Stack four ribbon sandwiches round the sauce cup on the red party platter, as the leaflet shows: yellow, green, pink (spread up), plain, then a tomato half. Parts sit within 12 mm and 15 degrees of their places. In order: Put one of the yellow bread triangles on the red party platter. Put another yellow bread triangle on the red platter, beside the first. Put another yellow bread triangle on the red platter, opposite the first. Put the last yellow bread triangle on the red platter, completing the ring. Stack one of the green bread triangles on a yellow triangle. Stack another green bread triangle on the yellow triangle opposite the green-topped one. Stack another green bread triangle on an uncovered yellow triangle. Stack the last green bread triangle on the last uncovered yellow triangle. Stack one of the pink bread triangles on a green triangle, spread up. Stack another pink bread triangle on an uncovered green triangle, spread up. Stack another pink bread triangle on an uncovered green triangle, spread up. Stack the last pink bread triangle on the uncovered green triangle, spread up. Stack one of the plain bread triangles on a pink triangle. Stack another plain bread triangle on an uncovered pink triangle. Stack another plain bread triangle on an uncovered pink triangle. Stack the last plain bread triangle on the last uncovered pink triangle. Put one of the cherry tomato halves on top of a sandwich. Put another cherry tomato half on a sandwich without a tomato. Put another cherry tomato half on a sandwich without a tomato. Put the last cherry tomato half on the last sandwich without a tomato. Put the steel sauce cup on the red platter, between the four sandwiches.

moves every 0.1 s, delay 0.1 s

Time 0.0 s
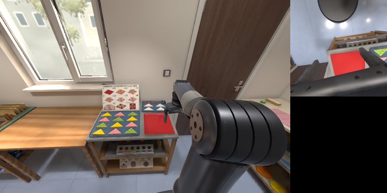C532 R547615361500600499402500483110e535535281 E490532

hold
R498504499500499500500
R494510498500498500460
R483520495500494500460
R470530492500488500465
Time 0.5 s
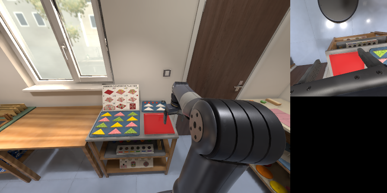C532 R545618361500600500402500480097e535535281 E490532

R456540489500483500500
R445547486500479500500
R439551485500477501500
R438552484500476501500
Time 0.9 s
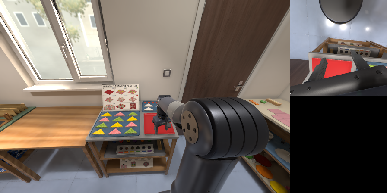C532 R524636356501600499411501454066e532535283 E490532

R436552483500475501500
R437549484501476501500
R438542484501476501500
R437535483500476501500
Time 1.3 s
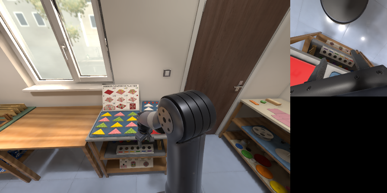C532 R500656350501600500430501429066e522539293 E490532

R435524484500475501500
R436513484500475501500
R436505484500476502500
R438501484500477502500
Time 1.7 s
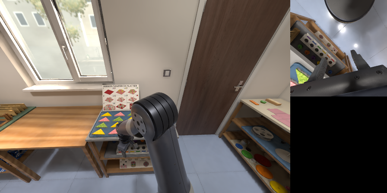C532 R470668342501600500465501406066e507544299 E490532

R439502484500477501500
R441505485500477501500
R450507488499480501500
R462507490499485501500
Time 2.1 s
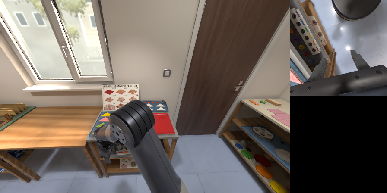C532 R444670335501600500499500400066e493550299 E490532

R475506494500490501500
R487505496500495501500
R495503499
hold
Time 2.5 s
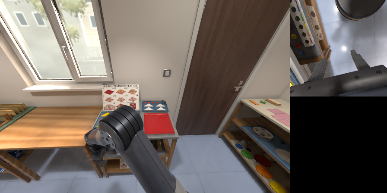C532 R434673333500600500511500401066e485555299 E490532

R501499500
hold
hold
hold
hold
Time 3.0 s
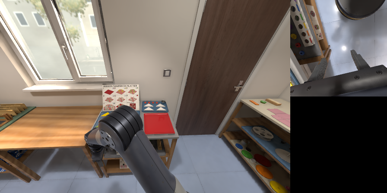C532 R434673333500600500511500401066e485555299 E490532

hold
R502499499500499500500
hold
R501499500
hold
B501501500
B506504498
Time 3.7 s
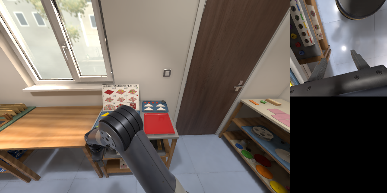C532 R434673333500600500512500401066e485555299 E490532

B515511494
B526518491
B535525488
B542530486
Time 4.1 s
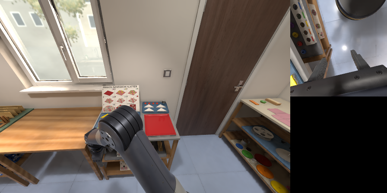C532 R434672333500600500512500401066e485555300 E490532

B547533484
B550535482
B552536481
B552536482
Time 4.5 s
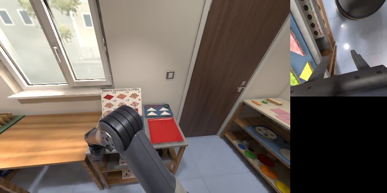C532 R434673333500600500512500401066e485555299 E490532

B547533484
B543531485
B535526487
B527519490
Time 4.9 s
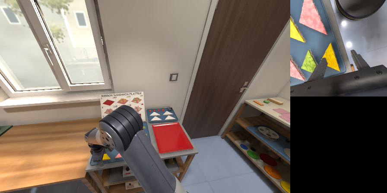C532 R434673333500600499512499401066e484555301 E490532

B517512494
B507505498
hold
R501499499
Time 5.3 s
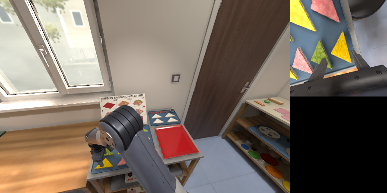C532 R435672333500600499512499401066e486555298 E490532

hold
hold
R501504500
R501509499
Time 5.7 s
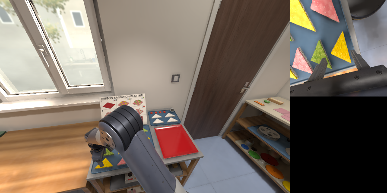C532 R434672333500600500512500401066e485555299 E490532

R500516500
R500519500
R501520500500501500500
R501518500
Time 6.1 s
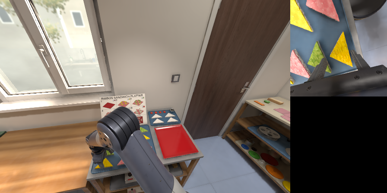C532 R434679333500600499512499401066e482558301 E490532

R501513500
R501507500501500500484
R501503499
hold
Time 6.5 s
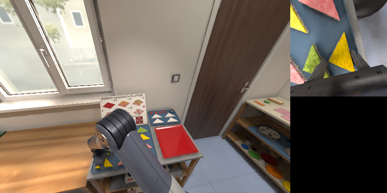C532 R434685333500600500511500401065e480561303 E490532

hold
R501500500500500500497
hold
hold
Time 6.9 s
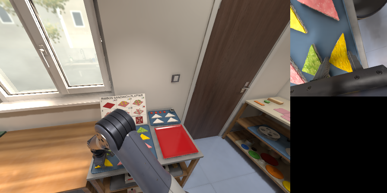C532 R434685333501600500511500401048e479561303 E490532

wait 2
R501488500
R501475500
R505462501500501501500
R510456503500503500500
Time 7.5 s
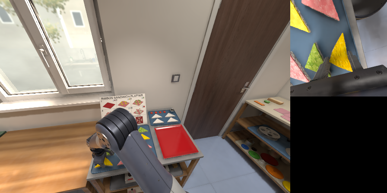C532 R434680333501600500511500401048e482559301 E490532

R523460508500509500500
R536470513499514500500
R549484518499519500500
R557495521500522500500
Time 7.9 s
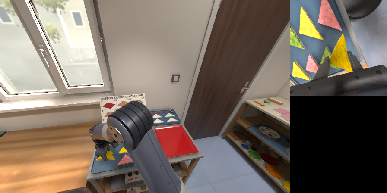C532 R443664337500600500498500400048e494549298 E490532

R561500522500523500500
R563500523500524499500
R562500523500524499500
R562500523500524499500
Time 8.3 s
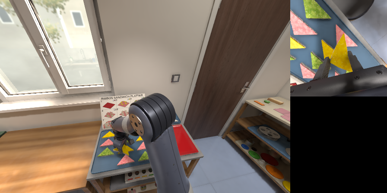C532 R469663346499600499465499406048e507544299 E490532

R561500523500524499500
R563500523501524500500
R563500524501524500500
R563500523500525499500
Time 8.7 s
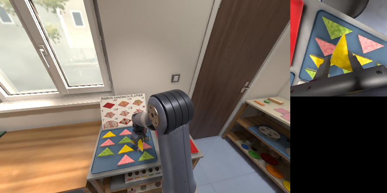C532 R495663356499600499434499425048e518543302 E490532

R562500523500525499500
R562500524500524499500
R560500523500523499500
R555501521500521499500
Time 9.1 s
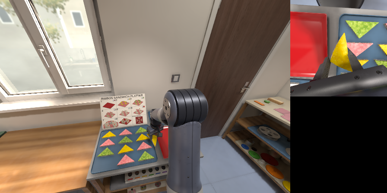C532 R522663366499600499411499454048e529544307 E490532

R545500517500517499500
R534500513501513499500
R520500507501508499500
R510500504
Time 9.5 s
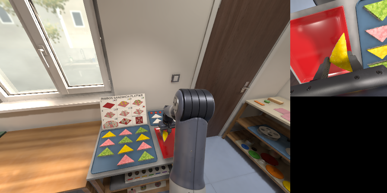C532 R541663373499600500402499479048e537546312 E490532

R503499501500501500500
R501499500
hold
hold
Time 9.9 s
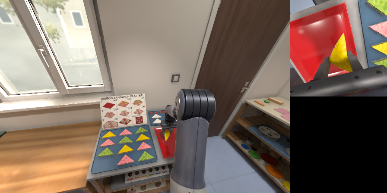C532 R544663374499600500401499483048e538546312 E490532

hold
hold
R499500499
hold
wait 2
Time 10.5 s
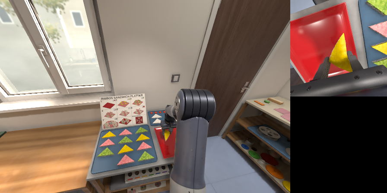C532 R544663374499600500402499483048e538547312 E490532

R500503499
R500507499
R500512498
R500517498500499499500
R500521499
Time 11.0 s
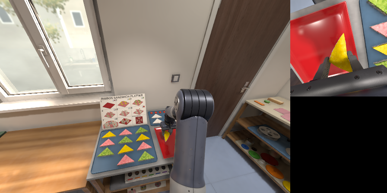C532 R543667373499600500402499483048e538548314 E490532

R500523499501499500500
R501524498501499500500
R501523498
R500521499
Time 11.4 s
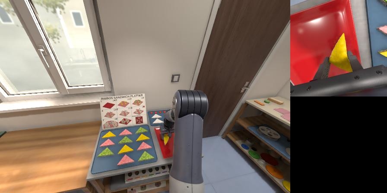C532 R543676373500600500402500481048e538552320 E490532

R500517500
R500511500
R500507500500500500517
R500503499
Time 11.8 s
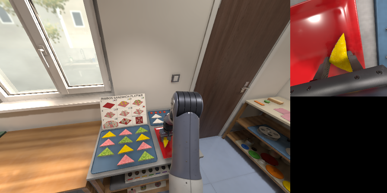C532 R543684373500600500402500481048e539556325 E490532

hold
R500500499
hold
hold
R501493500
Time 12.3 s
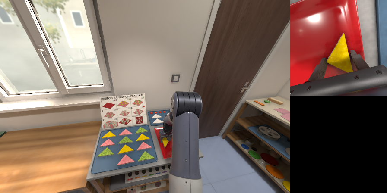C532 R543685373500600500402500481065e539556326 E490532

R500486500
R497479499500499500500
R491475500500497500500
R479477502500492500500
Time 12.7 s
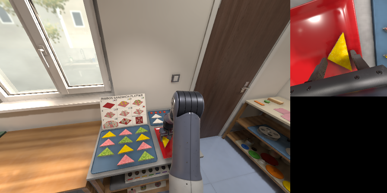C532 R543680373500600500402500480065e538553322 E490532

R466484504500487500500
R453491505500482500500
R446497506500480500500
R441499507500478500500
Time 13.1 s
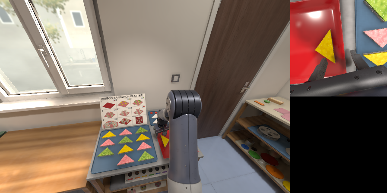C532 R529673375501600500407501463065e531551319 E490532

R441500507500478501500
R441500507500478501500
R442499506500478501500
R440499507500478501500
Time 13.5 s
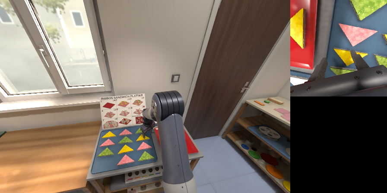C532 R504673378501600500424501435065e519554321 E490532

R442499507500478501500
R441499506500478500500
R441499506500478500500
R443500507500478501500
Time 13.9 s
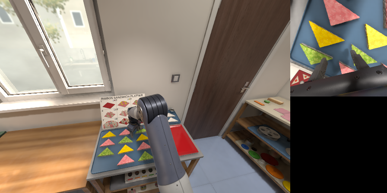C532 R481673381500600500447500415065e506559323 E490532

R442499507500478501500
R442499506500478501500
R442499506501478501500
R444499506501479501500
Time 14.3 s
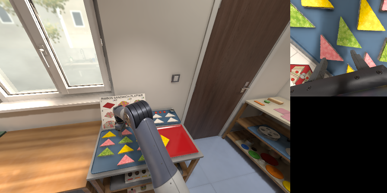C532 R453673385501600500481500402065e493569326 E490532

R449499506500481501500
R458499505500484501500
R470499503500488500500
R483498502500493500500
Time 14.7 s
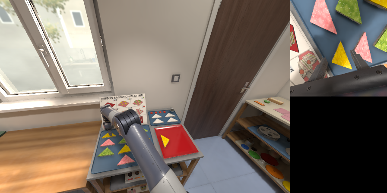C532 R430673388500600500510500400065e481583328 E490532

R492499501501497501500
hold
hold
hold
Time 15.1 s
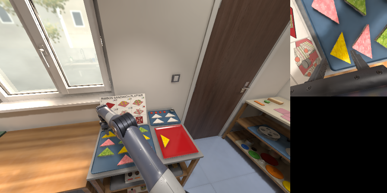C532 R425673389500600500517500401065e478587328 E490532

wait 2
R502498500
hold
R502499499
hold
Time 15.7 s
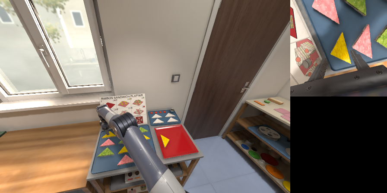C532 R425673389500600500517500401065e479587328 E490532

hold
R500503500
R500509500
R500515500499500500500
R500519500
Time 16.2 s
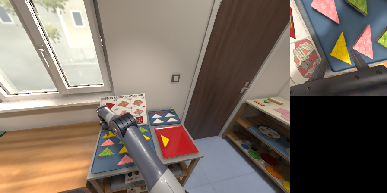C532 R425674389500600500517500401065e478588328 E490532

R500519500
R501516499
R501512499
R501507499501500500485
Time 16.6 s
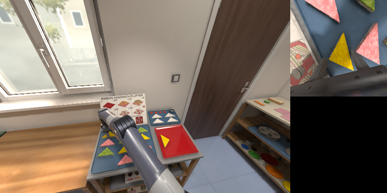C532 R425683389500600499517499401065e477593330 E490532

R501503499
R501500499500500500500
R501500500
hold
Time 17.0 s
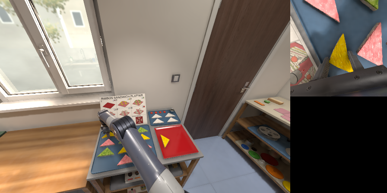C532 R425685389500600500517500401050e477594330 E490532

hold
hold
R501490499
R501480499
R504470499500502500500
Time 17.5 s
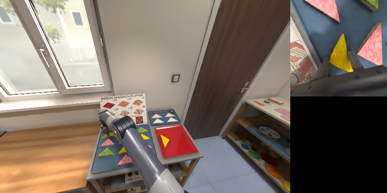C532 R425685389500600500517499401050e477593330 E490532

R510464500500506500500
R523468500500514500500
R536475501500523500500
R548487502500532500500
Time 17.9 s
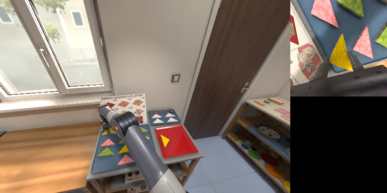C532 R429671389500600500506500400050e481584328 E490532

R557495502500538500500
R560499502500540500500
R560499502500540500500
R561499502499540500500
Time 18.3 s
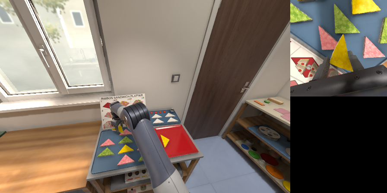C532 R449668390500600500461500408050e494570327 E490532

R562499502499540500500
R560499502500540500500
R560499502500540500500
R561499502500540499500
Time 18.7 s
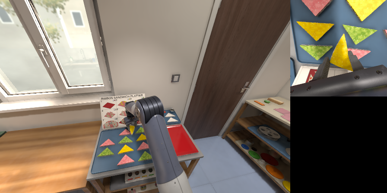C532 R478668391499600500412499453050e507562326 E490532

R560499502500539499500
R561499502500540500500
R560499502500540500500
R561500502500541500500
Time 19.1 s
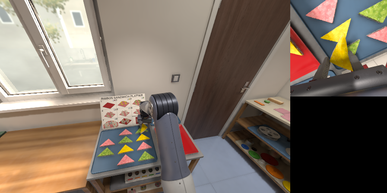C532 R501668392500600500400500505050e520558326 E490532

R560499502500540500500
R561499502499540500500
R561499502499540499500
R558500502500539499500
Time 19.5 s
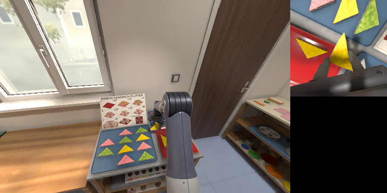C532 R530668393499600500426499567050e532557326 E490532

R552500501500535499500
R544499501500529500500
R532499501500521500500
R520499500500513499500
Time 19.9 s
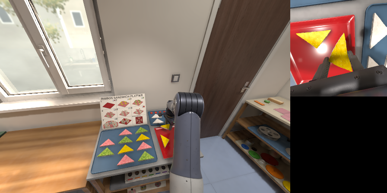C532 R552668394499600500469500595050e542558327 E490532

R509500500500506499500
hold
R501499499
hold
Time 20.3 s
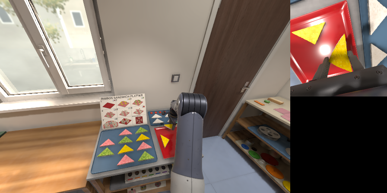C532 R558668394500600500482500598050e545559327 E490532

hold
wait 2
R499500499
hold
R499500499
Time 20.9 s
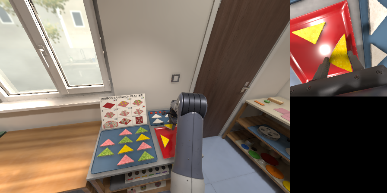C532 R558668394500600500482500598050e545558327 E490532

hold
hold
R500499499
R500501499
R500505499
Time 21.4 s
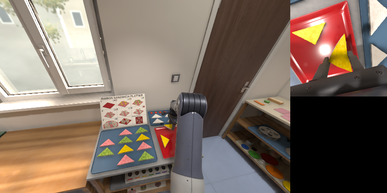C532 R558668394500600500482500598050e545559327 E490532

R500510499501499500500
R500516499501498500500
R500520499500497500500
R500522499
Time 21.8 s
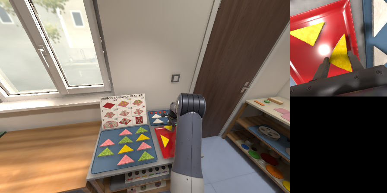C532 R558674394500600500480500598050e545560329 E490532

R500521499
R500519499
R500514500
R500509499
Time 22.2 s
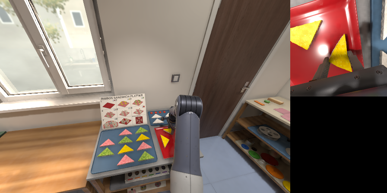C532 R558682394500600500479500598050e546565333 E490532

R500504499501499500515
R500502499
R501501500500500500500
hold
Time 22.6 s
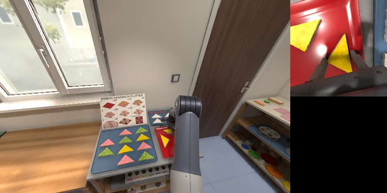C532 R557685394500600501478499597063e546566334 E490532

R500499499
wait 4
R500493499
R500487499
R497480498
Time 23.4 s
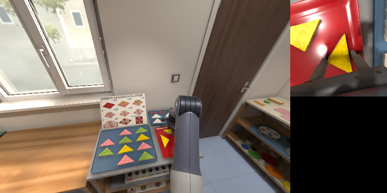C532 R558684394500600500478500598065e546566334 E490532

R490475497
R476478494
R462483492
R449491489499501500500
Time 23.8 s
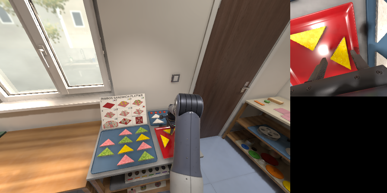C532 R552675393500600501478499598065e543560330 E490532

R439496487
R434500485
R433500485
R435499486500501501500
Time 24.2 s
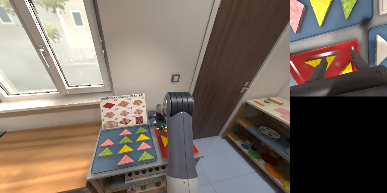C532 R528673388501600500479500598065e530556326 E490532

R442499487
R452499489
R466499492
R479500495
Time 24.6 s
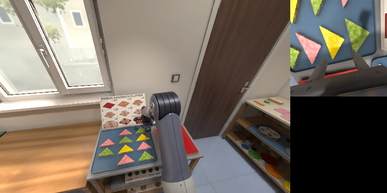C532 R502673383501600500480500598065e518556323 E490532

R490500497
R497499499
hold
hold
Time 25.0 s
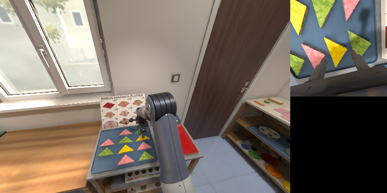C532 R496673381500600500480500598065e515556323 E490532

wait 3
R502499500
hold
hold
R501500499
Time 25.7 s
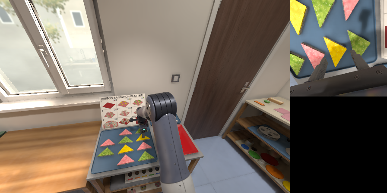C532 R496673382500600500480500598065e515556323 E490532

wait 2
R500504499
R500509499
R500515498
R500519498
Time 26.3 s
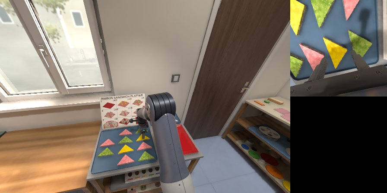C532 R496676381500600500480500598065e515557324 E490532

R501519499
R501518500
R501512500
R500507499500500500485
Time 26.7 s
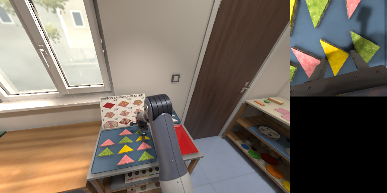C532 R496684381500600500480500598065e514561328 E490532

R501503499
hold
hold
R500500499501500500497
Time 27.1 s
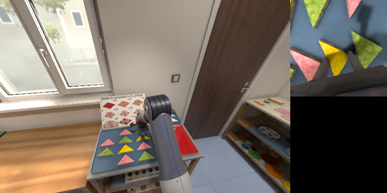C532 R496685381500600500480500598050e513562329 E490532

hold
hold
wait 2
R501491500
R501481500
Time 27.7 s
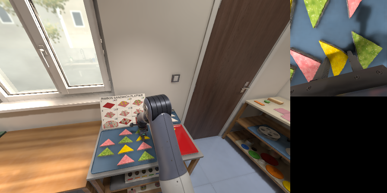C532 R496685381500600500480500598048e513562329 E490532

R504470499500498501500
R510465499500495501500
R523468499500488500500
R536477498500481499500
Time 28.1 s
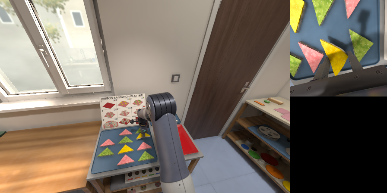C532 R498674381499600501476499597048e516556323 E490532

R549487499500475500500
R557495499500470500500
R562499499500468500500
R561500498500468499500
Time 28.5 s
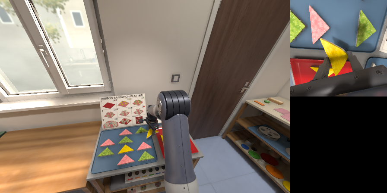C532 R517668381499600500444499583048e526551319 E490532

R561500498500467499500
R561500499500467499500
R562500499500467499500
R560500499500468499500
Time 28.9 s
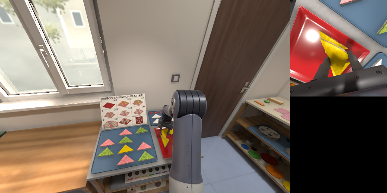C532 R544668380499600500411499546048e539551319 E490532

R560500498500468499500
R554500499501471499500
R544500499500476499500
R532500499500482499500
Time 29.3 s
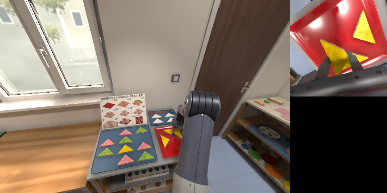C532 R569668380499600500400499501048e550553319 E490532

R520499499500489500500
R510499499500495500500
hold
hold
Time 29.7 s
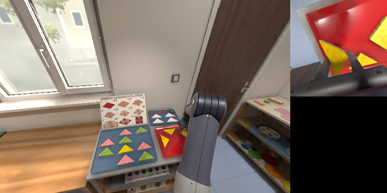C532 R579668380499600499401499483048e555555320 E490532

hold
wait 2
R499499499
hold
hold
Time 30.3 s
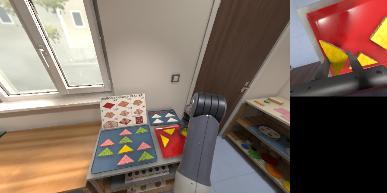C532 R579668380499600500401499483048e555555320 E490532

hold
R500504499
R500508498500501500500
R500514497501503499500
R500518497501504499500
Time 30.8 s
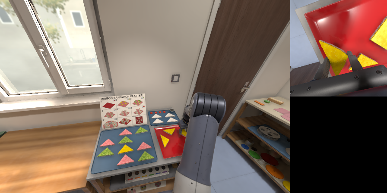C532 R579670379499600499401499484048e555555321 E490532

R500521498500503500500
R500522499500502500500
R500521499
R500517499
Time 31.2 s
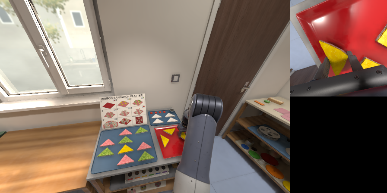C532 R579679379500600500401500488048e557559324 E490532

R500512499
R500507499500500500518
R500503499
hold
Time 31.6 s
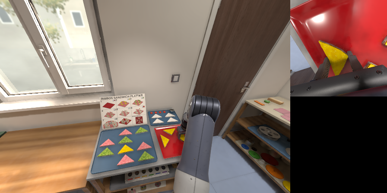C532 R579685379500600500401500488052e558562327 E490532

hold
hold
R500493499
R499486499
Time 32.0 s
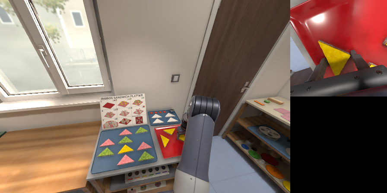C532 R579685379500600500401500488066e558562327 E490532

R496479498501502500500
R491476498500504500500
R477478495500508500500
R463484492500513500500
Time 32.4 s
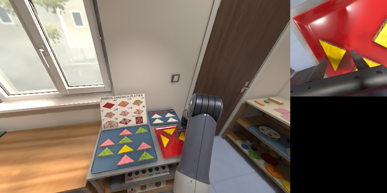C532 R576676378500600500400500493066e555557323 E490532

R450490490500518500500
R441497488500522501500
R437500487500523501500
R436500487500523501500
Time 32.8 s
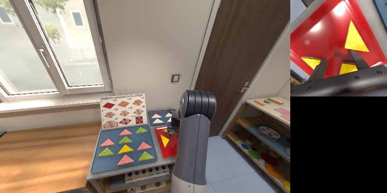C532 R557673374501600500401501517066e544551319 E490532

R437499488500523501500
R436499487500524501500
R436500487500524501500
R436500487500524501500
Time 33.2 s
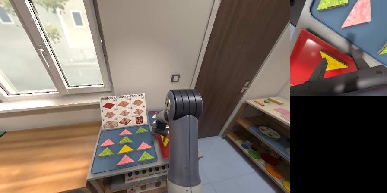C532 R525673368501600500416500554066e531548315 E490532

R437500488500523501500
R437500488500523501500
R436500487500523501500
R437499488500523501500
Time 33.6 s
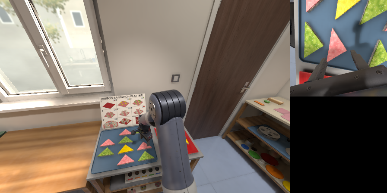C532 R501673364501600501436500577066e518548313 E490532

R440499488500523501500
R444500489500521502500
R453500491500517502500
R466499493500513501500
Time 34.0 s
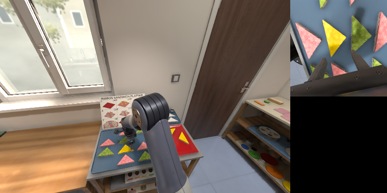C532 R473673359500600501468499595066e505551311 E490532

R480499496500508501500
R491499498500504501500
hold
R500500500
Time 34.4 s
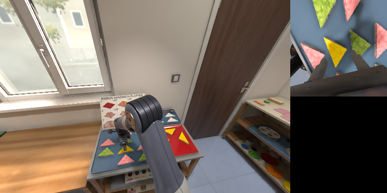C532 R465673357500600501478499598066e500552310 E490532

hold
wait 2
R501499499
R502499499
hold
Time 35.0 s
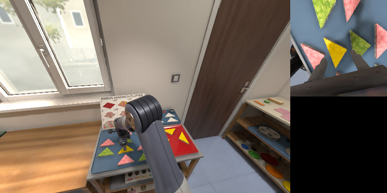C532 R465673357500600501478499598066e500553310 E490532

hold
hold
R501503500
R502509499499499500500
R502515499
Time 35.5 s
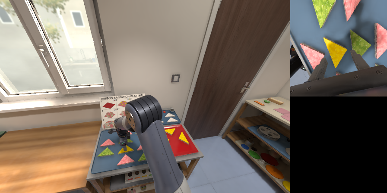C532 R465674357500600501478499598066e500553311 E490532

R501518500
R501518499
R501516499
R501511499
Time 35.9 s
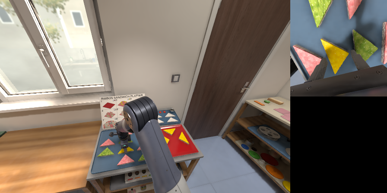C532 R465682357500600500478500597066e497556314 E490532

R501507500500500500484
hold
R501501500
hold
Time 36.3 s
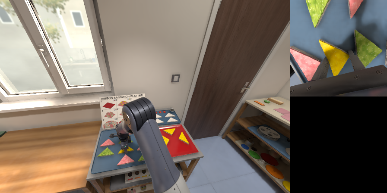C532 R465685357500600500478500597050e496559316 E490532

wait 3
R501491499
R501481499
R504471499
R510466500
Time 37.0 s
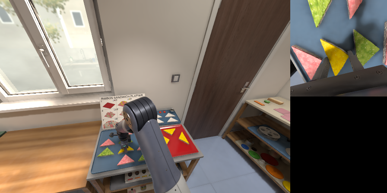C532 R465681357500600500478500597050e497556314 E490532

R524469500
R538476500
R551487500500501500500
R559495501
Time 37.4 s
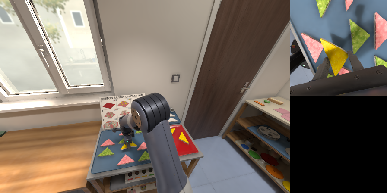C532 R475669357500600500478500597050e507549308 E490532

R562500501500501499500
R564500501
R564500501501501499500
R563500502501501500500
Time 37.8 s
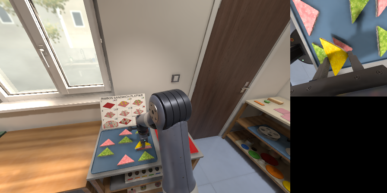C532 R498668357500600500479500598050e519544306 E490532

R563500501500501500500
R565500501500501499500
R563499502500501499500
R563499502500501499500
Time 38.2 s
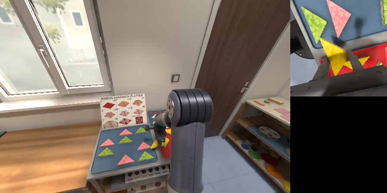C532 R528668358499600500481500598050e531543305 E490532

R561500501500501499500
R557500501500501499500
R547500501500501499500
R535500501
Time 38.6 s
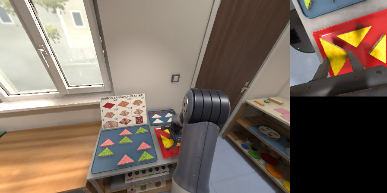C532 R554668358499600500482500598050e542543306 E490532

R521500501
R510500501
R504499500
hold
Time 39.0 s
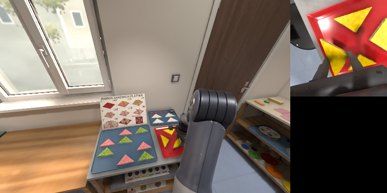C532 R564668358500600500483500598050e547544307 E490532

hold
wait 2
R500500500
R499500500
R499500500
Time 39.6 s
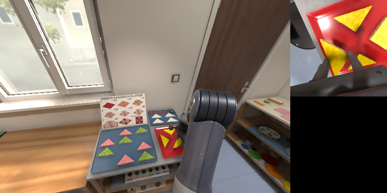C532 R564668358500600500483500598050e547544307 E490532

hold
hold
R500504500
R501508500
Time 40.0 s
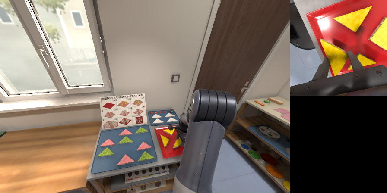C532 R564668359500600500483500598050e547544307 E490532

R501514500500501500500
R501519501
R501522501
R501523501
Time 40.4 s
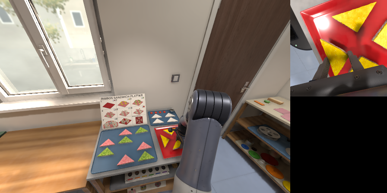C532 R564674359500600500484500599050e548547311 E490532

R501521500
R500518499
R500512499
R500507500501500500515
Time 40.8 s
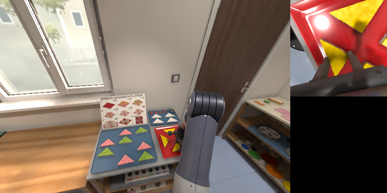C532 R565684359500600500484500599050e551552318 E490532

R500503500
R500502499
hold
hold
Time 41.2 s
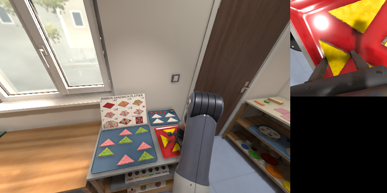C532 R565686359500600501484499599065e551553319 E490532

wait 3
R500493500
R499486499
R497479498
R492475497
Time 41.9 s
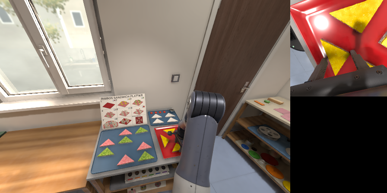C532 R564682359500600501484499599065e550551317 E490532

R481478495
R469483492
R457491489
R449497487499500500500
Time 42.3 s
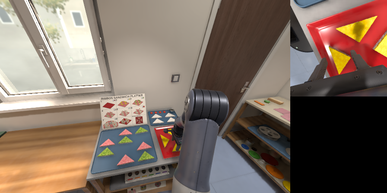C532 R557673357500600501484499599065e544545309 E490532

R446500487
R446500486
R445500486
R446500487
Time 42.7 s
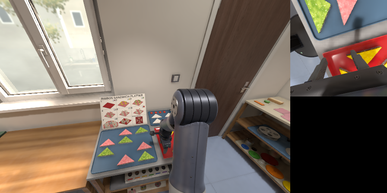C532 R531673351501600500483500599065e533543306 E490532

R447500486
R452500487
R461500490
R469500493
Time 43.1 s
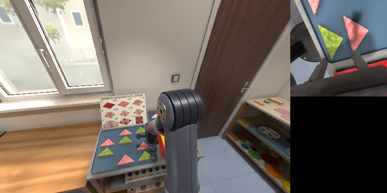C532 R509673346501600500483500599065e523542303 E490532

R482500496
R492500498
R498500499
hold
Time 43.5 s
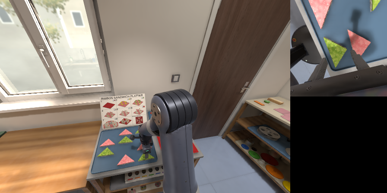C532 R502673344501600500484500599065e519542302 E490532

hold
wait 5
R502504500
R502509500
R502515500500499501500
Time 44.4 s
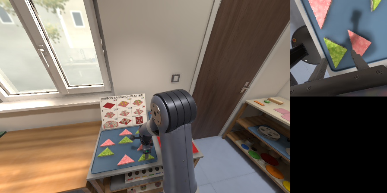C532 R503674344501600500483500599065e519543303 E490532

R501519500
R501519500
R501517499
R501512499
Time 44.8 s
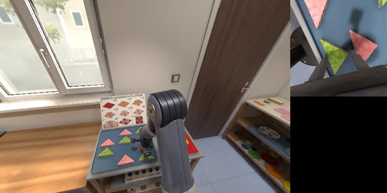C532 R503682344500600500483500598065e517546309 E490532

R500507499500500500485
R500503500
R501501500
hold
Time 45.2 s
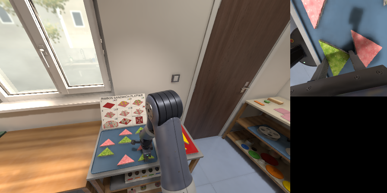C532 R503685344500600500483500598051e515549313 E490532

hold
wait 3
R500491499
R501481500
R504471500
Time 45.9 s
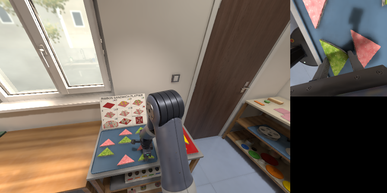C532 R503683344500600500483500598050e516548311 E490532

R509466502
R519469504
R531477507
R543487510
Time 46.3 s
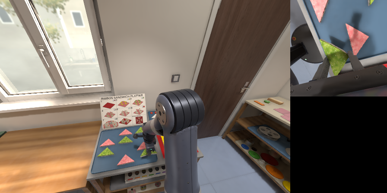C532 R507671345500600500483500598050e522541301 E490532

R552496513
R554500513
R556501513
R554500512
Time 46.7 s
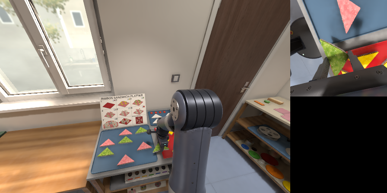C532 R530668351499600500483500598050e531540300 E490532

R554500513
R553501512
R551501512
R541500510
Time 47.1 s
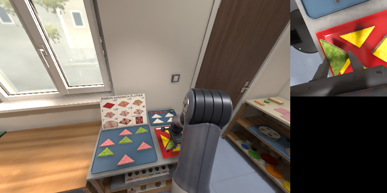C532 R553668356499600500483500598050e541542304 E490532

R529500507
R517500504
R508500502
R503500500
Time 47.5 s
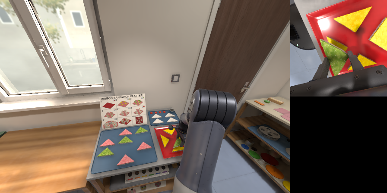C532 R564668359499600500483500598050e547545307 E490532

R501500500500500499500
hold
hold
hold
hold
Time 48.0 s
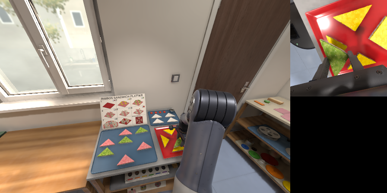C532 R565668359500600500483500598050e547545307 E490532

R499499499
hold
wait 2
R500503499
R500507500
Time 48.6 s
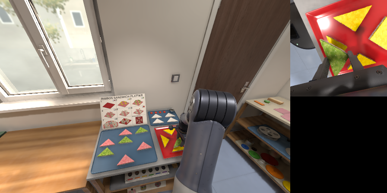C532 R565668359500600500483500598050e547545307 E490532

R500512500500501500500
R500515500
R500518500
R500519500
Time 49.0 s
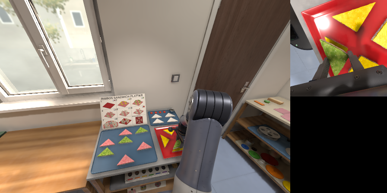C532 R564674359500600500483500599050e548547310 E490532

R500517500
R500514499
R500510499
R501507500501501500519
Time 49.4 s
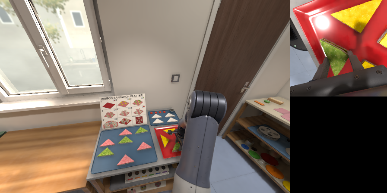C532 R564680359500600499483501599050e550550316 E490532

hold
R500502499500500500500
hold
hold
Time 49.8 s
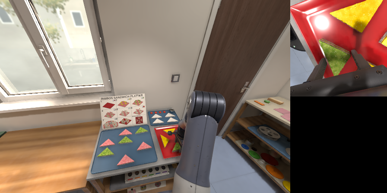C532 R565682359500600500484500599069e550551317 E490532

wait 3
R500494500
R500489499
R500484499
R500481499500500500497
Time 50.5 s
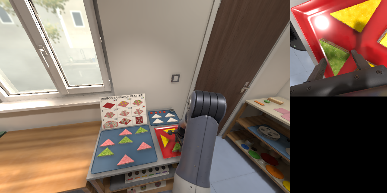C532 R565681359500600500484500599069e550550315 E490532

R497482499
R491487499
R478493498
R465498498
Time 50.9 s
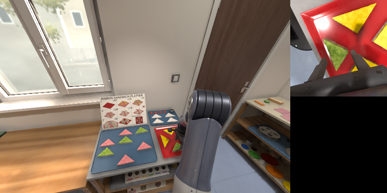C532 R563673359500600500484500599066e547547311 E490532

R452500497
R445500496
R441500495
R440500496500501501500
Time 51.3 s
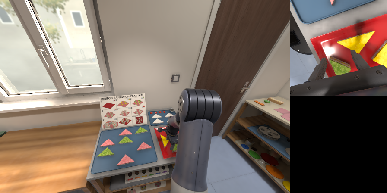C532 R547673358501600500484500599066e538545309 E490532

R439499496
R439499496
R440499496
R441500496
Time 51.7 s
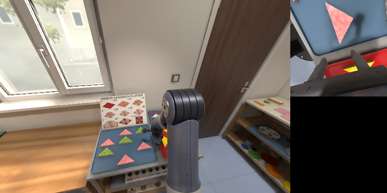C532 R517673356501600500485500599066e526544308 E490532

R439500496
R439500496500501501500
R441499496
R441499496
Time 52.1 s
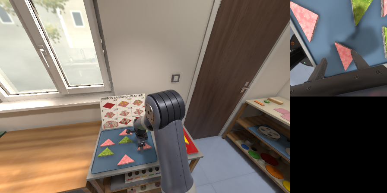C532 R495673355501600500485500599066e513547308 E490532

R440499497
R440500496
R439500496
R442499496
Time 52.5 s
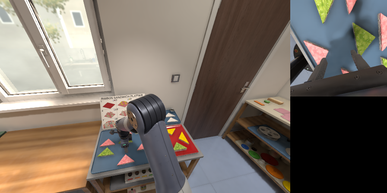C532 R465673353501600500486500599066e500551308 E490532

R444499496500501501500
R447499496
R457499497
R470499498
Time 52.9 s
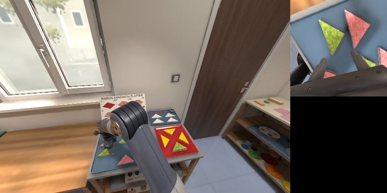C532 R440673352501600500487500599066e487558308 E490532

R482499499
R491499499
R498499500
hold
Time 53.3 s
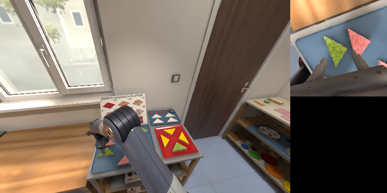C532 R431673351500600500487500599066e483562308 E490532

hold
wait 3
R502499500
hold
R502499500
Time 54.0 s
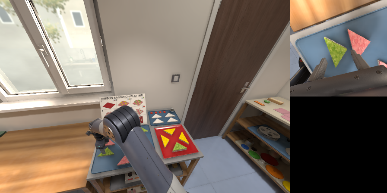C532 R431673352500600500487500599066e483562308 E490532

hold
hold
R501503499
R501509498
R501515498
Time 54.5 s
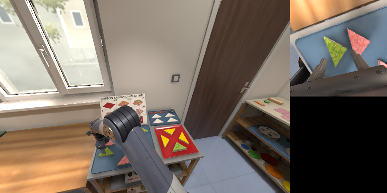C532 R431673352500600501487500599066e483562308 E490532

R500518499
R500519500500500501500
R501518500
R501512500
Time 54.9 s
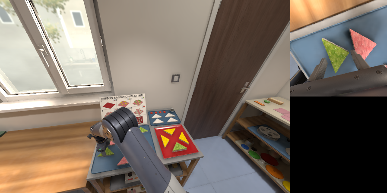C532 R431681351500600500487500599066e480566310 E490532

R501507499500500500484
hold
R501501499
R501500500
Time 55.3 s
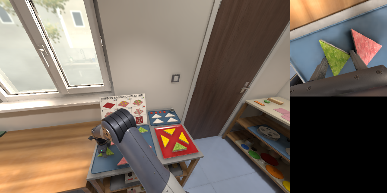C532 R431685351500600500487500599056e479568312 E490532

R501500500500500500497
hold
hold
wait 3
R501491500
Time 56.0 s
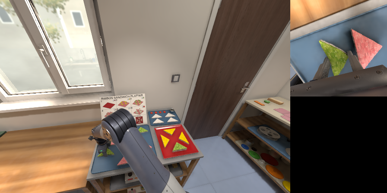C532 R431685351500600500487500599048e479568312 E490532

R502481500
R504470500500498500500
R509465502500494500500
R521468507500485500500
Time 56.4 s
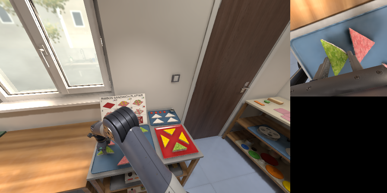C532 R432678351500600500486500599048e481564310 E490532

R535477511500476500500
R547487515500468500500
R553496517500463500500
R556499519501460500500
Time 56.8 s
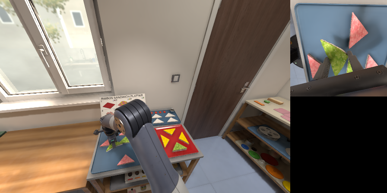C532 R448668357499600500447500585048e492556309 E490532

R558499519501459500500
R558499519501459499500
R559500520500458499500
R558500520500458499500
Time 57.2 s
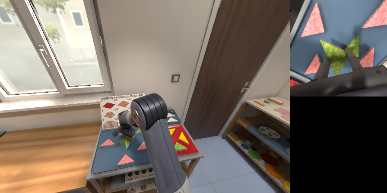C532 R473668365499600500408499539048e504552312 E490532

R558500519501459499500
R558499519501459500500
R558499519500459500500
R557500519501459499500
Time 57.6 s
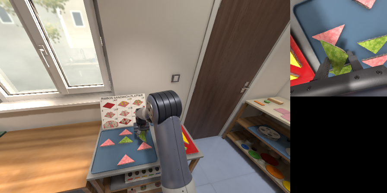C532 R498668374499600500402499479048e516550315 E490532

R558500519501458499500
R559499519501458499500
R558499519501459499500
R558500519501458499500
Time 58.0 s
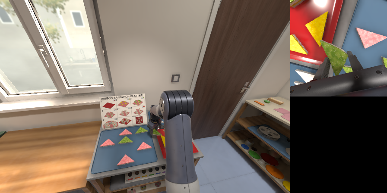C532 R523668382499600500433499426048e527551319 E490532

R556500519500459499500
R554499518500461499500
R551499517501464499500
R543500514501469499500
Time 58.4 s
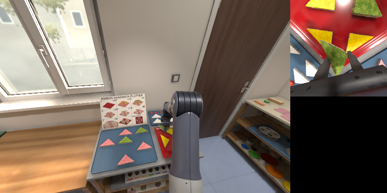C532 R546668390499600499486499401048e538555324 E490532

R531500510501477499500
R518499506500486500500
R508499503500494500500
R503499500
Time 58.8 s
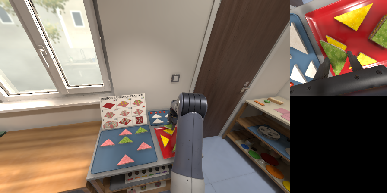C532 R558668394499600499516500401048e545559327 E490532

R501499499
hold
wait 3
R499499499
R498499498
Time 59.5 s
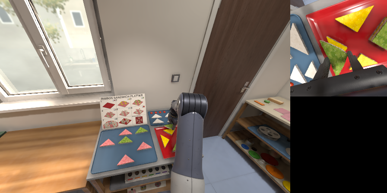C532 R559668394500600500516500401048e546559328 E490532

hold
hold
hold
R501503500
R501506500500501500500
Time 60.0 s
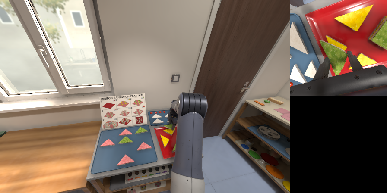C532 R558668394500600500516500401048e545559327 E490532

R501511500500502500500
R501514500501503500500
R501517499
R501518499500502499500
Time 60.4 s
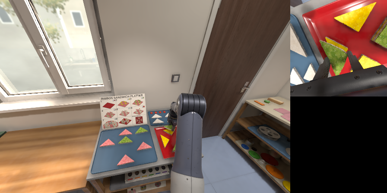C532 R559673394500600500514500401048e546561329 E490532

R501516499
R500514500
R500509499
R500505499501500500522
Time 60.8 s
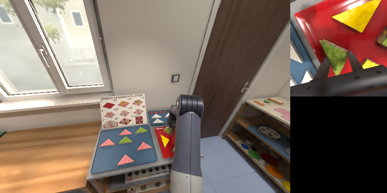C532 R559680394500600500512500401048e546564333 E490532

R500503499
R500502499
hold
hold
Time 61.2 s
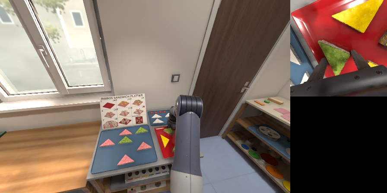C532 R559682394501600501512500401070e546565333 E490532

hold
R500495499
R500489499
R500484499
R500482500500500500497
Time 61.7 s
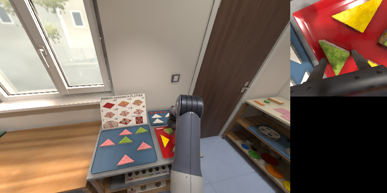C532 R559680394501600501512500401070e546564332 E490532

R498483500500503500500
R495488499499507501500
R487493500500517501500
R479497501500528500500
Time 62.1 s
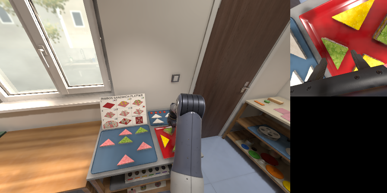C532 R558674394500600500507500400067e545561330 E490532

R471499502500538500500
R466500502499544500500
R464500502499547500500
R463500502500549500500
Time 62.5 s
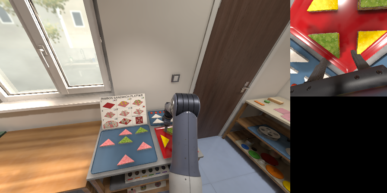C532 R546673395500600500456500410067e539560330 E490532

R463499502500549500500
R463499502500549501500
R463499502500549501500
R464499502500549501500
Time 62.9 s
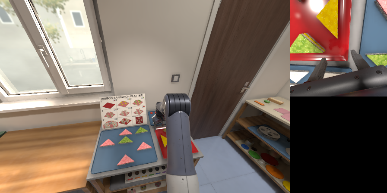C532 R530673397501600499407500463067e532561331 E490532

R464499502500549500500
R463499502500550500500
R464499502500548501500
R463499502500549501500
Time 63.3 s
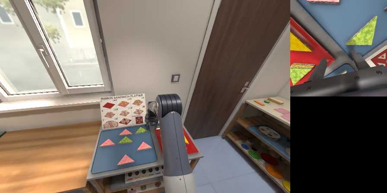C532 R514673398501600499406501535067e524563332 E490532

R465499502500547500500
R467499502500544500500
R474499501500536500500
R481499501500527500500
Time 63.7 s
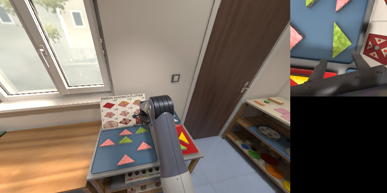C532 R499673399500600499450501587067e516565333 E490532

R489499500500516501500
R495499500501508501500
R499499499501503500500
R500499499500501500500
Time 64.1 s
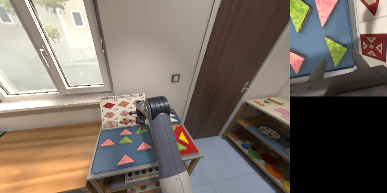C532 R493673400500600499476500597067e513566333 E490532

hold
hold
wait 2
R502500499
hold
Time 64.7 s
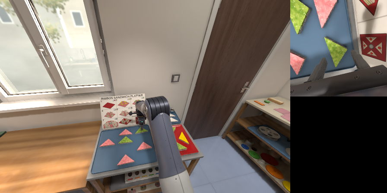C532 R493673400500600499477501597067e513566333 E490532

hold
hold
R501503499
R501508499
R501515499
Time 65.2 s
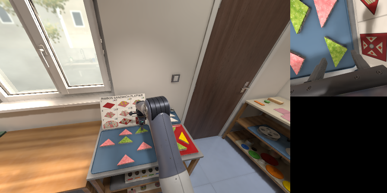C532 R493674400500600499477501597067e513567333 E490532

R501519499501501500500
R500519499
R500517499
R501511499
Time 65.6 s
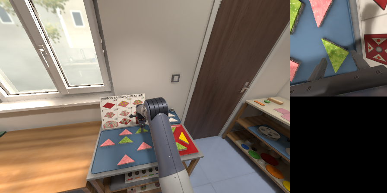C532 R493681400500600500478500598067e512570336 E490532

R501507499500500500483
R501503499
R500501500
hold
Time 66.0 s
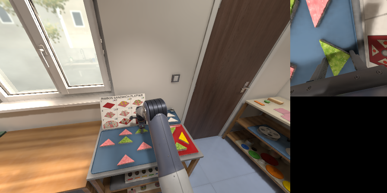C532 R493685400500600500478500598055e512572337 E490532

hold
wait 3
R501491499
R502481498500499500500
R504470498500498500500
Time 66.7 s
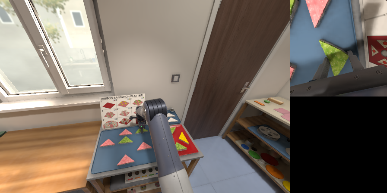C532 R493684400500600500478500598050e512572337 E490532

R510465497500495500500
R523467494500489500500
R538476490500482500500
R551487488500475500500
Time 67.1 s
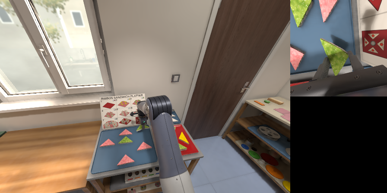C532 R496672399500600500472500596050e516564331 E490532

R560496486500470500500
R563500485500469499500
R565499485500468499500
R564499485500468500500
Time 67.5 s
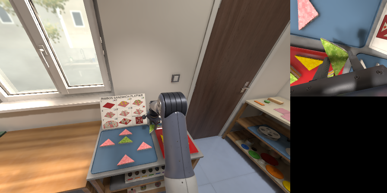C532 R522668393500600500433500575050e528557326 E490532

R563500485500468500500
R564499485500468499500
R563499485501468499500
R561500485501469499500
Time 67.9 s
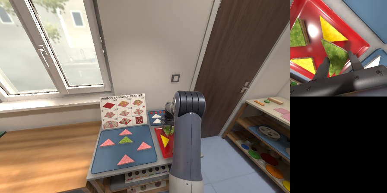C532 R550668387499600500406499535050e541554323 E490532

R556500486500471499500
R545499489500477499500
R535499492500482499500
R521499495500489499500
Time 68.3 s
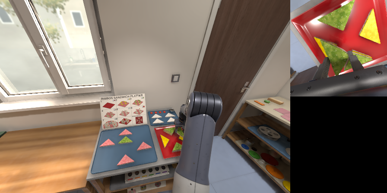C532 R573668381499600501400499494050e552554320 E490532

R510500497500495499500
hold
hold
hold
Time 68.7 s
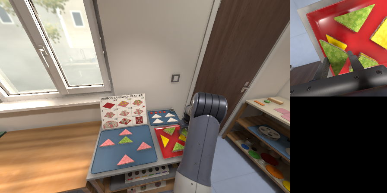C532 R579668379500600501401500483050e555554319 E490532

hold
hold
R499499500
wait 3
R500503499
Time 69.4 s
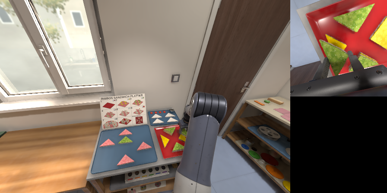C532 R579668380500600501401500483050e555554319 E490532

R500507499500501500500
R499511498499502500500
R499514498499502500500
R499517498500502500500
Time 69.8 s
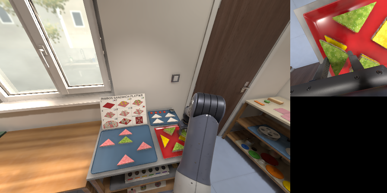C532 R579671379500600500401500485050e555555321 E490532

R500518499
R500517499
R500514499
R500510499
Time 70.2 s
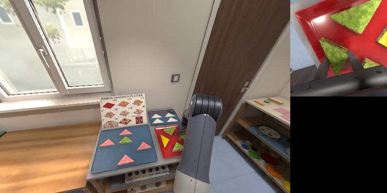C532 R579680379500600500401500486050e557559324 E490532

R500506500500500500520
R500503500
R500501499
R500500499
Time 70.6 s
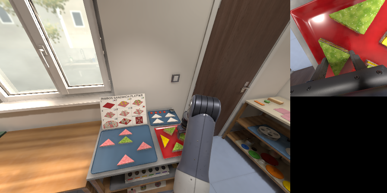C532 R579682379500600500401500486063e557561326 E490532

hold
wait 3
R500495499
R500490499
R500484499
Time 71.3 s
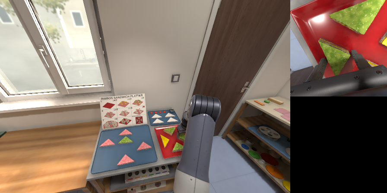C532 R579682379500600500401500486070e557560326 E490532

R499481499500500500497
R496482500500499500500
R490488499500497500500
R477493499500491500500
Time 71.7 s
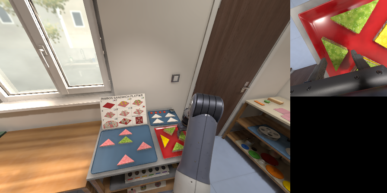C532 R578675379500600500401500486067e555557323 E490532

R462498498500485500500
R448500498500480500500
R440499498500477500500
R435499497500476500500
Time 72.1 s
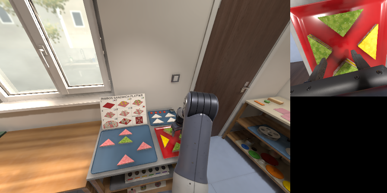C532 R566673379500600500405500470067e548554321 E490532

R434500497500475500500
R434500497500475501500
R436499497500476501500
R435499497500475501500
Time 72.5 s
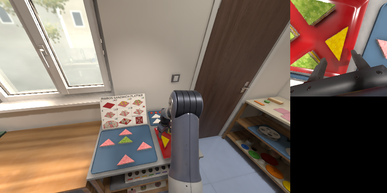C532 R535673378501600500425500434067e534552321 E490532

R435500497500475501500
R436500497500475501500
R435499497500475501500
R435499498500475501500
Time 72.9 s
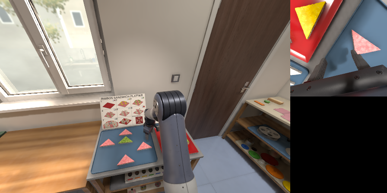C532 R510673377501600500450500413067e520553320 E490532

R435499498500475501500
R437500497500476500500
R443500497501478500500
R454499498501483501500
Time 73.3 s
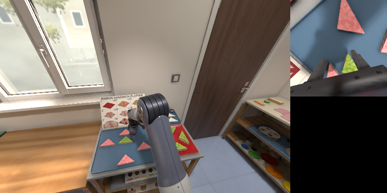C532 R479673376501600500490500401067e506557320 E490532

R466499499500487501500
R480499499500492501500
R492499499500496501500
R498499500
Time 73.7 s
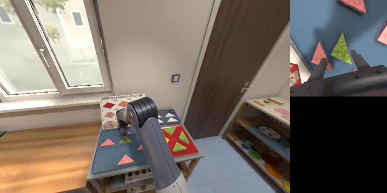C532 R463673376501600500511500401067e498561320 E490532

hold
hold
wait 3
R502498499
hold
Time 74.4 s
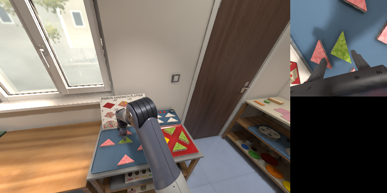C532 R462673376500600500512500401067e498561321 E490532

hold
hold
R501504499
R501509499
R501515499
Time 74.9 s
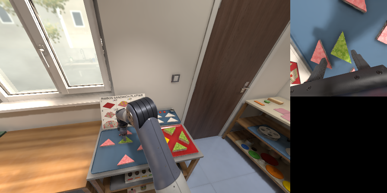C532 R462673376500600500512500401067e498561321 E490532

R501519498
R501520498500501500500
R501517499
R501512500500500500500
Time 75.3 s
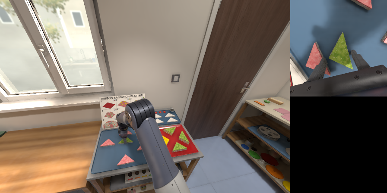C532 R462680375500600500512500401067e496564323 E490532

R501507500500500500483
R501503499
R501501499
hold
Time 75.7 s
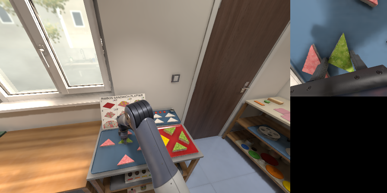C532 R462685376500600500511500401060e495567325 E490532

R501500500500500500497
hold
hold
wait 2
R501491499
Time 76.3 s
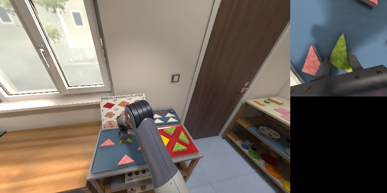C532 R462685376500600500511500401048e495567325 E490532

R502481499
R505470499500501500500
R510465499500504500500
R523467499500511500500
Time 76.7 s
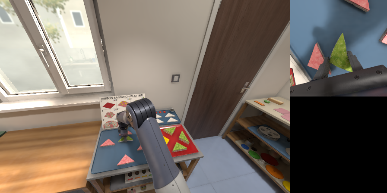C532 R463678376500600500511500401048e497563322 E490532

R536475499500519500500
R548487499500525501500
R556496499500529501500
R560499498499531500500
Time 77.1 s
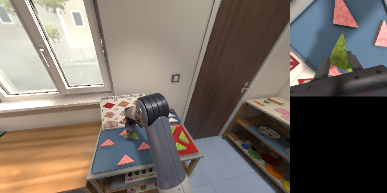C532 R480668375499600500479500402048e507554318 E490532

R561499498499532499500
R560500498500532499500
R560500499500531500500
R562500499500532500500
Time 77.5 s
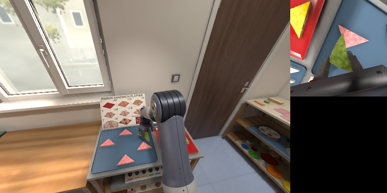C532 R506668374500600500436499423048e519550316 E490532

R559500498500531499500
R558500498500531499500
R554499498500528500500
R544499499500523500500
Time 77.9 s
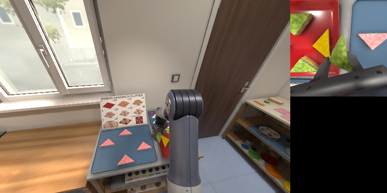C532 R531668374499600500408499461048e531548315 E490532

R532500499500517499500
R520500499500510499500
R510499500500504499500
R503499500
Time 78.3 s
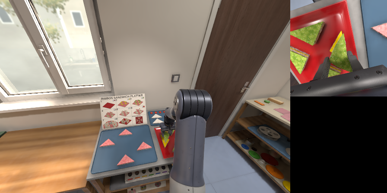C532 R543668373499600500402499482048e538548315 E490532

hold
R500500499500500500500
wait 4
R499500500
hold
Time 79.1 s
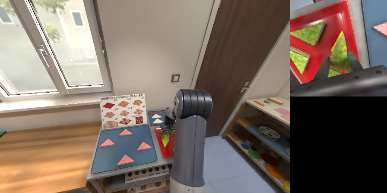C532 R544668373500600500402500483048e538548315 E490532

hold
hold
R500502499
R500506498500499500500
R500511498500498500500
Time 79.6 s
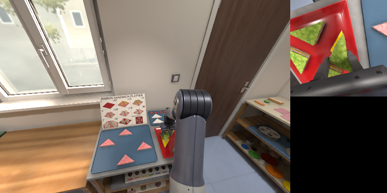C532 R544669374500600500402500482048e538548316 E490532

R501514498501498500500
R501517498501498500500
R500518497
R500516499
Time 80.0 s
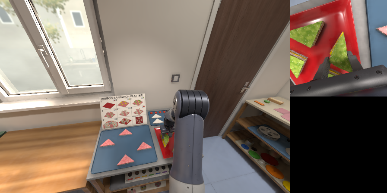C532 R544675373500600500402500480048e538551319 E490532

R500514499
R500509499
R500506499500500500522
R500503500
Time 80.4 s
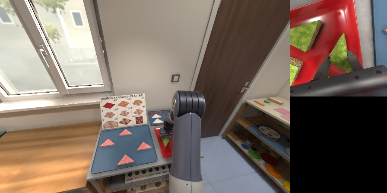C532 R543681373500600500402500479048e539554323 E490532

R500502500
hold
hold
hold
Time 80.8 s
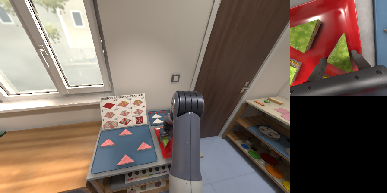C532 R543682373500600500402500479070e539554324 E490532

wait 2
R501494499
R501489499
R500484499
R500481499500500500497
R498483499500502500500
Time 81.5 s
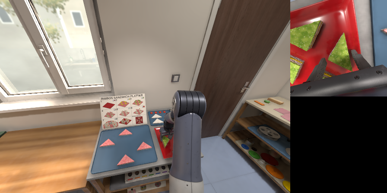C532 R543678373500600500402500479070e539552321 E490532

R493488498500507500500
R483493496500517500500
R472497493500528500500
R463500490500538501500
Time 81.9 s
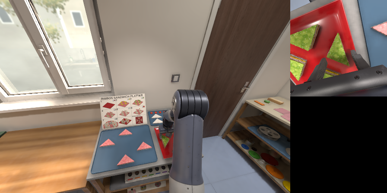C532 R540673372500600501400500492067e536549317 E490532

R456500489500546501500
R454499488499548501500
R453499488499549501500
R455500489500548501500
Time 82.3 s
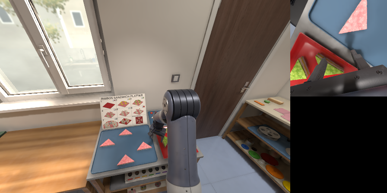C532 R524673368500600500411500545067e528548315 E490532

R457500489500545501500
R465500491500537501500
R474499493500528501500
R485499496500517501500
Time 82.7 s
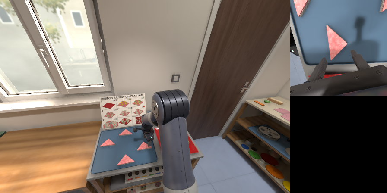C532 R504673363500600500465500594067e519548313 E490532

R493499498500508501500
R498500499500503500500
hold
hold
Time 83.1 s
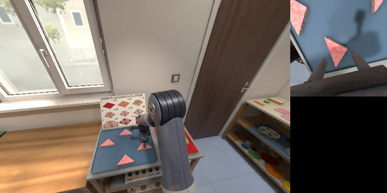C532 R499673362500600500481500598067e517548312 E490532

hold
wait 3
R502499500
hold
hold
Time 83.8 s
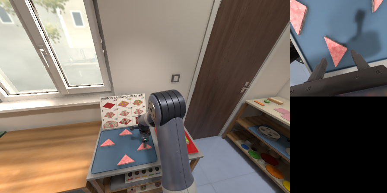C532 R500673363500600500481500598067e517548312 E490532

R500500499
hold
R500504499
R500509500
R499515500
R499519500
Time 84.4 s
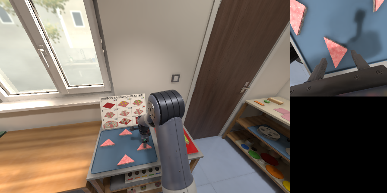C532 R499675363500600500481500598067e517549314 E490532

R500520499
R501517499
R501511499
R501507500500500501483
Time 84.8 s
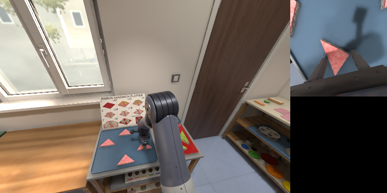C532 R499683362500600500481500598067e515553319 E490532

R501504500
R501502499500500500500
R500500499
hold
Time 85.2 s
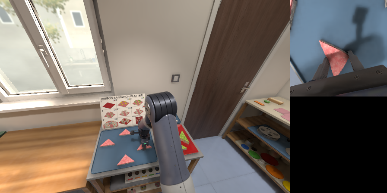C532 R499685362500600500481500598050e514554321 E490532

hold
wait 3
R501491500
R501481499
R504471499
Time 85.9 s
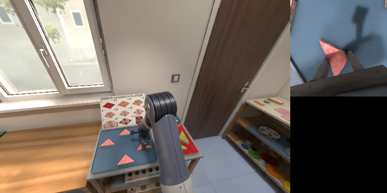C532 R499684362500600500481500598050e515554320 E490532

R509466499
R521469498
R533477497
R546487497500501500500
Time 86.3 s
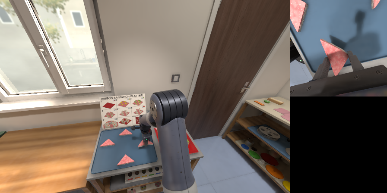C532 R503671362500600500481500598050e520547311 E490532

R554496497
R557500497
R557500497
R557500496500501499500
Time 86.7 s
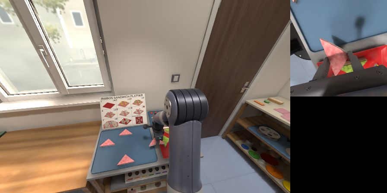C532 R525668361499600500482500598050e530544307 E490532

R558500496
R555500496
R552500497
R543500497
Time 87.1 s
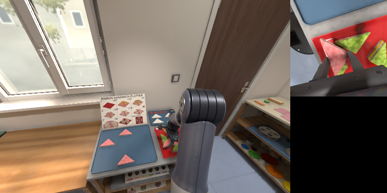C532 R549668359499600500483500598050e540543306 E490532

R533500498
R519500499
R509500500
hold
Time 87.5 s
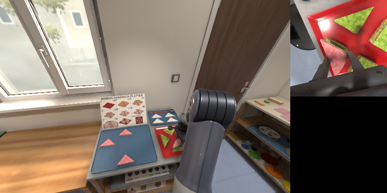C532 R563668358499600500483500598050e546544307 E490532

hold
hold
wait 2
R499500499
hold
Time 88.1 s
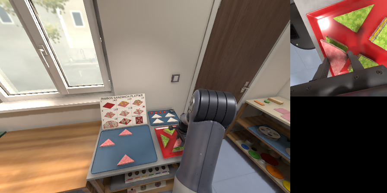C532 R564668359500600500482500598050e547544307 E490532

hold
hold
R500503500
R501508501500501500500
R501514501
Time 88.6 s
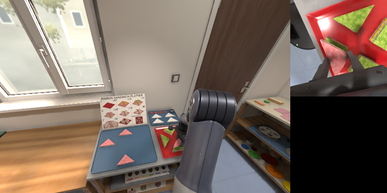C532 R564668358500600500482500598050e547545307 E490532

R501517500
R500517500
R500515500
R500511500
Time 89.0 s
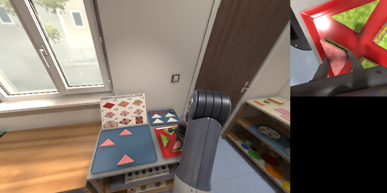C532 R564674359500600500483500599050e549548312 E490532

R500506499500500500520
R500503499
R500502499
hold
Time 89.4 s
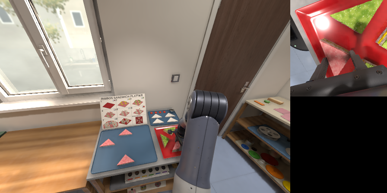C532 R564679359500600500483500599064e549549315 E490532

hold
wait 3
R500494500
R500489500
R500483499
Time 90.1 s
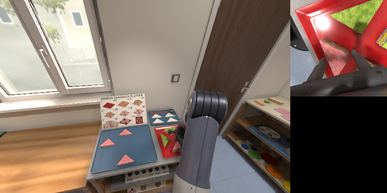C532 R564679359500600500483500599070e549549314 E490532

R500480499501499500496
R497482499500497500500
R493487498500494500500
R483493496500484499500
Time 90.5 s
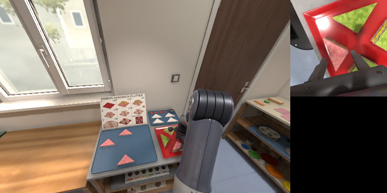C532 R563671359500600500481500598066e547546309 E490532

R472497493500474499500
R462500491500465500500
R456500490500458500500
R453500489500455500500
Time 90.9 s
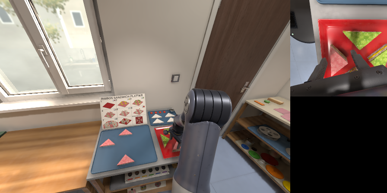C532 R552669356501600500448500585066e541543306 E490532

R452500489500455500500
R453500488499456500500
R453500489499455500500
R453500489500455501500
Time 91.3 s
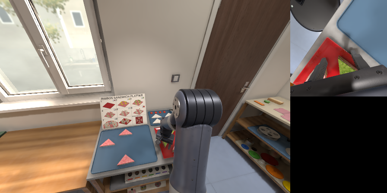C532 R532669352501600500406501533066e532541303 E490532

R452500489500454501500
R453500489500455500500
R452500489500455500500
R452500489499455501500
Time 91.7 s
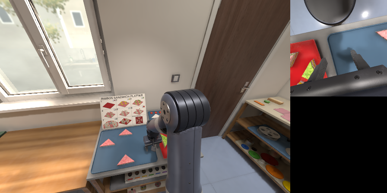C532 R514669348501600501404501474066e524541300 E490532

R453500489499455501500
R453500489500455500500
R453501489500455500500
R455503490499457501500
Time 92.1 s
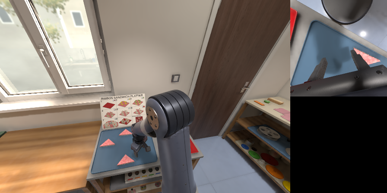C532 R493669343501600501442501418066e515542299 E490532

R458505491499460501500
R465506492500467501500
R475506494500476500500
R486505497500486500500
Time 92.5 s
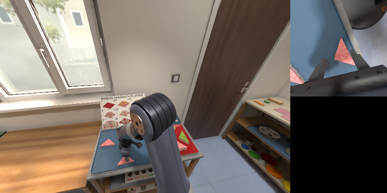C532 R474671339501600500502500400066e505545300 E490532

R494503499500493501500
R499501499
hold
hold
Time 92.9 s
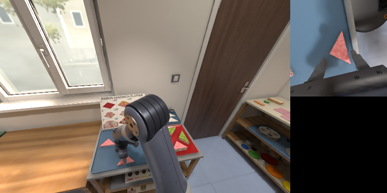C532 R468673338500600500521500402066e502546300 E490532

R501500500500500500500
hold
R501504500
R502508501
R502514502
R501518502500500501500
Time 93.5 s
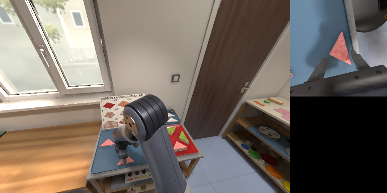C532 R468675338501600500521500402066e501547302 E490532

R501519501
R501516500
R501511499
R501506499500500500484
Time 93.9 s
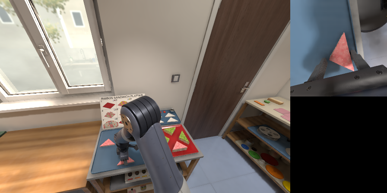C532 R468682339500600500521500402066e498551306 E490532

R501503500
hold
R501501500
R501501500500500500497
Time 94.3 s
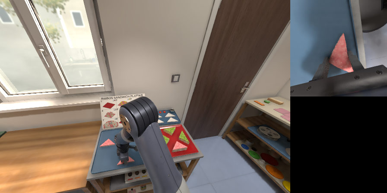C532 R468685339500600500521500402051e497552307 E490532

hold
hold
R501500500
R501499500
R501491500
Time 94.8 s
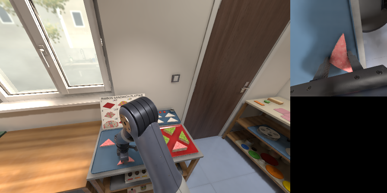C532 R468685339500600500521500402048e497553308 E490532

R502481500500501500500
R504471501500502500500
R509466503500505500500
R521469508500512500500
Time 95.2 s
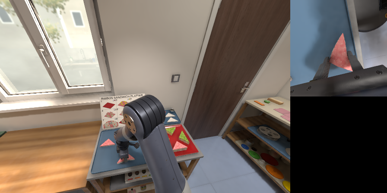C532 R469676339500600500518500402048e501549304 E490532

R533477514500519500500
R545488521500527500500
R552496524500531500500
R556500526500534500500
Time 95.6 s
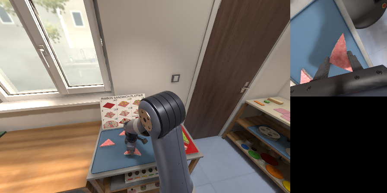C532 R485668346500600500486500401048e511543300 E490532

R556500526500534500500
R558500526500534499500
R557500526500534499500
R556500526500534499500
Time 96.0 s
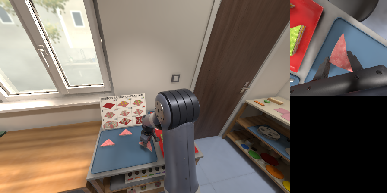C532 R509668357499600500439499420048e522543305 E490532

R556500526500534499500
R555500525500533499500
R551500523500530500500
R541500519501525500500
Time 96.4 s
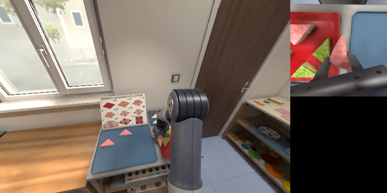C532 R532668368499600499409499459048e532546311 E490532

R531500514501519499500
R518500508500511499500
R509500504500505499500
hold
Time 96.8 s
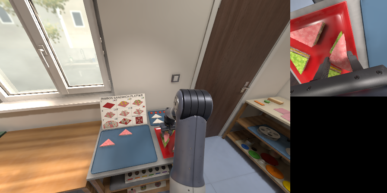C532 R543668373499600500402499483048e538548315 E490532

R501499500
hold
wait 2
R500503499500498500500
R499508498500497500500
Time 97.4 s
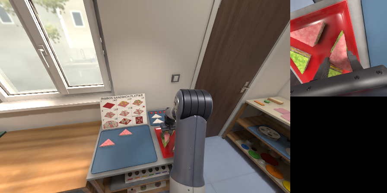C532 R544668373500600500401500483048e538548315 E490532

R499513498500496500500
R499516498500496500500
R500517498
R500515499
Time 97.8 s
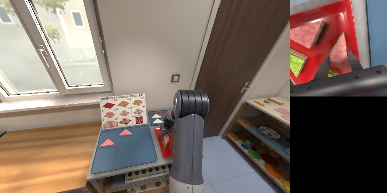C532 R543674373500600500403500477048e538550318 E490532

R500510500
R500506500501500500522
R501503499
R501502499
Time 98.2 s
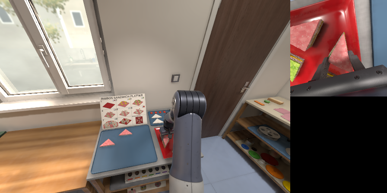C532 R543678373500600500403500477053e538552321 E490532

hold
hold
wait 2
R500495499
R500489499
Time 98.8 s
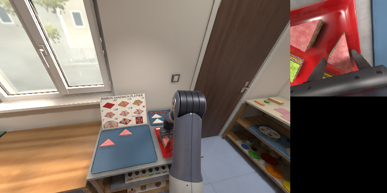C532 R544679373500600500403500477070e539553321 E490532

R500483499
R500480499500499501497
R496482499500498501500
R491486500500496500500
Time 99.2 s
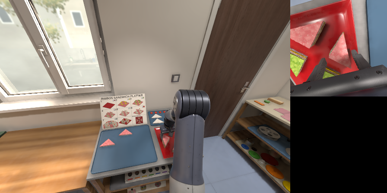C532 R543672373499600501403500477067e538550317 E490532

R477493499500492499500
R463498498500487500500
R449499497500481500500
R439499497500477500500
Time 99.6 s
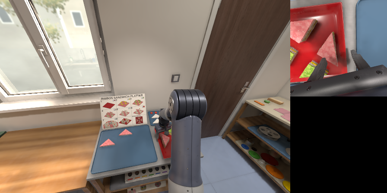C532 R531669372500600500407500462067e534548315 E490532

R436499497500477501500
R436499498500477501500
R436499497500476501500
R436500497500476501500
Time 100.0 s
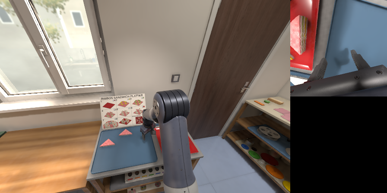C532 R504669372500600500426500432067e521549315 E490532

R435500497500476500500
R436499497500476500500
R435499497500476501500
R436499497500476501500
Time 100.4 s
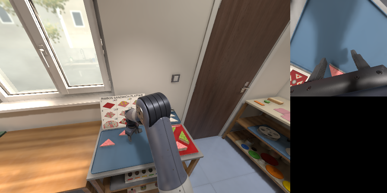C532 R475669371500600500456500410067e508553315 E490532

R437499497500476501500
R436500497500476501500
R440502497500478501500
R444504497500479501500
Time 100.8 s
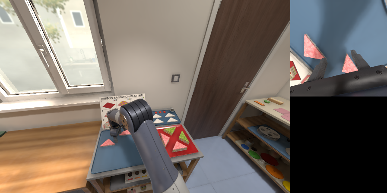C532 R447669370500600500490500400067e494560316 E490532

R453505498500482500500
R467505499500487500500
R481504499500493501500
R491503499500497501500
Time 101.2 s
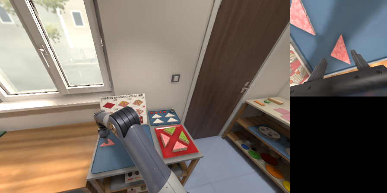C532 R429672369500600500514499401067e482570318 E490532

hold
hold
hold
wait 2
R502499500
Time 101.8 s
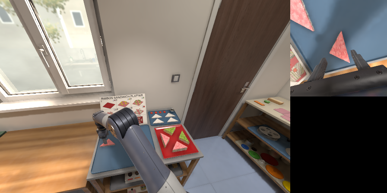C532 R427672369500600499516499401067e481572318 E490532

hold
R502498499
hold
hold
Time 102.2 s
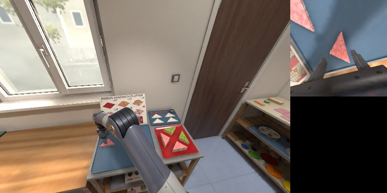C532 R428672369500600499516499401067e481572318 E490532

R501502500
R501506500
R501510501
R501513501501500500500
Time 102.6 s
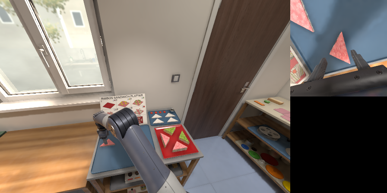C532 R428674370500600499516499401067e481572318 E490532

R501515501
R501516500
R501514500
R501513500
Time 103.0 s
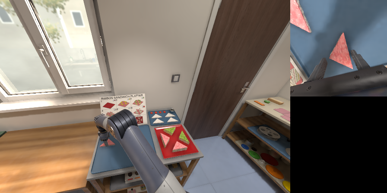C532 R428680370500600500516500401067e479575320 E490532

R501509499
R501505499500500500483
R501502499
R501501500
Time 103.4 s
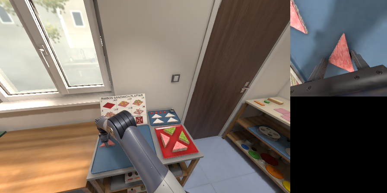C532 R428685370500600500516500401061e478578321 E490532

hold
hold
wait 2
R501491499
R502481499
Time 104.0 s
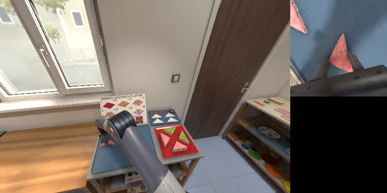C532 R428685370500600500516500401050e478578321 E490532

R505470500500503501500
R510464501500506500500
R522468503500514500500
R535477505500523500500
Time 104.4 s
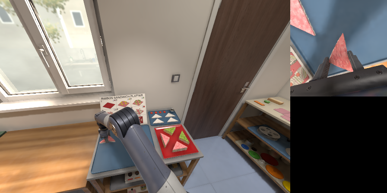C532 R431672371500600500509500400050e482572319 E490532

R547488508500532500500
R556495510500538500500
R559499511500540500500
R559499510499540500500
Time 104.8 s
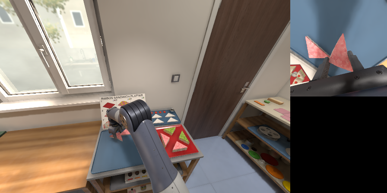C532 R452668374500600500460500408050e493562318 E490532

R560500510499540500500
R559500510500540500500
R560499511500541500500
R559499510500539500500
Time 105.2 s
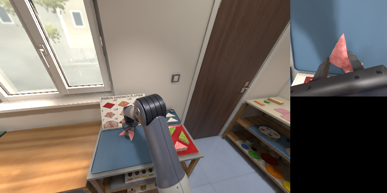C532 R474668378499600500419499442050e505556319 E490532

R561500510500540499500
R560499510500540499500
R559499511500540500500
R559500511500541500500
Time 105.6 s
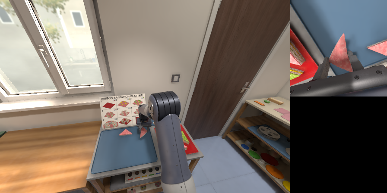C532 R503668383499600500400499506050e518554321 E490532

R559500510500541500500
R558499510500539500500
R559499510499539500500
R559500510499540500500
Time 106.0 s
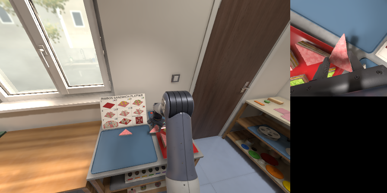C532 R528668388499600500422499562050e530554323 E490532

R556500510500539499500
R552499509500536499500
R542499507500528500500
R532500505500521500500
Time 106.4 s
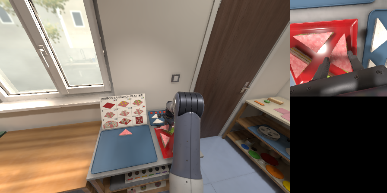C532 R549668392499600500461500592050e541557326 E490532

R519500503500513499500
R509499501500506499500
hold
hold
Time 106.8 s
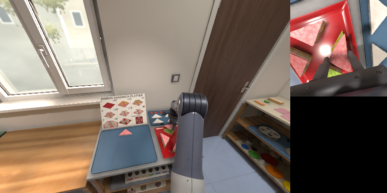C532 R558668394499600500483500599050e545558327 E490532

R500499499501500500500
hold
hold
hold
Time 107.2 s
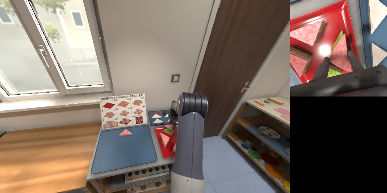C532 R559668394499600500483500599050e545558327 E490532

hold
R499500499
R498500499
hold
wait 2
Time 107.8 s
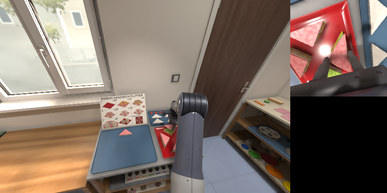C532 R558668393499600500483500599050e545558327 E490532

R500503500500498500500
R500508500500496500500
R499513500499495499500
R499515500500495499500
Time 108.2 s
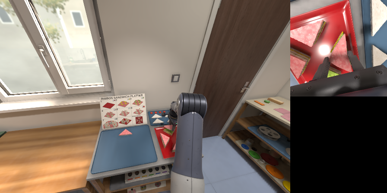C532 R558671394500600500479500598050e545559328 E490532

R499516500
R500514499
R500510500500500500500
R500506500500500500520
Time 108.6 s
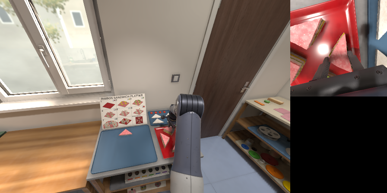C532 R558677394500600500476500597050e545562331 E490532

R500503499
hold
R501500499
hold
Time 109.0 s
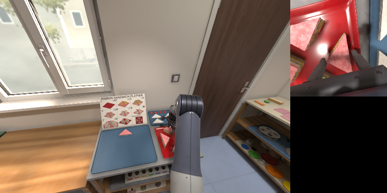C532 R558679394500600500476500597070e546563332 E490532

hold
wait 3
R500494499
R500489499
R500483499
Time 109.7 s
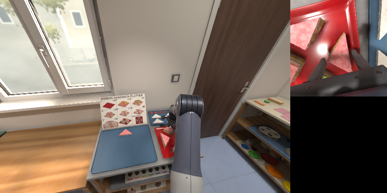C532 R558678394500600500476500597070e546563332 E490532

R499480499500500500496
R496482499
R491486499
R478493499
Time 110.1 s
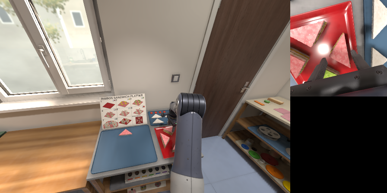C532 R556670394500600500476500597066e545559328 E490532

R464497499500501500500
R450499499500502500500
R442499500500502501500
R437499499500502501500
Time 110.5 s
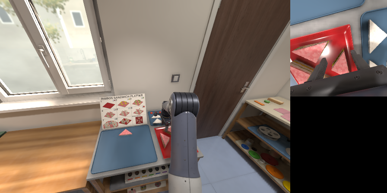C532 R539669394501600500478500597066e538558327 E490532

R438499499500502500500
R437499499500502500500
R436500499500502501500
R438500499500502501500
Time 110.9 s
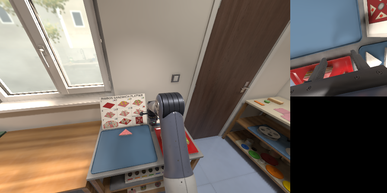C532 R512669394501600500481500598066e524558328 E490532

R439499499500502501500
R438499499
R438500499500502501500
R441502499
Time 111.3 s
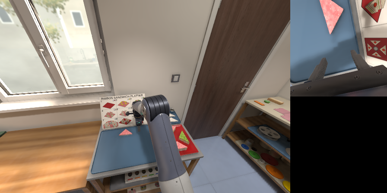C532 R488669394500600500483500599066e511562328 E490532

R445504499500502501500
R457505499
R467506499
R482504499
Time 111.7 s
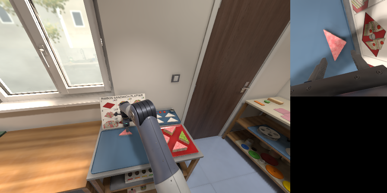C532 R464671394500600499486501599066e499569330 E490532

R491503499
hold
hold
hold
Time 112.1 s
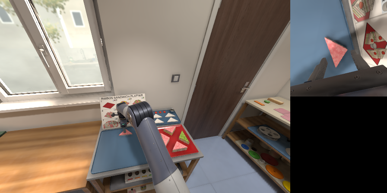C532 R458673394500600500486500599066e496572330 E490532

hold
hold
R502498499
hold
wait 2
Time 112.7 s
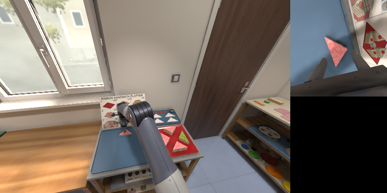C532 R459672394500600500486500599066e496572330 E490532

R501504500500501500500
R502509500
R502515499
R501519499
R501521499
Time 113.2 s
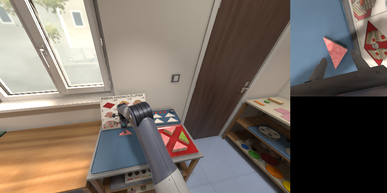C532 R459676394500600500487500599066e496574331 E490532

R500517500501501500500
R501512499
R501506499500500500484
R501502499
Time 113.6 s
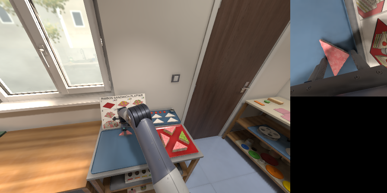C532 R459684394500600500487500599066e494578333 E490532

R501501500
hold
R501500499500500500497
hold
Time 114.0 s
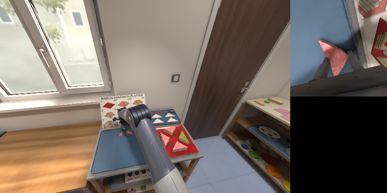C532 R459685394500600500487500599050e494578334 E490532

hold
hold
R501491499
R502481499
R504470499501499500500
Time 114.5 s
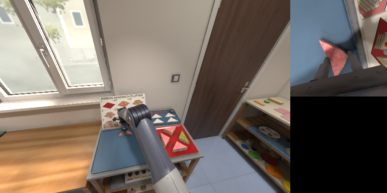C532 R459684394500600499487501599048e494578333 E490532

R510464498501497500500
R522468497500492500500
R536476495500486500500
R548487494500482500500
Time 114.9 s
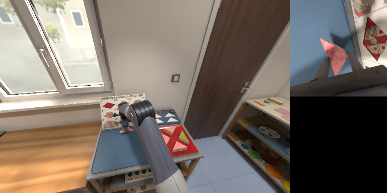C532 R464671394500600500481500598048e499569329 E490532

R555495493500479500500
R560499493500477500500
R561500492500477500500
R560500492500478499500
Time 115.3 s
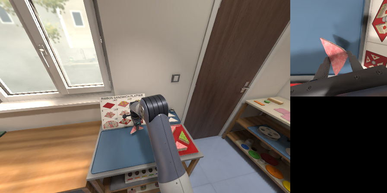C532 R486668391500600500452499588048e511560326 E490532

R561499492500477499500
R560499493500477499500
R561499493500477499500
R560499492500477499500
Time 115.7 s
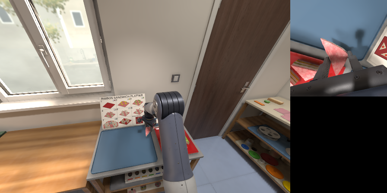C532 R509668388500600500428500570048e524555323 E490532

R560500492500477500500
R560500492500477500500
R559499492500477499500
R559499493500477499500
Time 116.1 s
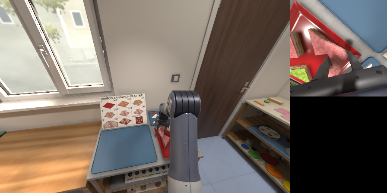C532 R538668384499600500407499537048e536552321 E490532

R559500493500477499500
R557500493500478499500
R554499493500479499500
R543499494500483499500
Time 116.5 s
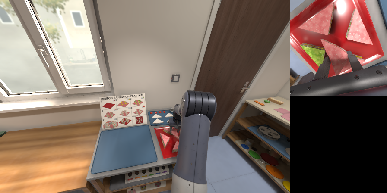C532 R564668381499600500400499504048e548553320 E490532

R533499495500487499500
R519499497501493499500
R509500498500497500500
R503500499500499500500
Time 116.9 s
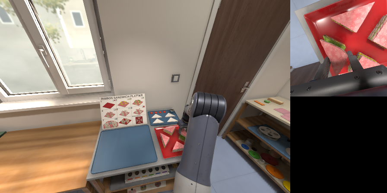C532 R578668379500600500401500484048e554554319 E490532

hold
hold
hold
hold
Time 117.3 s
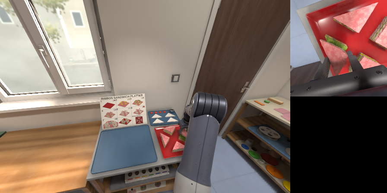C532 R579668379500600500401500484048e555554319 E490532

R498499500
R498500500
hold
hold
R500499499
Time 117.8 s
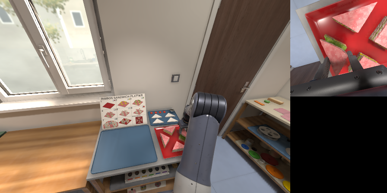C532 R579668380500600500401500483048e555554319 E490532

hold
hold
hold
R500503499
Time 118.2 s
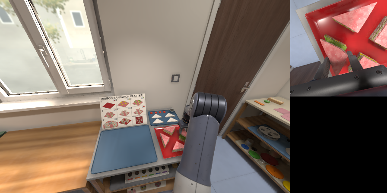C532 R579668380500600500401500484048e555554319 E490532

R500508498
R500513498
R501516498
R501516499500501499500
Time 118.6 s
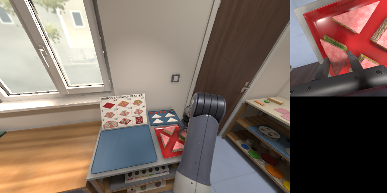C532 R579671379500600500401500484048e555556321 E490532

R500514500
R499510500500500500500
R500506499500500500522
R500503499500500500500
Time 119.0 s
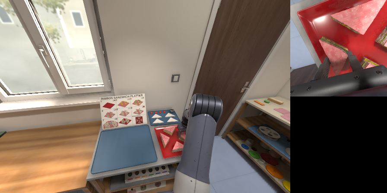C532 R579677379500600500401500484048e556558324 E490532

R500502500
hold
hold
R500499499
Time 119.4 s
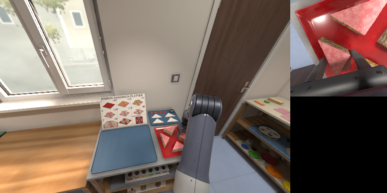C532 R579679379500600500401500484070e557559325 E490532

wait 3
R500492499
R499484499500500500495
R496477499500499500500
R491474499500497500500
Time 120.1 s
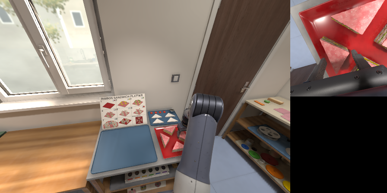C532 R578675379500600500401500484065e556557323 E490532

R479476500500493500500
R468482500500489500500
R464490500500488501500
R469496500500490501500
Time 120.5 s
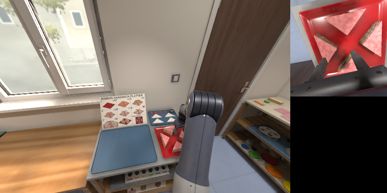C532 R568666379500600500404500472065e550552318 E490532

R479499500500494500500
R489500499500497500500
R496500499
hold
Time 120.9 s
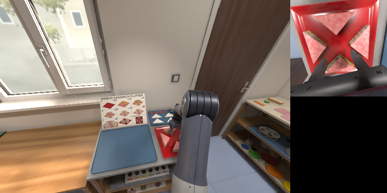C532 R560665379500600500407500464065e546551317 E490532

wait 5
R501500499
hold
hold
R500499500
hold
B499496503
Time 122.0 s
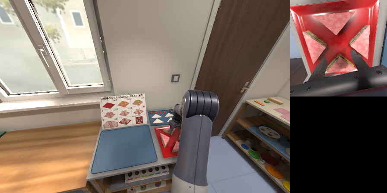C532 R560665379500600500407500464065e546551317 E490532

B497489508
B495480514
B493473519
B491465525
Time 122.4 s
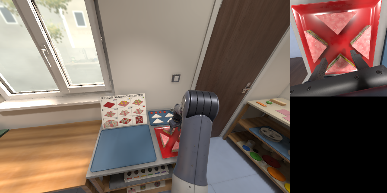C532 R561665380500600500407500464065e546551317 E490532

B489459529
B488452534
B487448537
B486442542
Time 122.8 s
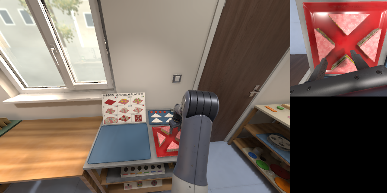C532 R561665380500600500407500464065e546551318 E490532

B485437545
B485434547
B484434547
B484431549
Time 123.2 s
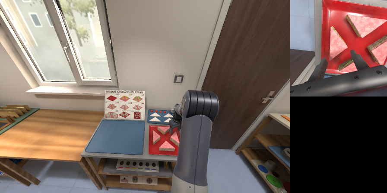C532 R560665380500600500407500464065e548551318 E490532

B484432549
B484433548
B484434547
B485435546
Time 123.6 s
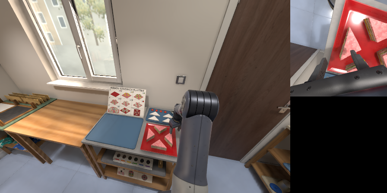C532 R560665380500600500407500464065e548551317 E490532

B486440543
B487445540
B488450536
B489456531
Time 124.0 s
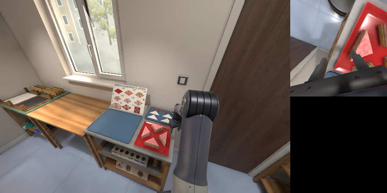C532 R560665380500600500407500464065e545551318 E490532

B490463526
B492470522
B494478516
B497487510
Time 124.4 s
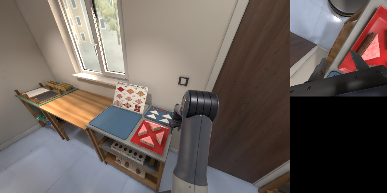C532 R560665380500600500407500464065e546551318 E490532

B499494505
B500492505
B500481513
B501466523
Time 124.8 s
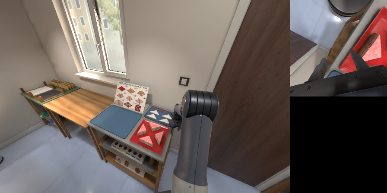C532 R561665380500600500407500464065e546551318 E490532

B503454532
B504447537
B504442541
B504441542
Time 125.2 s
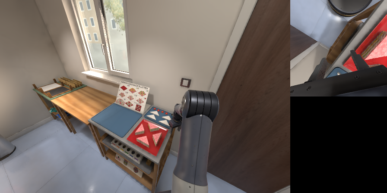C532 R561665380500600500407500464065e546551318 E490532

B504446539
R499499499500499500500 B503453534
B502463526
B501477517
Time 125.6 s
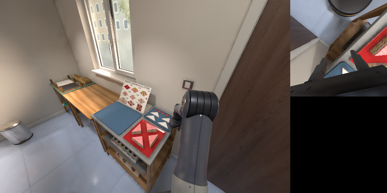C532 R560665380500600500407500464065e547551318 E490532

B501490508
B503492506
B508484512
B514472522
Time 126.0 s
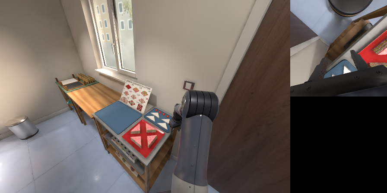C532 R561665380500600500407500464065e546550318 E490532

R502501501 B519462530
B523454536
B526450540
B528446545
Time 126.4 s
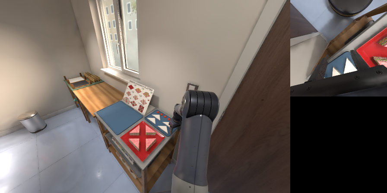C532 R561665380500600500407500464065e547551319 E490532

B529444546
B530442547
B528446543
B525451540
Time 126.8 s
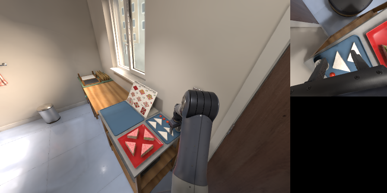C532 R560665379500600500407500464065e545551317 E490532

B521459534
B516467527
B511476519
B506488509
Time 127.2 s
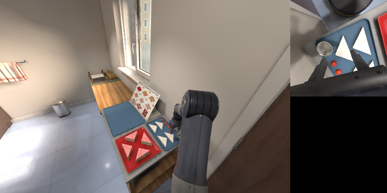C532 R560665379500600500407500464065e546551318 E490532

hold
hold
hold
hold
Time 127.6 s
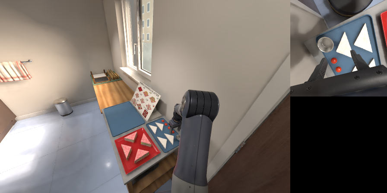C532 R560665379500600500407500464065e546551317 E490532

E500503
E499521
E498550
E498576
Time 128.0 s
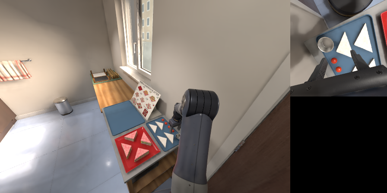C533 R560665380500600500407500464065e545550318 E490533

E498585
E498570
hold
hold
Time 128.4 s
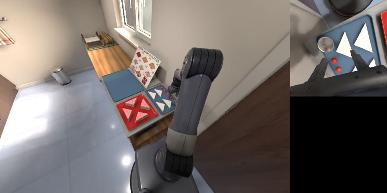C551 R559659383500600500407500463065e545544321 E489551

hold
hold
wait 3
R500501499
R499502499
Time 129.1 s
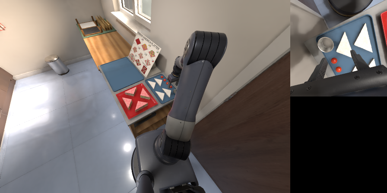C555 R559658384500600500407500462065e544543321 E489555

R497504499500499500500
R495505500500498500500
R494505500500497500500
R494504499500497500500
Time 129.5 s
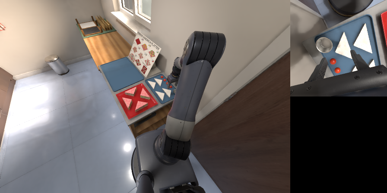C555 R557659384500600500408500461065e544544322 E489555

R494505499500497500500
R493507499500497500500
R494508499500497500500
R496508499
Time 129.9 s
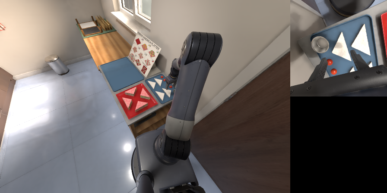C555 R555662384500600500410500457065e543545324 E489555

R498507500501499500500
R499504500
R500502499
hold
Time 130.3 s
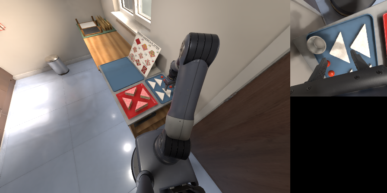C555 R553665384500600500411500455065e543546325 E489555

hold
hold
R501503501500499500500
R503509501
R504515501499499500500
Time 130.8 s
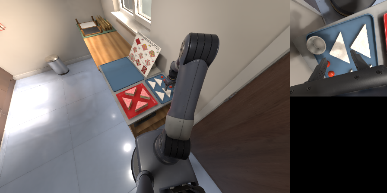C555 R553666384500600500411500454065e543546326 E489555

R503518501
R501519501500499500500
R500518500
R500512499
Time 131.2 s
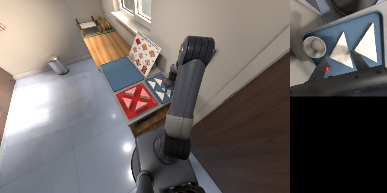C555 R555674385500600499412500453065e544550331 E489555

R500507499500500500485
R500503499
hold
R500500499
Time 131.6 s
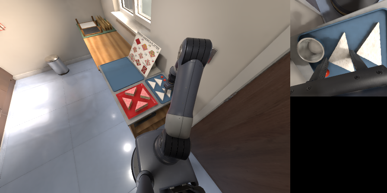C555 R554678385500600499412500453055e545552333 E489555

hold
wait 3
R501491499
R500480499
R500469499
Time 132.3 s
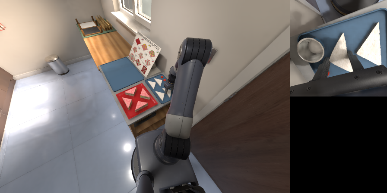C555 R554677384500600499412500453050e545552332 E489555

R500465499
R497468498500498500500
R492476495500494500500
R480487488500486500500
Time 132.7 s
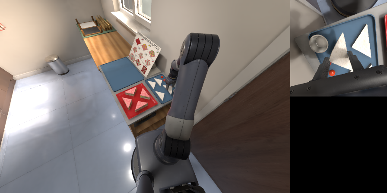C555 R554664384500600500412500453050e543545325 E489555

R469496481500477500500
R456499475500468500500
R448500470500462500500
R446499469500461500500
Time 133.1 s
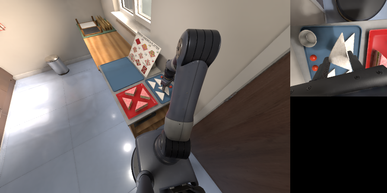C555 R544660378500600500428500431050e536540318 E489555

R446499469500460500500
R444500468500459501500
R444500467500459501500
R447500469500461501500
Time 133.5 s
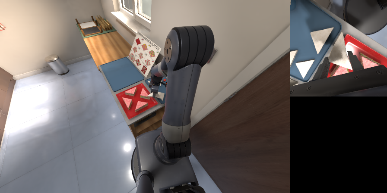C555 R517660364501600500487500401050e526536310 E489555

R452500472500465501500
R459500476500470501500
R470499483500478500500
R482499490499487500500
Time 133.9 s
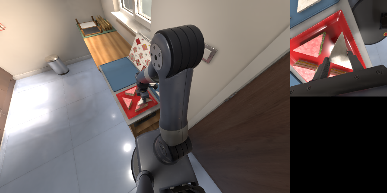C555 R496660352500600501539501408050e518534304 E489555

R491500495499494501500
R498500499500498501500
hold
hold
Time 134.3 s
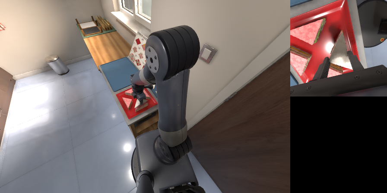C555 R491660349500600500551500414050e515534303 E489555

hold
hold
hold
hold
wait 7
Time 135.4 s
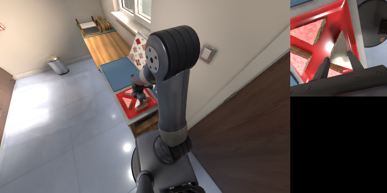C555 R491660349500600500551500414050e516534303 E489555

hold
R502502499
R503506499500501500500
R504510499
R504512499499501501500
R503512499
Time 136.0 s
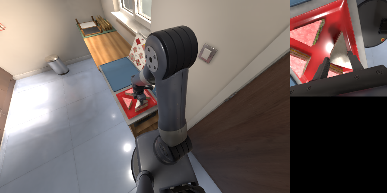C555 R492662349500600500550500413050e515535305 E489555

R501510500
R500508500
R500506500501500500520
R500503500
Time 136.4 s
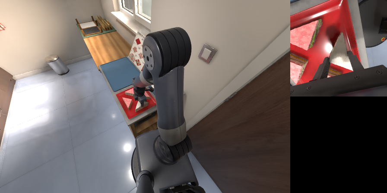C555 R492667349499600499549500413050e514537308 E489555

R501502499
hold
hold
hold
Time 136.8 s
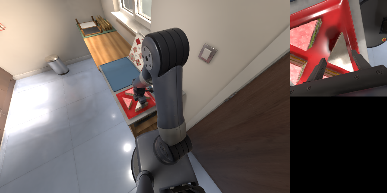C555 R492668349499600500549500413070e513537309 E489555

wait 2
R501495500
R501490500
R503485501500503500500
R508482504500507500497
R518484510500517500500
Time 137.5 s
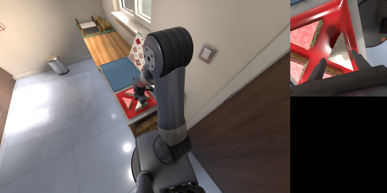C555 R493665349499600500548500412070e515536306 E489555

R529488517500528500500
R540494523499539500500
R546498527499545500500
R550500530500549499500
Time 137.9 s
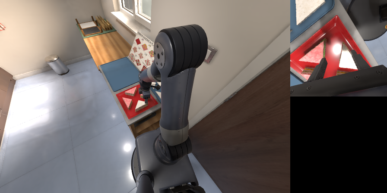C555 R502660354499600500519500402067e521534306 E489555

R550501529500550499500
R548504528500548499500
R544508526500544499500
R537510522500537499500
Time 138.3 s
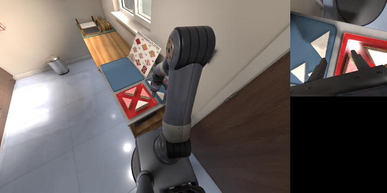C555 R523660367499600500448499415067e530537313 E489555

R528510515500527500500
R517509509500517500500
R507506504501507499500
R503503501501502499500
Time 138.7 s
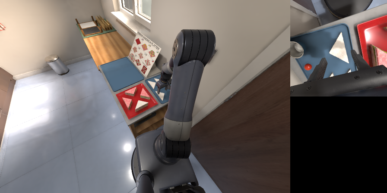C555 R537664375499600499413499450067e535542321 E489555

hold
hold
hold
R500504500
R500509500
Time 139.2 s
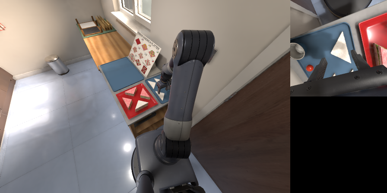C555 R538665376500600500412500453067e535542321 E489555

R500515500
R500519499
R500520499
R500517499
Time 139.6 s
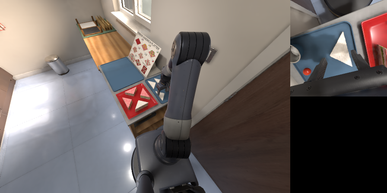C555 R538672376500600500412500453067e536545325 E489555

R500512499
R500507500500500500483
R500503500
R500501500
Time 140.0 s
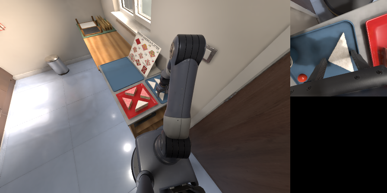C555 R538677376500600500412500453067e536548329 E489555

R501500499
R501500499
hold
hold
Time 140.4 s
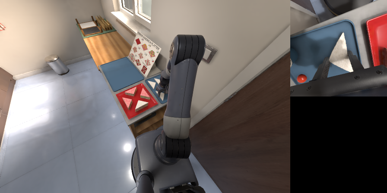C555 R538678376500600500412500453050e536548329 E489555

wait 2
R500491499
R500481499
R497470498
R491464496
R478468492
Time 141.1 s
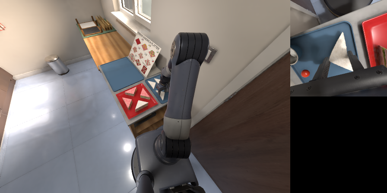C555 R538672376500600500412500453050e535544324 E489555

R465476489500499501500
R452487485
R442495482500499500500
R440500482500499500500
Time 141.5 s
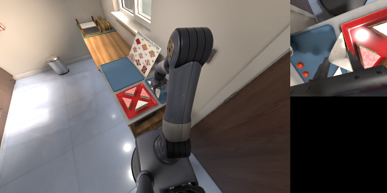C555 R523660372500600500412500452050e528538315 E489555

R439500482500498501500
R438500480
R438500480500499501500
R440500481500499501500
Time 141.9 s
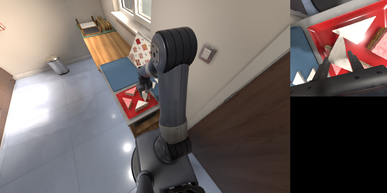C555 R500660365500600500413501451050e517538311 E489555

R446500483
R455499486500499501500
R467500490
R481500494
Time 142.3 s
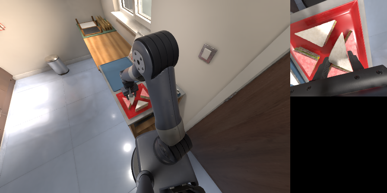C555 R476660357500600501414501450050e507539308 E489555

R491500497
R497499499
hold
hold
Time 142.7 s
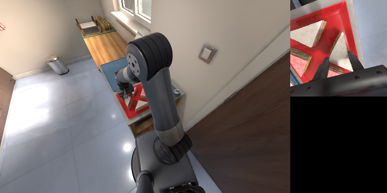C555 R468660355500600501414500449050e504540308 E489555

hold
R501502500499499500500
R502506500499498500500
R502509500500498500500
R501511500500498500500
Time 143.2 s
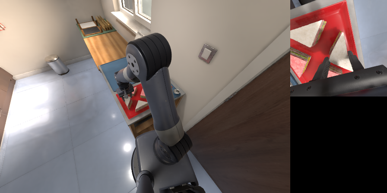C555 R468661355500600500415500448050e503541309 E489555

R501512500
R501511500
R501508500
R501505500500500500520
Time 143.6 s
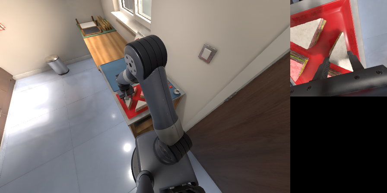C555 R468666355500600499415500447050e501543312 E489555

hold
R501501499
hold
hold
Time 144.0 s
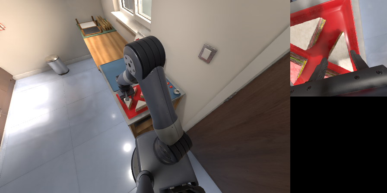C555 R468668355500600499415500447063e501544313 E489555

R501500500
hold
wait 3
R501494499
R501489500
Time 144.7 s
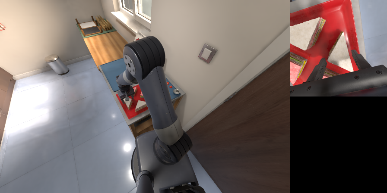C555 R468668355500600499415500447070e501544313 E489555

R503485502
R508482506500500500494
R518483516
R528488527500501500500
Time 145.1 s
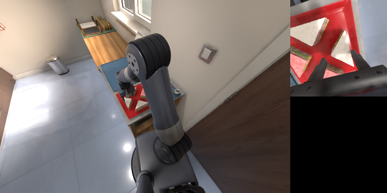C555 R469662357500600499415500447067e504541311 E489555

R537494537501502500500
R544498543501502500500
R546499545500502500500
R547499546500502500500
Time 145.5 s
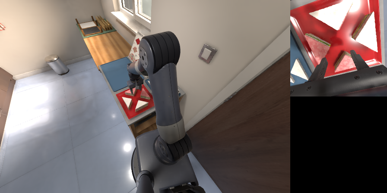C555 R487659374500600500414500449064e511542316 E489555

R545500546501502500500
R546502546501502500500
R544505544501502499500
R542507541501502499500
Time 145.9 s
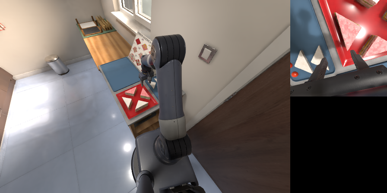C555 R506660394499600500413499451064e520548327 E489555

R534509533500502500500
R525509524
R516508515501501499500
R508506507
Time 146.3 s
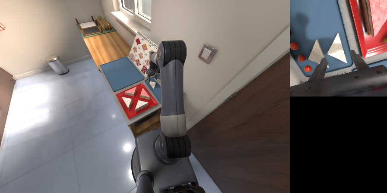C555 R520664407499600499411499453064e526556337 E489555

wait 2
R500499499
hold
R500500499
R501504499
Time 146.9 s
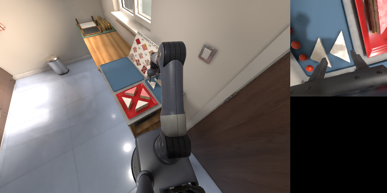C555 R521665408500600500411500454064e527558339 E489555

R501509498
R501515498
R501519499500500501500
R501520499
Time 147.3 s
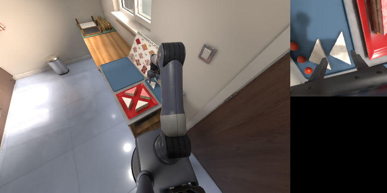C555 R521669408500600500411500454064e527560340 E489555

R501518499
R501512499
R501506500500500500486
R500502499
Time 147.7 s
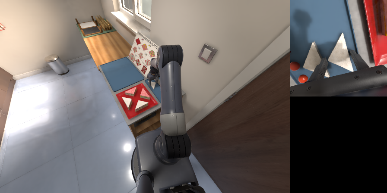C555 R521677408499600500411499454064e527564343 E489555

R500501499
hold
R501500499500500500497
R501500499500500500490
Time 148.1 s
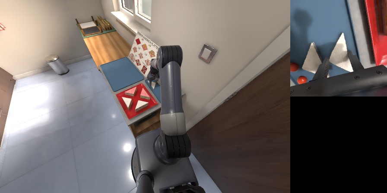C555 R521678408499600500411499454050e527564344 E489555

hold
R500500499500500500509
hold
hold
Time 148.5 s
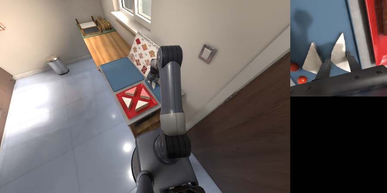C555 R521678408499600500411499454046e527564344 E489555

hold
hold
R501490499
R500479499
R497469497501502500500
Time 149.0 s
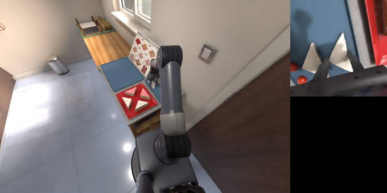C555 R521677408499600500411499454050e527563343 E489555

R493463495500506500500
R483467488500516500500
R471475481500527500500
R460487474500537500500
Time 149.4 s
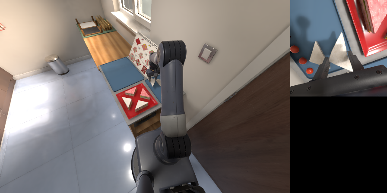C555 R519664407500600500408500461050e525555336 E489555

R453496471500544501500
R451500469499546501500
R451500468499547501500
R453499470500545500500
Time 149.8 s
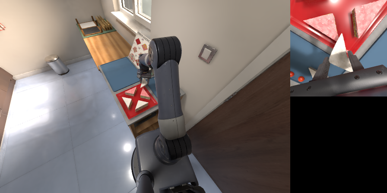C555 R498660394500600501403500526050e516550329 E489555

R455499471500542500500
R463499476500535501500
R473499482500527501500
R485499489500516501500
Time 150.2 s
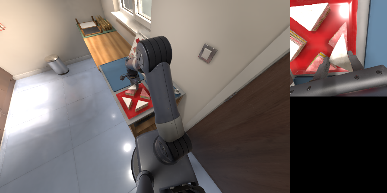C555 R479660382501600501435500576050e508547323 E489555

R492500494499508501500
hold
hold
hold
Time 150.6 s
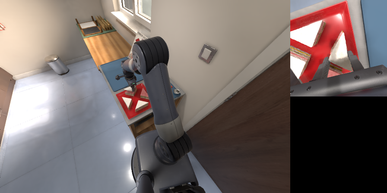C555 R474660380500600500448500586050e505547321 E489555

R501502500
R501505500500499500500
R500508500500498500500
R500510500501498500500
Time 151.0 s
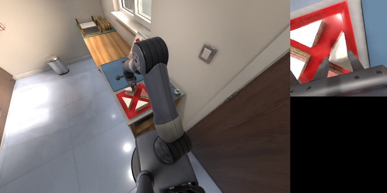C555 R474661380500600500448500585050e505548322 E489555

R501511500
R501510499500499500500
R501507499
R500505500500500501520
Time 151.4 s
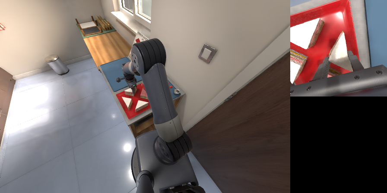C555 R474666380500600500446500584050e504550324 E489555

R501503499
R501501499500500500500
R501500499
hold
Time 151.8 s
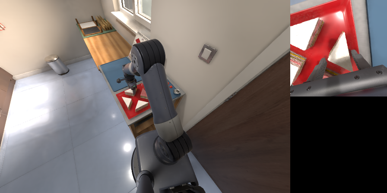C555 R474668380500600500446499584069e504551325 E489555

hold
hold
hold
hold
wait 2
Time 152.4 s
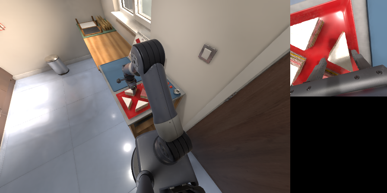C555 R474668380500600500446500584070e503551325 E489555

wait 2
R501495500
R502490500500501500495
R505485500500503500500
R510483501500506500500
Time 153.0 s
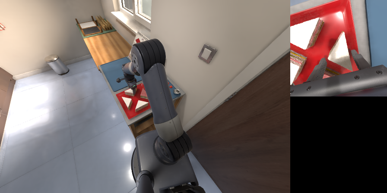C555 R474667380500600500446500584070e504550324 E489555

R524485504500514501500
R539489507500523501500
R552493513499533501500
R559497518499538501500
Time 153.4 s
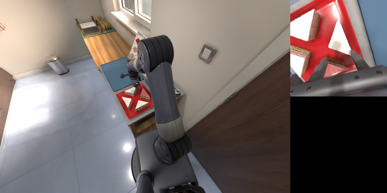C555 R481660381499600500460499592065e510546322 E489555

R561499524500541502500
R559500528501542502500
R556501533500542501500
R554501538500542501500
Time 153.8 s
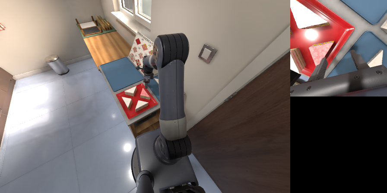C555 R509659391496600501524500597065e523547327 E489555

R550504540501540501500
R543507539501536500500
R534510534501530500500
R526511528501523500500
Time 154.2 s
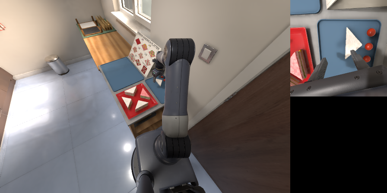C555 R530661408496600503575501566065e533555336 E489555

R515508516501513500500
R506505507501506500500
R502502502
hold
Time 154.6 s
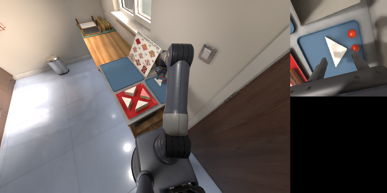C555 R538665417497600505588501547065e536561342 E489555

hold
hold
hold
R500499499500501500500
R499499499
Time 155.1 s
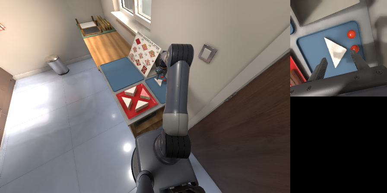C555 R538666417497600505588500547065e536562342 E489555

hold
hold
hold
R500503499
R499508499
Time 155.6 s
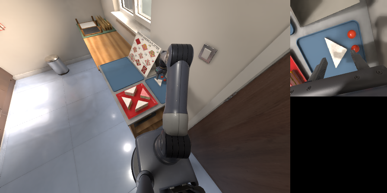C555 R538666417497600505589500546065e536562342 E489555

R499515498500499500500
R499519498
R500519499
R500516500501500499500
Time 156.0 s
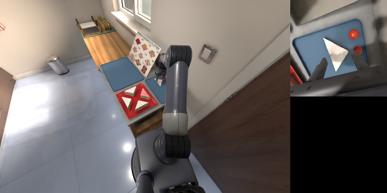C555 R537672416497600505589500547065e536564344 E489555

R500512499
R500507499500500500485
R500502499
R500501499
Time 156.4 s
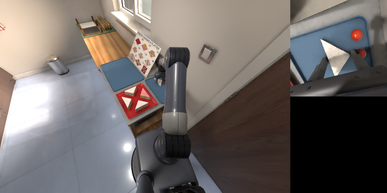C555 R537677416498600505588499547065e536567346 E489555

R500500499
hold
hold
hold
hold
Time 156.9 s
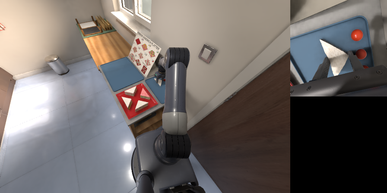C555 R537678416498600505589500547050e536567346 E489555

hold
R500490499
R500480499
R500469497501497500500
R499464494500493500500
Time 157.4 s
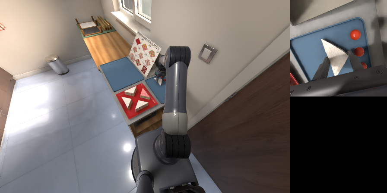C555 R537672416498600505588500547050e536565345 E489555

R497467488500484500500
R494475482500474500500
R492487476500465500500
R490496472500458500500
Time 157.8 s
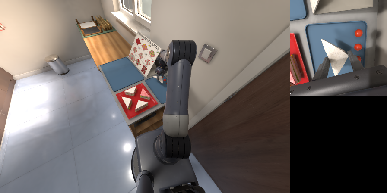C555 R535660411496600505571499571050e535556338 E489555

R488500471500455500500
R487499473500455500500
R485499474500454499500
R484500475500454499500
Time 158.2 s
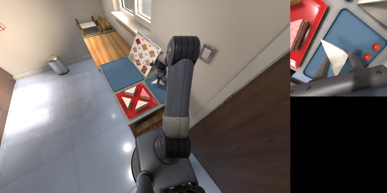C555 R530660399494600501511499599050e533550331 E489555

R483500475500454500500
R483499477500455500500
R482499478500455500500
R480500479500454500500
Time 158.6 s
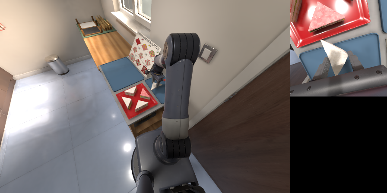C555 R523660390495600498452499588050e530546327 E489555

R479500480500455500500
R478499482500455499500
R477499483500454499500
R476500483499454500500
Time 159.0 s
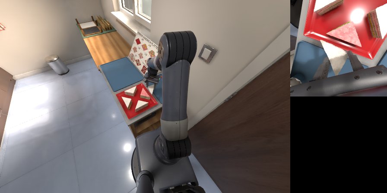C555 R512660381499600496404500529050e525543323 E489555

R476500485499457500500
R477499488500460500500
R481499490500467500500
R486499493500476500500
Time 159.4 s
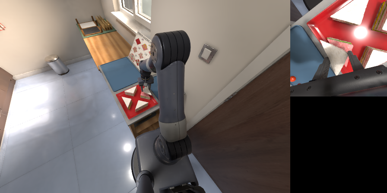C555 R503660376502600495404500473050e519542320 E489555

R492500496500485500500
R496500498500492500500
R499499499
hold
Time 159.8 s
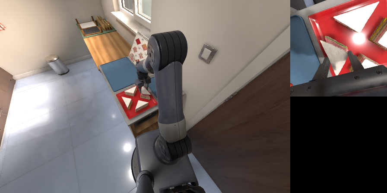C555 R499660374503600495414500449050e517542319 E489555

hold
hold
hold
hold
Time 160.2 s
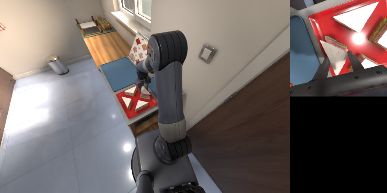C555 R499660374503600495414500449050e516542319 E489555

R502500500
hold
hold
hold
R501502497500503500500
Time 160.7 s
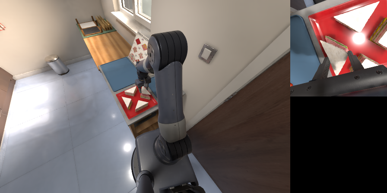C555 R499660374503600495414500449050e517542319 E489555

R502505496500507500500
R502509497
R501511498
R501511499
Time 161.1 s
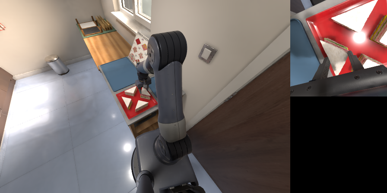C555 R499661373503600495411500454050e516543320 E489555

R501510499
R501507500
R500505500501500501519
R500503499
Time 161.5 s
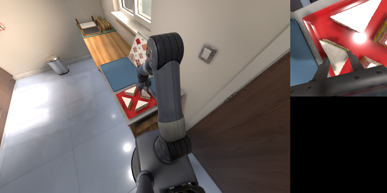C555 R499667373503600495411500454050e516545322 E489555

R501502499500500500500
hold
hold
hold
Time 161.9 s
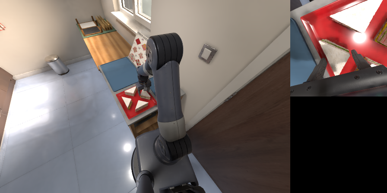C555 R499668373503600495411500455069e516545323 E489555

hold
hold
hold
hold
R500495499
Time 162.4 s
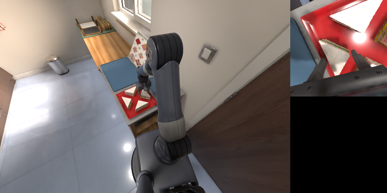C555 R499668373503600495411500455069e516545323 E489555

R501490500500501500467
R504485501500503500500
R508483504500506500500
R518485511501513501500
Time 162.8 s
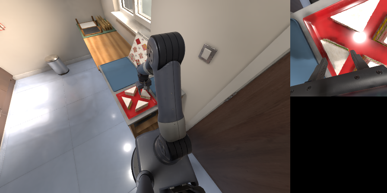C555 R500665373503600495410500456064e517543321 E489555

R528489518502522501500
R539494525503531501500
R546498530503535500500
R551499533503538500500
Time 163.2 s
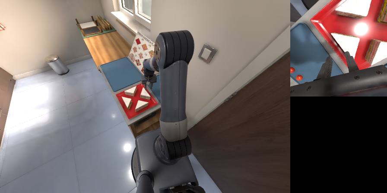C555 R511659381500600497401500486036e523543321 E489555

R550500532503539499500
R551500533503540498500
R550501532503538498500
R549504530503537498500
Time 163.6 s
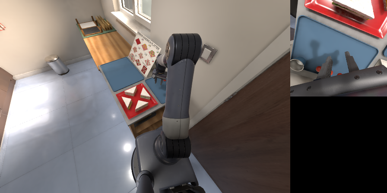C555 R530659393500600501407500537036e533547328 E489555

R545508528503535497500
R537510524502529497500
R528510517502521498500
R517508509502513499500
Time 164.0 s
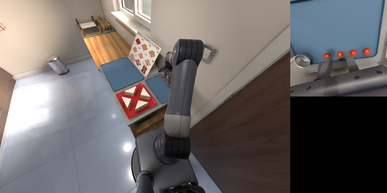C555 R550662406505600503440501580036e541555336 E489555

R507505504501506499500
R502502501
hold
hold
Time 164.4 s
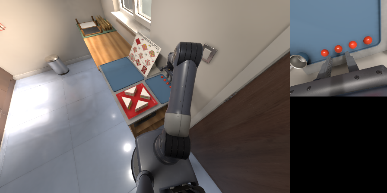C555 R557665410507600503454500589036e543559339 E489555

hold
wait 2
R499499499
hold
hold
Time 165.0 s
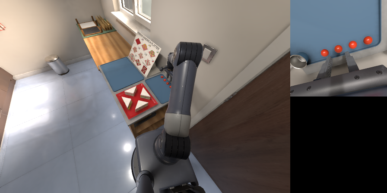C555 R557665410507600503454500589036e542559339 E489555

hold
hold
hold
hold
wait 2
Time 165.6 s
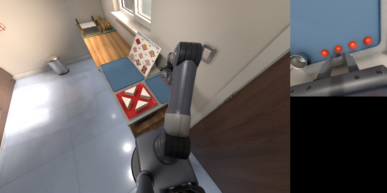C555 R556665410507600503454500589036e542559339 E489555

hold
R501504500
R502509500
R502515500500500501500
R501518499
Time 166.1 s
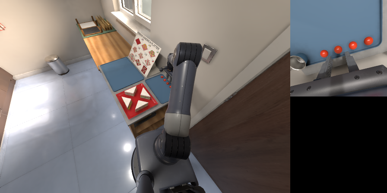C555 R557667410507600503454500589036e543560340 E489555

R501518499
R501517499
R500512499
R500506499501500500485
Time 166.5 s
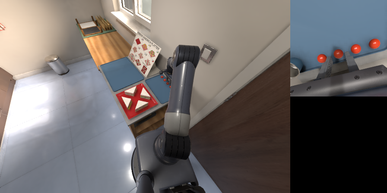C555 R557675410507600503454500589036e544564343 E489555

R500503499
hold
hold
R500500499500500500497
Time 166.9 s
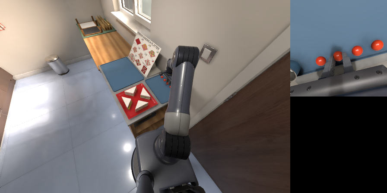C555 R557678410507600504454499589022e544565344 E489555

hold
hold
hold
hold
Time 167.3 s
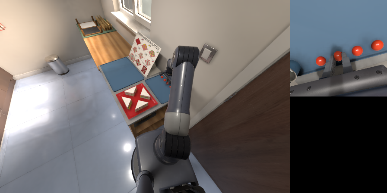C555 R557678410507600504454500589019e544565344 E489555

R500490499
R500478499
R497466497
R492460494
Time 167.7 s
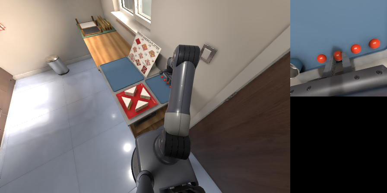C555 R557673410507600504454499589019e543562342 E489555

R482464488
R471472481
R460485474
R453495470
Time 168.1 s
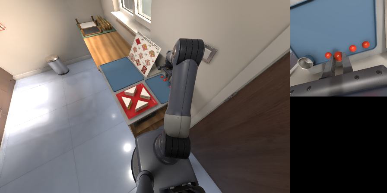C555 R550659406507600504454499589019e539552333 E489555

R451500468
R450499468
R450499467
R450500467499500500500
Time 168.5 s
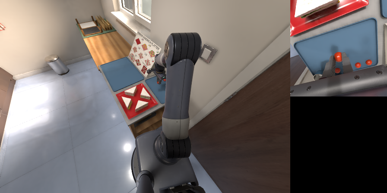C555 R531658394507600504454499589019e529545325 E489555

R450500468
R451499468
R450499467
R450500468
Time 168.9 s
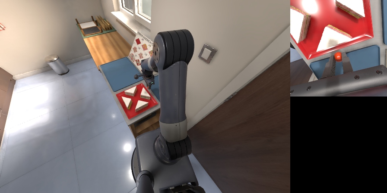C555 R507657379508600504454500589019e519541317 E489555

R450500468
R450499468
R452499469
R456500471
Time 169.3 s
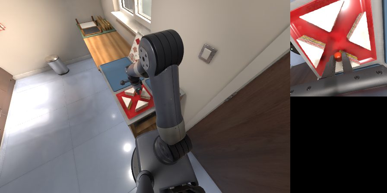C555 R485657365508600504454500589019e510539311 E489555

R464500476
R474500483
R485499490
R493499495
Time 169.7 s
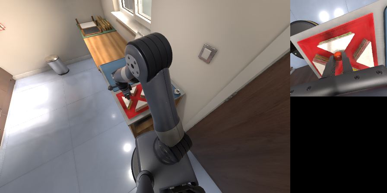C555 R469658355508600504454500589019e503539306 E489555

hold
hold
hold
hold
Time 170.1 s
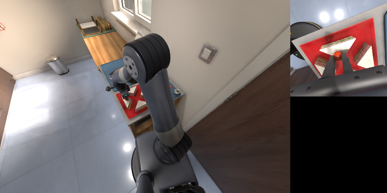C555 R467657354507600504454500589019e502539306 E489555

hold
hold
hold
hold
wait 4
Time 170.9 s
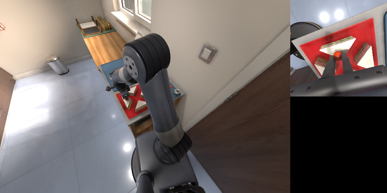C555 R467657354507600504454500589019e502539306 E489555

hold
R501502500
R500505501
R500508500
R500509500
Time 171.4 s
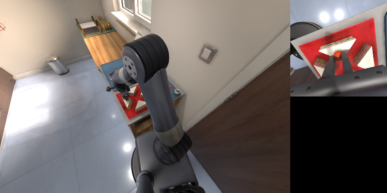C555 R466659354507600504454500589019e501540307 E489555

R501510500
R501509500
R501507499
R501505499500500500520
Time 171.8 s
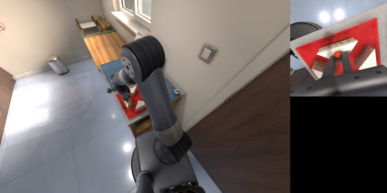C555 R466663354507600504454500589019e500542309 E489555

R501503500
R501502500
hold
hold
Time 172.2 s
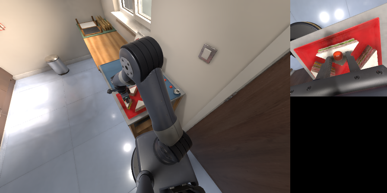C555 R466665354507600504454500589039e499543310 E489555

hold
R501496499
R501493499
R501491500
R501490500500500500497
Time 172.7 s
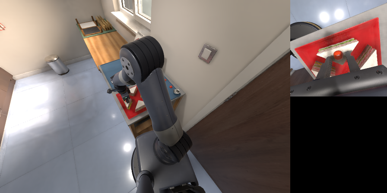C555 R466664354507600504454500589039e499542309 E489555

R504490502
R508492505
R518496513
R528499522
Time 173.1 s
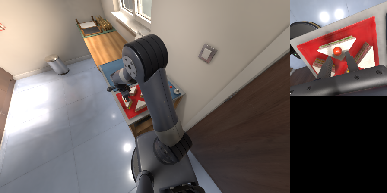C555 R468660355508600504454500589036e502541308 E489555

R539500530
R545500535501500499500
R548500537
R549499538501500498500
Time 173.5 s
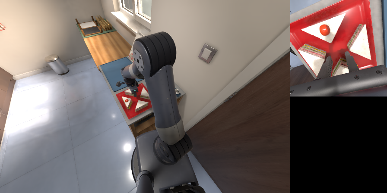C555 R483660367508600504454500589036e508541313 E489555

R549499538
R548500537501500498500
R548500536
R549500538501500499500
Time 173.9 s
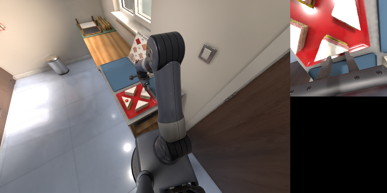C555 R503660384510599504454500589036e517544322 E489555

R547500537502500499500
R549500538502500498500
R548500537
R547501536501500498500
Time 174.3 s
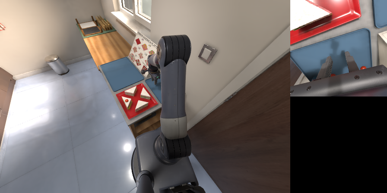C555 R525660400511599506454500589036e526550330 E489555

R546504535
R542507532501500499500
R535508526501500499500
R526508520
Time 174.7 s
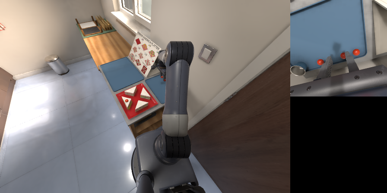C555 R544662415512599506454500589036e535559340 E489555

R515507512
R507505505
R502502501
hold
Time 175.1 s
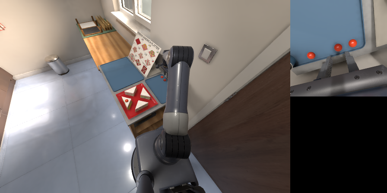C555 R552665421513599506454500589036e538565344 E489555

hold
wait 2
R499499499
R499499498
hold
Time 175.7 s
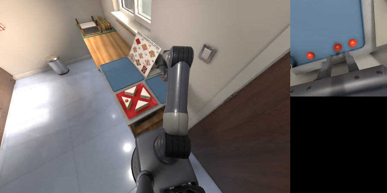C555 R552666422513599507454500589036e538565344 E489555

hold
hold
R500503500
R500508500501500499500
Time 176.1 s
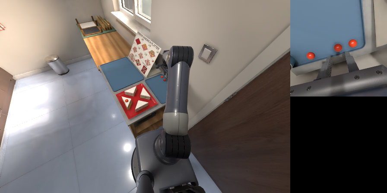C555 R552666422513599507454500589036e538565344 E489555

R501514500
R501518499
R501519499
R500516500
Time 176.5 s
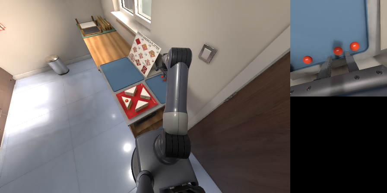C555 R552673422514599507454500589036e538568346 E489555

R500511499
R500506499501500500485
hold
R500501499
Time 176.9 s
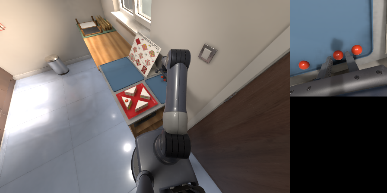C555 R552677422514599508454499589032e538570348 E489555

hold
hold
hold
hold
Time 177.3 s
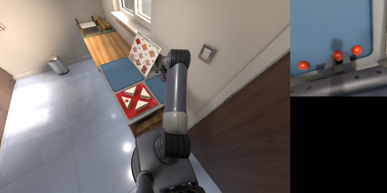C555 R552677422514599508454499589022e538570348 E489555

hold
R500490499
R500478499
R497465497
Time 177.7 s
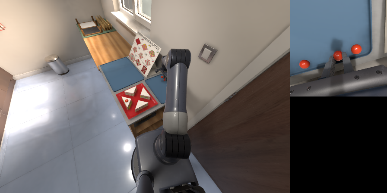C555 R552675422514599508454499589022e538570347 E489555

R492459495
R480464489
R467473482499500500500
R454485476
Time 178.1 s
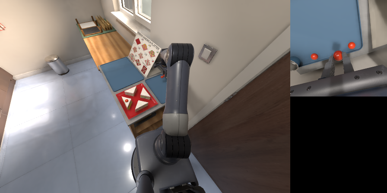C555 R545660419514599508454499589022e536561341 E489555

R447495472
R444499470
R445500470
R444500469
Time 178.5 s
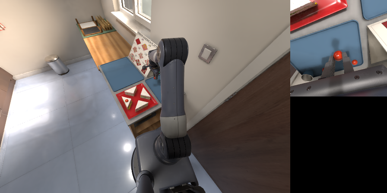C555 R525657409515599508454500589022e525553334 E489555

R442499469
R444499470
R444499470
R446500471
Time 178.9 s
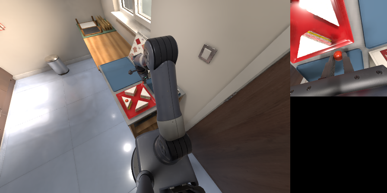C555 R497657394515599508454500589022e514549327 E489555

R450500472
R458499477499500501500
R469499483
R482499490
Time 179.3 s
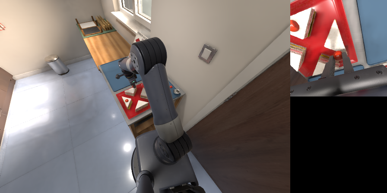C555 R477657384515599507454500589022e504548321 E489555

R492499495
hold
hold
hold
hold
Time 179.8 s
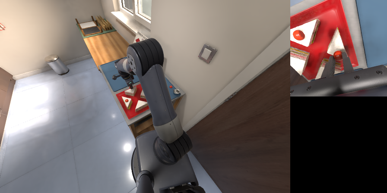C555 R473657382514599507454500589022e501548320 E489555

hold
R502500500
hold
R502499499
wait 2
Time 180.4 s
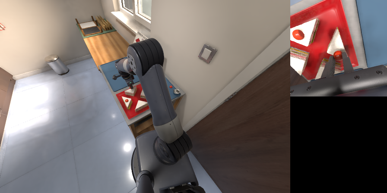C555 R474657382514599507454500589022e502548320 E489555

R501502501
R500504502
R500507501
R501510499
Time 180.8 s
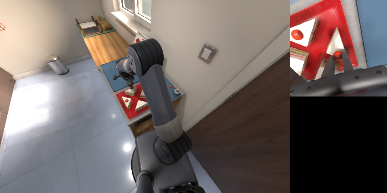C555 R474658382514599507454500589022e501549321 E489555

R501511499
R501509500
R501506499
R501505499500500500517
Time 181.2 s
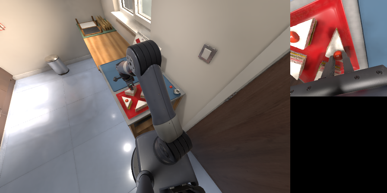C555 R474663383514599507454500589022e500551323 E489555

R501503499
R501501500
hold
hold
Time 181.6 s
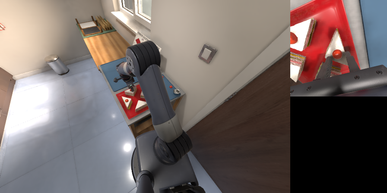C555 R474665382514599507454501589039e500551324 E489555

hold
R501497499
R501494499
R501491499
R501490499
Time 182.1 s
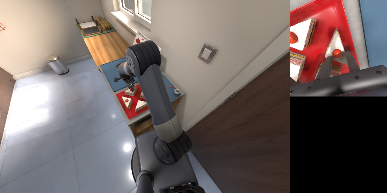C555 R474664382514599507454500589039e500551323 E489555

R504491500
R509493501
R521495503
R534498506501500500500
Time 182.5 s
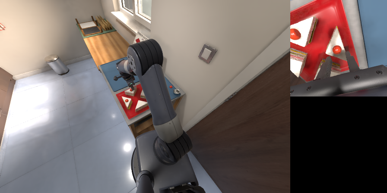C555 R475660383514599507454500589039e502549322 E489555

R546499509
R554499510
R558499510
R558500510
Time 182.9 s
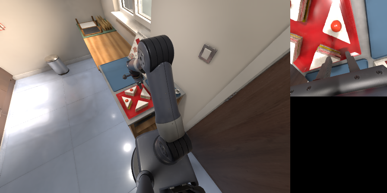C555 R494660386514599508454500589039e511546323 E489555

R558499511
R557499510
R558499510
R557499510
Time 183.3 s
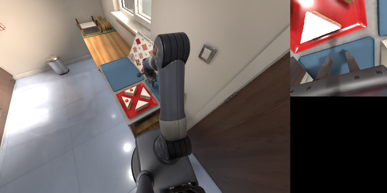C555 R519660391514599507454500589039e523545324 E489555

R558500511
R557501511
R556504510
R550506509
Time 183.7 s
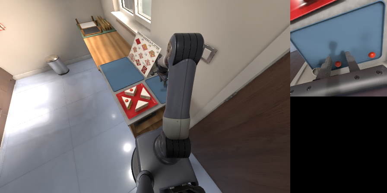C555 R543660396514599507454500589039e534546327 E489555

R542509507
R530509505
R519507503
R509505501
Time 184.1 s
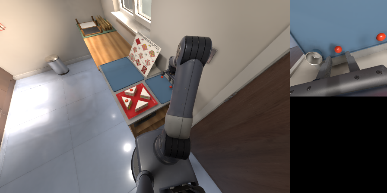C555 R560663399514599507454500589039e543550331 E489555

hold
hold
hold
hold
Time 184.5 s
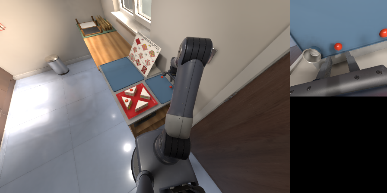C555 R564665399514599507454500589039e544551332 E489555

hold
R499499499
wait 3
R500504500
R500509500
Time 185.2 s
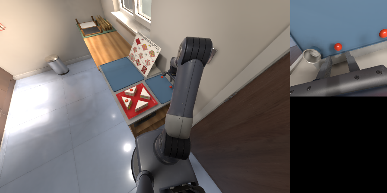C555 R563665399514599507454500589039e544551332 E489555

R499515500
R499519500
R500520500
R501517500
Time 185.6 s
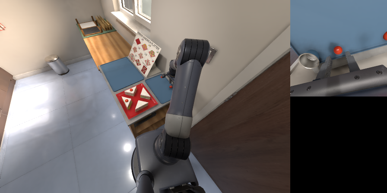C555 R563670399514599507454500589039e544554335 E489555

R500512500
R500507499500500499483
R500503499
R500501499
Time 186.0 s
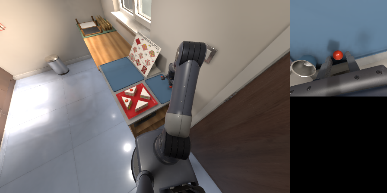C555 R563677400515599507454500589036e544558338 E489555

hold
R500500499501500501497
hold
R500500499500500500500
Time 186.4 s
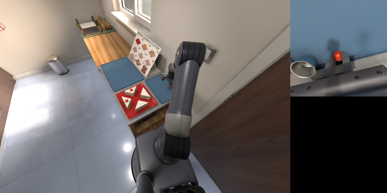C555 R563678400515599507454500589020e545558338 E489555

R500500499
hold
hold
R500490499
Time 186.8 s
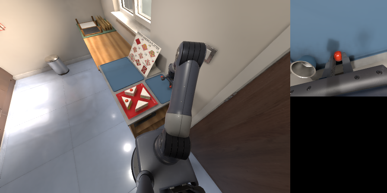C555 R563677400514599508454500589019e545558338 E489555

R500478499
R500466499
R500460499
R497464498
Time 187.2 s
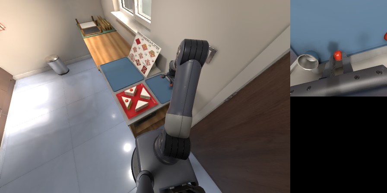C555 R563669400514599508454500589020e544553334 E489555

R492473496
R481485492
R469495487
R458499482
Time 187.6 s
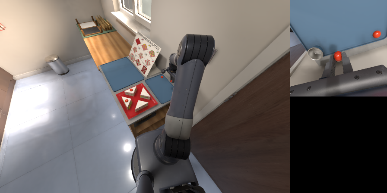C555 R561658399514599508454500589020e541547327 E489555

R451499479
R447500478
R446500478
R447500478499500501500
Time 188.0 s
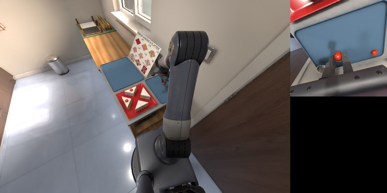C555 R541657391515599508454500589020e531543322 E489555

R448499478
R450499479
R452500480
R462500484
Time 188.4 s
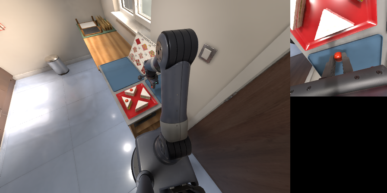C555 R515657381515599507454500589020e521540317 E489555

R471500487
R484499492
R493499496
R498500499
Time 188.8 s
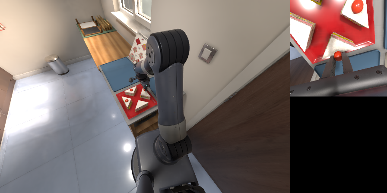C555 R502657375515599507454500589020e516540315 E489555

hold
hold
hold
hold
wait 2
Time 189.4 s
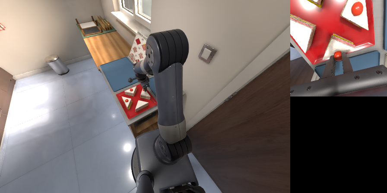C555 R502657375514599507454500589020e515540315 E489555

R502499499
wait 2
R500500500
hold
R500502499
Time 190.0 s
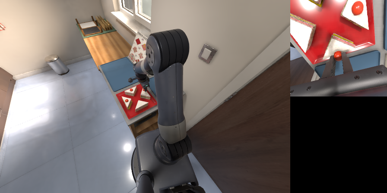C555 R502657375514599507454500589019e516540315 E489555

R500504499
R501508499
R501510499
R501510500
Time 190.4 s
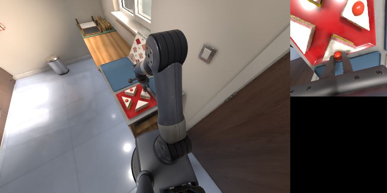C555 R502659375514599507454500589019e515541316 E489555

R500508500
R501507499
R501505499500500500519
R501503500
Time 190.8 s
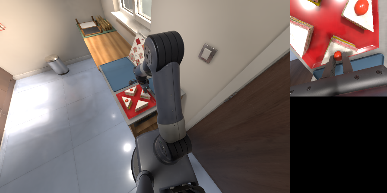C555 R502664375514599507454500589020e514542318 E489555

R500502500
hold
hold
hold
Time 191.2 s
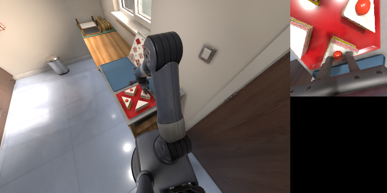C555 R502665375514599507454500589039e514543319 E489555

hold
hold
hold
hold
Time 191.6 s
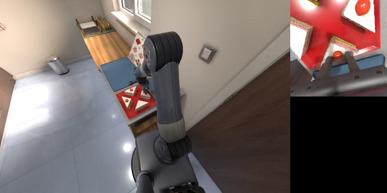C555 R502665375514599507454500589039e514543319 E489555

hold
R501497499
R501494499
R501491499
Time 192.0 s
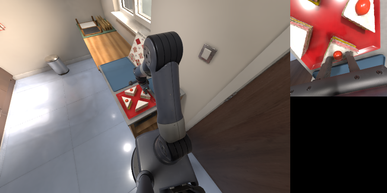C555 R502664375514599507454500589039e514543319 E489555

R501489500
R503490503
R506493507
R514496517500500501500
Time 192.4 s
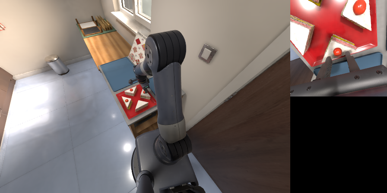C555 R502661376514599507454500589039e515541317 E489555

R523498528
R531500539500500501500
R536500546499500502500
R539499549499500502500
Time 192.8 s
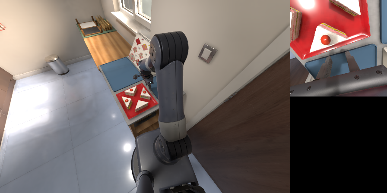C555 R511660388513599507454500589039e519544323 E489555

R540499551500500502500
R539500549500500502500
R538501548
R538503547500500501500
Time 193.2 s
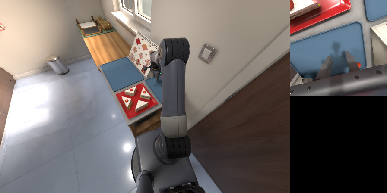C555 R528660409509599505454500589039e528554336 E489555

R534506543500500501500
R529509536500500501500
R520509526500500501500
R513507516
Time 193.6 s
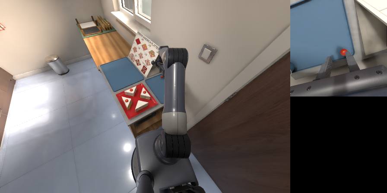C555 R542663428508600504454500589039e535570348 E489555

R506505507
R502501502
hold
hold
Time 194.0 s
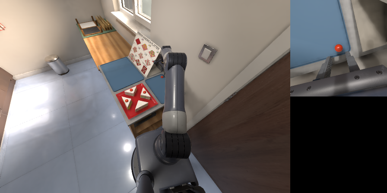C555 R546665432507600504454500589039e537576351 E489555

hold
hold
hold
R499499499
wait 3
R500504499
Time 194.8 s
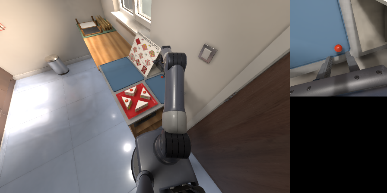C555 R546665432507600504454500589039e537576351 E489555

R500509499
R501516499
R501519500500499500500
R500520500
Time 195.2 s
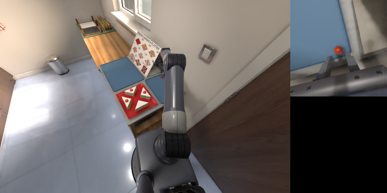C555 R546670432507600504454500589039e537578352 E489555

R500517499
R500511499
R500507499500500500483
R500503499
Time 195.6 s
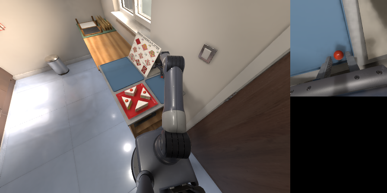C555 R546677433507600504453500588039e537582354 E489555

R500501500
hold
R501499499500500500497
hold
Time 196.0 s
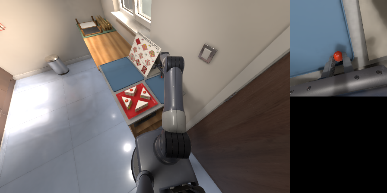C555 R546678433507600504453500588022e537583354 E489555

hold
hold
hold
R500489499
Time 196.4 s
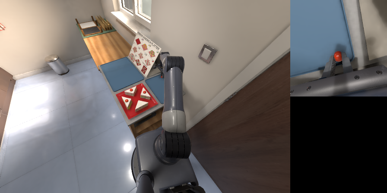C555 R546678433507600503453500588019e537583354 E489555

R499477498
R498466496
R496460491
R489464479
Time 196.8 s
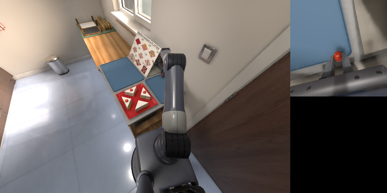C555 R545667432507600504453500588019e537577352 E489555

R481472468
R474485457
R470495449
R468499445
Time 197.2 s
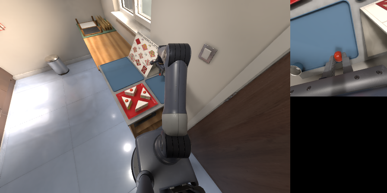C555 R536657416507600504453500588019e533561341 E489555

R468500446
R467500444500500501500
R468500445
R467499444
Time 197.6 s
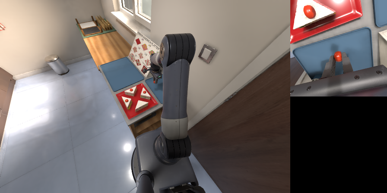C555 R522657393507600505453499588019e527547327 E489555

R468499446
R468500445
R469500446
R469500447
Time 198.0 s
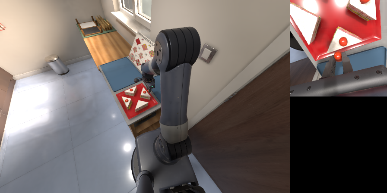C555 R508657369507600505453499588019e521538313 E489555

R471500452
R476500461
R482499470
R490499482
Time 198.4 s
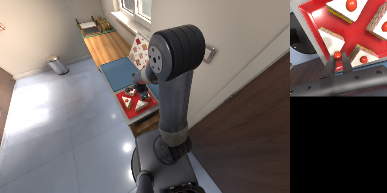C555 R496657351507600505453499588019e517533302 E489555

R495500492
R499500497
hold
hold
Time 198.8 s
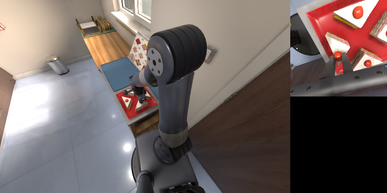C555 R494657347507600504453499588019e516532299 E489555

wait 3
R501500501
hold
hold
R501500500
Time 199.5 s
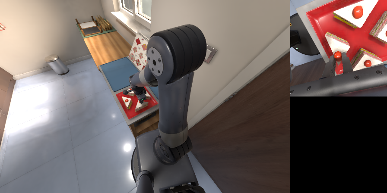C555 R494657347507600504453499588019e516532299 E489555

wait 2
R501502499
R501505499
R501508499
R501510499
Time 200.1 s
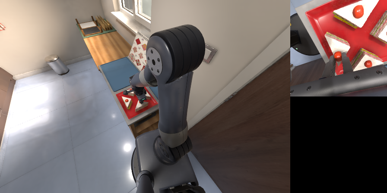C555 R494659347507600504453499588019e516533300 E489555

R501510500
R501510500
R501508500500501500500
R501505500500501500520
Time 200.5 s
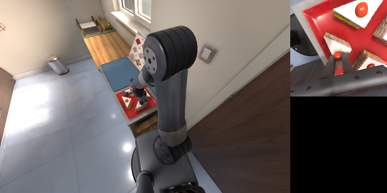C555 R494663347507600504453499588019e514535303 E489555

R500503500500500500500
R500502500
hold
hold
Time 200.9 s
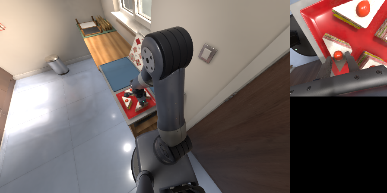C555 R494665347507600504454500589038e513535305 E489555

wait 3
R501496499
R501493499
R501491500
R501490500500500500531
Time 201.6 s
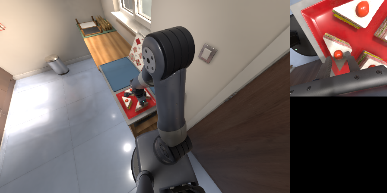C555 R494664347507600504454500589039e514535304 E489555

R504490501500499500500
R509492503500498500500
R520496508500496500500
R532498514500494500500
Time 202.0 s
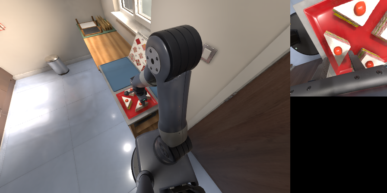C555 R496660348507600504453500588058e516533301 E489555

R544499520500492499500
R552500523500490499500
R554500524500489499500
R556500524501489499500
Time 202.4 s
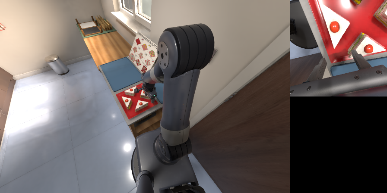C555 R510660354507600504444500583070e523533304 E489555

R557500524501489499500
R555499524501489499500
R556499525501489499500
R554500524500489499500
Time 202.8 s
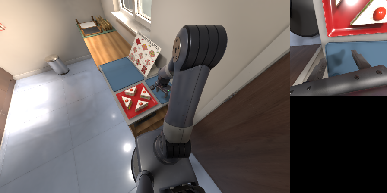C555 R537660366506600506430499571070e533535309 E489555

R553501523500489499500
R550501522501490499500
R541501517501492499500
R529501513500494499500
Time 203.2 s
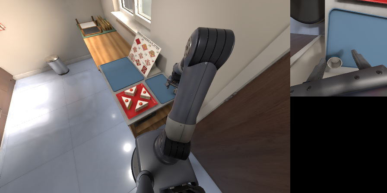C555 R557660375505600507420500560070e544539316 E489555

R518501508500496499500
R508501503
R503500501
hold
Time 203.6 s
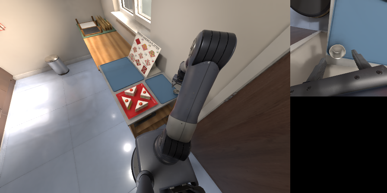C555 R568661380505600508416500554070e548542318 E489555

hold
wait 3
R499500499
hold
R499499499
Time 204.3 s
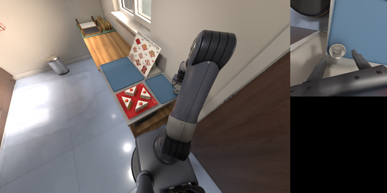C555 R568661380505600508416500554070e548542319 E489555

R500499499
hold
hold
R502503500501500500500
R503507500
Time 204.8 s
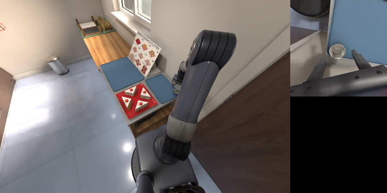C555 R568661380505600508416500554070e548542318 E489555

R504511500
R504515501
R503518501
R501518500
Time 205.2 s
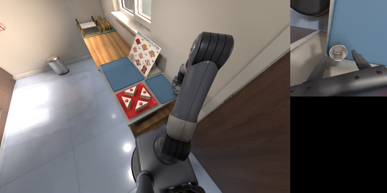C555 R570667380505600508416500554070e549544321 E489555

R500517499
R500514499
R500510499
R500506499500500500481
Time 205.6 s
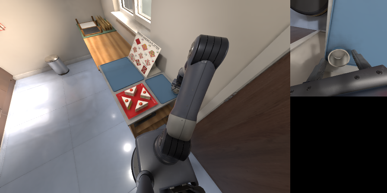C555 R570673380505599509416500554070e551548326 E489555

R500503500
hold
hold
R500500499
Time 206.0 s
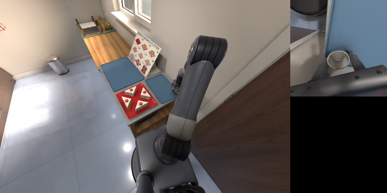C555 R570675380505600508416500554054e551549327 E489555

hold
R500500499500500500497
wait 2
R499491499
R499480499
R496468499500499500500
R491462498
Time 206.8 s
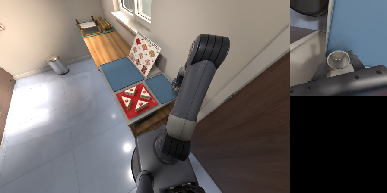C555 R570669380505600509416500554054e550546324 E489555

R477466495500498500500
R463475492500496500500
R450487490500494500500
R442496488500494500500
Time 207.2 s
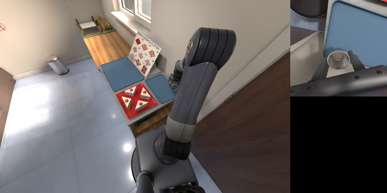C555 R557656378505599509413500550054e543539315 E489555

R438500487500494500500
R437500487500493500500
R436500487500493501500
R435500487500493501500
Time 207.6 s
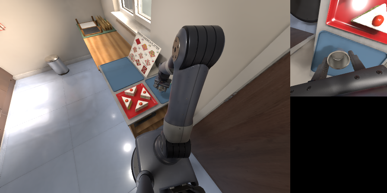C555 R530656373505599510409501541054e532536310 E489555

R437500487500493500500
R436500487500493501500
R439500488499494501500
R444500489499494501500
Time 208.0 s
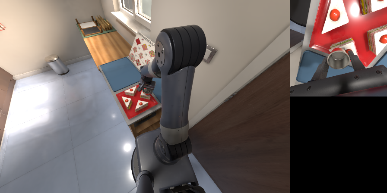C555 R503656367504599510405501531054e521535308 E489555

R453500491500495501500
R465500493500496501500
R479500496
R491500498500499501500
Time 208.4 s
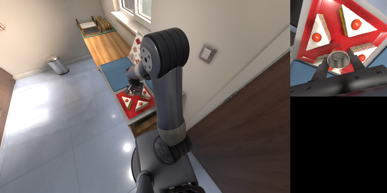C555 R485656364503599510403501525054e512537307 E489555

hold
R500500500
hold
hold
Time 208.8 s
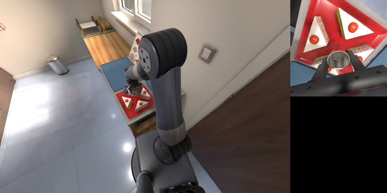C555 R483657364503599510403500524054e511537307 E489555

R501499499
hold
hold
R502499499
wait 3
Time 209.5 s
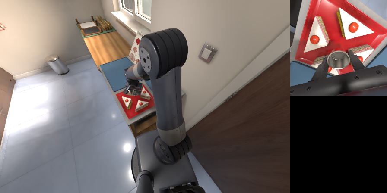C555 R484656364503599510403500524054e512537307 E489555

R500503501
R501508502
R501515502
R501520501
R501523500
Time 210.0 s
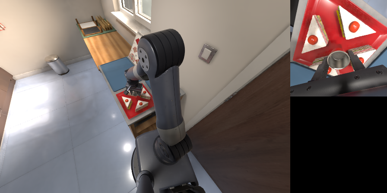C555 R484659364503599510403500524054e510538310 E489555

R501524500
R501523500
R501519500
R501512500
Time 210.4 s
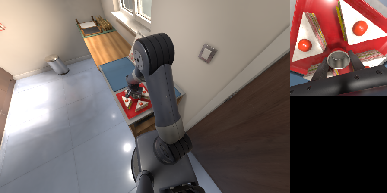C555 R484671365503600510403500524054e507543316 E489555

R501507500500500500512
R500503499
R500501499
hold
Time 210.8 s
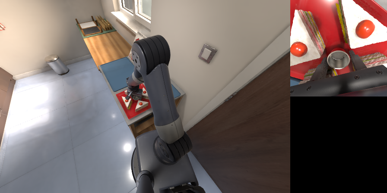C555 R484675365503600509403500524058e505545319 E489555

hold
hold
hold
hold
hold
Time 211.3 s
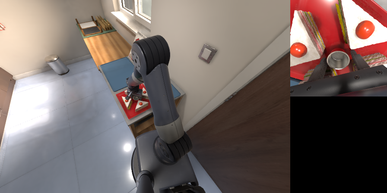C555 R484675365503600510403500524066e505545319 E489555

R501492500
R501482500
R501469499
R501458498
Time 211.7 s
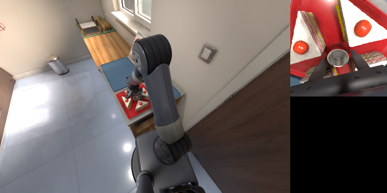C555 R484671365503600510403500524066e506544317 E489555

R503451495
R506448491
R512450480
R517454469
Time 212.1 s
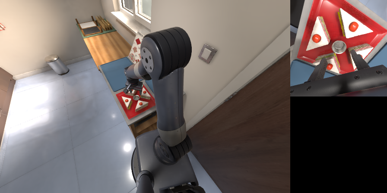C555 R484654363503599510403500524066e514535303 E489555

R519464465
R517475468
R512488478
R507496489
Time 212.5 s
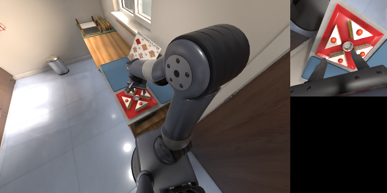C555 R491635350502599510403500524066e525528284 E489555

R502500497
R501500499
hold
hold
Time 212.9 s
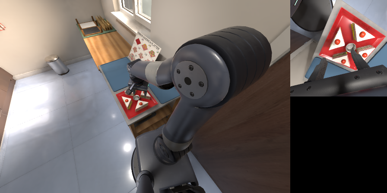C555 R493634347503599510403500524066e526527281 E489555

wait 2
R500500500
R500501501
hold
R501500500
hold
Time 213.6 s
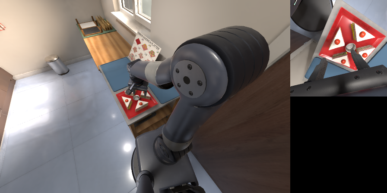C555 R493635347503599510403500524066e526527282 E489555

hold
hold
hold
hold
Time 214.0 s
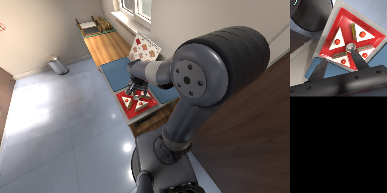C555 R493634347503599510403500524066e526527282 E489555

hold
hold
hold
hold
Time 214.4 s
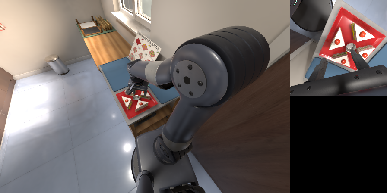C555 R493634347503599510403500524066e526527282 E489555

done
